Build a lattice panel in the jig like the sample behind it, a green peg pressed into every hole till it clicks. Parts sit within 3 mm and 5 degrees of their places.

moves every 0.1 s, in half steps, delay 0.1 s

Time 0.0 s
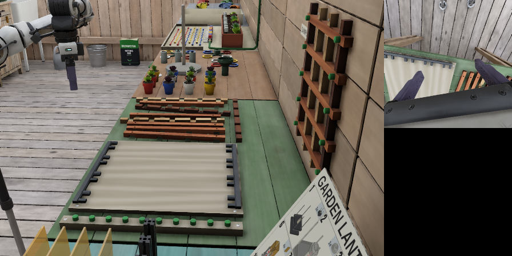C525 R407591529500600499465500594110e393549617

hold
B504501496
B513504484
B525508468
B538512452
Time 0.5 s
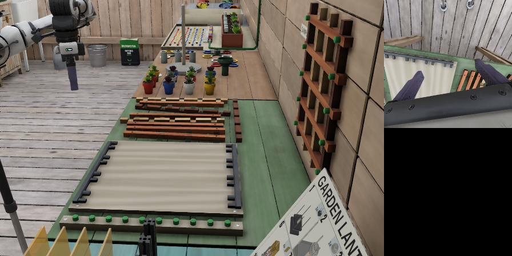C525 R409591528500600499468500595110e395549617

B549514441
B555515433
B558516429
B557516428
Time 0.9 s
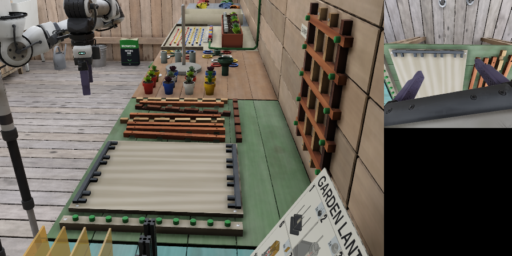C525 R424591517500600499484501599110e423549608

B554515433
B546513442
B536510455
B524507470
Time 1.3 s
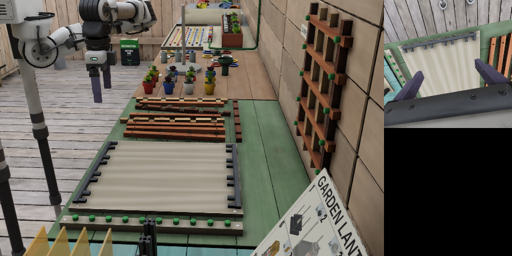C525 R437591503499600500502500600110e454549591

B511503486
hold
hold
hold
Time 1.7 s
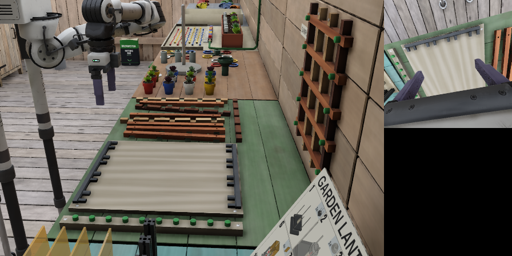C525 R439591499499600500506500600110e462549585

hold
hold
hold
R521508516500490500460
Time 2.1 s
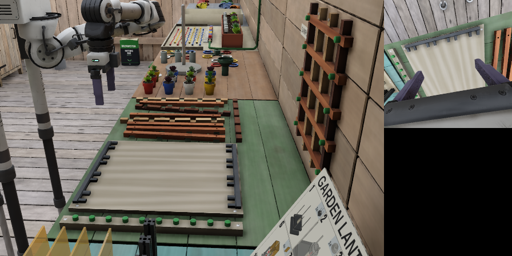C525 R439591499500600500506500600110e462549585

R543516534500480500460
R566524552500472500460
R576530562500466500460e453496582
R585532567500462500460e446488583
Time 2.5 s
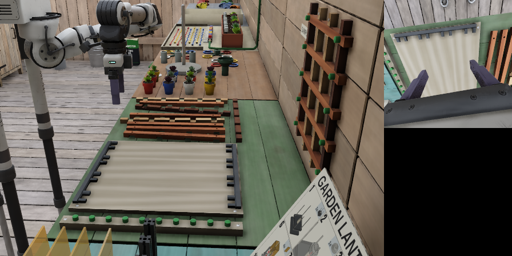C525 R449595507499600499492501600083e459552594

R587532569500462500460
R587532569500462500473
R587532569502462499500
R585530567502462499500
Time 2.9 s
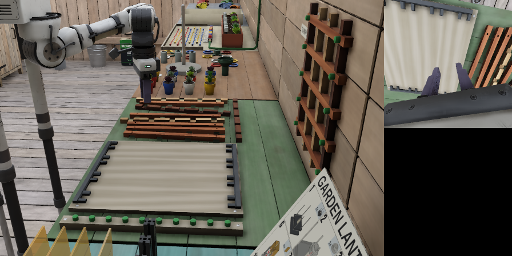C525 R467602522499600499465500594034e449553608

R585532567500462500500
R588532567500462500500
R588532567500462497500
R587532566500462497500
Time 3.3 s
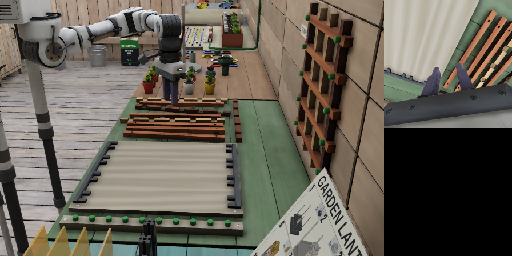C525 R484609536499600499441500581034e443557616

R585532567500462500500
R587532569500464500500
R588532567502464499500
R587532566502462499500
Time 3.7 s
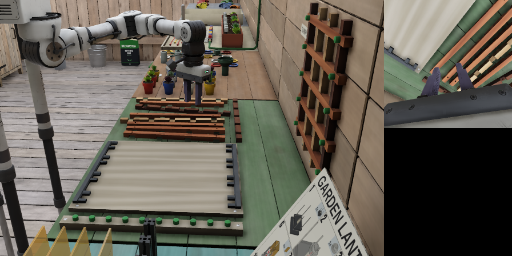C525 R502616551499600499422500562034e441560618

R587530566502462499500
R588532567500462497500
R588532567499462498500
R587532566499462498500
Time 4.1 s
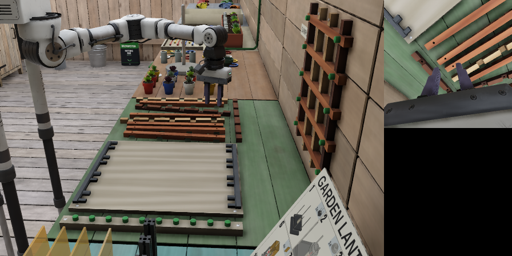C525 R519622565499600500408499539034e444564616

R587532563502464499500
R582532560502466499500
R574534553502470499500
R553534537500478497500
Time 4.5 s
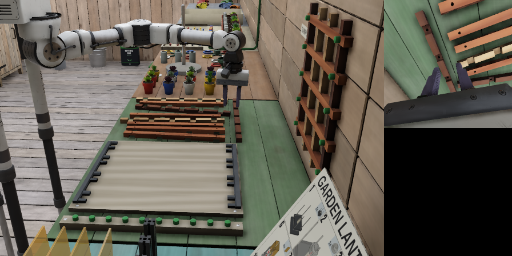C525 R536629579499600500401499514034e450567609

R531530519500488497500
R513518507500494500500
R504506499500498500500
hold
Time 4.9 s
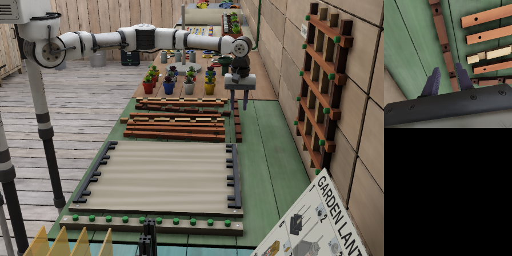C525 R541634584499600500400499505034e454571604

hold
hold
hold
R501520504
R499540508
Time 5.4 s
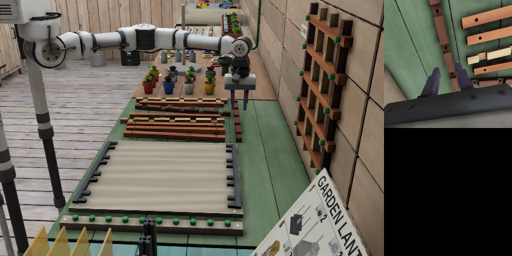C525 R541634583500600500400500505034e454571604

R498558510
R498558507
R498550504502500499500
R498534501
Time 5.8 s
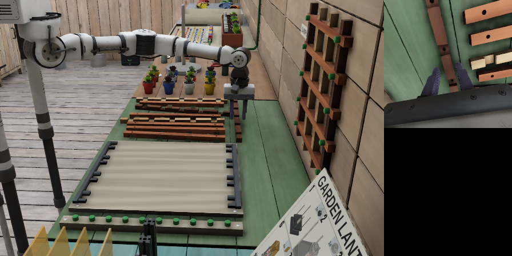C525 R541646585499600500400499505034e454575604

R500518500
hold
hold
R500500500500500500466
hold
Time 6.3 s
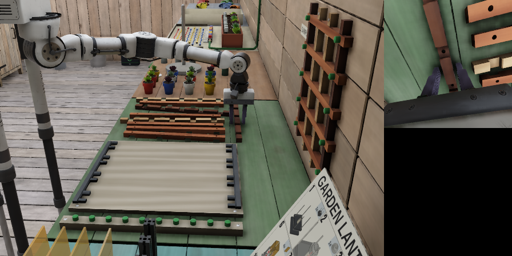C525 R541649585500600500400500506034e453578604

hold
hold
hold
hold
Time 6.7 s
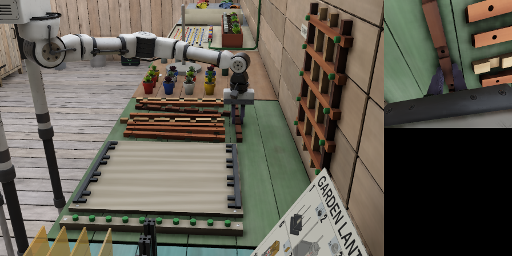C525 R541649585500600501400500506019e453578604

R500494500
R500470500
R497440497
R492416484500494500500
R483410463500488500500
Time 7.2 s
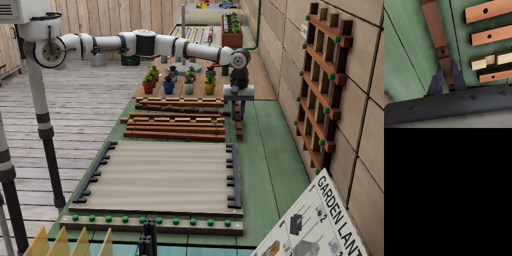C525 R541643585500600500400500506019e453575605

R470432431500476500500
R458464408498468501500
R453486391498464501500
R452494390500462500500
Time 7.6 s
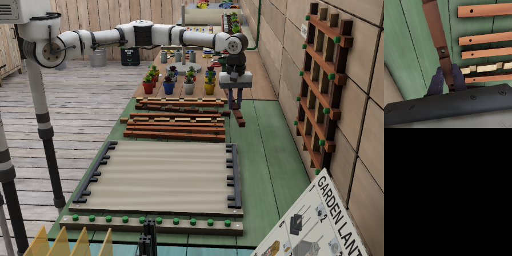C525 R536629572500600500400500490019e452567607

R452496390500462500500e513506484
R452496390498462501500
R452494390498462501500
R452496390500462500500
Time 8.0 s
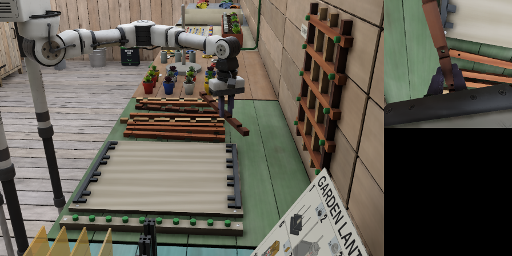C525 R526628549500600500407500464019e454567604

R453494391500462500500
R453494391498462501500
R453494391498462501500
R452494390500462500500
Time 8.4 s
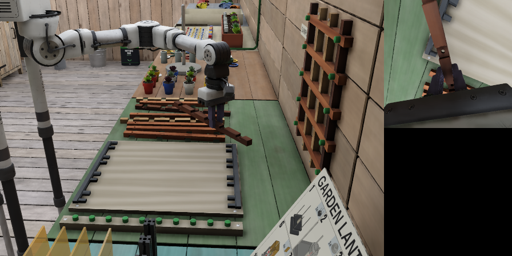C525 R517627527500600500420500440019e459566596

R452494390500462500500
R453494391500462500500
R453494391498462501500
R453494391498462501500
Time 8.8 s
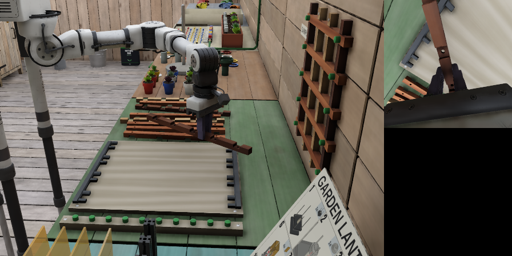C525 R507626504500600500439500421019e465565583

R455494390500462500500
R455494390500462500500
R452496390500462500500
R453494391500462500500
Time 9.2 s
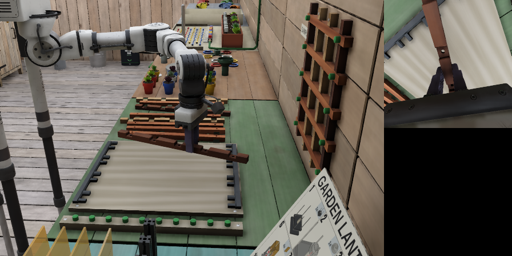C525 R498625481500600500462500408019e470564566

R455494397500464500500
R460496406500468500500
R470506429497476500500
R481510454497484500500
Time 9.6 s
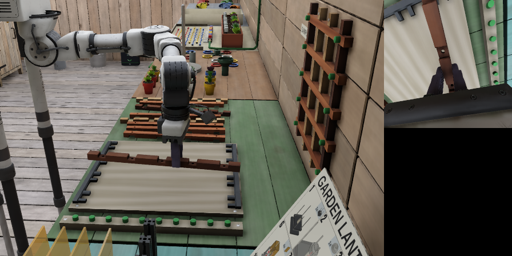C525 R489624459500600501487501401019e471563548

R492510481
R498502494500498500500
R500500500
hold
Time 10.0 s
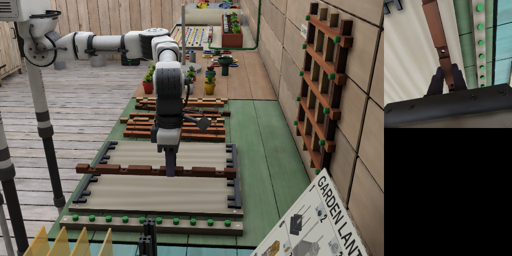C525 R487626453500600500494500400019e470564542

R500504500
R501524502
R500546503
R500568503
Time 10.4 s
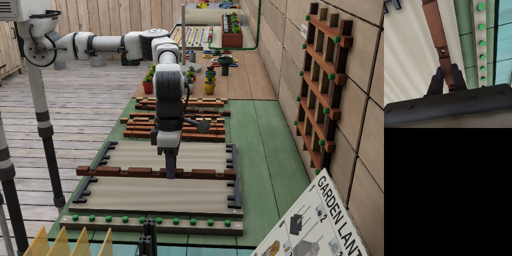C525 R487629453500600500494500400019e470565542

R500574500
R500564500e501540494
R500546500
R500532500
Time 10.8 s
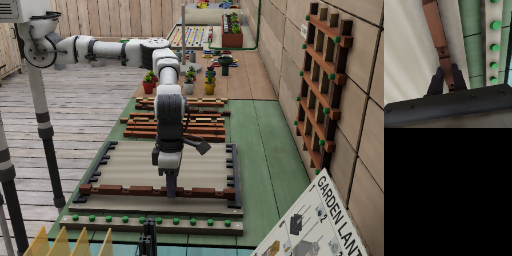C525 R487642454500600500494500400019e470572542

R500520500
R500514500
R500506500
hold
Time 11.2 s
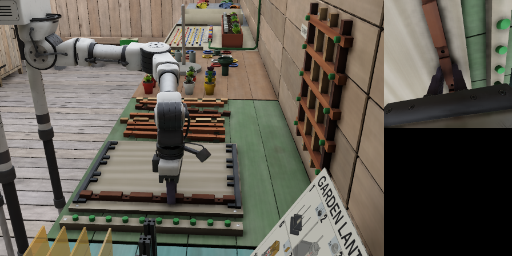C525 R487646454500600500494500400019e470575542

hold
R500504500500500500513
hold
hold
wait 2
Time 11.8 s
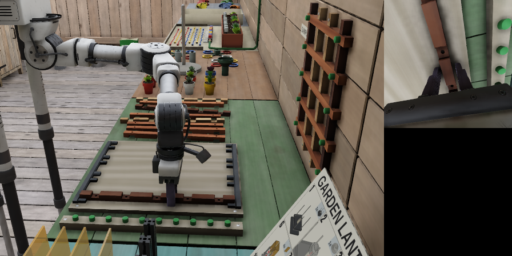C525 R487647454500600500494500400032e470575542

hold
R501484502
R501456502
R500434518
R496428549
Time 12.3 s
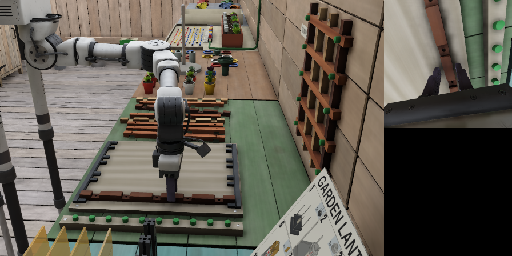C525 R487641454500600500494500400032e470573542

R497444582
R496470603
R495494615
R495500617
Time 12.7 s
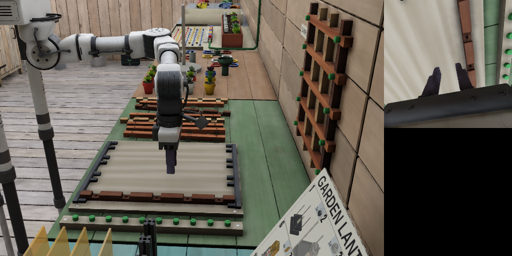C525 R486631471500600500494500400032e471567557

R495500617
R495500617e470502609
R495502617
R495502617
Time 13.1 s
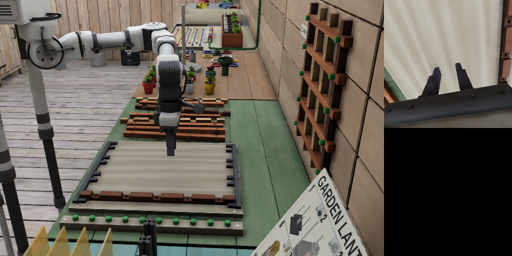C525 R484631495500600499494499400032e466566581

R495502617503498500500
R495500617
R495500617
R495500617
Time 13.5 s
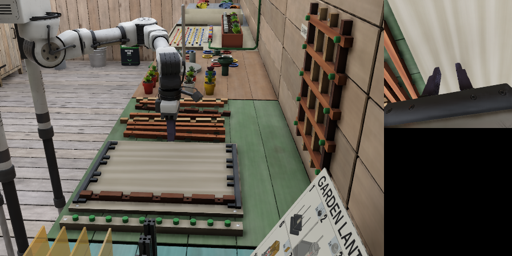C525 R483631519500600500495500400032e455565602

R495500615
R495500615e419500578
R496502616e414504575
R495502617
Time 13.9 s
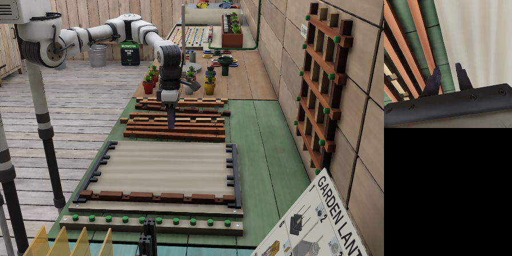C525 R482631543500600500495500400032e439564620

R496500616
R495500615
R496500616
R496500616
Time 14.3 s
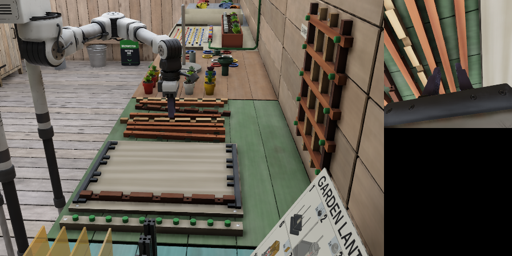C525 R480632568500600500495500400032e421564632

R496500616
R495500615
R496500616e431508520
R496500616e436510516
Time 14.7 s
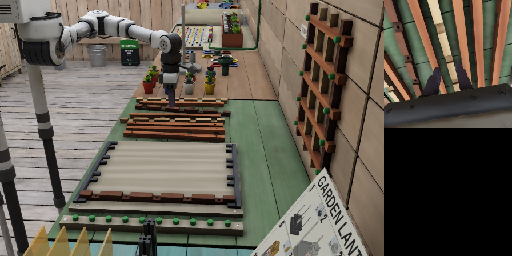C525 R479632592500600500495500400032e404563638

R496500616e445504511
R496500616
R496500616
R496500616
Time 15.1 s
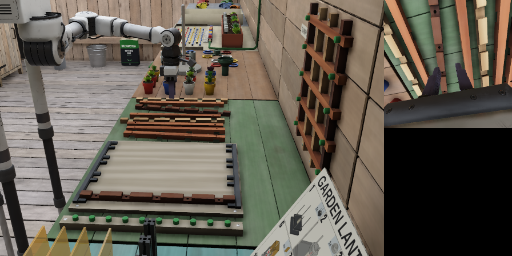C525 R478632616500600500495500400032e393564641

R497500613
R496504606
R497510585
R500518557
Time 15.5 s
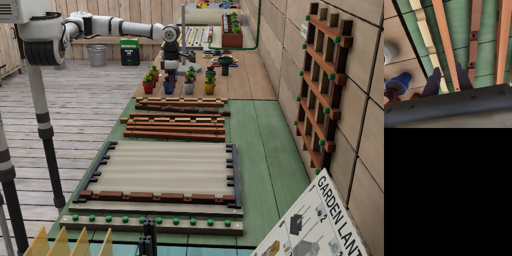C525 R477632638500600500495500400032e387564641

R501518530
hold
R500502503
hold
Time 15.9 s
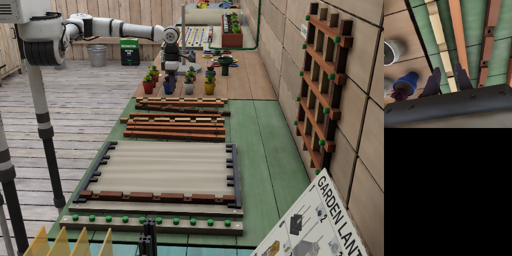C525 R476635644500600500495500400032e387566641

hold
R498518501
R497538505
R497554505499498498500
R498556504
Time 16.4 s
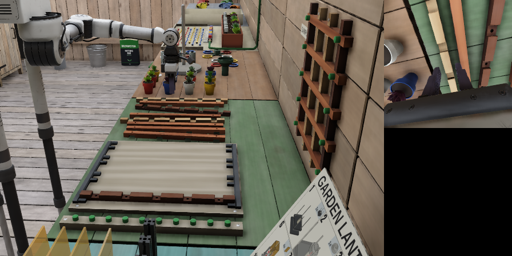C525 R476638645500600501495501400032e387568641

R500548503
R500532500
R500516500
hold
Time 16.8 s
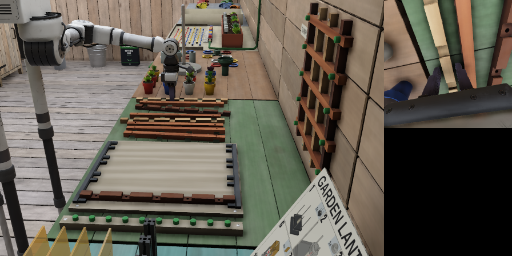C525 R476648645500600500496500400032e387573641

hold
R500500500500500500468
hold
hold
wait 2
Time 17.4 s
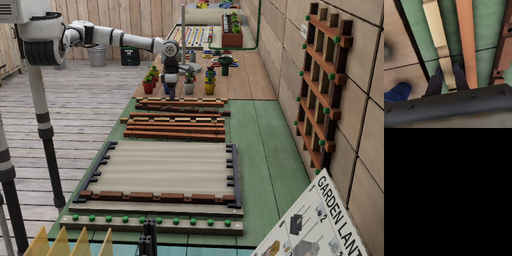C525 R476649645500600500496500400020e387573641

hold
R500496500
R500472500
R500442497
R499416480e493464501
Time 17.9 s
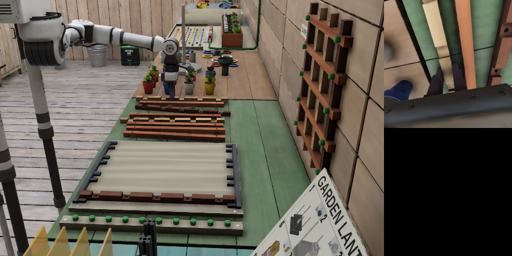C525 R476645645500600500496500400019e386572641

R496412454
R494436423
R492470398
R492490385
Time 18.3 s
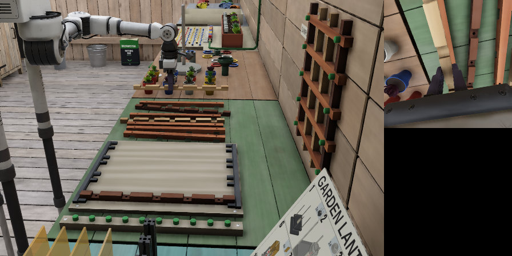C525 R475630634501600500496500400019e385564641

R492494383498502501500
R491494381
R491496381
R492496383500500500500
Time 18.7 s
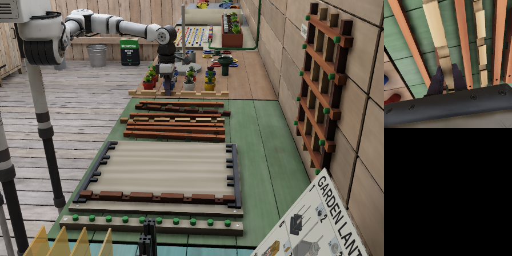C525 R474629610500600500495500400019e389562641

R492496383
R492496383e558502489
R492496383
R492494383
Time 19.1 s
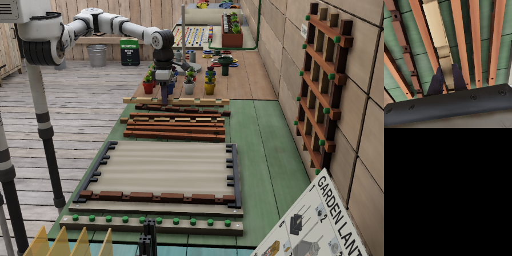C525 R473628585500600501495501400019e399561639

R492494383
R492496383
R492496383
R492496383
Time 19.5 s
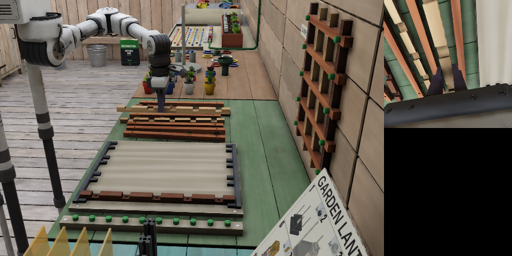C525 R472627561500600501495501400019e416560634

R492494383e597504439
R494494384
R494496384
R494496384
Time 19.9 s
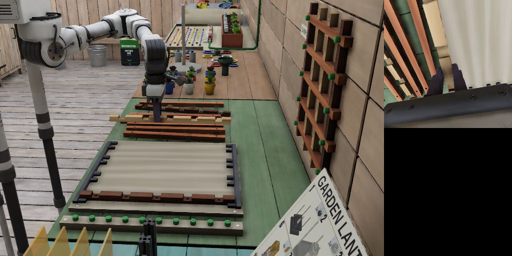C525 R471626536500600501495501400019e436560622

R494494381
R494494381
R492496383
R492496383
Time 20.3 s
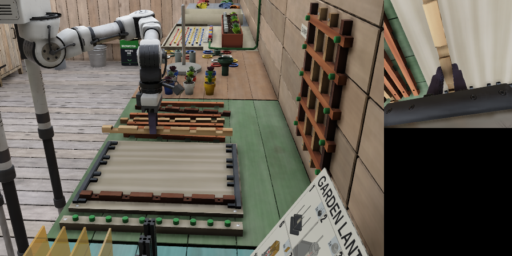C525 R470625512500600501495501400019e454558603

R494494384e554508392
R495496389
R493498400
R496504426
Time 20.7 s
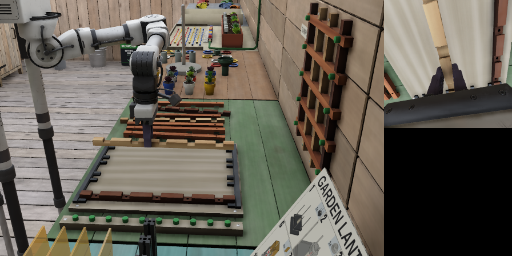C525 R468625488500600501495501400019e465559581

R498510453
R500510477
hold
hold
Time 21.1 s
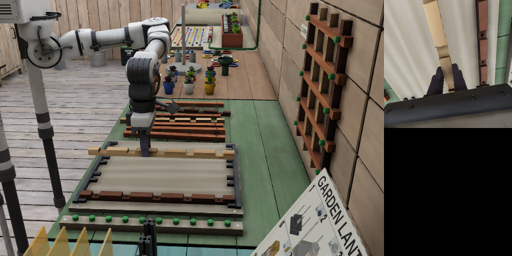C525 R468626480500600500495500400019e469560570

R501498502500502500500
hold
R500500500
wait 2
R500522500
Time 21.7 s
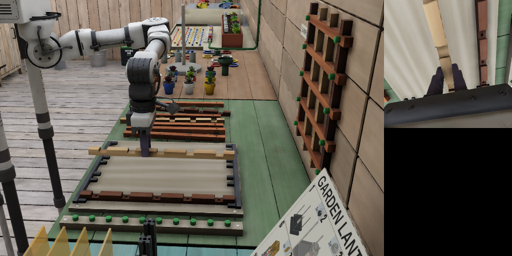C525 R468626480500600500494500400019e469560570

R500546500
R500566500500498500500
R499572498
R499560498
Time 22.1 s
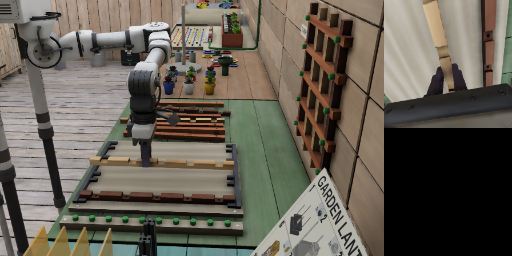C525 R468636480500600501495501400019e469564569

R500544500499500498500
R500530500
R500524500
hold
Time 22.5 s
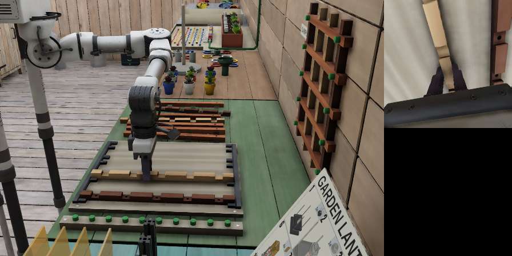C525 R468645480501600500495500400019e469569568

R500504500
hold
hold
R500504500500500500513
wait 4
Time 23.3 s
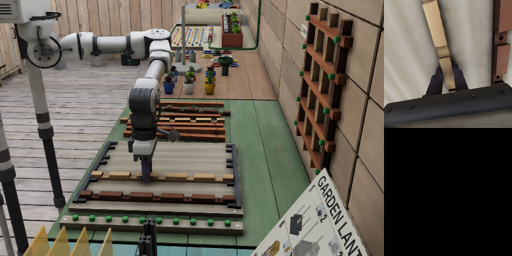C525 R468646480501600500495500400029e469570568

hold
R500484500
R500456503
R501434520
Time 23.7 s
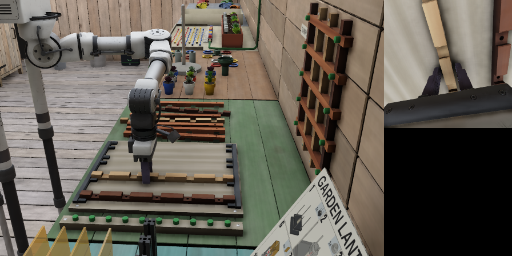C525 R468645479501600500495500400032e469569568

R500428551
R501444584
R502472607e463486607
R502494617501498502500
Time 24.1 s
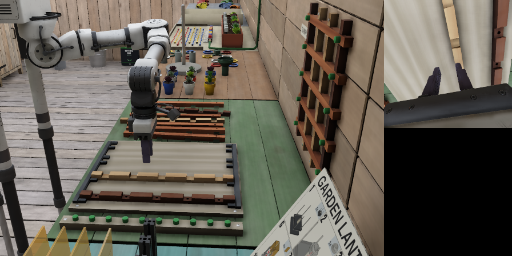C525 R468632489501600500495500400032e466562579

R503500618
R503500618
R502500620
R502500620
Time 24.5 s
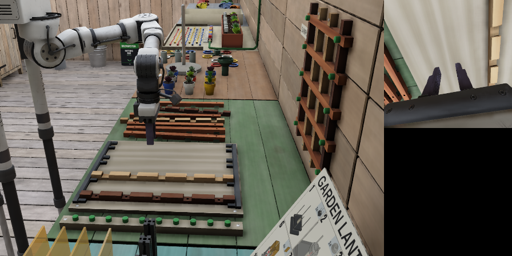C525 R468631513500600500496500400032e455561602

R502500617500498500500
R502500617
R503500618
R503500618e397504570
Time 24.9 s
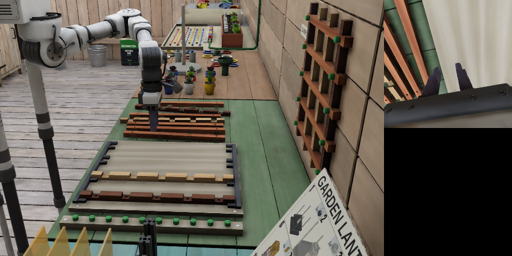C525 R468631538501600499497499400032e436559622

R502500617501498502500
R502500617
R503500618
R504502616
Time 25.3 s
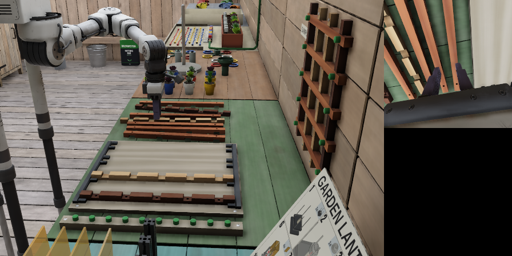C525 R468631562500600500498500400032e415559634

R503504608
R502510586
R503518557
R501520530
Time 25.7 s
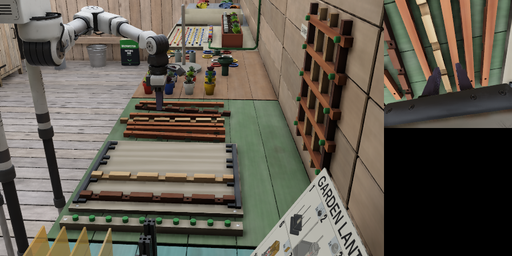C525 R469632584500600500498500400032e398559639

hold
hold
R500500500
hold
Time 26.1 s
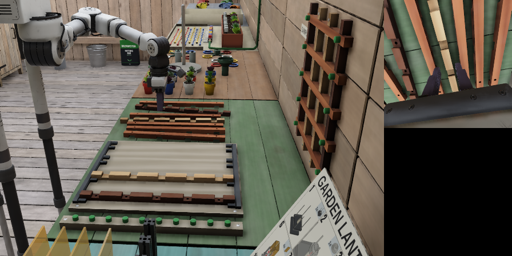C525 R469635588500600500498500400032e396560640

R500510500500498500500
R502528499
R503546500
R504554502
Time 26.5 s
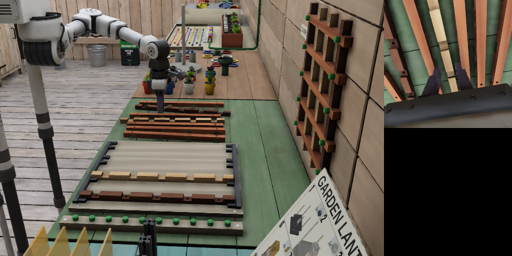C525 R469638588500600500498500400032e397561640

R503552500
R502540499
R499524498
R500510500
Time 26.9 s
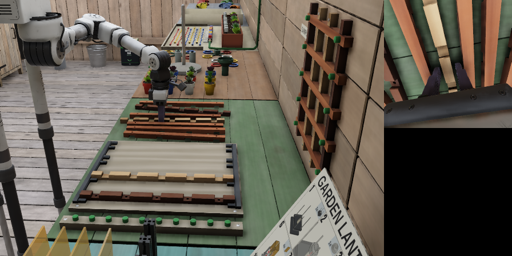C525 R469648588500600500498500400032e398567640

hold
hold
R500500500500500500468
hold
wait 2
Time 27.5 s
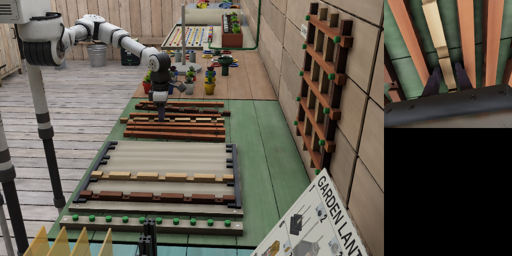C525 R469649588500600500498500400032e399567640

hold
hold
R500486500
R498460501
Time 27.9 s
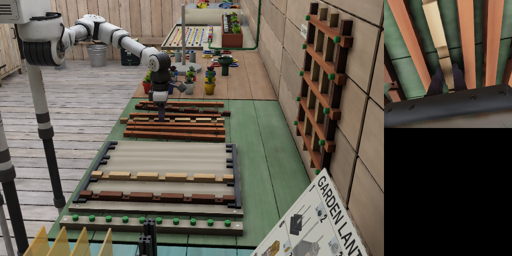C525 R469649588500600500498500400019e399567640

R499434493e493472501
R499414480
R499420454
R499444423500502500500
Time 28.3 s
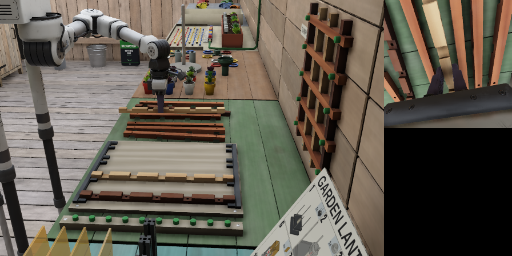C525 R469634585500600500499500400019e398562640

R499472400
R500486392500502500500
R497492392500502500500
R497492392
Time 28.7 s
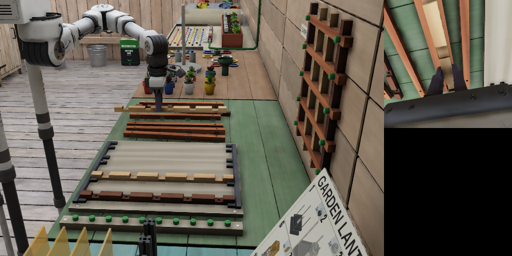C525 R469628565500600501497501400019e411557636

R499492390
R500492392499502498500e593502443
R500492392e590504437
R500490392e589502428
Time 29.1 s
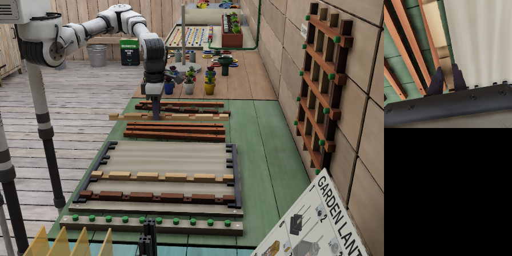C525 R469627543500600501496501400019e430556626

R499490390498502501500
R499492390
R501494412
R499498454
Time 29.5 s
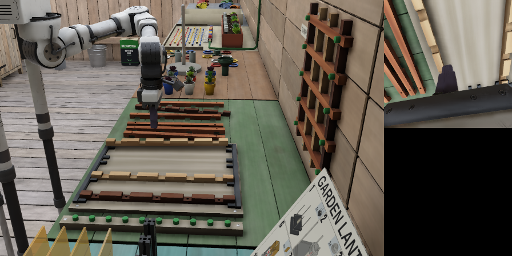C525 R469625520500600500495500400000e448556610

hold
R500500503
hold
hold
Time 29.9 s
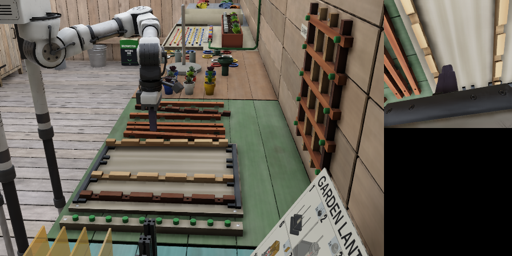C525 R469625517500600500495500400000e452555605

R498504520500498500534
R496508539
R496512555500496500500
R497516557
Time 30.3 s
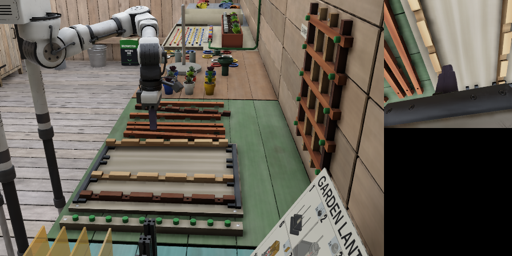C525 R469626522500600500496500400002e449556608

R497520544
R499518527500498500500
R499510511
hold
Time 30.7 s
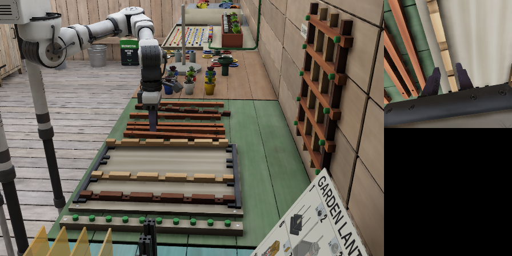C525 R468629530500600500498500400034e443557616

hold
hold
R501520502
R501540502
R500554500
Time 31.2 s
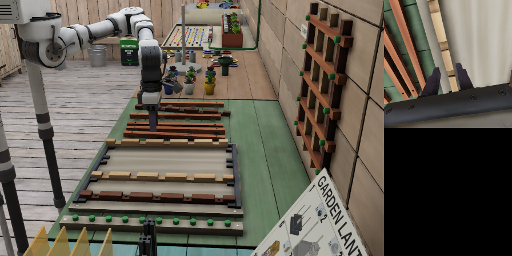C525 R468631530500600500498500400034e443558616

R500556500
R500548500
R500534500
R499516498
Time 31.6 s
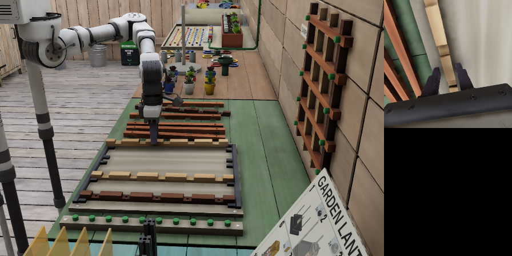C525 R468642530500600500498500400034e444563615

hold
R500500500
R501500502500500500466
hold
hold
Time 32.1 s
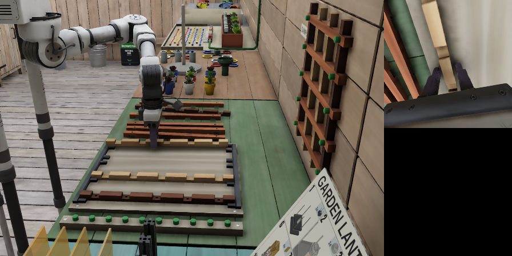C525 R468644530500600500498500400034e444564615

hold
hold
hold
R500496500
R499478498
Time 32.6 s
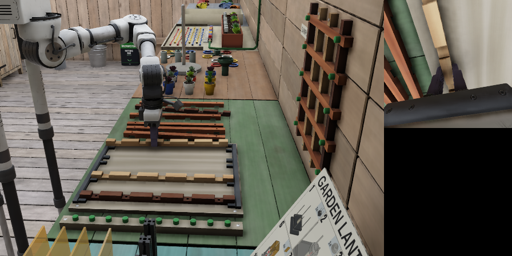C525 R468644530500600500498500400019e444564615

R501456494
R501436479500502500500
R502428458
R503440433502504499500
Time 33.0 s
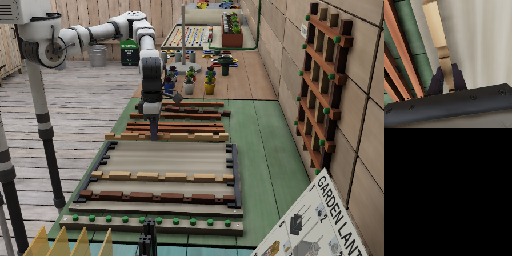C525 R469636529500600500498500400019e445560614

R503458415
R505474414500504500500e555496422
R504484422e545504432
R501494445500502500500
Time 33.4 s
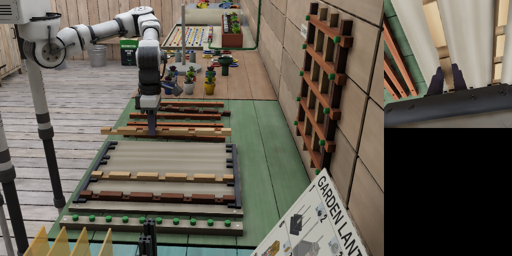C525 R469626513500600501496501400019e455556601

R499504464500502500500
R502506483
hold
hold
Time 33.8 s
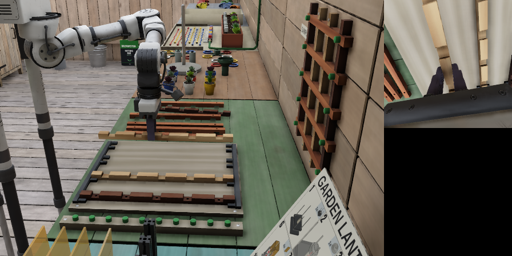C525 R470626505500600501494501400019e460557593

hold
R500522500
R500546500
R500566500
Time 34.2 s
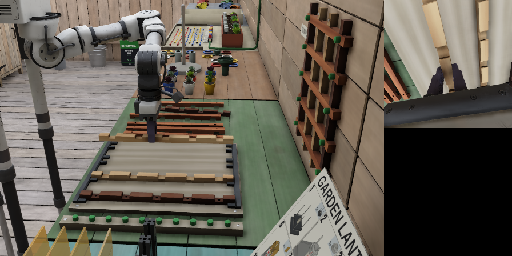C525 R470629504500600501494501400019e460557593

R500570500497500500500
R500560500
R500544500
R502530499
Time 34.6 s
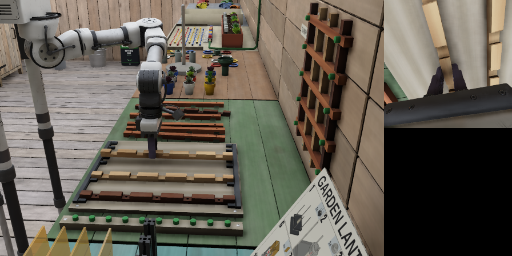C525 R470642505500600500494500400019e461564593

R500524500
R500514500
hold
hold
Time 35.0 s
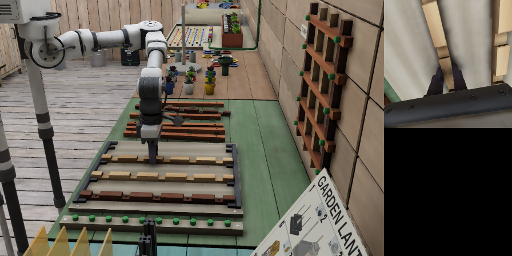C525 R470646505500600500494500400019e461567593

R500502500500500500513
hold
hold
hold
hold
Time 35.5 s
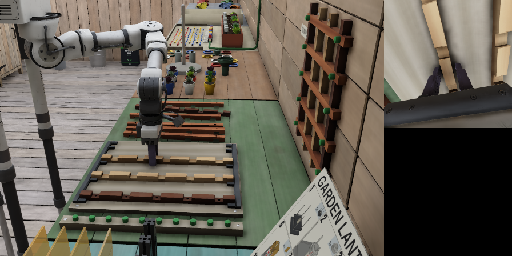C525 R470646505500600500494500400032e461567592

hold
R500486500
R500460503
R501438517
R502428544500502500500
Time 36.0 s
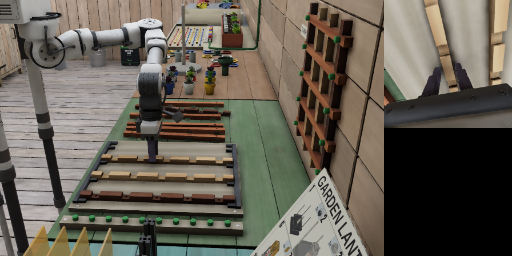C525 R470641505500600500494500400032e461565593

R506442575502504499503
R508468599
R509490609501504502500e428496595
R510500613501504502500
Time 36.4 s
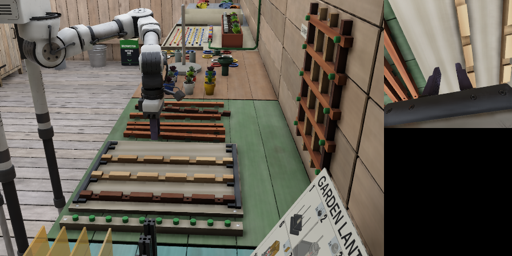C525 R471631521501600500492500400035e452557606

R510502613501506502500
R510500613
R508500612500504500500
R508500612500504500500
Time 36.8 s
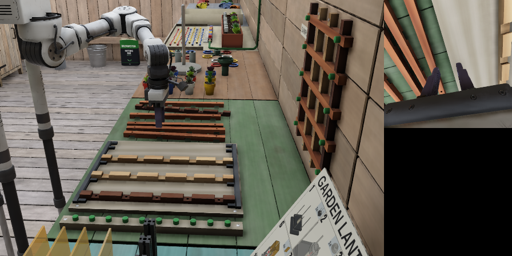C525 R473631545500600500489500401035e435557623

R510500613500504500500
R510500613500504500500
R510500613502504499500
R511500612503504500500
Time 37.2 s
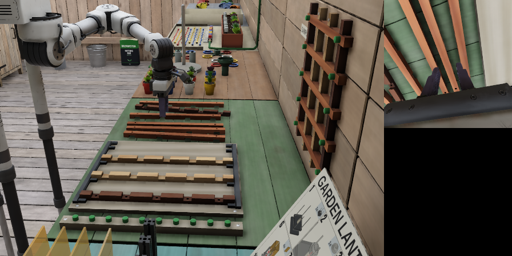C525 R474631568500600499486499401035e416557633

R511500612501506502500e434508523
R511500612500506500500
R510500613
R510498613502504499500
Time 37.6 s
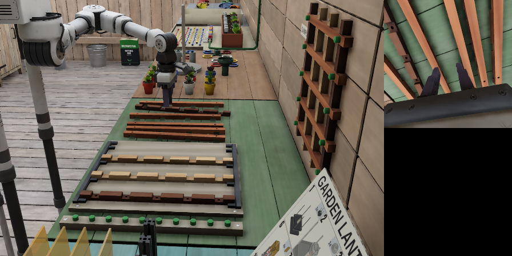C525 R476631592500600500482500402035e401558638

R510500608
R509504601501504502500
R507512582501504502500
R504520553
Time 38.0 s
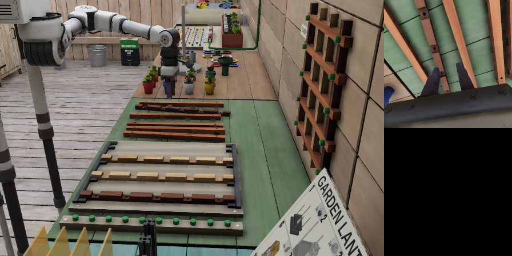C525 R477632613500600500480500402035e392558640

R503520526
hold
hold
hold
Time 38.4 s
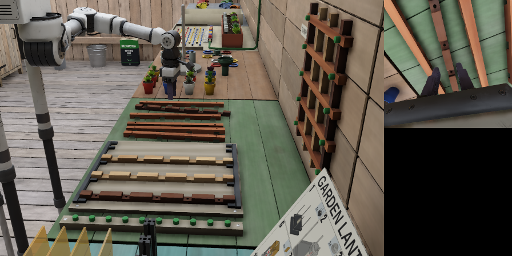C525 R477635619500600500479500402035e391560641

hold
R500520500
R500540500499500498500
R502554499
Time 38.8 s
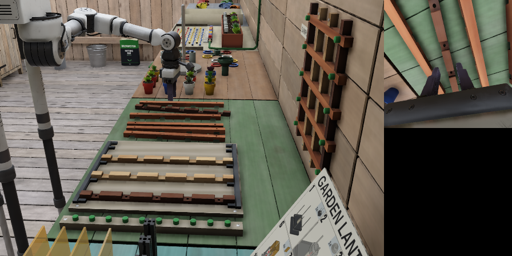C525 R477637619500600500479500402035e391561641

R500556500
R502546499
R500532500
R500516500
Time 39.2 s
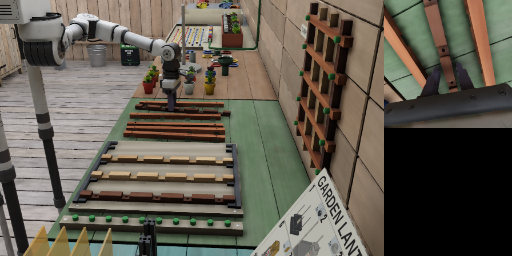C525 R478647618500600500479500402035e392566641

hold
hold
R500500500500500500465
hold
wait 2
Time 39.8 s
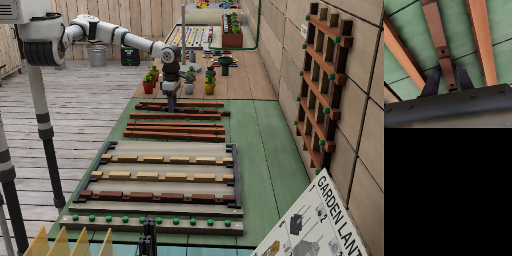C525 R477649618500600500479500402035e392567641

hold
hold
R500496500
R500472500
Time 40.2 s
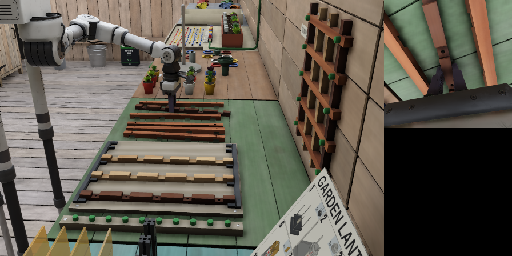C525 R477649618500600500479500402019e392567641

R499444498
R497418484e492464499
R497410464500498500500
R495432430500496500500
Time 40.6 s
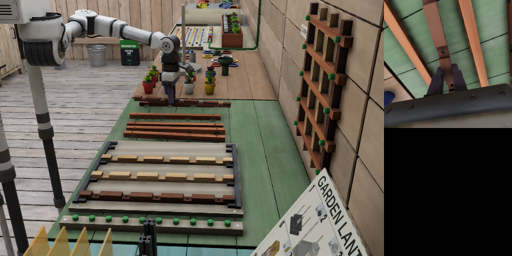C525 R477636616501600500479500402019e391563641

R492462404501496502500
R489484388501496502500
R489490385500494500500
R489492385497494500500
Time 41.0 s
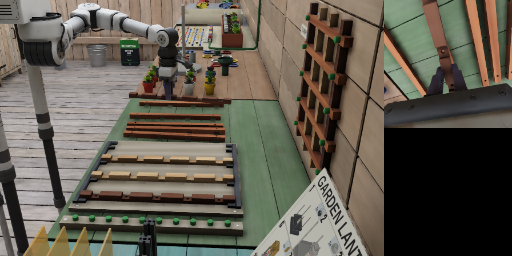C525 R476628597500600501483501402019e396556639

R490492387497494500500
R490492387500494500500
R489492385500494500500
R489492385500496500500e580496466
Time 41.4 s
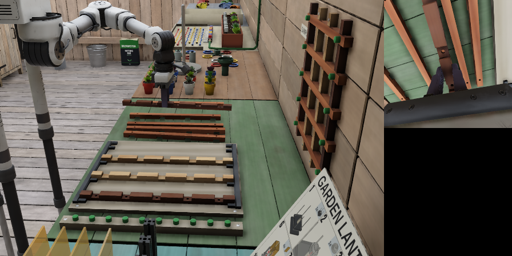C525 R474627573500600501487501401019e408554636

R490492387498496501500e582500462
R490492387500494500500e587498452
R489492388500494500500
R490494392499494498500
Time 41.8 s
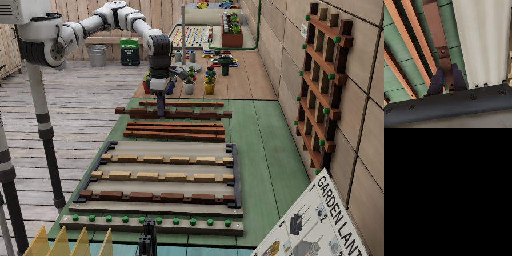C525 R473625549500600501491501400019e426553628

R492496404
R495502430
R496508454498498501500
R498508478
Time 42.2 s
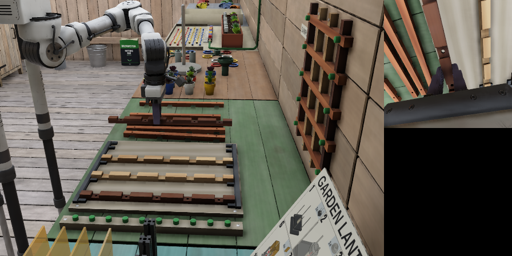C525 R471625532500600501493501400019e441552616

hold
hold
hold
R502522499
R502546499
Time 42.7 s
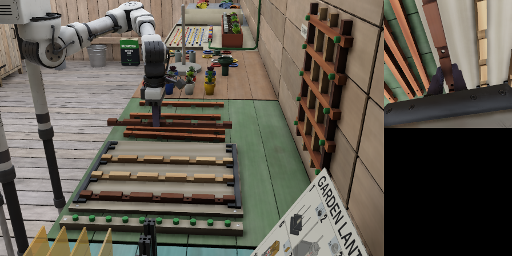C525 R471626530500600500494500400019e443553615

R500568500
R501572502
R500560500
R500544500
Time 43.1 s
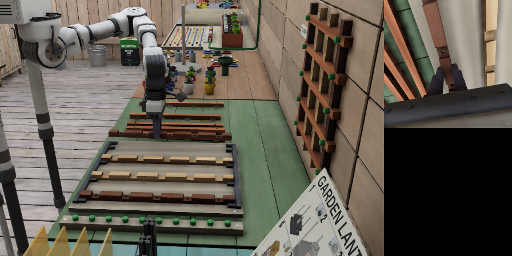C525 R471638530500600500494500400019e445558614

R500530500
R500522500
R500512500
hold
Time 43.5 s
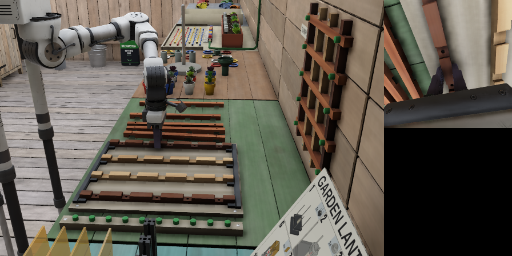C525 R471645530500600500494500400019e446562613

R500502500500500500500
hold
R500502500500500500513
hold
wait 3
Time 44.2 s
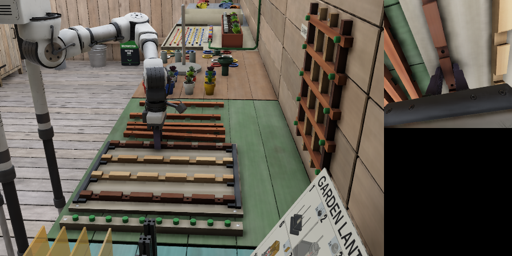C525 R471646530500600500494500400031e446563613

R500500500
R500496500
R501472502
R502444509
R512428534
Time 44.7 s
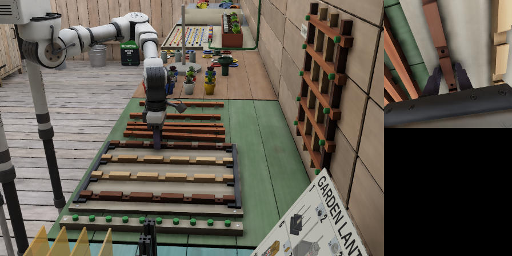C525 R471644530500600500494500400032e446561613

R523434564500500500503
R535458590e436486552
R539484605
R543498610
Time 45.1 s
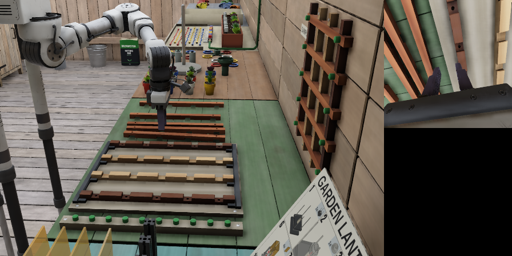C525 R475631541500600500494500400032e436555621

R542500612
R542500612
R542500612
R544500611
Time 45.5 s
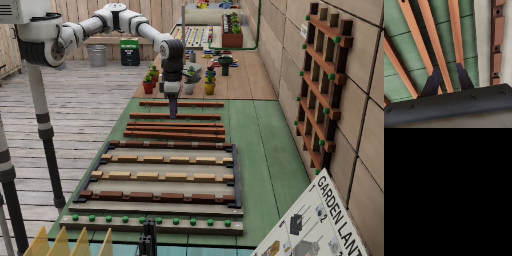C525 R484631565500600500494500400035e423555630

R544500611
R542500612
R542500612
R542500612
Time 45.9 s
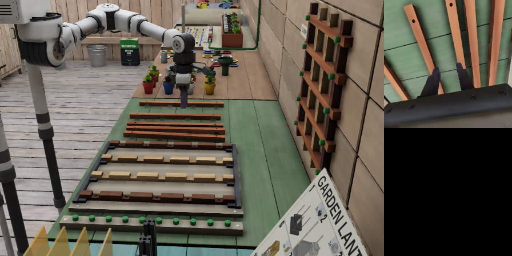C525 R492631588500600500494500400035e415556634

R544500611
R544500611502498499500
R543500610
R540502607
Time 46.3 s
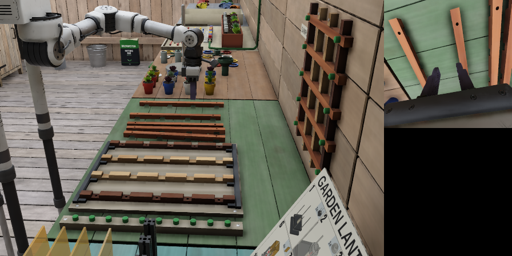C525 R500631611500600500494500400035e414558635

R537506596
R527516568
R517522537
R507518515
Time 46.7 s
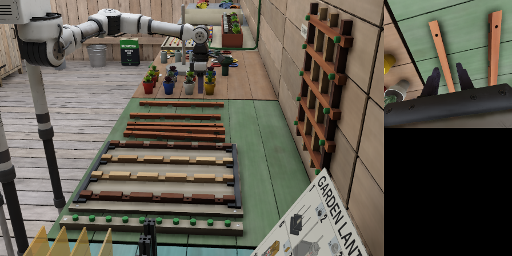C525 R507632631500600500495500400035e417562633

hold
hold
hold
R500518500
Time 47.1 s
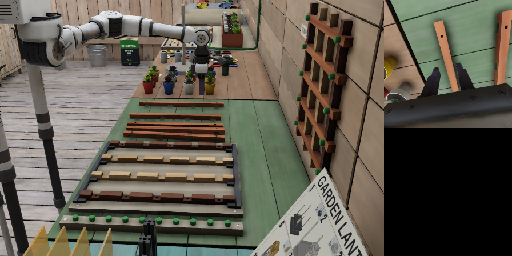C525 R508635633500600500495500400035e418563633

R500538500
R502554499
R502556499
R500548500
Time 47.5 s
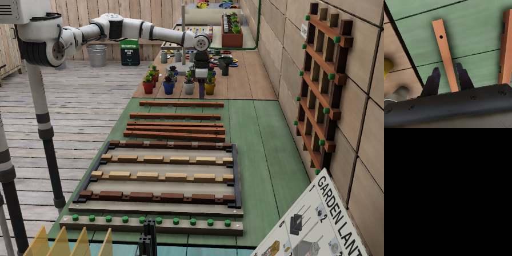C525 R508641633500600500495500400035e419566633

R500532500
R500516500
hold
R500500500
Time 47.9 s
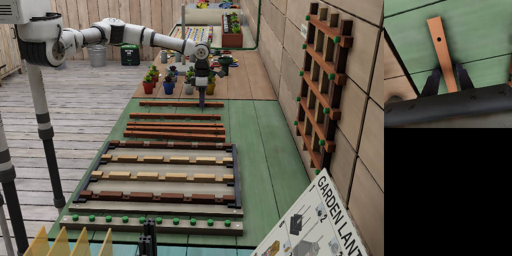C525 R508649633500600501495501400035e419570633

R500500500500500500465
hold
hold
hold
hold
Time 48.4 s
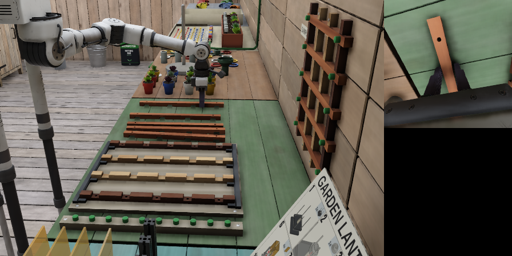C525 R508649633500600501495501400020e419570633

hold
R500494500
R500470500
R499442496
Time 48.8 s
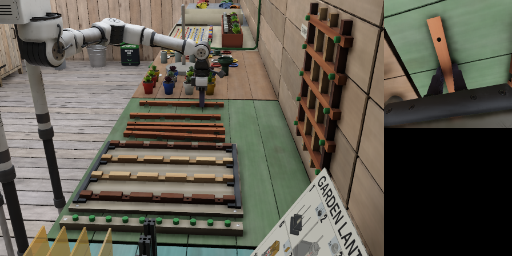C525 R508648633500600501495501400019e419570633

R500418477500506500500
R501412453500514500500e499458498
R503438421501522502500e508472494
R504474397500528503500e521484488
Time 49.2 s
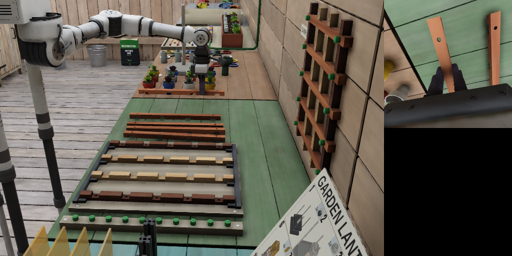C525 R508632626501600501488501401019e418562633

R505496383498532501500e527494486
R504500381498534501500
R504500378500534500500
R505500380500532500500
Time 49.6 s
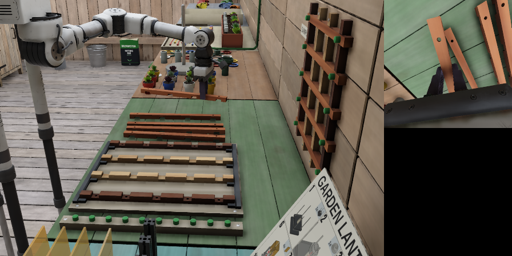C525 R509630602500600501466501406019e423560630

R504500381500532500500
R505500383498532501500
R504500381498534501500
R505500380500532500500
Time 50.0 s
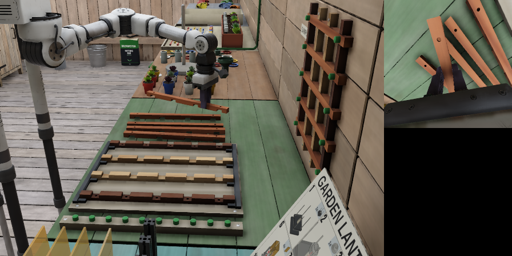C525 R511630578500600501446501416019e432559625

R505500380500532500500
R505500383500532500500
R505500383500534500500
R505500383500534500500
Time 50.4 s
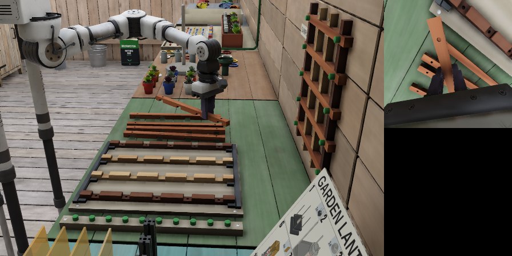C525 R512631553500600501427501431019e444560615

R507500381500532500500
R507500381498532501500
R505500380500532500500
R504500381500532500500
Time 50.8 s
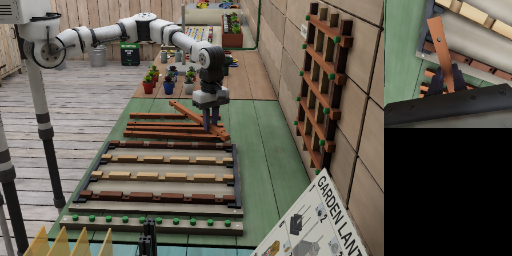C525 R514631529500600500413500450019e456560600

R504500381500532500500
R505500383499532498500
R507500381499534498500
R507500381500534500500
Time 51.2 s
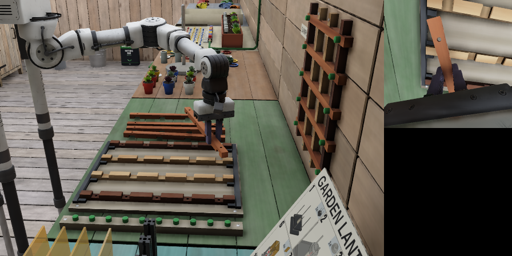C525 R515631504500600501404500471019e465562582

R505500380500532500500
R505502383500532500500
R506508390499530498500
R506516403499526498500
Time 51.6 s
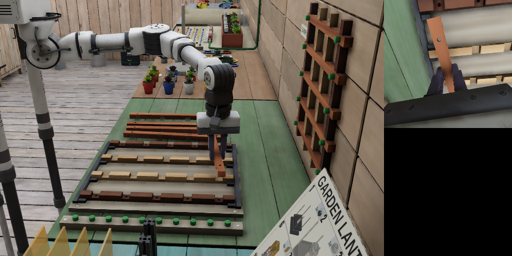C525 R517631480500600501400500495019e470564559

R503526433499518498500
R502530468500510500500
R502522490
hold
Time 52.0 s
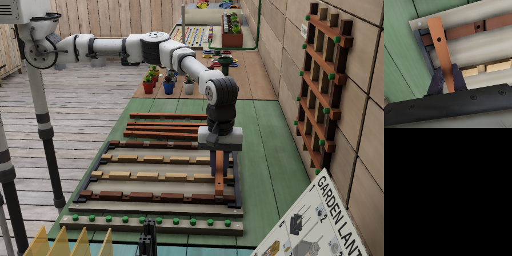C525 R518636468500600501400500506019e471567545

hold
hold
R500516503
R498532501
R498538501
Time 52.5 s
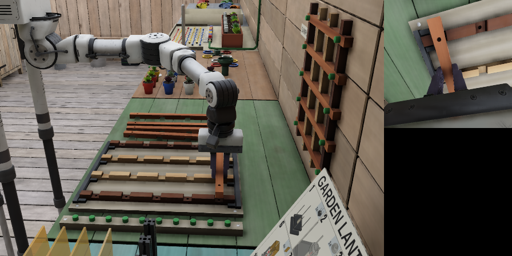C525 R518638468500600500400500506019e471569544

R500528500
R500524500
R500522500
R500516500499498498500
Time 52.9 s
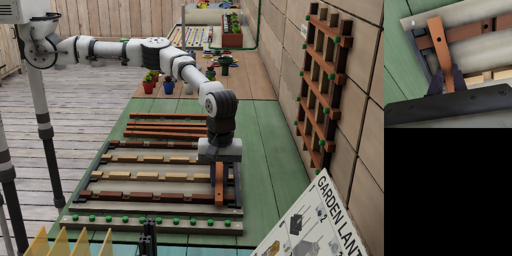C525 R517644468500600501400500506019e471572544

hold
hold
R500504500500500500513
hold
hold
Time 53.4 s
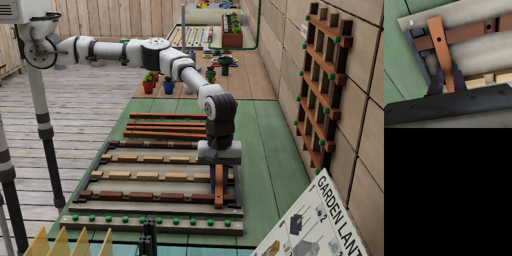C525 R517646468501600500400501506019e471573544

hold
hold
hold
R501494502
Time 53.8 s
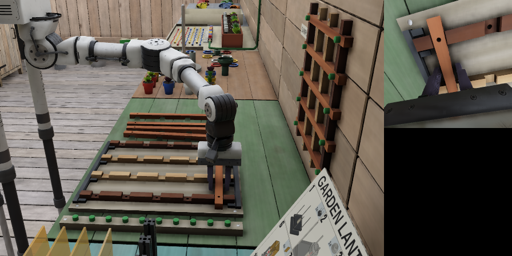C525 R517646468501600500400501506032e471573544

R501472502
R501446507500498500500
R496428534500488500500
R493430565500478500503
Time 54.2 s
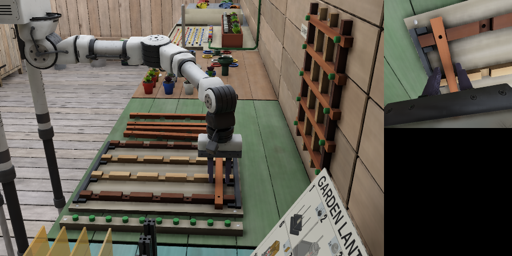C525 R517639469501600500400501505032e471570545

R490456596500468500500e498478599
R489484610501462502500e490490611
R488500618500458503500
R488500618501458502503
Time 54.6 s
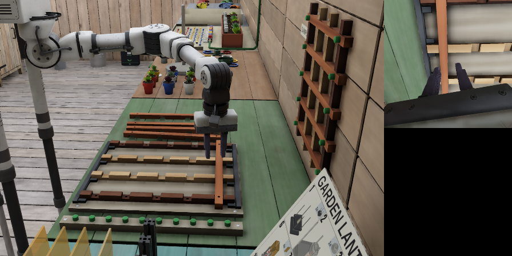C525 R515631488501600500402501481035e470564563

R488498618500460500500
R488500615500460500500
R489500617498460501500
R489500617501460502500
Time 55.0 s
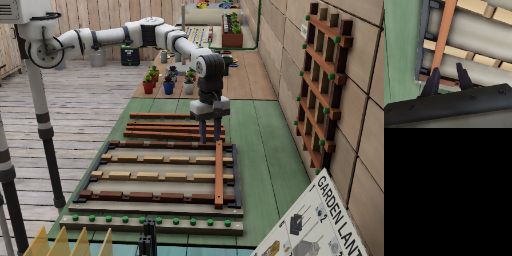C525 R512631512501600500411501454035e464562585

R489500617501460502500
R488500615501460502500
R489500617500458500500
R489500617500460500500
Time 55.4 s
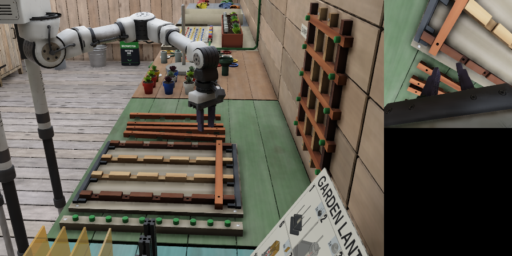C525 R510631537500600500428501430035e454560603

R489500617500460500500
R488500615501460502500
R489500617501460502500
R489500617500460500500
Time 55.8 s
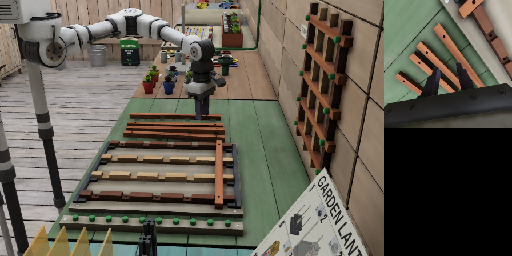C525 R507631561500600500451500413035e441559618

R489500617500460500500e437506549
R488500615500460500500e437504543
R489504610500462500500
R491508597500466500500
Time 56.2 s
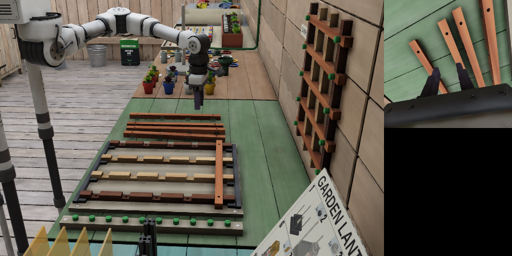C525 R504631585501600500478500402035e428559628

R494514569501474502500
R497520541501486502500
R500516518500494500500
hold
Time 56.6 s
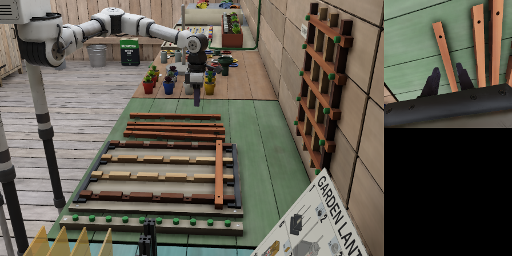C525 R503634598500600500494500400035e421560632

hold
hold
R500520500
R500540500
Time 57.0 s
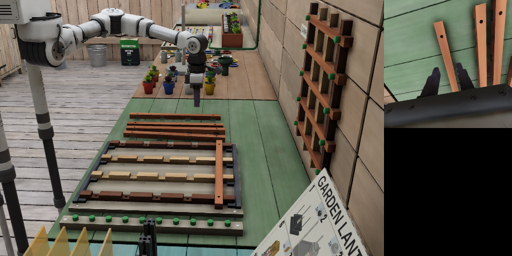C525 R503635598500600500494500400035e420560632

R500554500
R500554500
R500548500
R500534500
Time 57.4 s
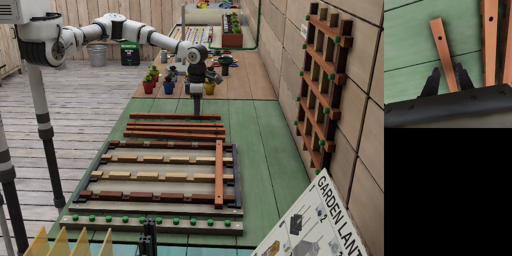C525 R503645598500600500494500400035e421565632

R500518500
hold
hold
R500498500500500500465
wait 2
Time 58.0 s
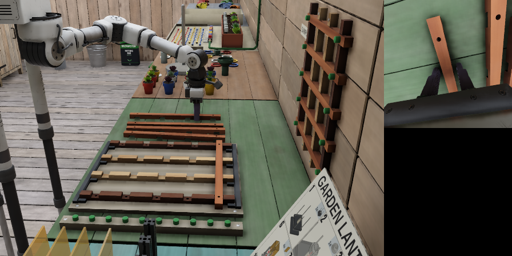C525 R503649598500600500494500400035e422567632

hold
hold
hold
R500496500
R500474500
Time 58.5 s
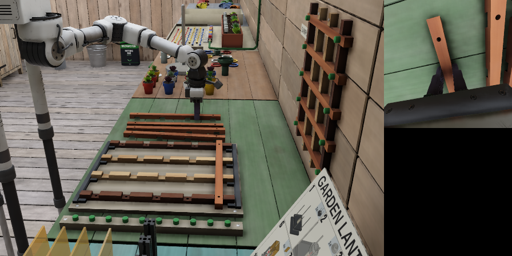C525 R503649598500600500494500400019e422567632

R499446498
R497422484500506500500
R497416464500512500500
R496438431501524502500
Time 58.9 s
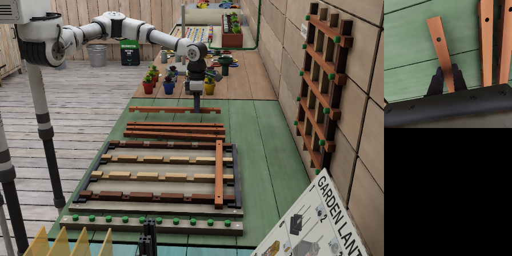C525 R503639597501600500493500400019e421562632

R496468406501534502500
R494492391500538500500
R493498390500538500500
R492500388500538500500e552508466
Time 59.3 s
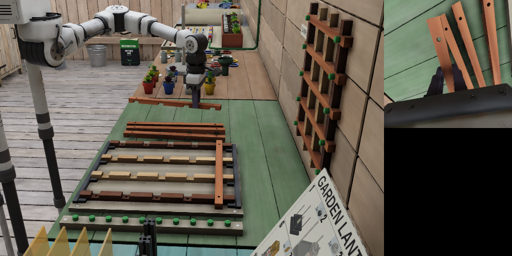C525 R502631580501600501472501404019e427557628

R493500390500540500500
R493502390498540501500
R493500390498538501500
R493500390500538500500
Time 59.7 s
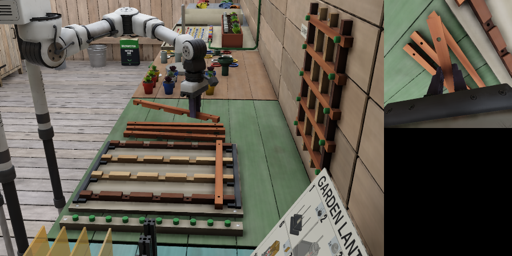C525 R501631557501600500446501416019e438558620

R495500389500540500500
R495500389500540500500
R495500389500538500500
R493500390500538500500
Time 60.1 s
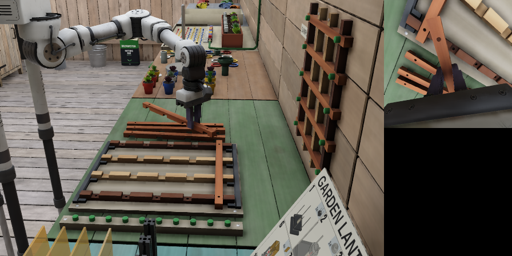C525 R500631534500600501425501434019e450559608

R493500390500538500500
R493500390498538501500
R496500390500538500500
R496500390500540500500
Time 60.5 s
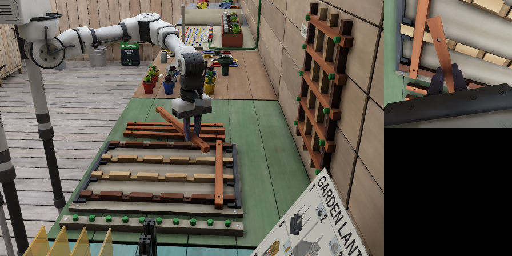C525 R499631511500600501410500456019e461560591

R493500390500540500500
R493500390500538500500
R494502391499538498500
R495508399499536498500
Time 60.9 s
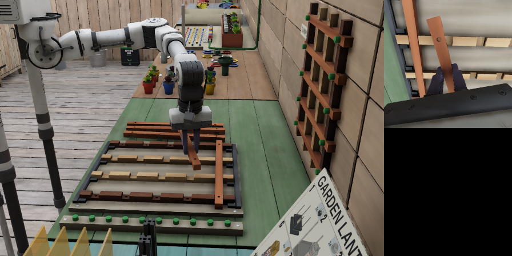C525 R498631488500600501401500483019e468561572

R496518413500530500500
R497526443500518500500
R499530473500510500500
R499520493
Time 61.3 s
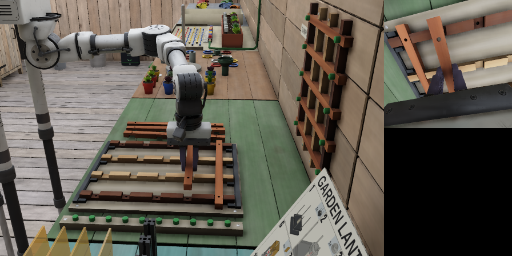C525 R498634470500600501400500504019e471564555

hold
R500500500
hold
R500502500
R500516500
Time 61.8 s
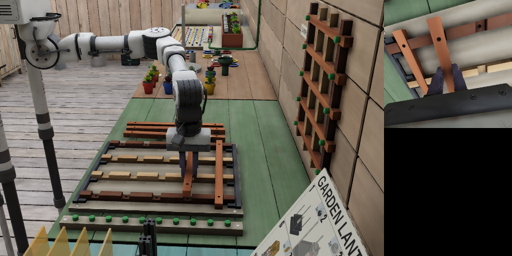C525 R498637469500600501400500506019e471566554

R500532497
R500534497498500501500
R499528498
R501524502
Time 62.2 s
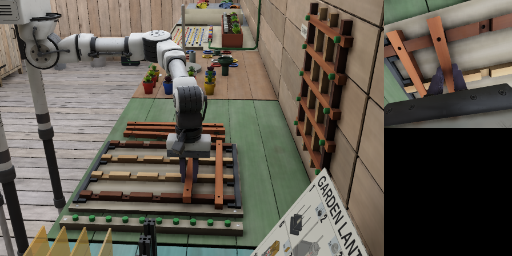C525 R498642469500600501400500506019e471568554

R501522502
R500516500
hold
hold
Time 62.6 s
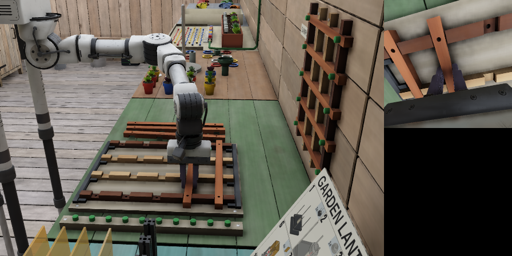C525 R498646469500600500400500506019e471571554

R500504500500500500513
hold
hold
hold
R500502500
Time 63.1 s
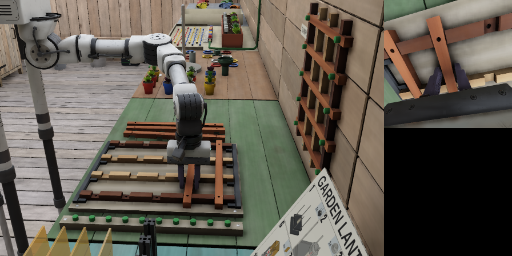C525 R498646469500600500400500506032e471571554

hold
R500484500
R500458500
R501436517500492500500e499472521
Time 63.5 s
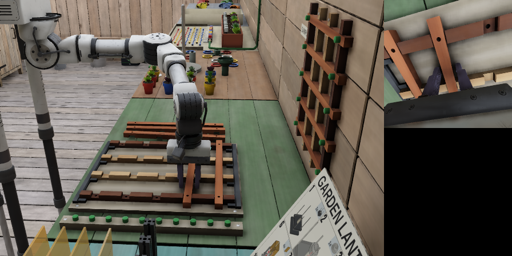C525 R498644469500600500400500506032e471570554

R502428544500482500500e497466547
R504442569500472500497e493468568
R507470585500464500500e489478578
R507492592500460500500e486490581
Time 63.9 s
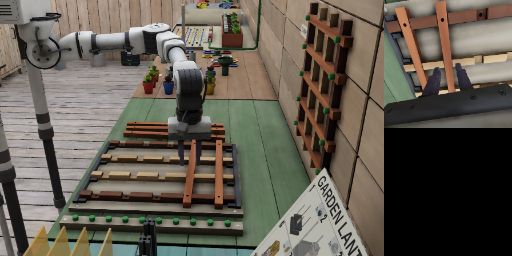C525 R498632479500600500400500492031e470564562

R508500596501460502500
R508500596501460502500
R506502596500460500500
R506502596500460500500
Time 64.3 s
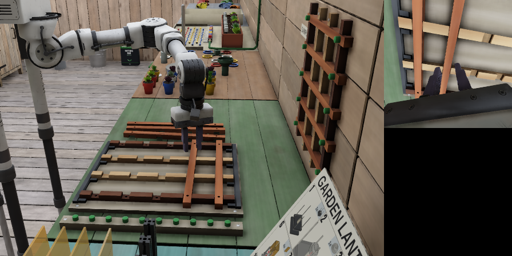C525 R500631498500600500407500463029e466562579

R507500595501460502500
R509498593501460502500
R507500595500460500500
R507500595500458500500
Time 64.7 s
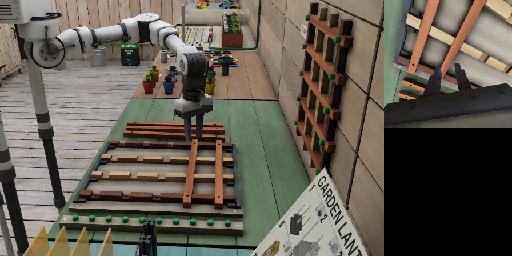C525 R501631518500600500421500439029e459560595

R507500595500460500500
R507500595500460500500
R507500595501460502500
R507500595501460502500
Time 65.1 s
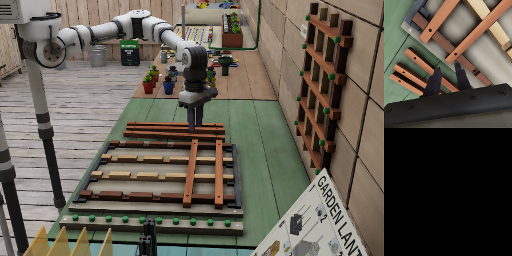C525 R502631538500600500442500418029e450559608

R507500595502460499500
R507500595502460499500e453502546
R507500595500460500500
R507502592500460500500
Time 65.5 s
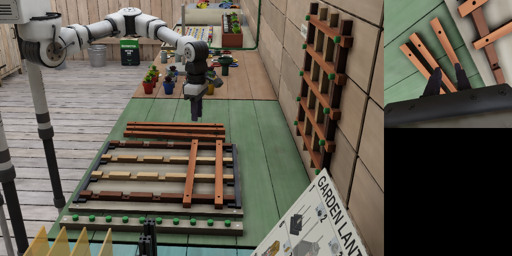C525 R503631557500600500468500405029e440558618

R508504586500462500500
R507510569500470500500
R505520547500480500500
R502522524501490502500
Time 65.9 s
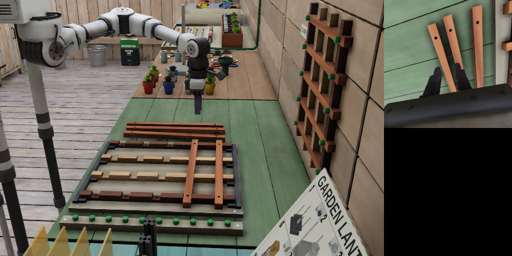C525 R504633573500600500491500400029e432559625

hold
hold
hold
hold
R500518500
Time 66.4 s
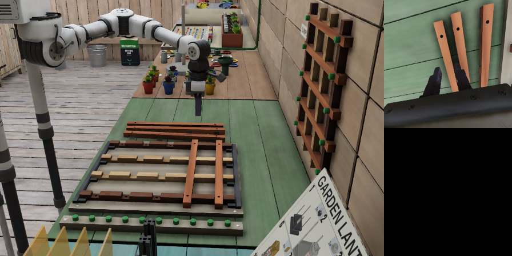C525 R504635575500600500494500400029e431560626

R500538500
R500554500
R500556500
R500548500
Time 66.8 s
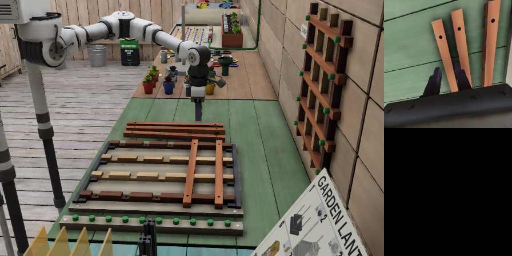C525 R504641575500600500494500400029e432563625

R500532500500500497500
R500516500
hold
hold
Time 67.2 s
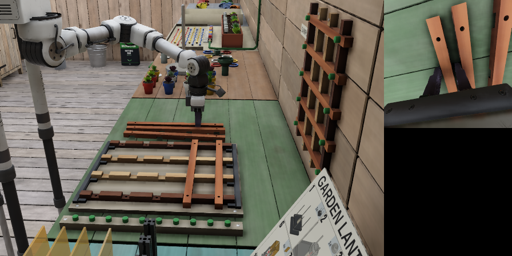C525 R504649575501600500494500400029e432567625

R500500500500500500471
hold
hold
hold
hold
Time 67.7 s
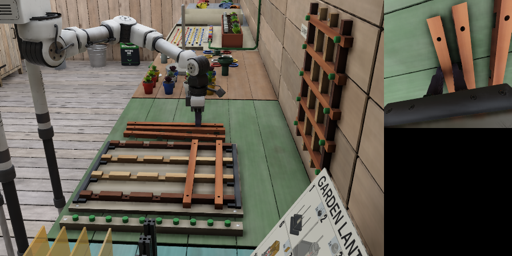C525 R504649575501600500494500400020e432567625

hold
R500496500
R500474500
R499446498
R494420487501506502500
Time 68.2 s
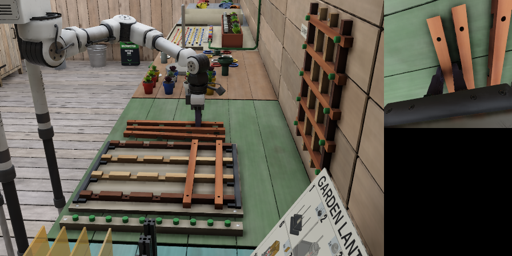C525 R504645575501600500494500400019e432566626

R490414469501514502500
R485438443500526500500
R478470422498534501500
R477492411498538501500
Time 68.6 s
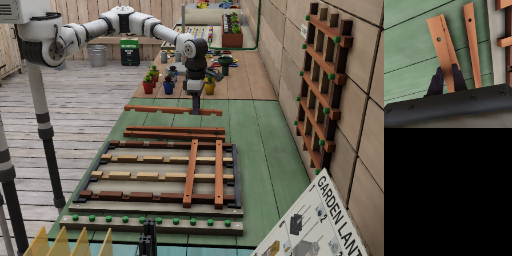C525 R502631567501600501481501402019e432558624

R475498409501538502500
R475500409500538500500
R477500411500538500500e541510464
R477500411500538500500
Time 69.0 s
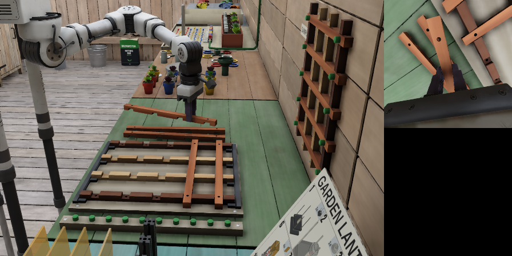C525 R497631548501600501456501410019e440557618

R475500409500540500500
R475500409498540501500
R475500412498538501500
R475500412500538500500
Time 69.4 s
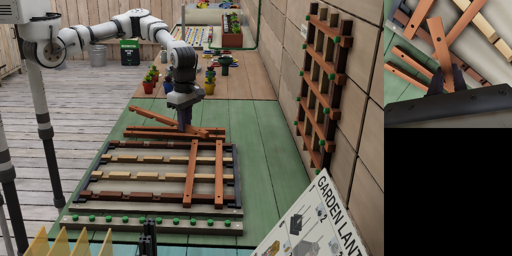C525 R493631530500600500432500426019e449558610

R477500411500538500500
R475500409500538500500
R477500411500538500500
R477500411500538500500
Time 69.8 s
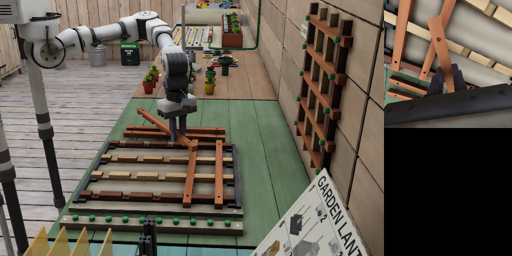C525 R488631511501600500415501447019e458559597

R477500411500538500500
R477500411498538501500
R477500411498540501500
R477500411500540500500
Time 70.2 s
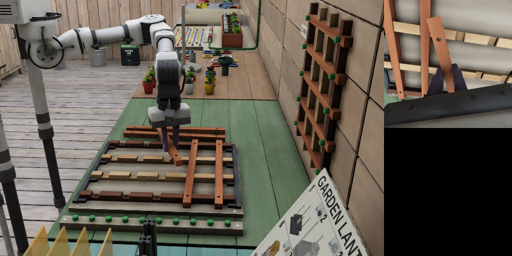C525 R483631492500600500404500472019e465560582

R477502411500538500500
R479510417500534500500
R480518428500530500500
R488526453500520500500
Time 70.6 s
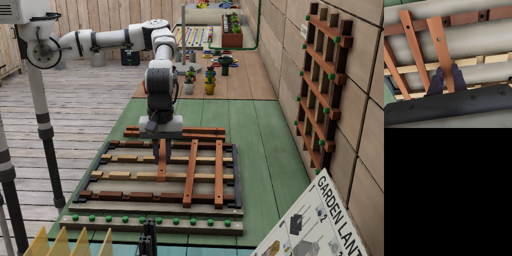C525 R479632475500600500400500499019e469561566

R494530477500510500500
R499520493
R499508498
hold
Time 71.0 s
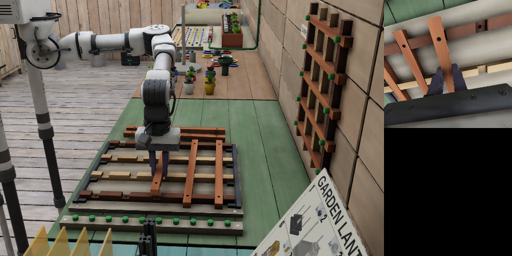C525 R478637470500600500400500506019e471564559

hold
R500516500
R500532500499502498500
R500536500
R500528500500500500500
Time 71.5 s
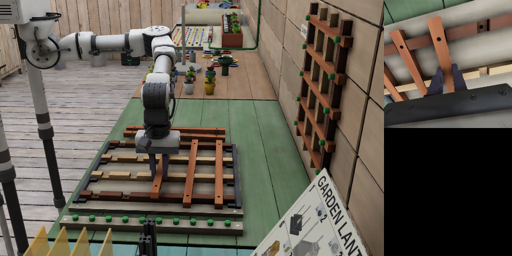C525 R478640470500600500400500506019e471566559

R500524500
R502522499
R500514500
R500506500
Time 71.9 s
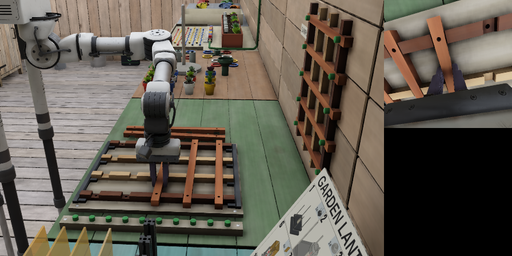C525 R478646470500600500400500506019e471569558

hold
hold
R500504500500500500513
hold
hold
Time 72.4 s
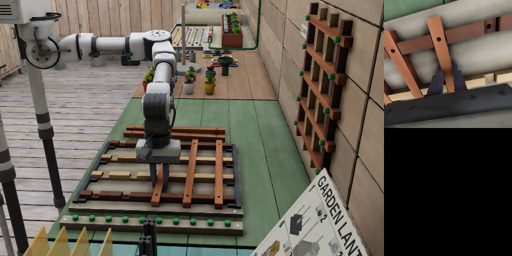C525 R478646470500600500400500506019e471569558

hold
hold
hold
R500484500
R501458502e499488506
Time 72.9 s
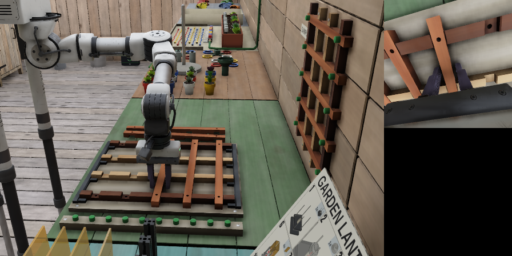C525 R478646470500600500400500506032e471569558

R504436515500494500500e498476523
R510428538500482500500e494464543
R519440562500470500503
R523470576500464500500
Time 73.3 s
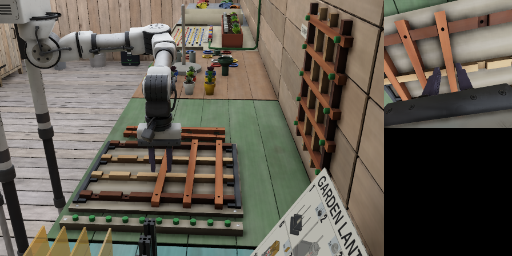C525 R479634475501600500400501498032e470564562

R524492584500460500500
R525502585501460502500
R527500587501460502503
R527500587500460500500
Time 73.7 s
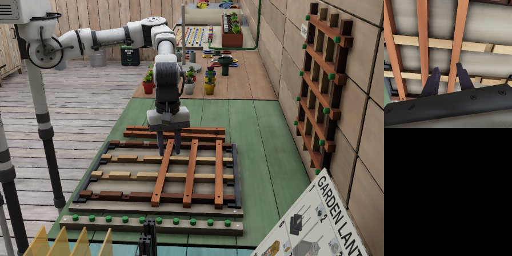C525 R484631492500600500405500470035e467561578

R525500585500458500500
R527500584500460500500
R527500584500460500500
R525500585500460500500
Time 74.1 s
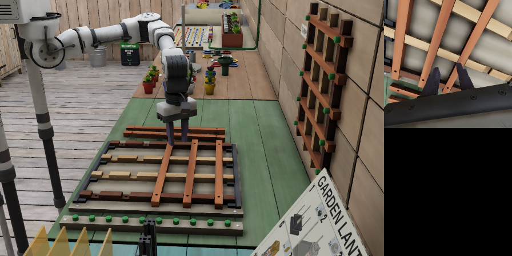C525 R489631510500600499417500444035e460560593

R524500584501460502500
R525500585501460502500
R527500584502460499500
R527500584502460499500
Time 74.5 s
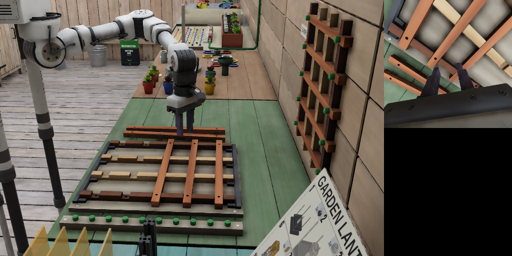C525 R494631527500600500437500423035e453558605

R527500584500460500500
R525500585500460500500
R525500585500458500500e465502536
R527500584500458500500e467502532
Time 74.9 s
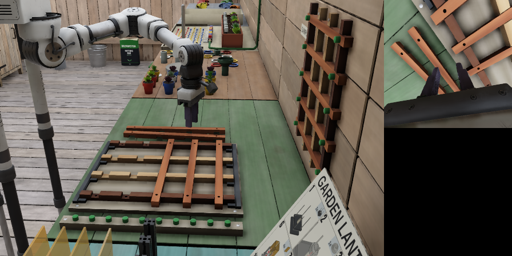C525 R499631545500600500461500408035e445558614

R527502581500462500500e467506532
R525504578500464500500
R519510562500470500500
R513520541502480499500
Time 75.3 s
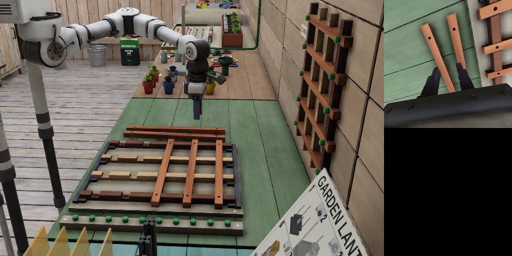C525 R504632561500600500488500401035e438559620

R506520521502490499500
R502512509
hold
hold
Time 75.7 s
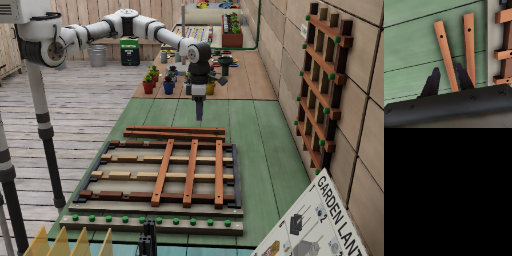C525 R505635566501600500494500400035e436560622

hold
R500518500
R500538500
R500554500
R500556500
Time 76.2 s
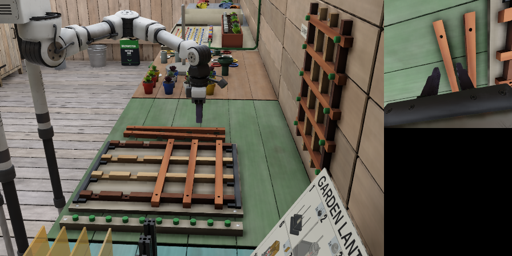C525 R505639566501600500494500400035e436562622

R500548500
R500532500
R499516498
hold
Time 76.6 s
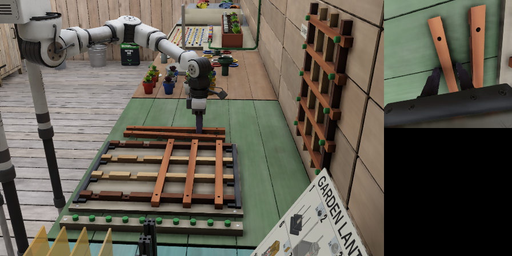C525 R505648566501600500494500400035e437567622

hold
R500500500500500500465
hold
hold
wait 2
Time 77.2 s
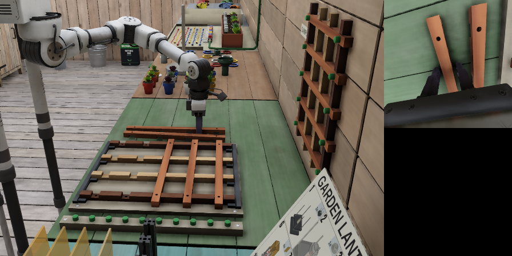C525 R505649566501600500494500400034e437567621

hold
R500496500
R500474500
R499446498
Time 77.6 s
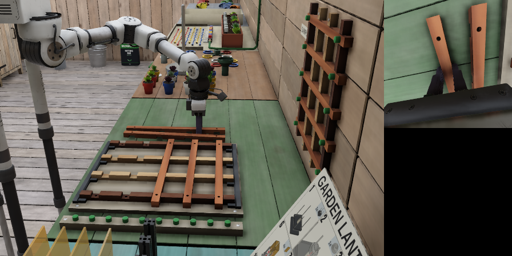C525 R505649566501600500494500400019e437567622

R494420487501506502500
R486414473501514502500
R474438449501524502500
R462470431498534501500
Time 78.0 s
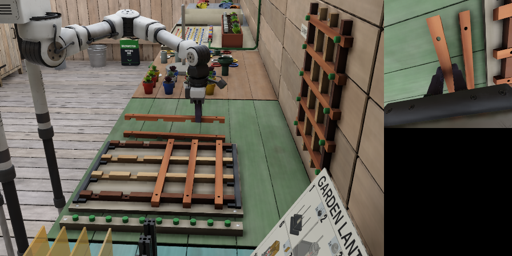C525 R504635563501600501490501401019e437559621

R457492419498538501500
R459498420500538500500
R459500420500538500500
R459500420500540500500
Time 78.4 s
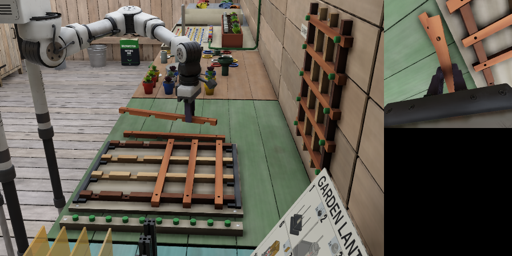C525 R496631547501600501466501406019e441557617

R457500419498540501500e535510464
R457500419500538503500
R457500422501538502500
R457500422500538500500
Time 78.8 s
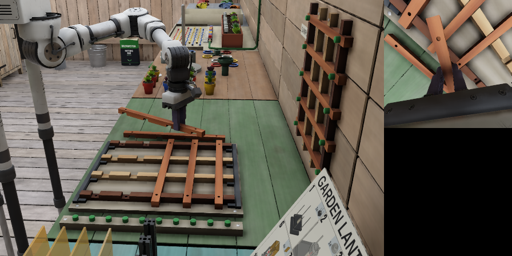C525 R488631531500600500441500419019e448558610

R459500420500540500500
R459500420498538501500
R459500420500538500500
R459500420500538500500
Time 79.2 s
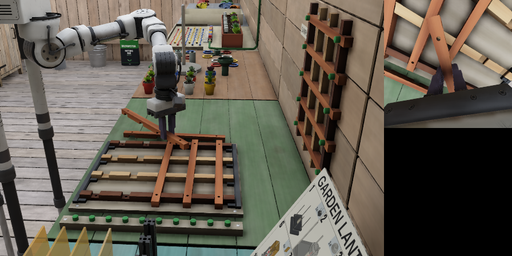C525 R479631514500600500421501439019e456558600

R459500420500540500500
R459500420498538501500
R459500420498538501500
R459500420500538500500
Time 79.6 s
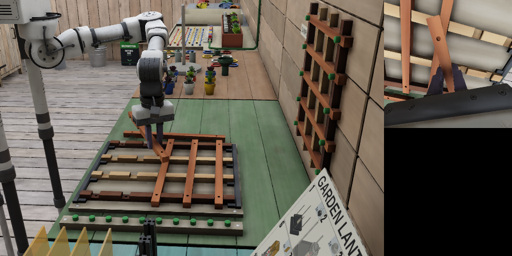C525 R471631497500600500407500463019e463558586

R459500420500540500500
R460502422500538500500
R462508425500536500500
R467518434500530500500
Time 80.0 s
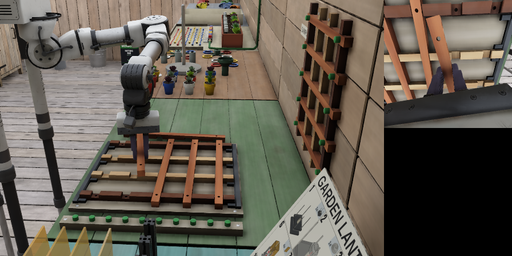C525 R463631481500600500401500490019e468559570

R478528456500520500500
R489530480498510501500
R498520494
R500508500
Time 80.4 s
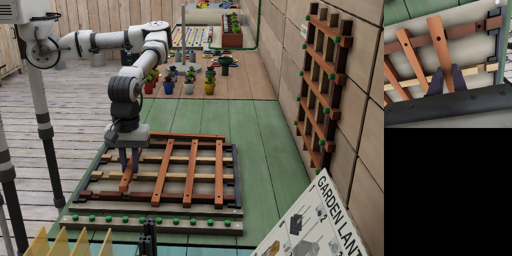C525 R458636471500600500400500506019e470562559

hold
hold
R500516500e501514502
R498532501e502524499
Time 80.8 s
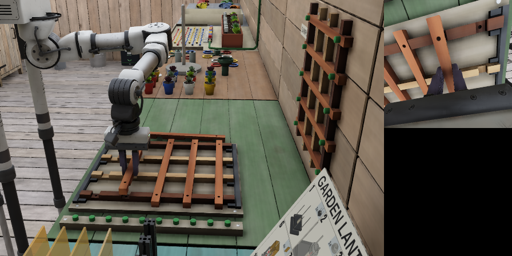C525 R458637471500600500400500506019e470563559

R498536501500502500500
R500528500
R500524500
R500522500
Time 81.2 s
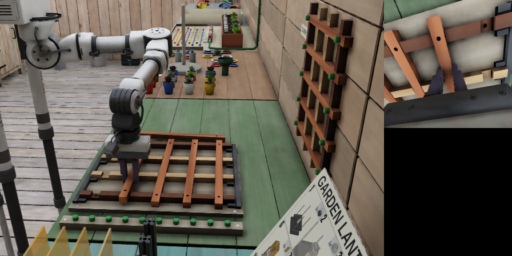C525 R458644471500600500400500507019e471567559

R501516502502500499500
R500506500
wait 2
R500504500500500500513
hold
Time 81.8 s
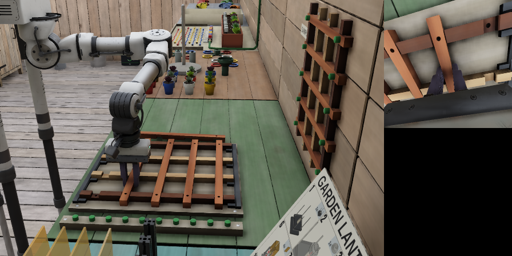C525 R458646471500600500400500506019e471568559

hold
hold
hold
hold
R500484500
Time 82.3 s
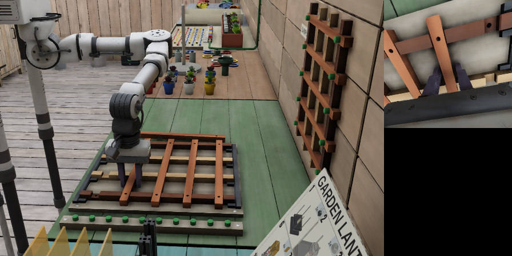C525 R458647471500600500400500506032e471569559

R501460502
R507438512500494500500
R518426532500482500500
R530440550500472500503
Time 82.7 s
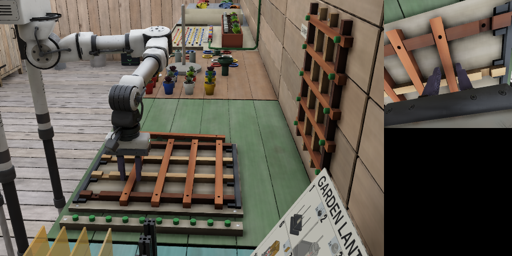C525 R458639472501600499400501505032e470565560

R539468564501466502500
R541492570501462502500
R542500571500460500500
R542502571502460499500
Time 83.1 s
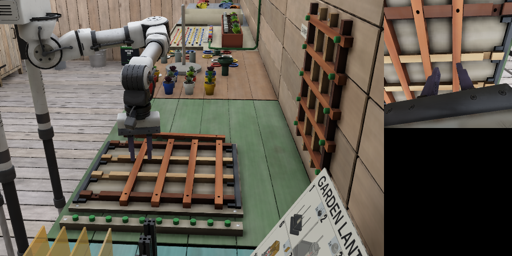C525 R465631484500600500402500482035e468560574

R542500571502460499500
R543500568501462502500
R544500570500462500500
R544500570500460500500
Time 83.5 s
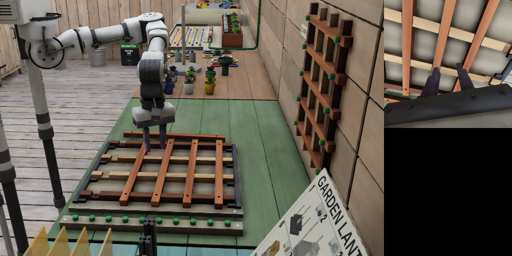C525 R474631498500600500410500456035e463558587

R542500571500460500500
R542500571500462500500e470504552
R542500571500462500500
R544500570500460500500
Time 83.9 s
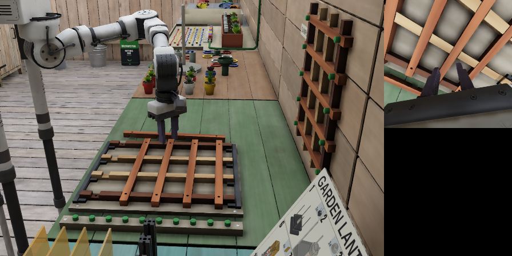C525 R482631513500600500426500433035e456558599

R544500570502460499500
R543500568502462499500
R544500570500462500500
R542500571500460500500
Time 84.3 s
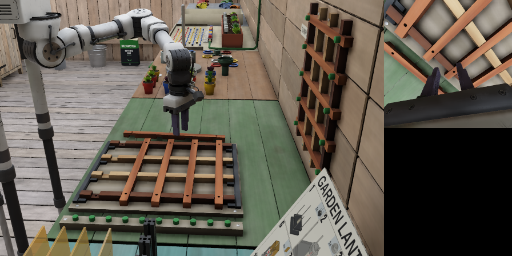C525 R491631528501600500448500415035e450558608

R542500571500460500500
R541500567500462500500
R539504564500466500500
R530512550500472500500
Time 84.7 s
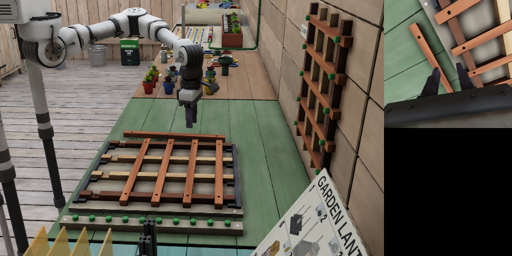C525 R500631543500600500474500404035e445558614

R521520535502482499500
R511520517502490499500
hold
hold
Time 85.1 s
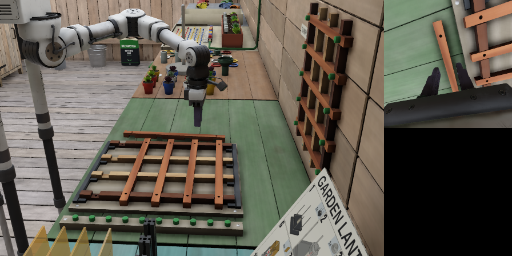C525 R504634551501600500488500401035e443559616

R500500500
hold
R500510500
R500528500
R500546500
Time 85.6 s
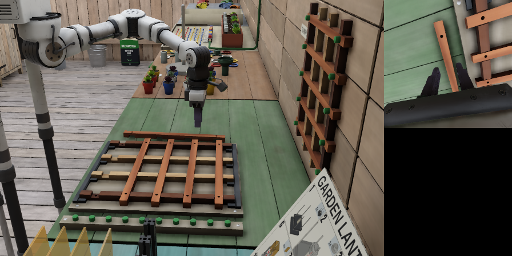C525 R504635551501600500488500401035e443560616

R502556499
R500552500
R500540500
R500524500
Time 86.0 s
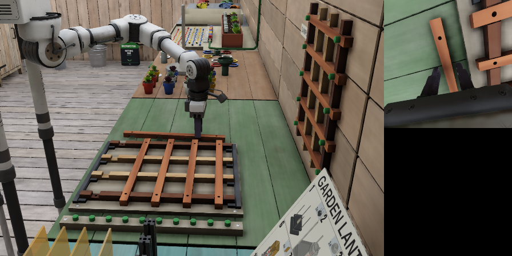C525 R504646551500600500488501401035e444565615

hold
R500502500
hold
R500500500500500500465
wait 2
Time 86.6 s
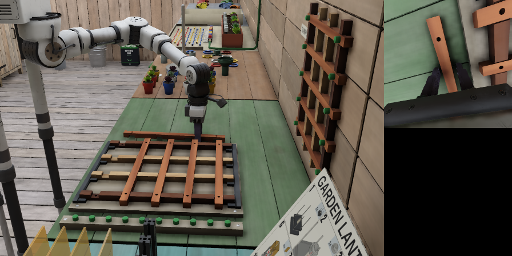C525 R504649551501600501488501401035e445566615

hold
hold
hold
R500486500
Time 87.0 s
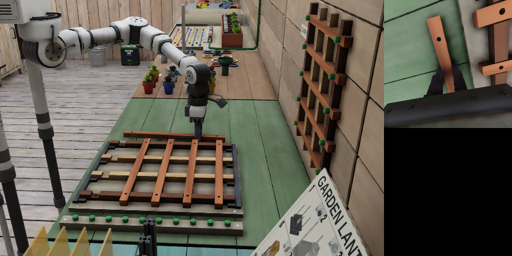C525 R504649551501600501488501401019e445566615

R498458501
R492430493500504500500
R482412481501512502500e493462503
R466424461501522502500e501466494
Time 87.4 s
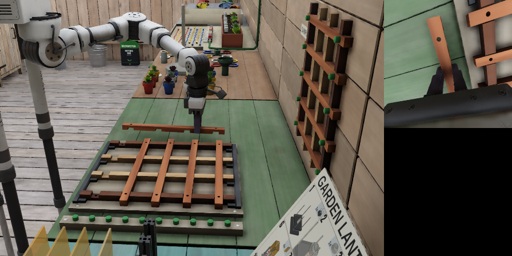C525 R503639550501600500487500401019e444562616

R451456442501532502500
R440484430498538501500
R436498428498540501500
R436500428498540501500
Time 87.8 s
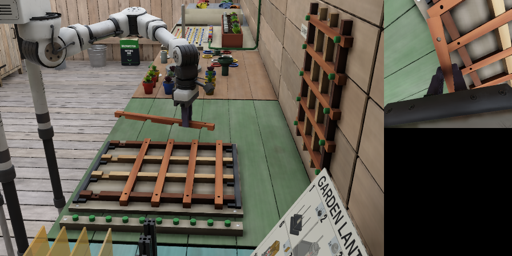C525 R493631538500600500464500407019e445557614

R436500428500540500500
R436500428500540500500
R436500428501540502500
R439500428501542502500
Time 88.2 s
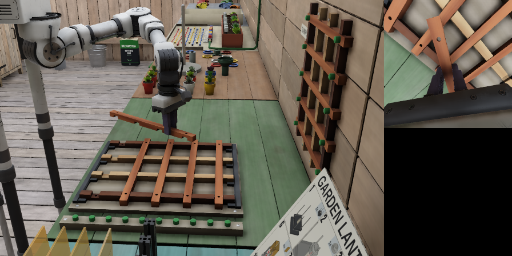C525 R480631523501600500439501421019e450557608

R439500428498540501500
R438500430498540501500
R436500428500540500500
R436500428500540500500
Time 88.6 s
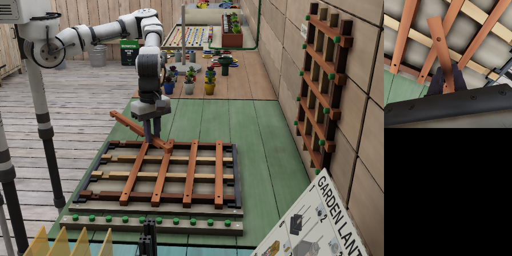C525 R468631508500600500419500441019e457557598

R438500430500540500500
R438500430500540503500
R439500428501540502500
R438500427500540500500e528514413
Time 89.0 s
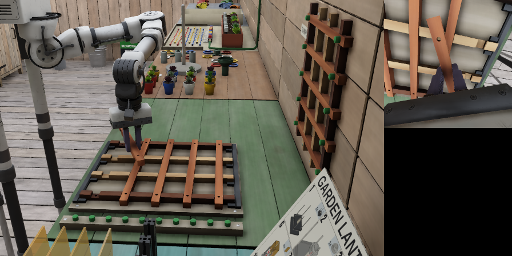C525 R455631492500600500406500467019e464557583

R438500427500542500500e523512411
R439504431498540501500
R444512434498536501500
R457522450500528500500
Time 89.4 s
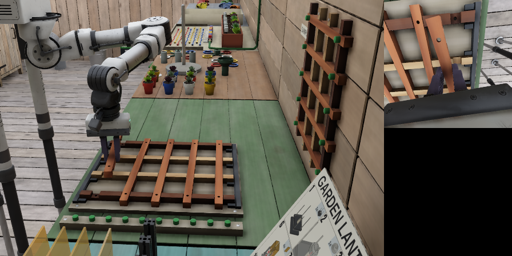C525 R443631478500600500400500495019e469559565

R475530472500516500500
R490528488500506500500
hold
R500504500
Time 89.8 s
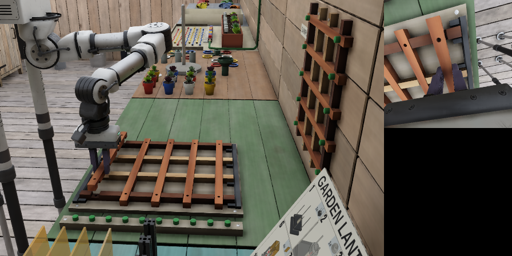C525 R438637472500600500400500506019e471562555

hold
hold
R500514500507500499500
R497528500512500498500
R497532500510500500500
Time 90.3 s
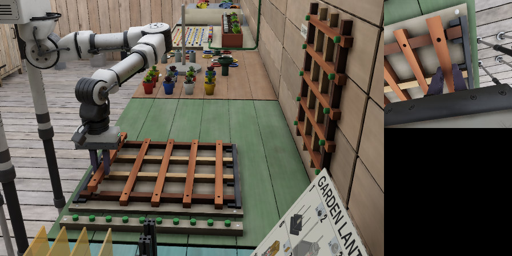C525 R438638472500600502400500506019e471562554

R500528500
R500526500
R500524500
R500516500
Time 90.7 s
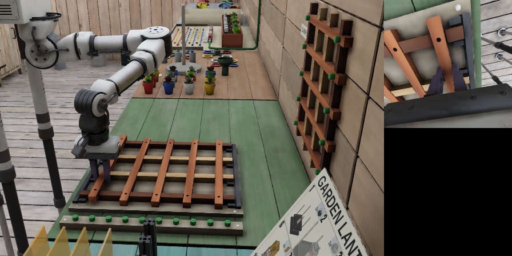C525 R438644472500600506400500506019e471565550

hold
hold
R500502500500500500513
hold
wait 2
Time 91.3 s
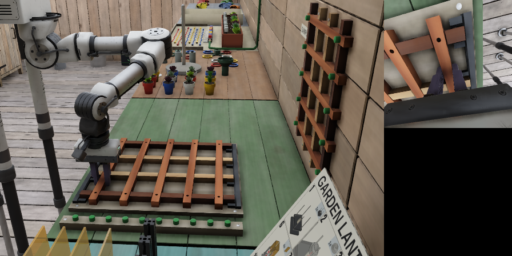C525 R438646472501600506400500506019e471566550

hold
hold
R500486500
R500460500
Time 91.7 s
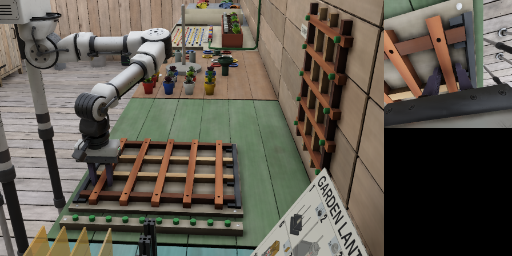C525 R438646472501600506400500506032e471566549

R502436506500494500500
R504426512499482498500
R507440518499470498494
R508470522499464498500
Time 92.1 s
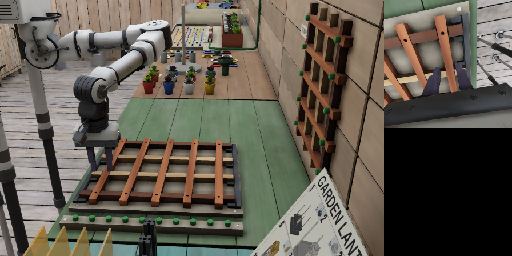C525 R438633473501600505400501498032e470560552

R510494525499462498500
R510502525499460498500
R510502525499460498500
R509504526499460498500
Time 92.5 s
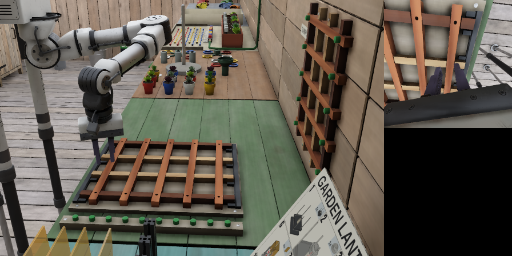C525 R440631478500600504405502470026e470557559

R507504525499460498500e497504531
R509502524499460498500
R509502524499460498500
R510502525499460498500
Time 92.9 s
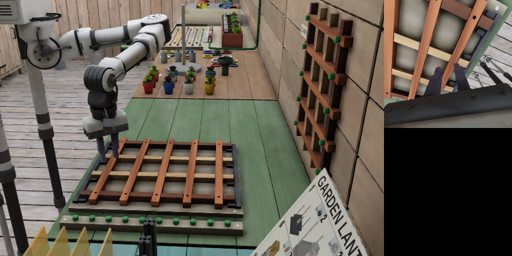C525 R442632483500600504417502444026e469557565

R510502525499462498500
R510502525499462498500
R507502525497460500500
R507502525497460500500
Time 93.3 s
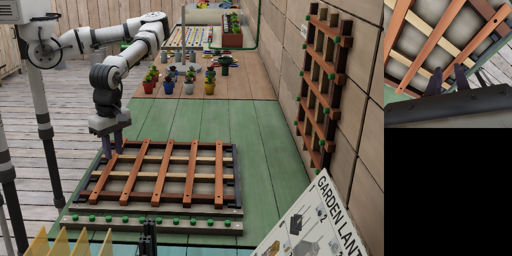C525 R444632489501600502435502424026e468556572

R509502524500460500500
R510502525500460500500
R509502524499460498500
R509502526497460500500
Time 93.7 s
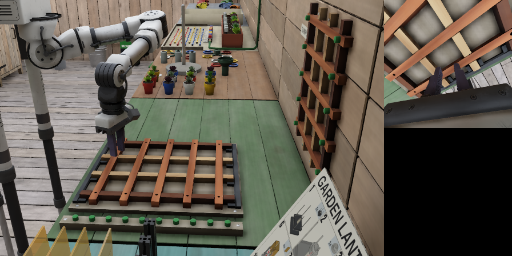C525 R446633494500600501460501408026e466556578

R509502524498462501500
R508502522500466500500
R507502518500472500500e492506519
R506502513499478498500
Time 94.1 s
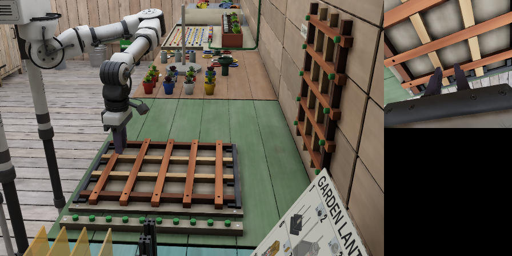C525 R447633499500600501485501401026e463555585

R503502507500486500500
R501500504500494500500
hold
R500500500
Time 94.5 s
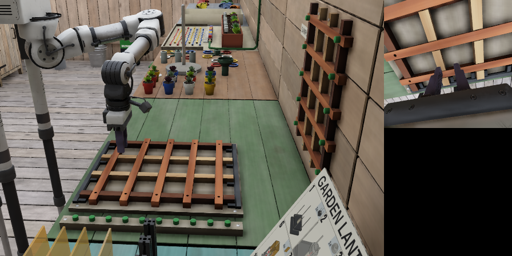C525 R448633500500600500494500400026e462556587

hold
B500499500
B499495500
B498490500
B497484500
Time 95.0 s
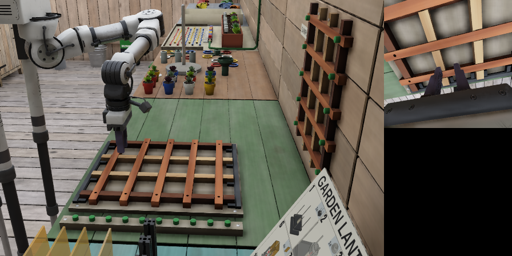C525 R448633500500600500494500400026e462556587

B496478500
B495473500
B494468500
B493464501
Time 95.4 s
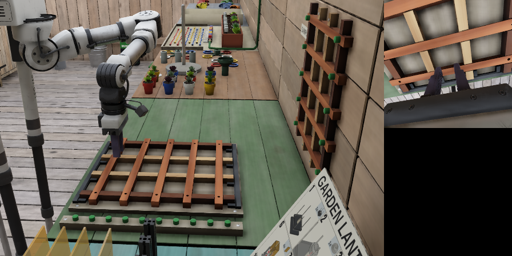C525 R445633492500600500494500400026e460556579

B493461501
B493459500
B492457500
B492456500
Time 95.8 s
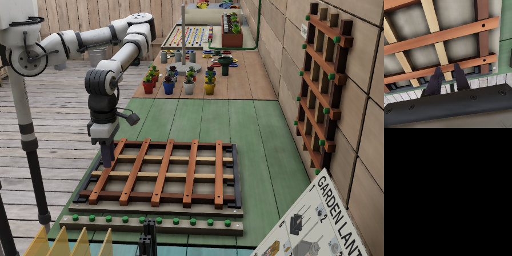C525 R442633476500600500494500400026e456556564

B492455501
B492456500
B492457500
B492458500
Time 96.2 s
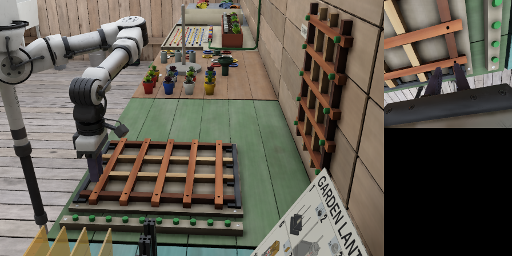C525 R437633458500600500494500400026e452556546

B492461501
B493464501
B494468500
B495472500
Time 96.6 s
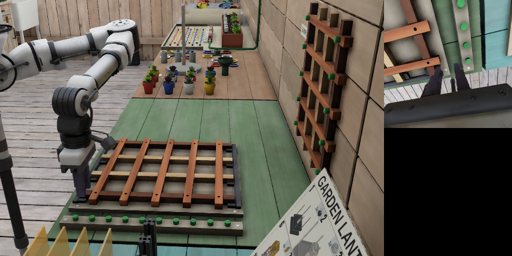C525 R433633442500600500494500400026e447556530

B496477500
B497483500
B498488500
hold
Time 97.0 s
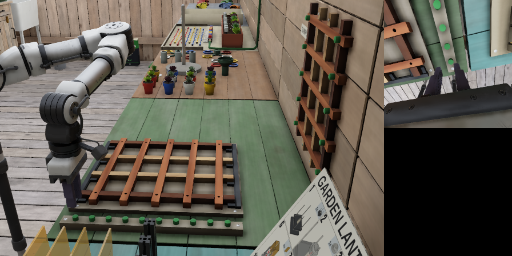C525 R431633432500600500494500400026e445556520

hold
hold
hold
hold
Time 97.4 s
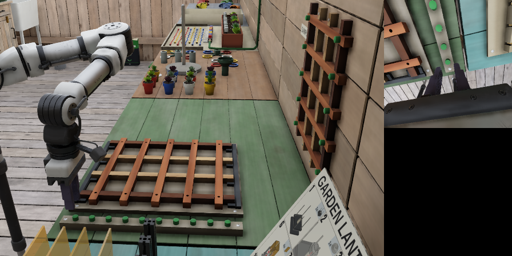C525 R430633431500600500494500400026e445556519

R500504500
R500526500
R497548500
R499554498
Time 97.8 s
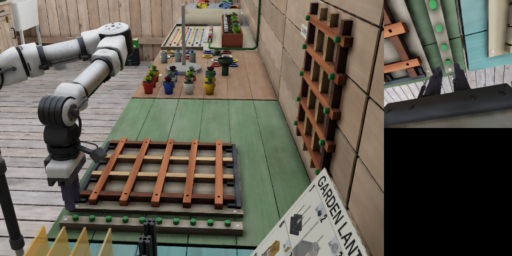C525 R430635431500600500494500400026e445557518

R500544500
R500526500
hold
hold
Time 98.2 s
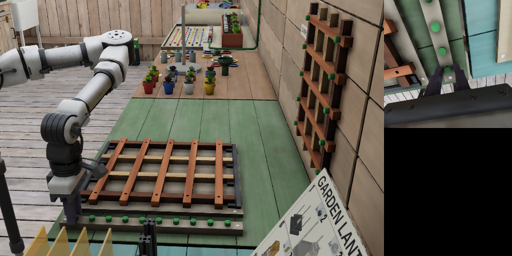C525 R430644431500600500494500400026e446562517

R500498500500500500474
hold
hold
hold
R500500500
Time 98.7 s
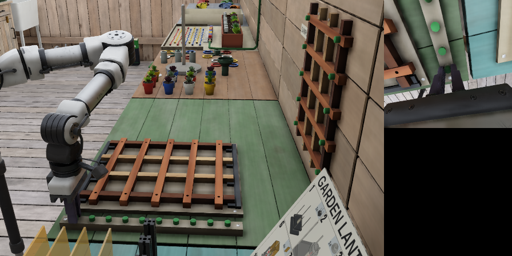C525 R430644431500600500494500400013e446562517

hold
R500496500
R500474500
R501450504
R503438529
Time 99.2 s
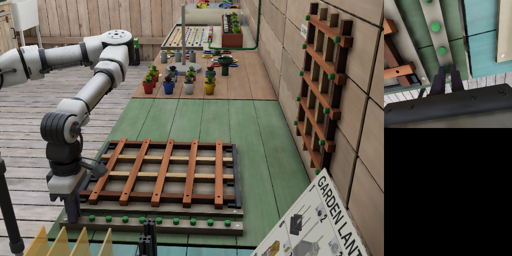C525 R430642431500600500494500400013e446561517

R507440559
R509462588
R512486604
R513500611
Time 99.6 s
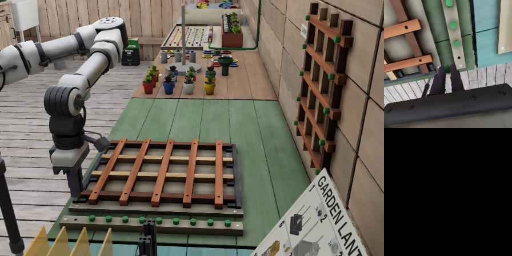C525 R431631442500600500494500400013e438554530

R513500611
R513500611
R513500611e389500585
R513500611
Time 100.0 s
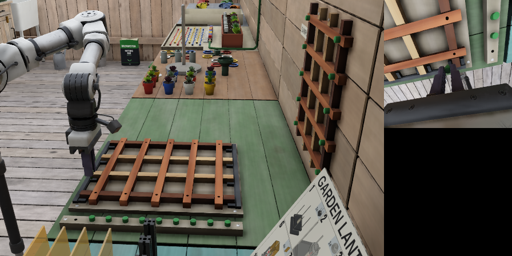C525 R434631465500600500494500400013e418552552

R513500611
R514500610
R514500610
R514500610
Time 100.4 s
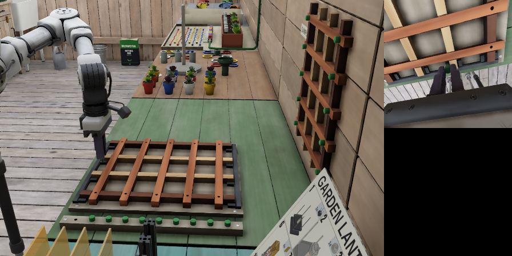C525 R436631488500600500494500400013e393552565

R514500610
R514500610
R514500610
R513502605
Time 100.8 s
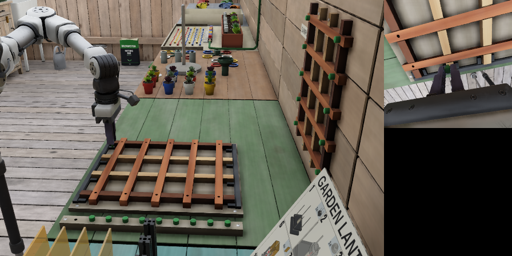C525 R439631511500600500494500400013e373551570

R513504592
R510510566
R504514540
R501512517
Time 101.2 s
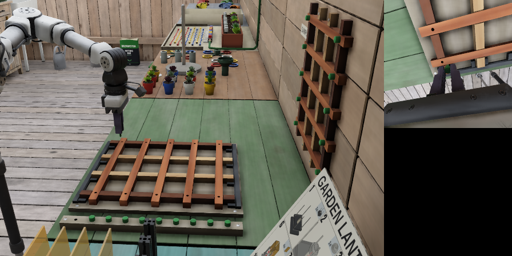C525 R441632530500600500494500400013e362552571

hold
hold
hold
R501516502
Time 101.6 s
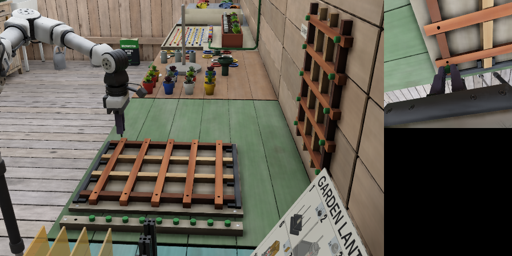C525 R441633532500600500494500400013e362553571

R500534503
R500540503
R500538500e504528505
R500534500
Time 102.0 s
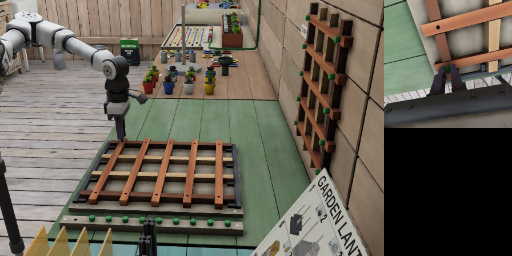C525 R441639532500600500494500400013e362556571

R500534500
R500526500
hold
hold
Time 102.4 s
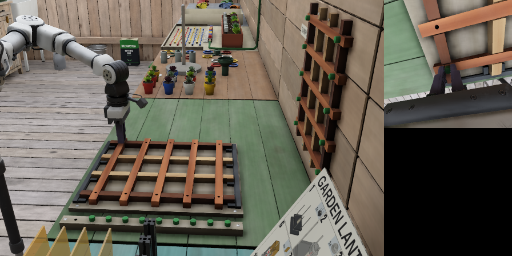C525 R441642532500600501494501400013e363559572

R500512500
R500502500498498501512
R500500500
R500500500500500500500
hold
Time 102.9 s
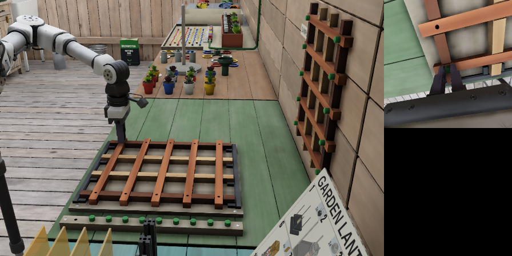C525 R441642532500600500494500400014e363558572

hold
hold
R500496500
R499474498
R498454491
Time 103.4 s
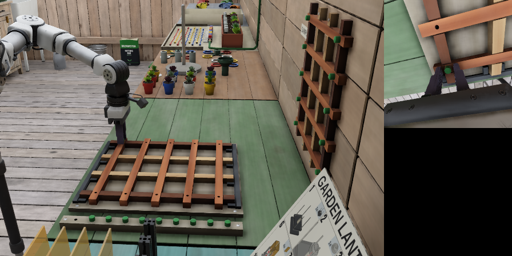C525 R441642532500600500494500400025e363558572

R498450460
R499464426
R499482400
R497494394
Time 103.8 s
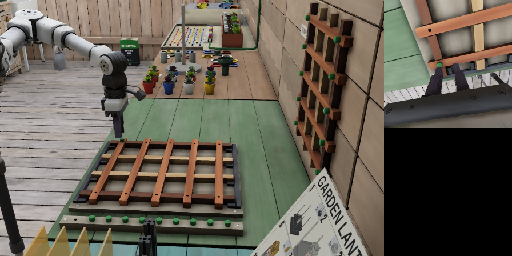C525 R441633525500600500494500400025e366553571

R497500392
R497500392
R499500390e600510478
R497500392
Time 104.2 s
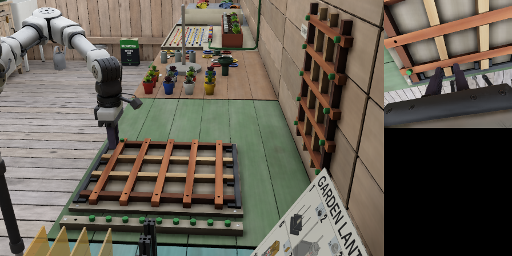C525 R440632502500600500494500400025e383552569

R497502392
R497502392
R499500390
R500500392
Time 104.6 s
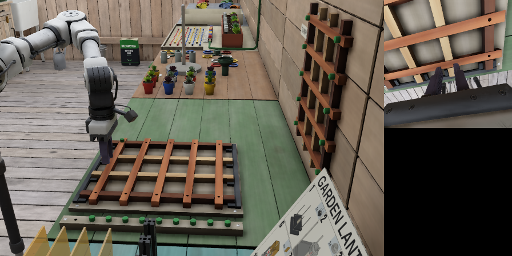C525 R440632480500600501494501400025e405554560

R500500392
R499500390
R499500390
R498500393
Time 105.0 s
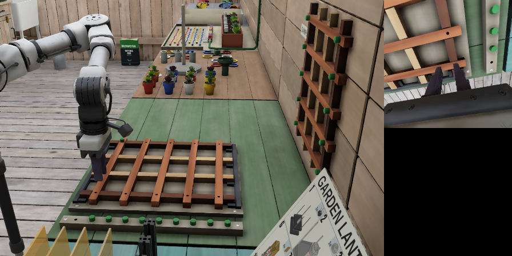C525 R440632457500600500494500400025e427555544

R499502400
R499506410
R500512436
R498514460
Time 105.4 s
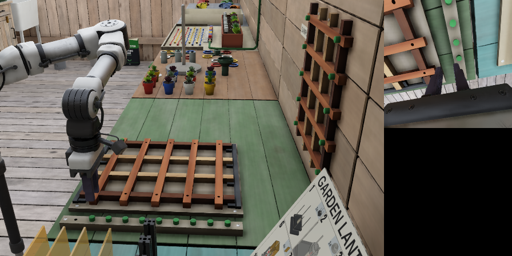C525 R440633436500600501494501400025e442556525

R499510483
R501504494
hold
hold
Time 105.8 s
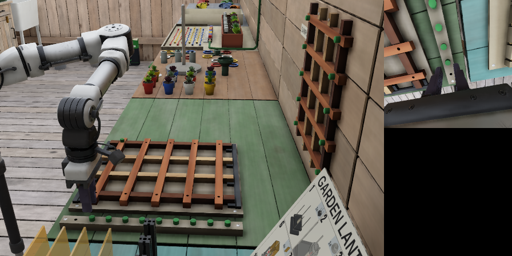C525 R440635431500600500494500400025e445557519

hold
R500522500e503522500
R500544500e505530496
R500550500
R500538500
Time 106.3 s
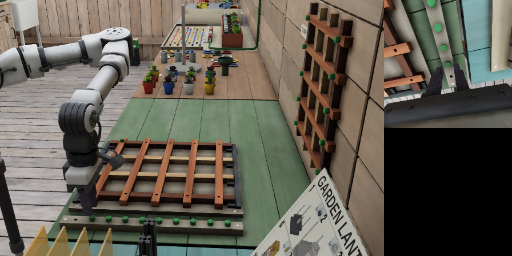C525 R440639431500600500494500400025e445561519

R500520500
hold
hold
R500500500500500500476
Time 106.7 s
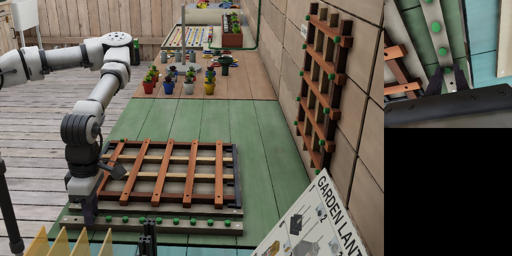C525 R440644431500600500494500400025e446563518

hold
hold
hold
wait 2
R498496501
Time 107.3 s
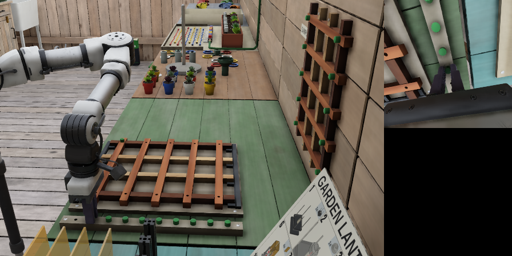C525 R440644431500600500494500400013e446563518

R498478501
R500456503
R498440520
R496436542
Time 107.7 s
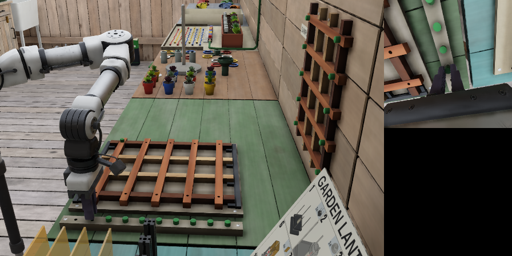C525 R440640431500600500494500400013e445561519

R493458570
R489484588
R488500590
R489504578
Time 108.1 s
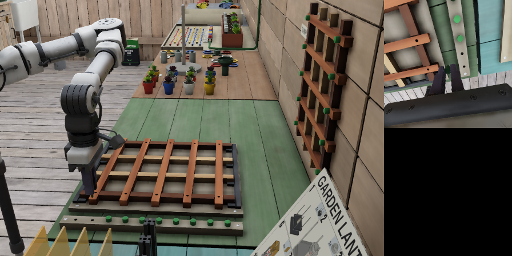C525 R439631444500600500494500400013e437555533

R492510553
R495516532
R499512514
hold
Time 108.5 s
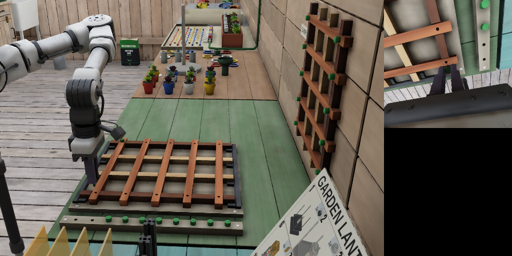C525 R437633456500600500494500400013e427555544

hold
R500518500
R500534500
R500540500
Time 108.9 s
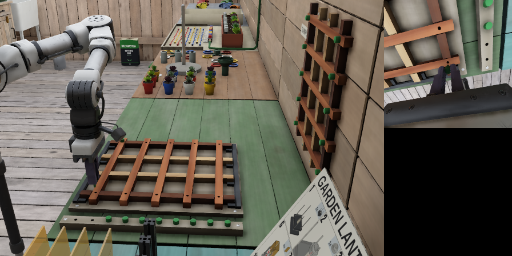C525 R437634456500600500494500400013e427555544

R500536500
R500534500
R500532500
R500526500
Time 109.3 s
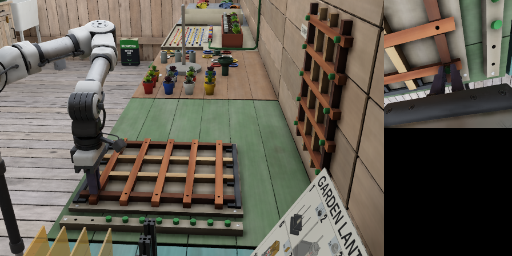C525 R437641457500600500494500400013e429559543

hold
hold
hold
R500510500e500514503
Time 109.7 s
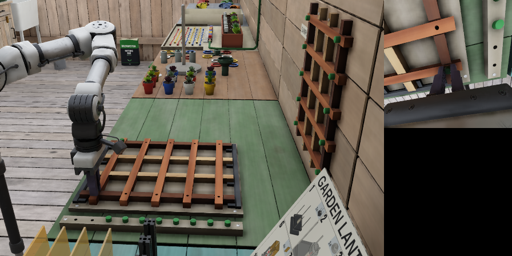C525 R437642457501600500494500400013e429559543

R500502500500500500512e498508504
hold
R500500500
hold
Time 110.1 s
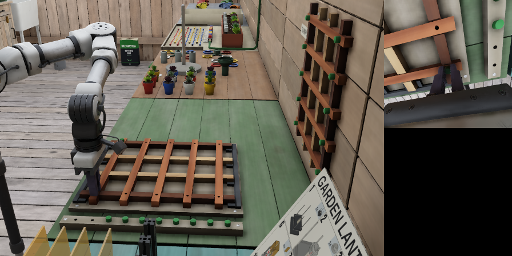C525 R437642457501600500494500400013e429560544

hold
hold
hold
hold
R500498500
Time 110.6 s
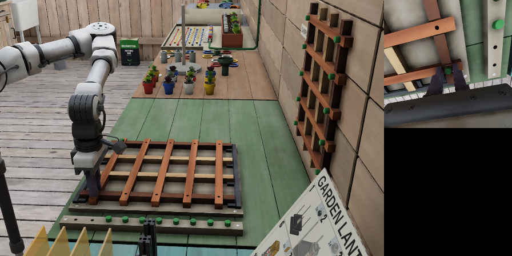C525 R437642457501600500494500400025e429560544

R500478500
R502458496
R514452470
R529460443
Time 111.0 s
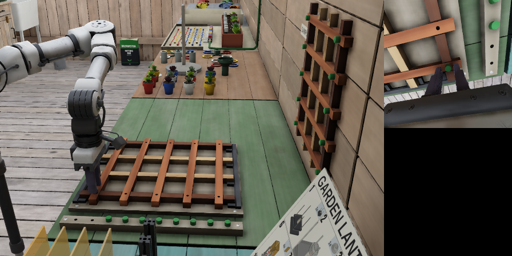C525 R437638456501600500494500400025e428558544

R541476420
R544492415
R541502418
R536506430
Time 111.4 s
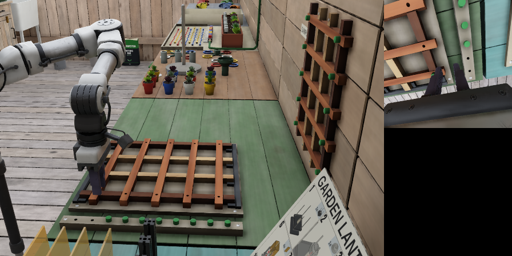C525 R444632442500600500494500400025e438556531

R525512449
R516514469500498500500
R509510485
R503504495500500500500
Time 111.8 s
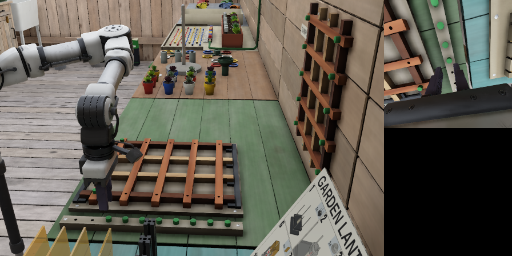C525 R450634431500600501494501400025e445558519

hold
hold
R500522503
R500544503
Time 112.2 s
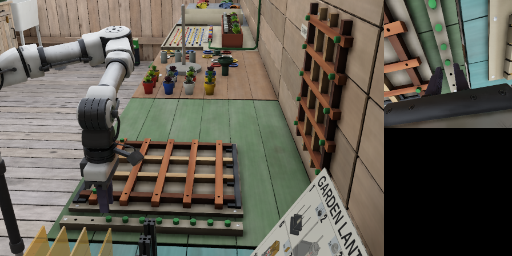C525 R450635430500600501494501400025e445559519

R500550500
R502538499
R500520500
hold
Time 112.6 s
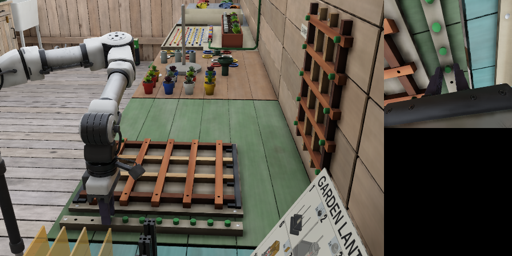C525 R451644431500600501494501400025e446563518

hold
R500500500500500500476
hold
hold
hold
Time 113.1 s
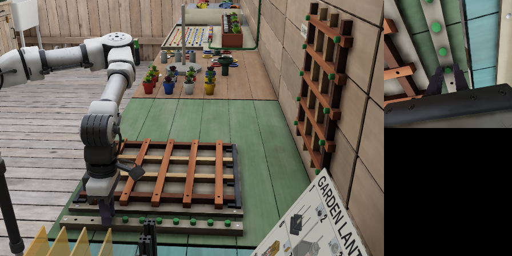C525 R450644431500600501494501400016e446563518

hold
hold
R500496500
R500474500
R499450506
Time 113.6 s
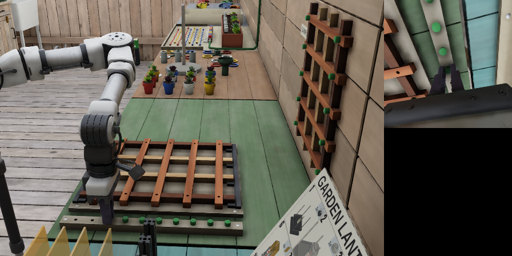C525 R450644431500600501494501400013e446563518

R504438530
R507442559
R509462588
R512486604e439494596
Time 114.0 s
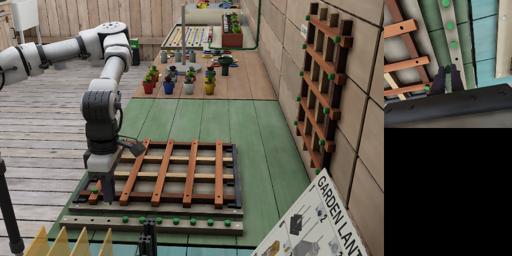C525 R451632438500600500494500400013e442557525

R513498611
R513502611
R513500611
R513500611
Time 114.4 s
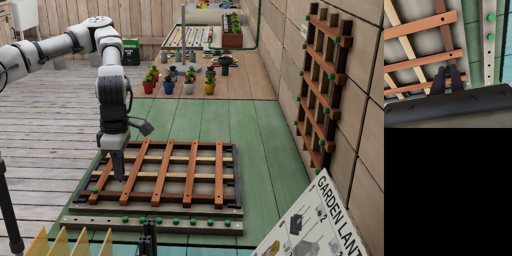C525 R453631461500600500494500400013e428556544

R514500610
R514500610
R515500611
R514500612
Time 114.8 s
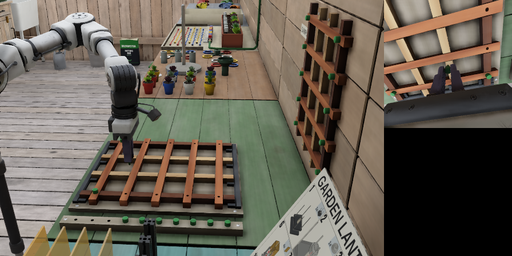C525 R456631484500600500494500400013e410555558

R513500611
R514500610
R514500610e432508527
R514500610
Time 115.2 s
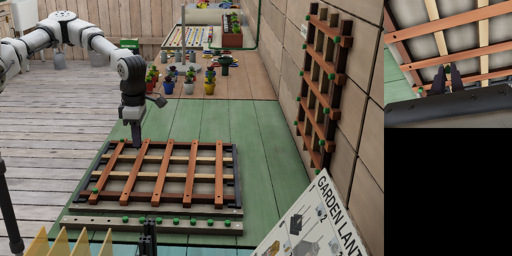C525 R458631507500600500494500400013e394554566

R514500602
R512502591
R509510568
R506516542
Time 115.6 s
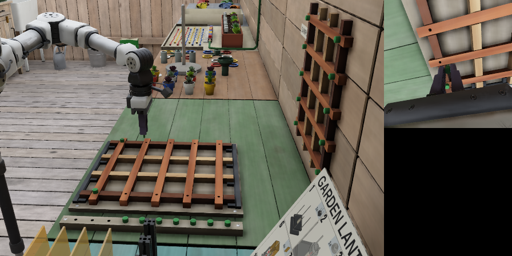C525 R460631528500600500494500400013e383556569

R502512519
hold
R500500500
hold
R500504497
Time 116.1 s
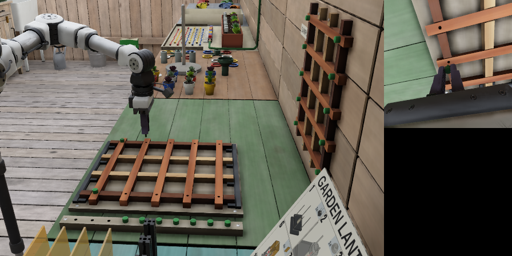C525 R461633531500600501494501400013e381557570

R499518498
R499532498
R502538499499500498500
R502538499
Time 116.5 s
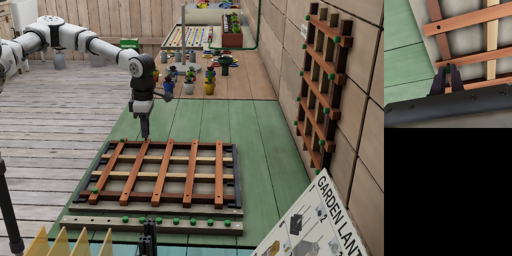C525 R461638531500600501494501400013e381559570

R500534500
R500534500
R500528500
hold
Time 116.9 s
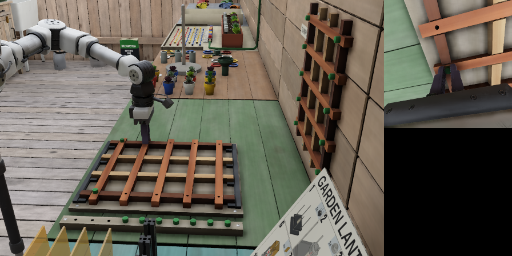C525 R461642531501600500494500400013e382562570

hold
R500512500
R500504500500500503512
R500502500
R500500500500500500500
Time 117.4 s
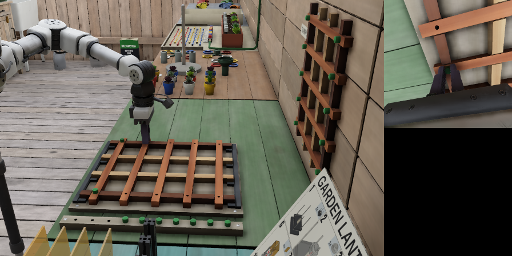C525 R461642531500600500494500400013e382561570

hold
hold
hold
R499496498
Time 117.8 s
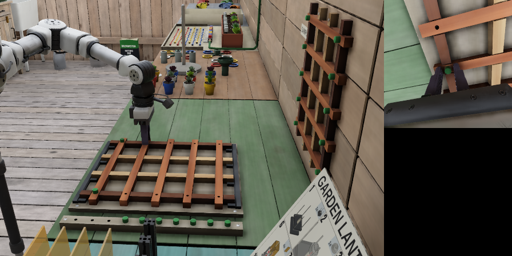C525 R461642531501600500494500400025e382561570

R500472497
R500448487
R498448453
R496466413
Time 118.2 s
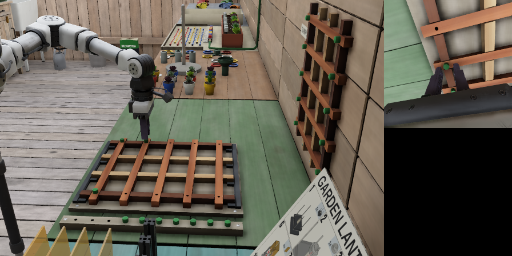C525 R461635529501600500494500400025e381558570

R498486386e565498481
R498496380
R497502382
R497502382
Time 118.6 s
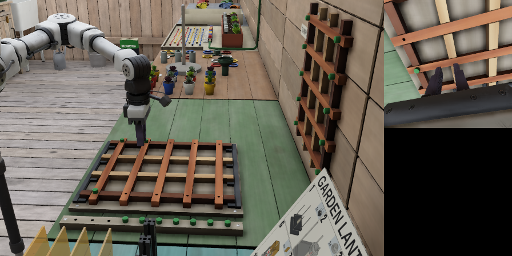C525 R461632506501600500494500400025e392556567

R497502379
R498500380
R497500382
R497500382
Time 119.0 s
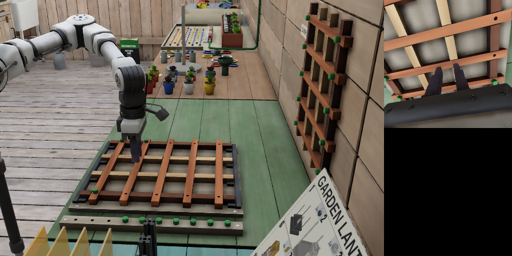C525 R461632482501600501494501400025e411556558

R498500380
R498502380
R498502380
R500500382
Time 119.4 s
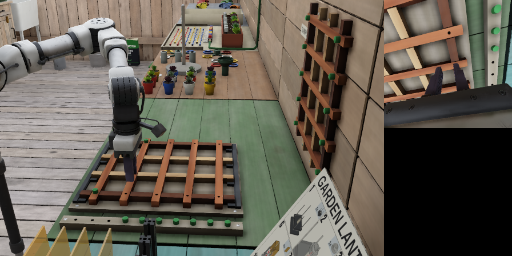C525 R460632457500600501494501400025e429557543

R499500388e564514404
R496504397
R498512424
R499514452
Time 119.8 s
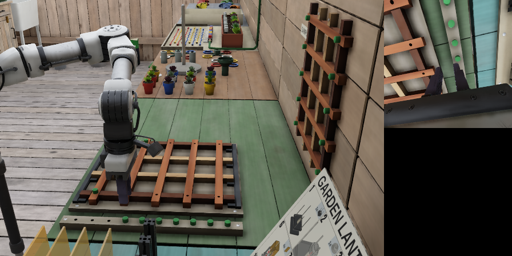C525 R460633434500600501494501400025e443559524

R501512479
hold
hold
R500500500
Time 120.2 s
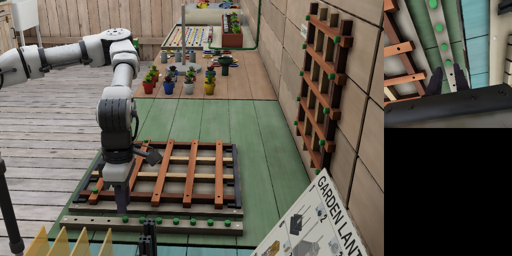C525 R460635430500600500494500400025e446560518

R500504500
R500522500
R500540500
R502546499
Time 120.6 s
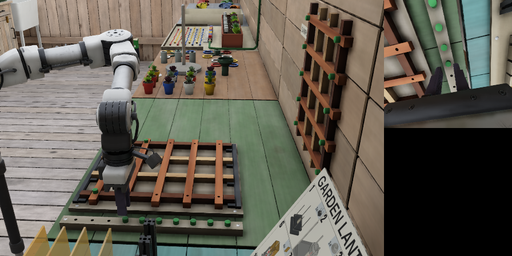C525 R460638430501600500494500400025e446561518

R500538500
R500522500
hold
hold
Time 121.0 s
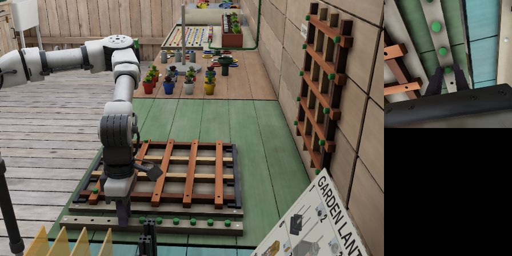C525 R460644430501600500494500400025e446565517

R500498500500500500476
hold
hold
hold
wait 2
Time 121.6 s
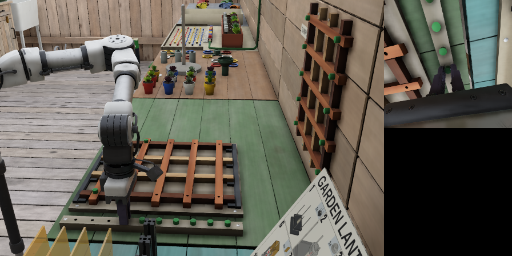C525 R460644430501600500494500400013e446565517

R500498500
R500478500
R501456504
R498438520
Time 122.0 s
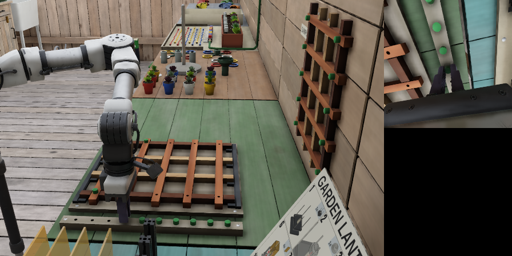C525 R460641430501600500494500400013e446564517

R494438541
R490458570
R488484587
R489498588
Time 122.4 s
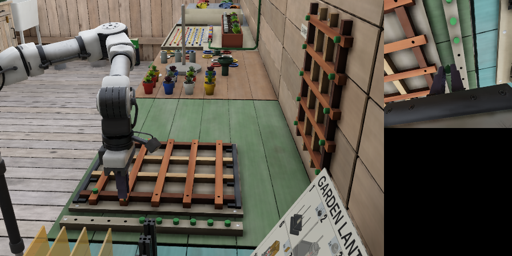C525 R459631440501600500494500400013e441557526

R489504576
R493512555
R495516532
R497512515
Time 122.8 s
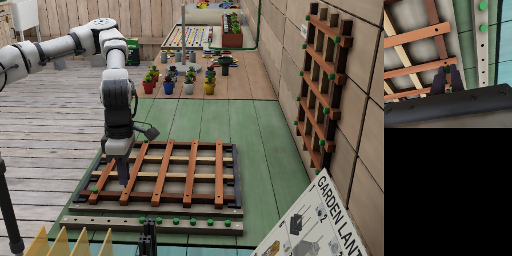C525 R457632454501600500494500400013e432556539

hold
hold
hold
R500516500
R500534500
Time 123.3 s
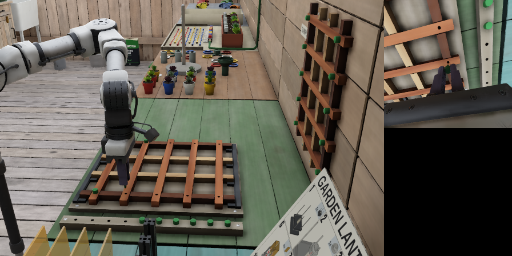C525 R457633456500600500494500400013e431557541

R500540500e506528495
R500536500
R500534500
R500532500
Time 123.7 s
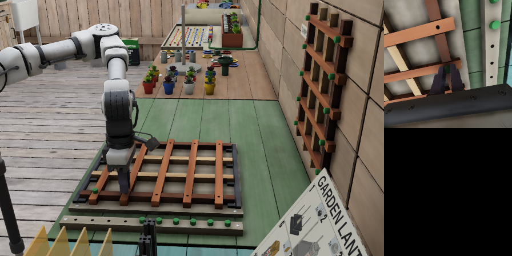C525 R457640456500600500494500400013e432561540

R500528500
hold
hold
R500512500
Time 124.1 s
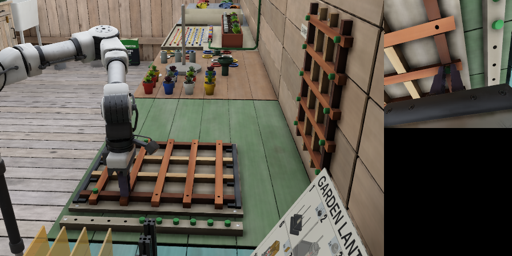C525 R457642456501600500494500400013e432562540

R498504501501500502512
R498502501
hold
R499500498
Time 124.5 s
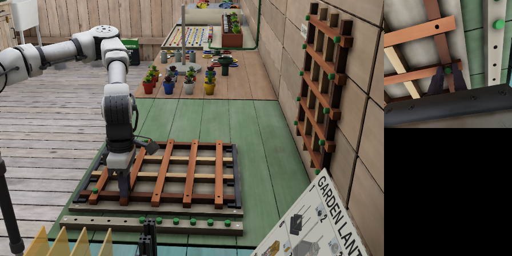C525 R457642456501600501494501400024e432562540

R499496498
R500476500
R503456495
R516452472
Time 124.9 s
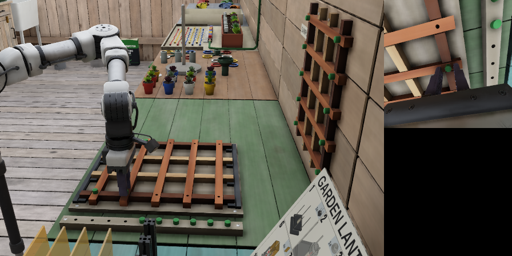C525 R457639456501600501494501400025e432561540

R530462442
R541478420
R544492415
R543502419
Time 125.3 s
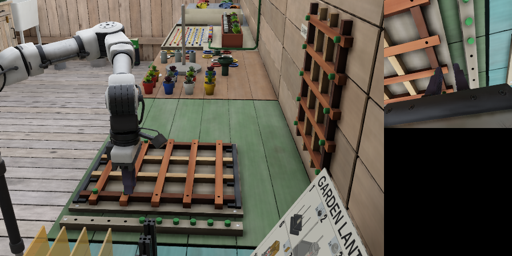C525 R463632443500600501494501400025e438558531

R536506430
R525512449
R516514469
R507512487
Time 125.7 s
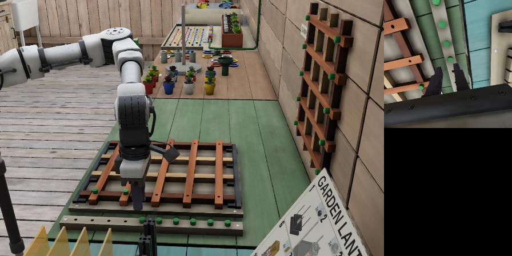C525 R470634431500600501494501400025e446560517

R502504496
hold
hold
hold
R500522500
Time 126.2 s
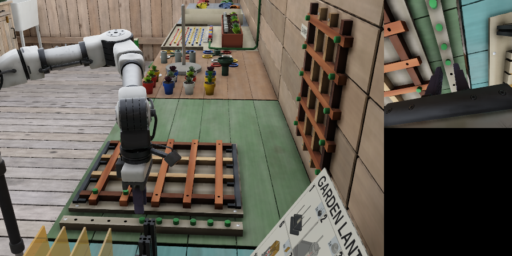C525 R470635430500600501494501400025e447560515

R502544499
R502550499498500501500
R501540502
R498522501
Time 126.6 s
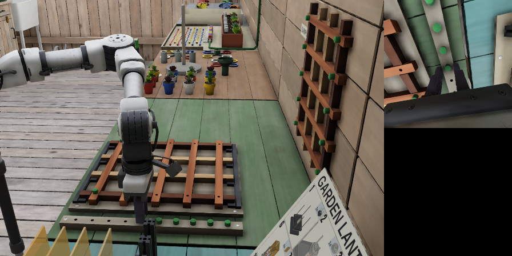C525 R470643429500600500494500400025e447564515

hold
hold
R500500500500500500476
hold
hold
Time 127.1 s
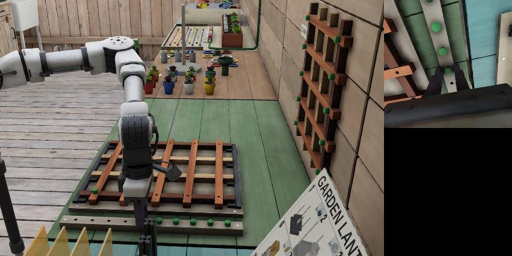C525 R470644430500600500494500400025e447565515

hold
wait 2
R500496500
R500474500
R501448504
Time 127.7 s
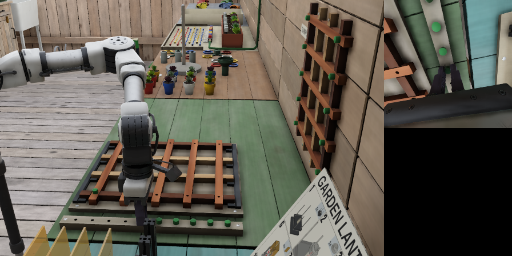C525 R470644430500600500494500400013e447565515

R504436530
R508442561e473474555
R511464589
R512488604
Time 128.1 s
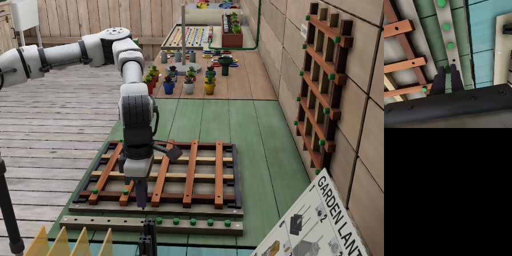C525 R471633435500600500494500400013e444560521

R511500609
R513500611
R513500611
R514500610
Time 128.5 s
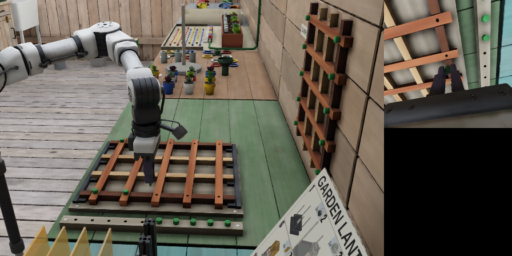C525 R473631457500600500494500400013e433558538

R514500610
R514500610
R513500611
R513500611
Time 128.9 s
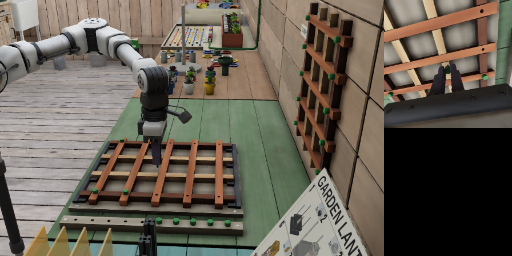C525 R476631480500600500494500400013e421558551

R515500611
R514500610e448508534
R514500610
R514500610
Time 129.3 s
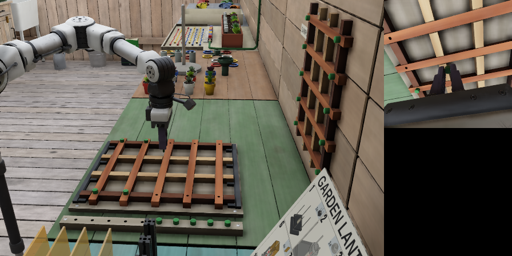C525 R478631503500600500494500400013e408558559

R514500602
R512502591
R507510566
R506516542
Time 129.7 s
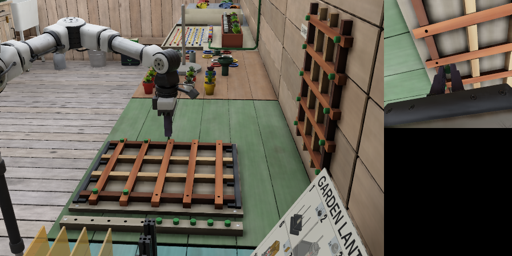C525 R480631524500600500494500400013e400559564

R502514519
hold
hold
hold
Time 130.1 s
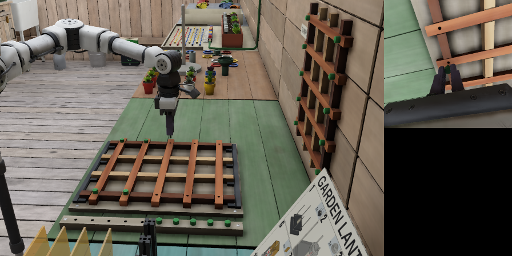C525 R481634530500600500494500400013e398560565

R499516498
R499532498
R500540497
R502536499
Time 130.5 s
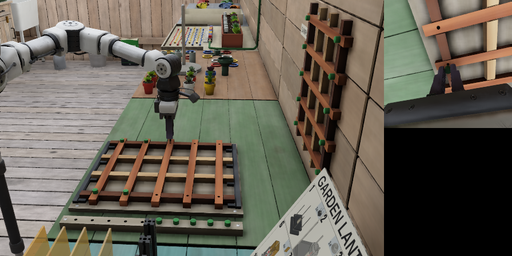C525 R481638530500600500494500400013e399562565

R500534500
R500532500
R500528500
R500522500500500500500
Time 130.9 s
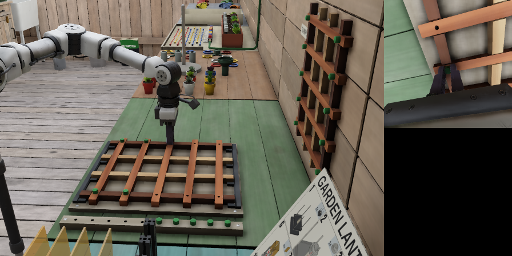C525 R481642530500600500494500400013e399565565

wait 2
R500510500
R500502500500500500512
R500500500
hold
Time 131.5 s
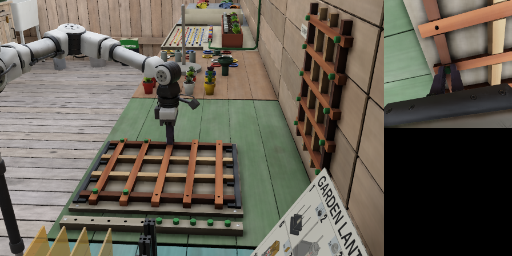C525 R481642530500600500494500400013e399564565

hold
hold
hold
hold
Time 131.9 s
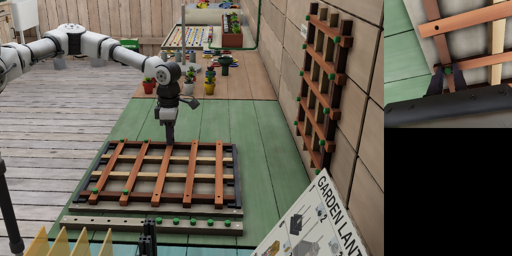C525 R481642530501600500494500400025e399564565

hold
R500494500
R500470497
R500448490
R498448453
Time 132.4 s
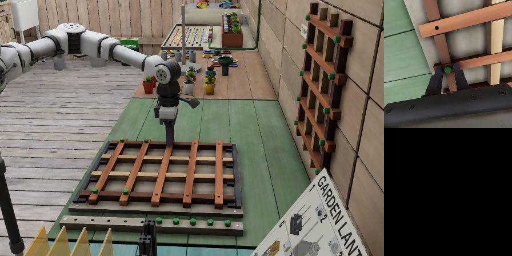C525 R481640530501600500494500400025e399563565

R496466413
R498486386
R498496380e559502468
R498500380
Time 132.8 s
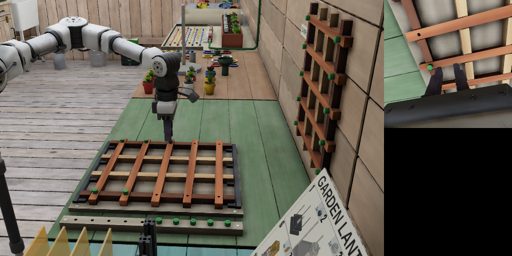C525 R481632515501600500494501400025e404558562

R498502380
R498502380
R495502380
R497500382
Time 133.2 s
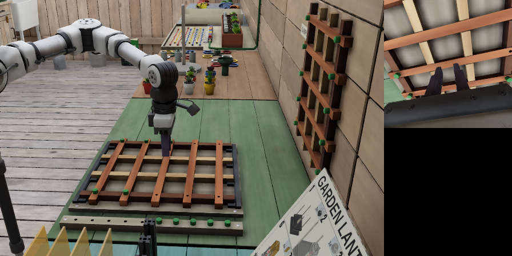C525 R481632490501600501494501400025e418559553

R497500382
R498500380
R498502380498500501500
R498500380
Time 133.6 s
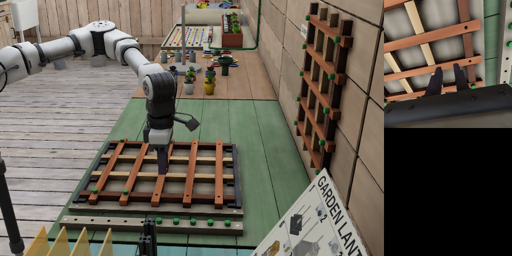C525 R480632465501600501494501400025e432559540

R497500382e556512413
R498502386
R499506398
R501510425
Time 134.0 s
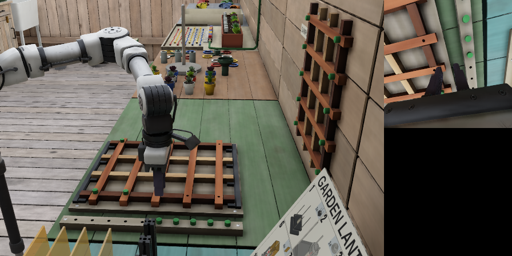C525 R480632441500600500494500400025e444561522

R499514452
R498512478
R499506493
hold
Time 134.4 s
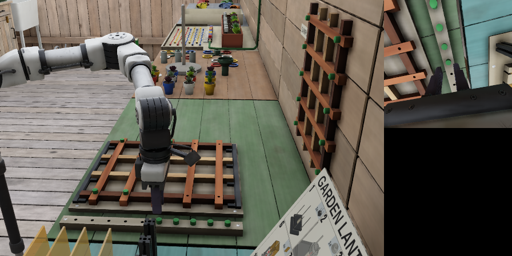C525 R480635429500600500494500400025e448562512

hold
hold
R501522502
R501542502
R500548500
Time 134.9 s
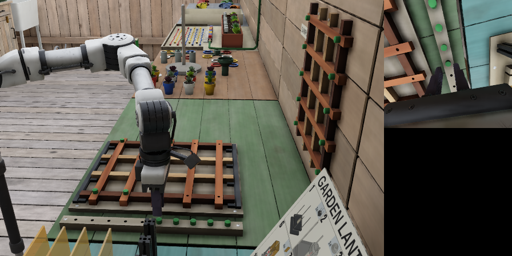C525 R480638429500600500494500400025e448563513

R500538500
R500522500
hold
R500500500
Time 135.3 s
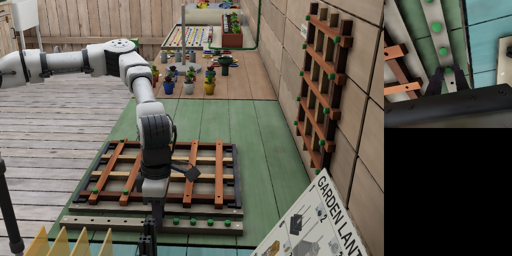C525 R480644429500600500494500400025e448567512

R500500500500500500476
hold
hold
hold
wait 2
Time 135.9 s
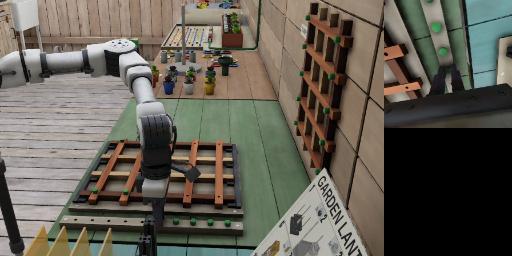C525 R480644429500600500494500400013e448567512

R500496500
R500478500
R498456504
R496438521
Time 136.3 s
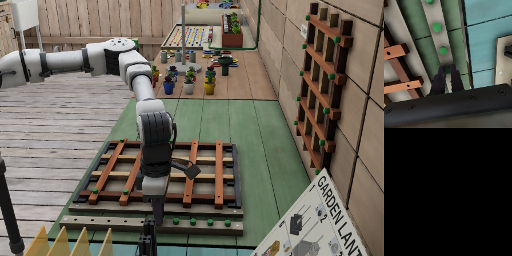C525 R480642429500600500494500400013e448566512

R494436541
R491456569
R488484587
R488500590
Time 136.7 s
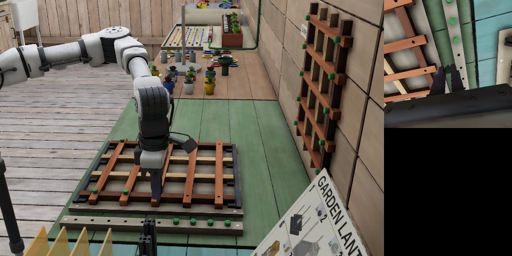C525 R479631440500600500494500400013e445559520

R491504577
R493510555
R495516532
R497514513
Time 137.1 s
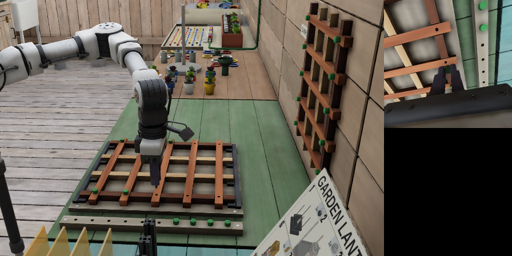C525 R477632454500600500494500400013e437559533

hold
R500500500
Re500504500
hold
hold
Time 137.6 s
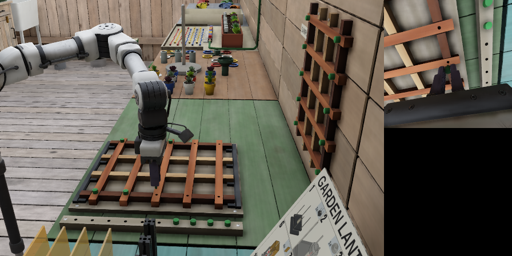C525 R477633455500600500494500400013e436559534

R500516500
R500534500
R500542500
R502536499
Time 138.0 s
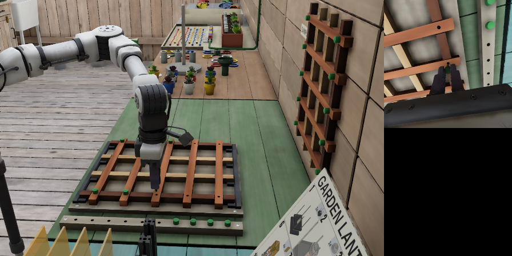C525 R476637455500600500494500400013e437561534

R500534500
R500534500
R500528500
hold
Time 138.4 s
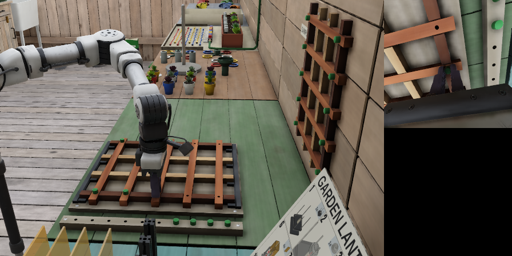C525 R477642454500600500494500400013e437564534

hold
R500512500
R500502500500500500512
hold
R500500500
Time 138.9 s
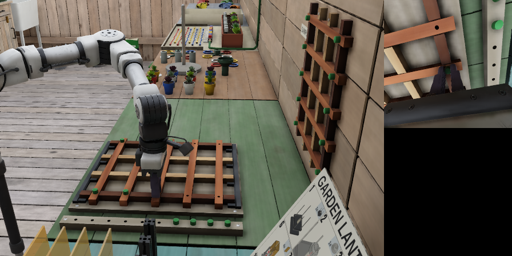C525 R477642454500600500494500400014e437564534

hold
R501496502
R500478500
R503458495
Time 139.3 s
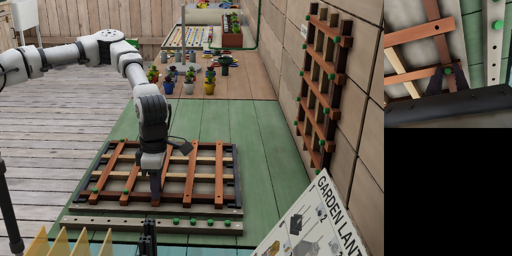C525 R477642455500600500494500400025e437564534

R514452470
R529460443
R539476422
R544492415
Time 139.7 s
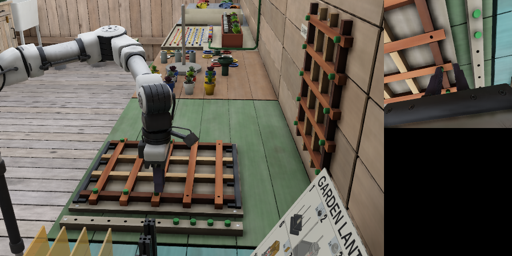C525 R481633447500600500494500400025e440560529

R540502419
R536508430
R527512450
R516514469
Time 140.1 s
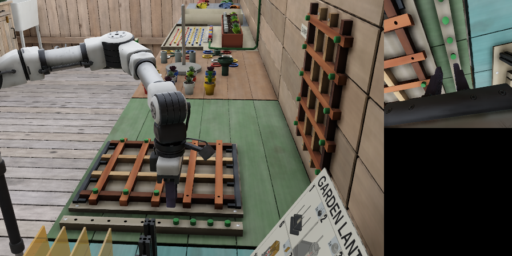C525 R489633431500600500494500400025e448561513

R507510487
R502504496500500500500
hold
hold
R500522500
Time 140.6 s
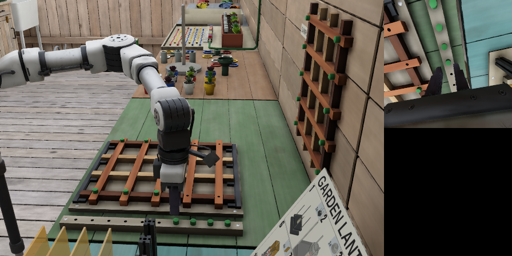C525 R490635429500600500494500400025e449563508

R500544500
R500550500
R500538500
R500522500
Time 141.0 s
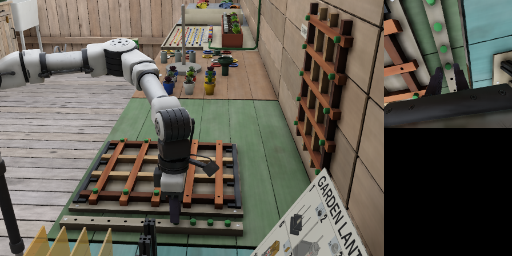C525 R490642429500600500494500400025e450566508

hold
R500500500
R500498500500500500476
hold
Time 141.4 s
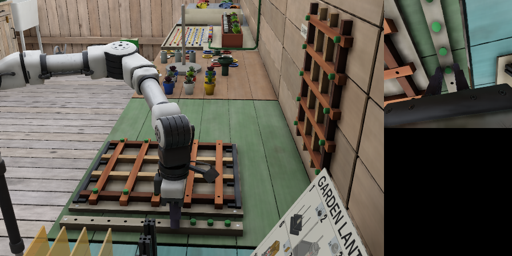C525 R490644429500600500494500400025e450568508

R500500500
hold
hold
hold
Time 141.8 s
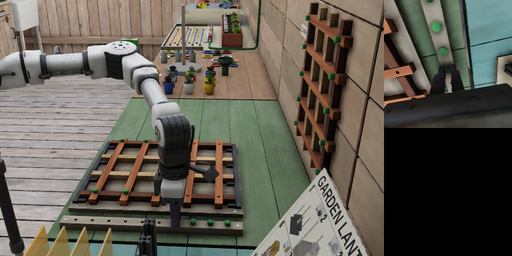C525 R490644429500600500494500400013e450567508

R500496500
R500474500e498492504
R501450504e498484507
R503438529e490474529
R507442559
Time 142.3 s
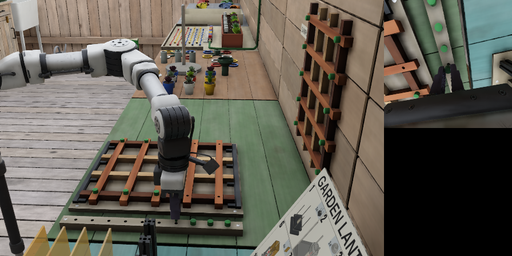C525 R490637429500600500494500400013e450566508

R511466589
R512486604
R513498611
R513500611
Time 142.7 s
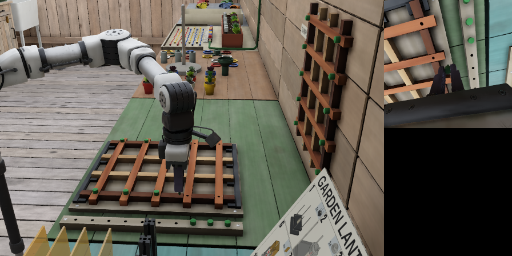C525 R492631448500600500494500400013e444561521

R513500611
R514500610
R515500611
R515500611
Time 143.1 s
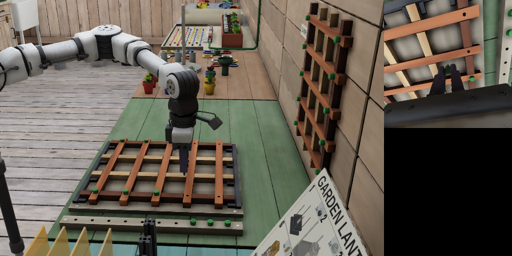C525 R494631471500600500494500400013e435561536

R513500611
R513500611
R514500610
R514498610
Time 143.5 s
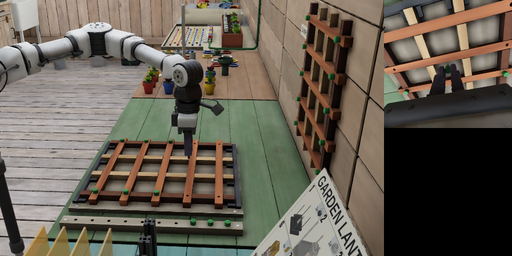C525 R497631494500600500494500400013e426560546

R514500610
R514500610
R512502604
R510504592
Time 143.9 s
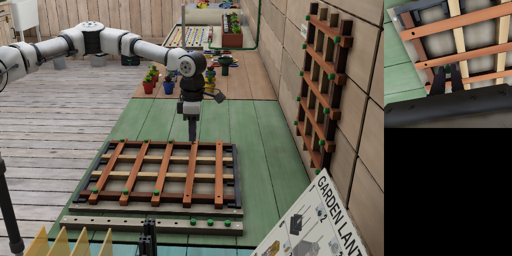C525 R499631516500600500494500400013e418561553

R509510565
R506514539
R503512516
hold
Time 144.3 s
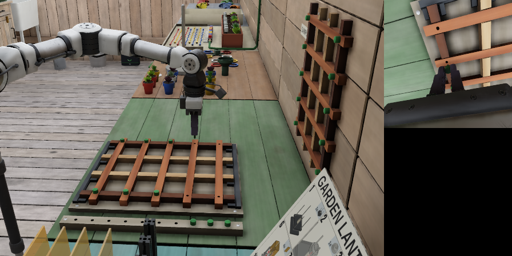C525 R500633529500600500494500400013e415562556

R500500500
R500500500
R500502500
R500518500
R499532498
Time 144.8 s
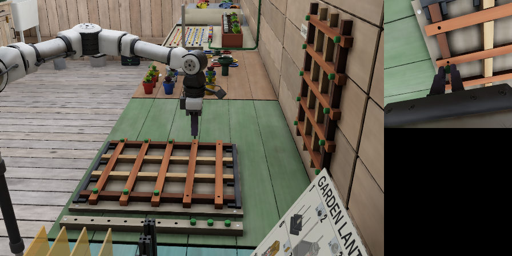C525 R500634529500600500494500400013e415563556

R499540498
R500538500
R500536500
R500536500
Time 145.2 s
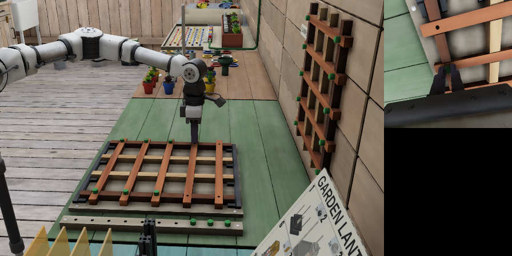C525 R500641529500600500494500400013e415566556

R500532500
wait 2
R498512501
R498504501500500500512
R498502501
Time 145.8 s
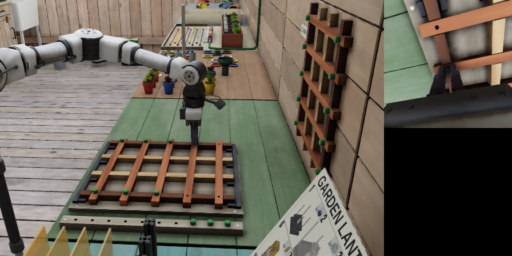C525 R500642529500600500494500400013e416567556

hold
R500500500
R500494500
R500470497e500490500
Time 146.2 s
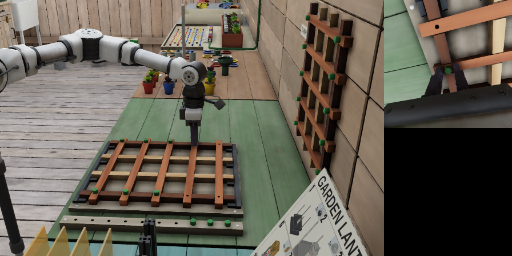C525 R500642529500600500494500400025e415567556

R500446487e502482499
R499448452e512476490
R496466413e523480481
R498486386
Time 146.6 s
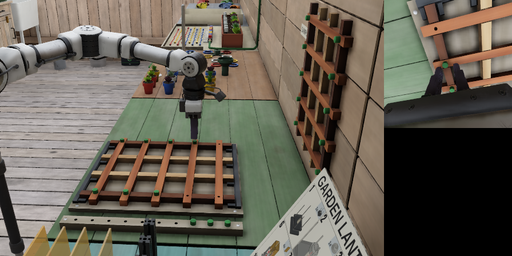C525 R500634525501600500494500400025e416563555

R498496380
R498502380
R497502382
R497500382
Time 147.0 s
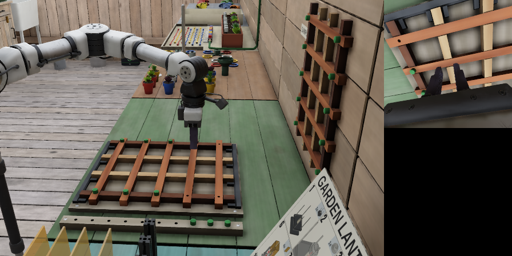C525 R500632501501600500494501400025e424562548

R498500380
R498500380
R498502380
R498502380
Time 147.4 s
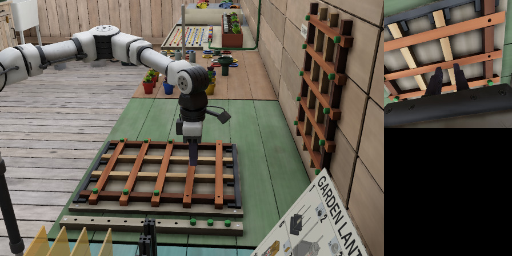C525 R500632476500600500494501400025e434561537

R498502380
R498500380
R497500382
R498502386
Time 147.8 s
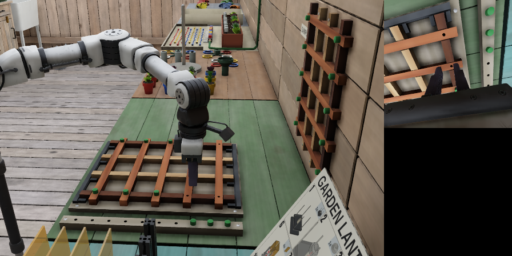C525 R500632452500600501494501400025e444562522

R499506398
R499512426500500500500
R499514454
R501510479
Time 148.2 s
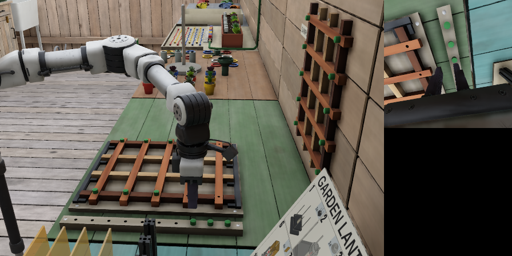C525 R500634431500600501494501400025e450563505

R501504492
hold
hold
R500522500
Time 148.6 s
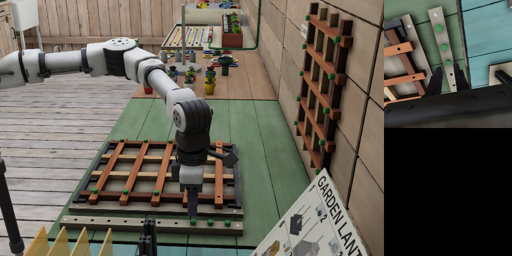C525 R500635428500600501494501400025e451564503

R500542500
R500550500
R500540500
R500522500
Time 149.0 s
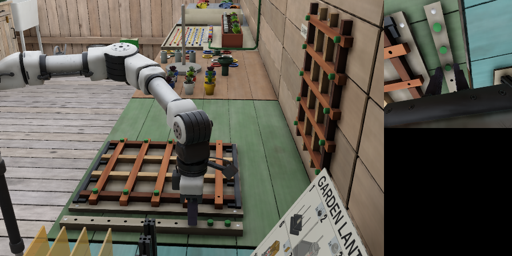C525 R500643428500600501494501400025e451567503

hold
hold
R500500500500500500476
hold
hold
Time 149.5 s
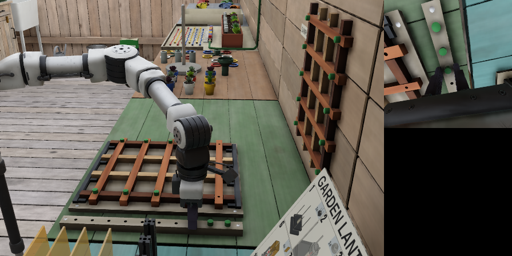C525 R500645428500600501494501400025e451569502

hold
R500496500
R500478500
R498456504
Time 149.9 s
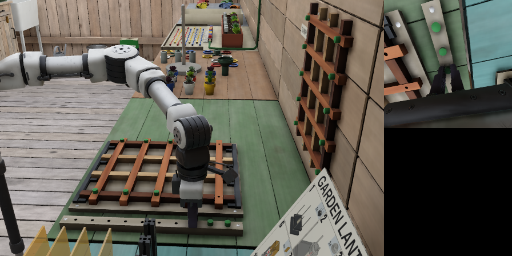C525 R500644428500600501494501400013e451569502

R496438521e495476522
R496434542
R491456569
R488484587
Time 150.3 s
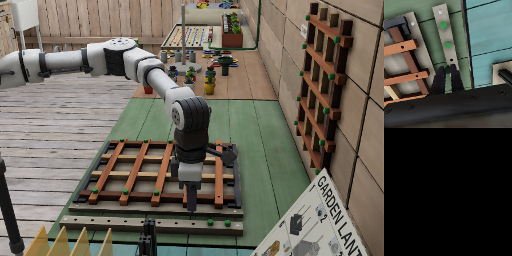C525 R500633432501600501494501400013e450564507

R488500590
R491506577
R493510555
R495516532
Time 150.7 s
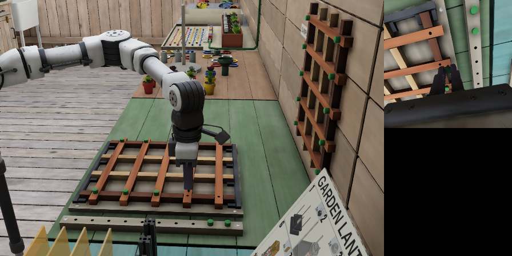C525 R497631449501600500494500400013e444562522

R499512514
hold
R500500500
hold
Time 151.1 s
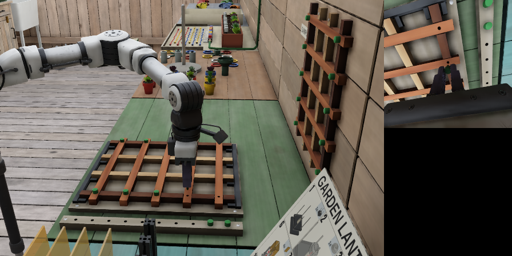C525 R496634454500600501494501400013e442563525

R500504500
R500518500
R500532500
R500538500
R500536500
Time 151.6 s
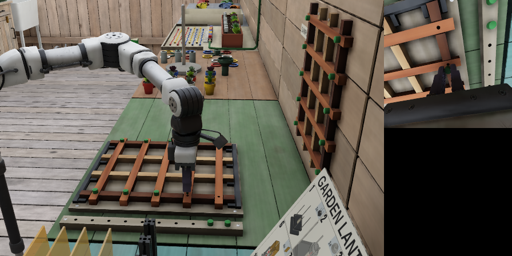C525 R496638454500600501494501400013e443564525

R500534500
R500534500
R500530500
hold
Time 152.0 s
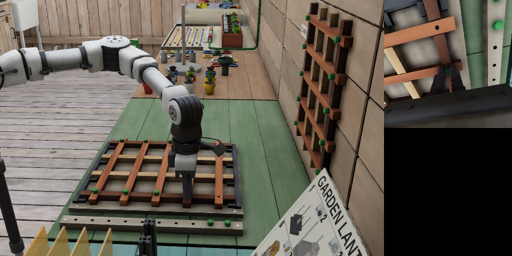C525 R496642454501600500494501400013e443567524

hold
R500512500
R500504500498500501512
R500502500
hold
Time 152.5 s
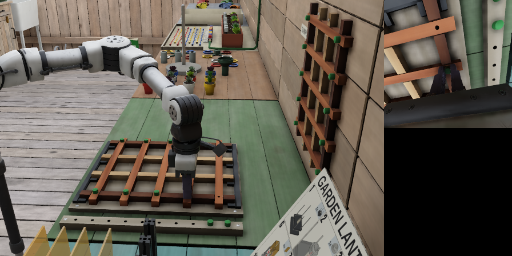C525 R496642454500600500494500400013e443567525

hold
R501498502
R501478502
R502458496
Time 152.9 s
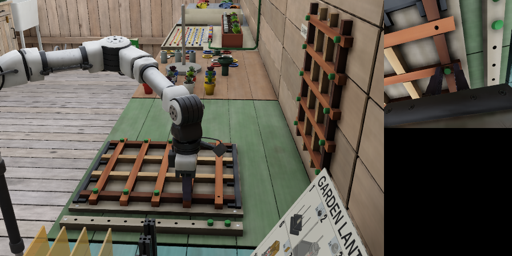C525 R496642454500600500494500400025e443567525

R514450470
R527458442
R541476420
R543492413
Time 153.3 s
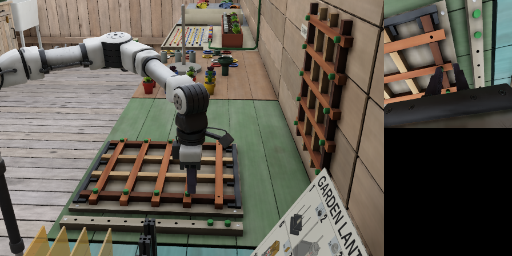C525 R500633446500600500494500400025e445563520

R540502419
R536506430502500499500
R527512450
R518516468
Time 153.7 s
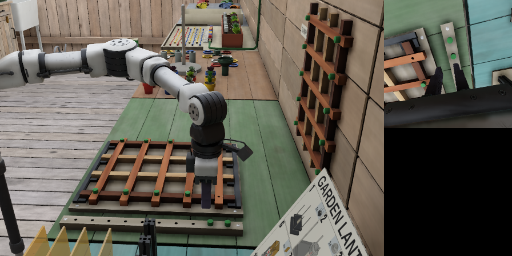C525 R508633430500600501494501400025e451564502

R507512487
hold
R500500500
hold
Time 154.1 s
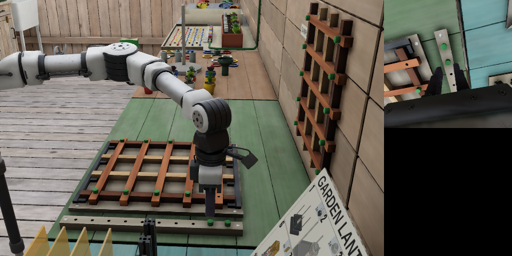C525 R510635428500600501494501400025e452566497

R500504500
R500522500
R500542500
R500546500
R500538500
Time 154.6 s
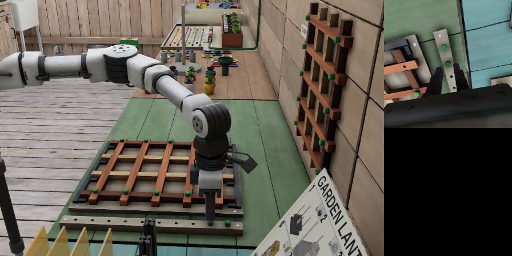C525 R510639428500600501494501400025e452568496

R501522502
hold
hold
R500500500500500500476
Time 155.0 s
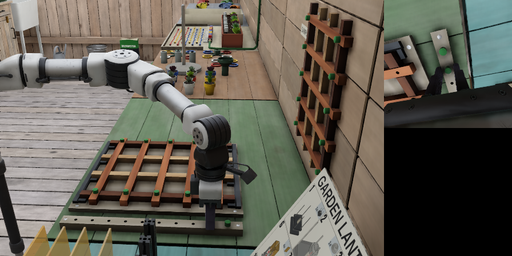C525 R510644428500600501494501400025e452571496

hold
hold
hold
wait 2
R500496500
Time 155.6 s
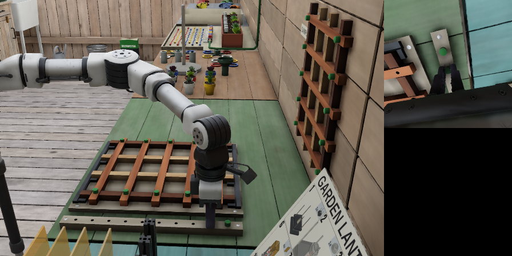C525 R510644428500600501494501400013e452571496

R500474500
R501450504
R504436530
R505442560
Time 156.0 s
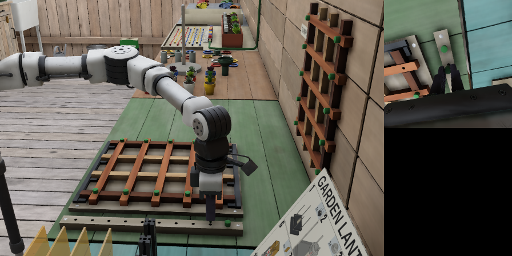C525 R510638429501600501494501400013e452568497

R511464589
R512488604
R514500610
R514500610
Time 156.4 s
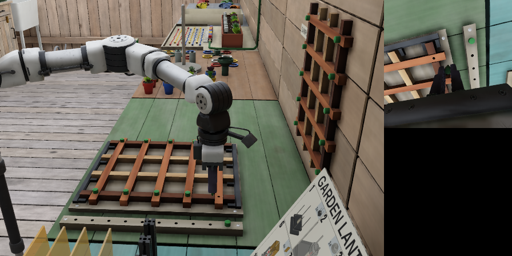C525 R512631447501600500494500400013e449563509

R513500611
R513500611
R514500610
R514500610
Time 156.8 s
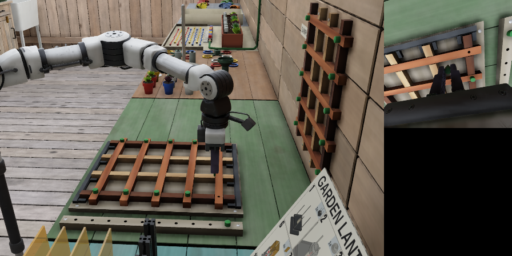C525 R514631470500600500494500400013e444563523

R513500611
R513500611e474510544
R514500610
R514500610
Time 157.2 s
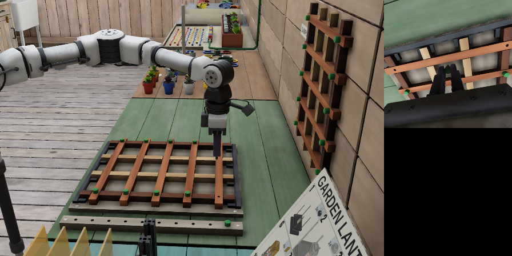C525 R517631493500600500494500400013e438563533

R514498610
R513498608
R514500602
R512504591
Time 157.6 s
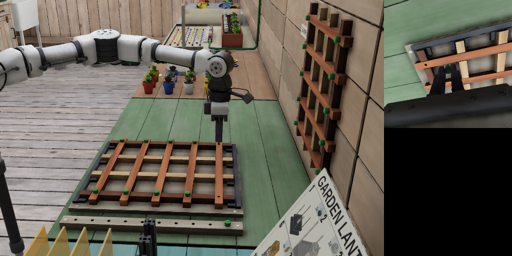C525 R519631515500600500494500400013e433564539

R509512565
R504516540
R502512519
hold
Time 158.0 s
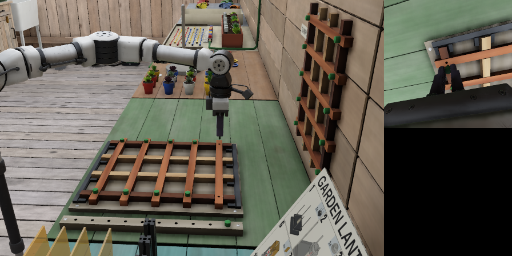C525 R520633527500600500494500400013e431566541

hold
hold
R500516500
R498534501
R498542501
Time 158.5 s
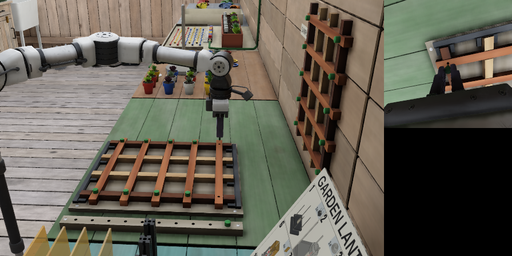C525 R520636528500600501494501400013e431567541

R500538500
R500534500
R502536499
R502532499
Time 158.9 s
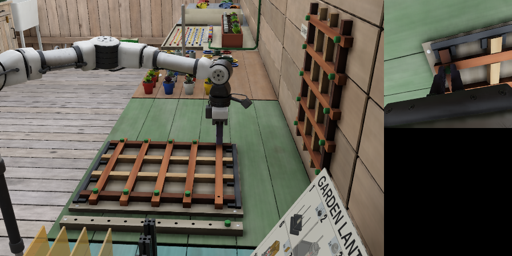C525 R520641528501600501494501400013e432570541

hold
R500522500
hold
R500520500
R500512500
R500502500498500501512
hold
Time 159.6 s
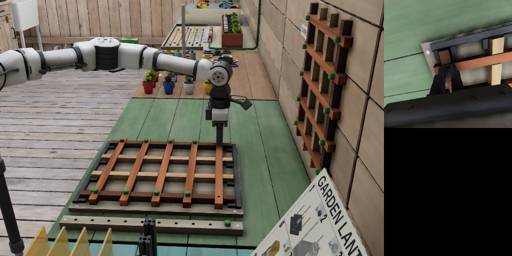C525 R520642528501600501494501400013e432571541

R500500500
hold
hold
hold
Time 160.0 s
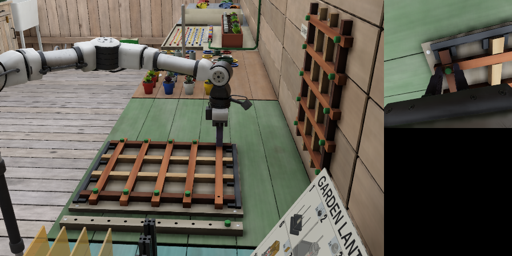C525 R520642528500600500494500400025e432571541

R500496497
R500472497
R500446487
R498446453
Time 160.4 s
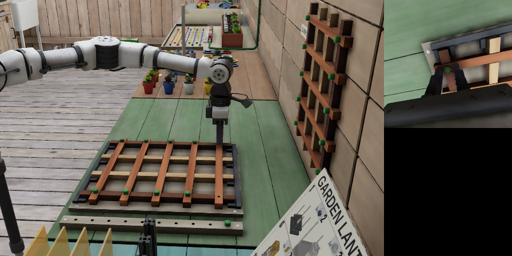C525 R520639527500600500494500400025e432570541

R499464413
R498486386
R498496380
R495500380
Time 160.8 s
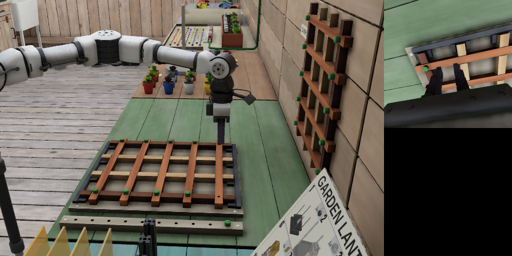C525 R520632509500600500494500400025e434565538

R497500382
R498502380
R497502379
R497502379
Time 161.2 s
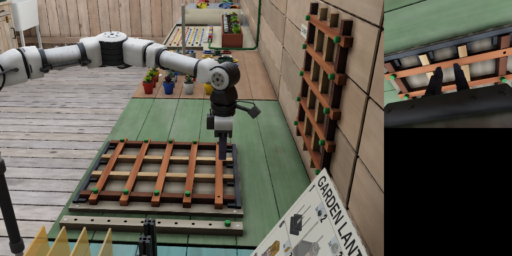C525 R520632485500600500494500400025e440564529

R498500380
R498500380
R498500380
R498502380
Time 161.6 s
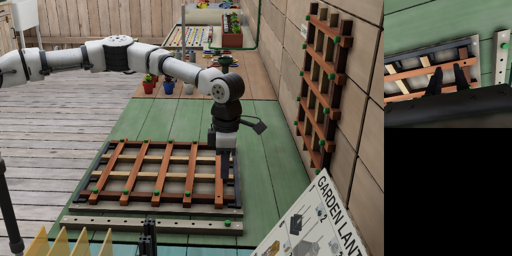C525 R520632460500600500494500400025e447564516

R500502382
R498504386
R496504397
R498510424
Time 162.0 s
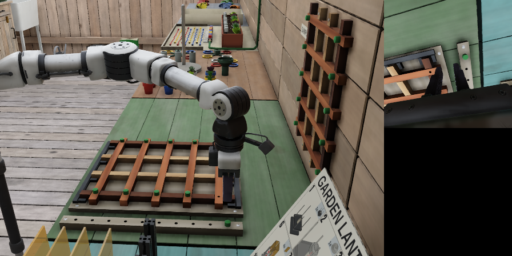C525 R520633436500600500494500400025e452565498

R501514453
R501512479500500500500
hold
hold
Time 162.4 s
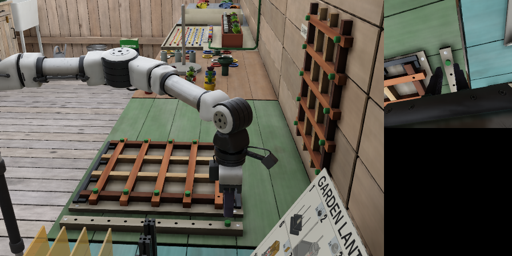C525 R520635427500600500494500400025e453567488

hold
hold
R500522500
R500544500
R500550500
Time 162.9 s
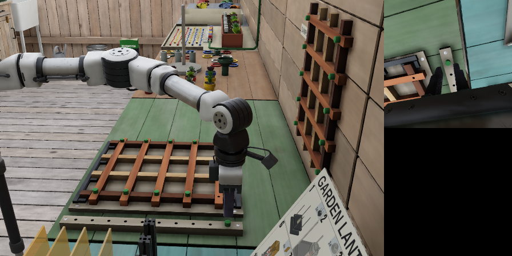C525 R520636427500600500494500400025e453568488

R503538500
R501522502
hold
R500500500
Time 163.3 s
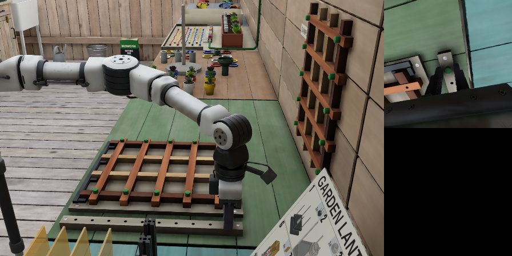C525 R520644427500600500494500400025e453572487

R500498500500500500476
hold
R500500500
hold
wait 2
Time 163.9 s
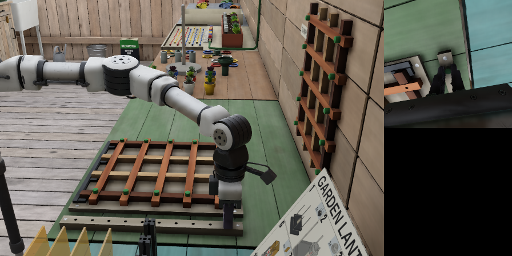C525 R520644427500600500494500400013e453572487

R500496500
R500478500
R500456503
R498438520
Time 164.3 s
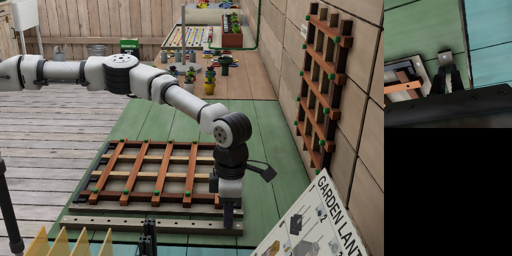C525 R520642427500600500494500400013e453571487

R493436542
R491456569
R488484587
R488502590
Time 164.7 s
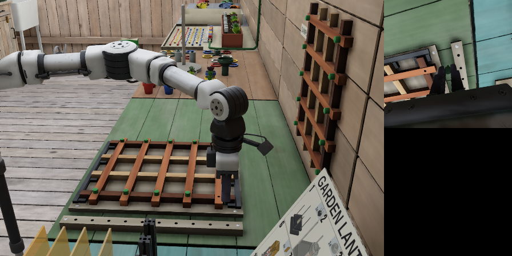C525 R519631437500600500494500400013e452565496

R489504578
R492510553e487510547
R495514532
R499514514
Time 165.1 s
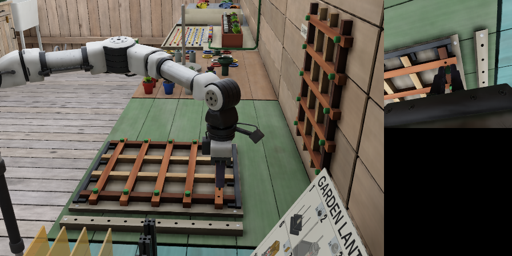C525 R516632451500600500494500400013e449564510

hold
hold
hold
R500516500
R500532500
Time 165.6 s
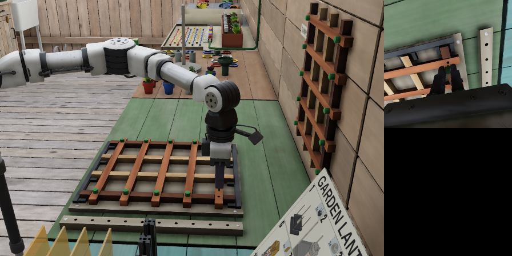C525 R516634453500600500494500400013e449566512

R500542500
R500538500
R500534500
R500536500
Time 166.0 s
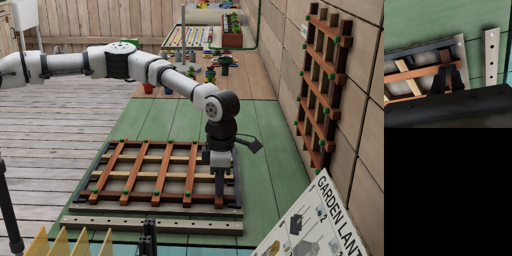C525 R516640453500600500494500400013e449569511

R500534500
hold
hold
R500512500
R500504500501500502512
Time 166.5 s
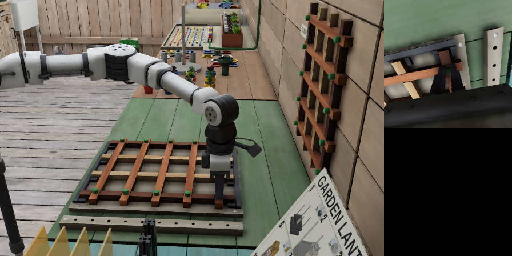C525 R516642453500600500494500400013e449570511

R500502500
hold
hold
R499496498
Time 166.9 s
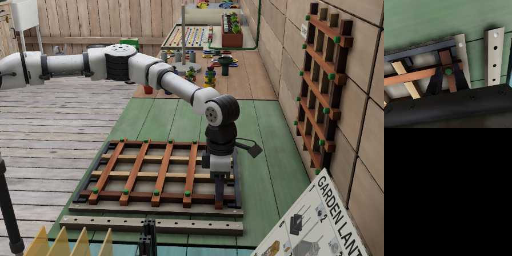C525 R516642453500600501494501400024e449570511

R499478498
R498452501
R495426509
R487414519
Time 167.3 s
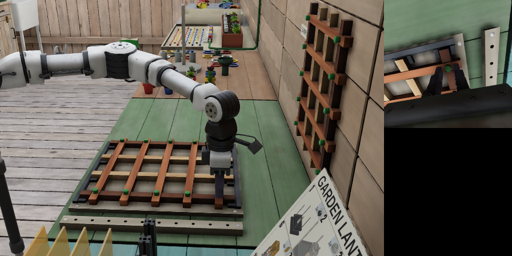C525 R516638453500600501494501400025e449567511

R478414536
R465422549500500500540
R456434564500500500540
R452444567500500500540
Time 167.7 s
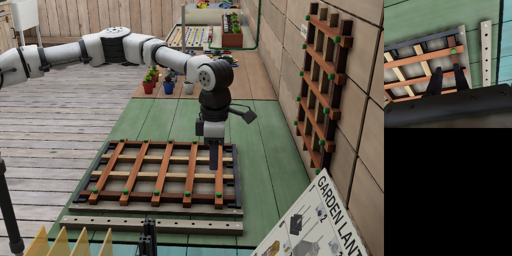C525 R512621459500600501494501400025e445558519

R456454567501500502540
R460460558501500502531
R470470542
R480478529
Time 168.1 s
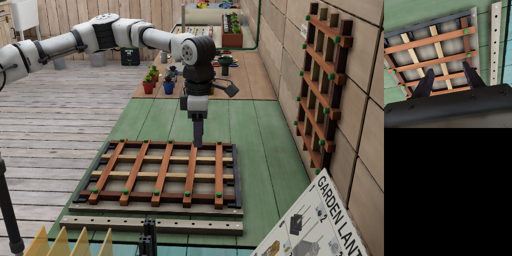C525 R503610472500600501494501400067e436551533

R490490513
R497498505
hold
hold
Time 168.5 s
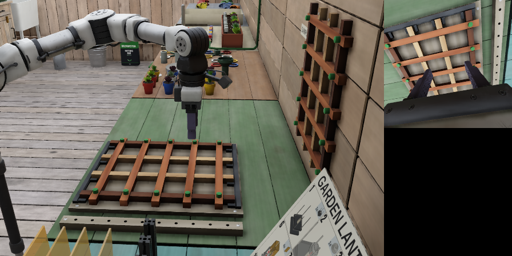C525 R500607476500600501494501400070e433550536

hold
hold
hold
hold
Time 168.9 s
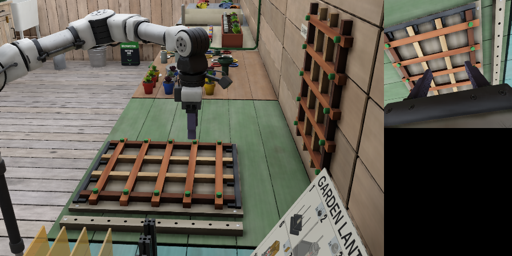C525 R500607476500600501494501400070e433550536

hold
hold
hold
hold
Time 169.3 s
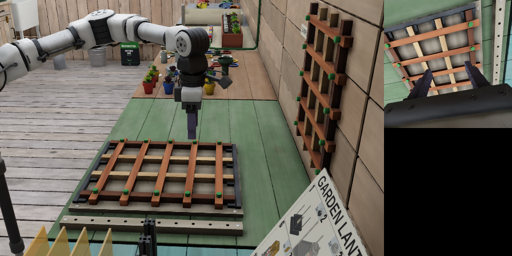C525 R500607476500600501494501400070e433550536

done
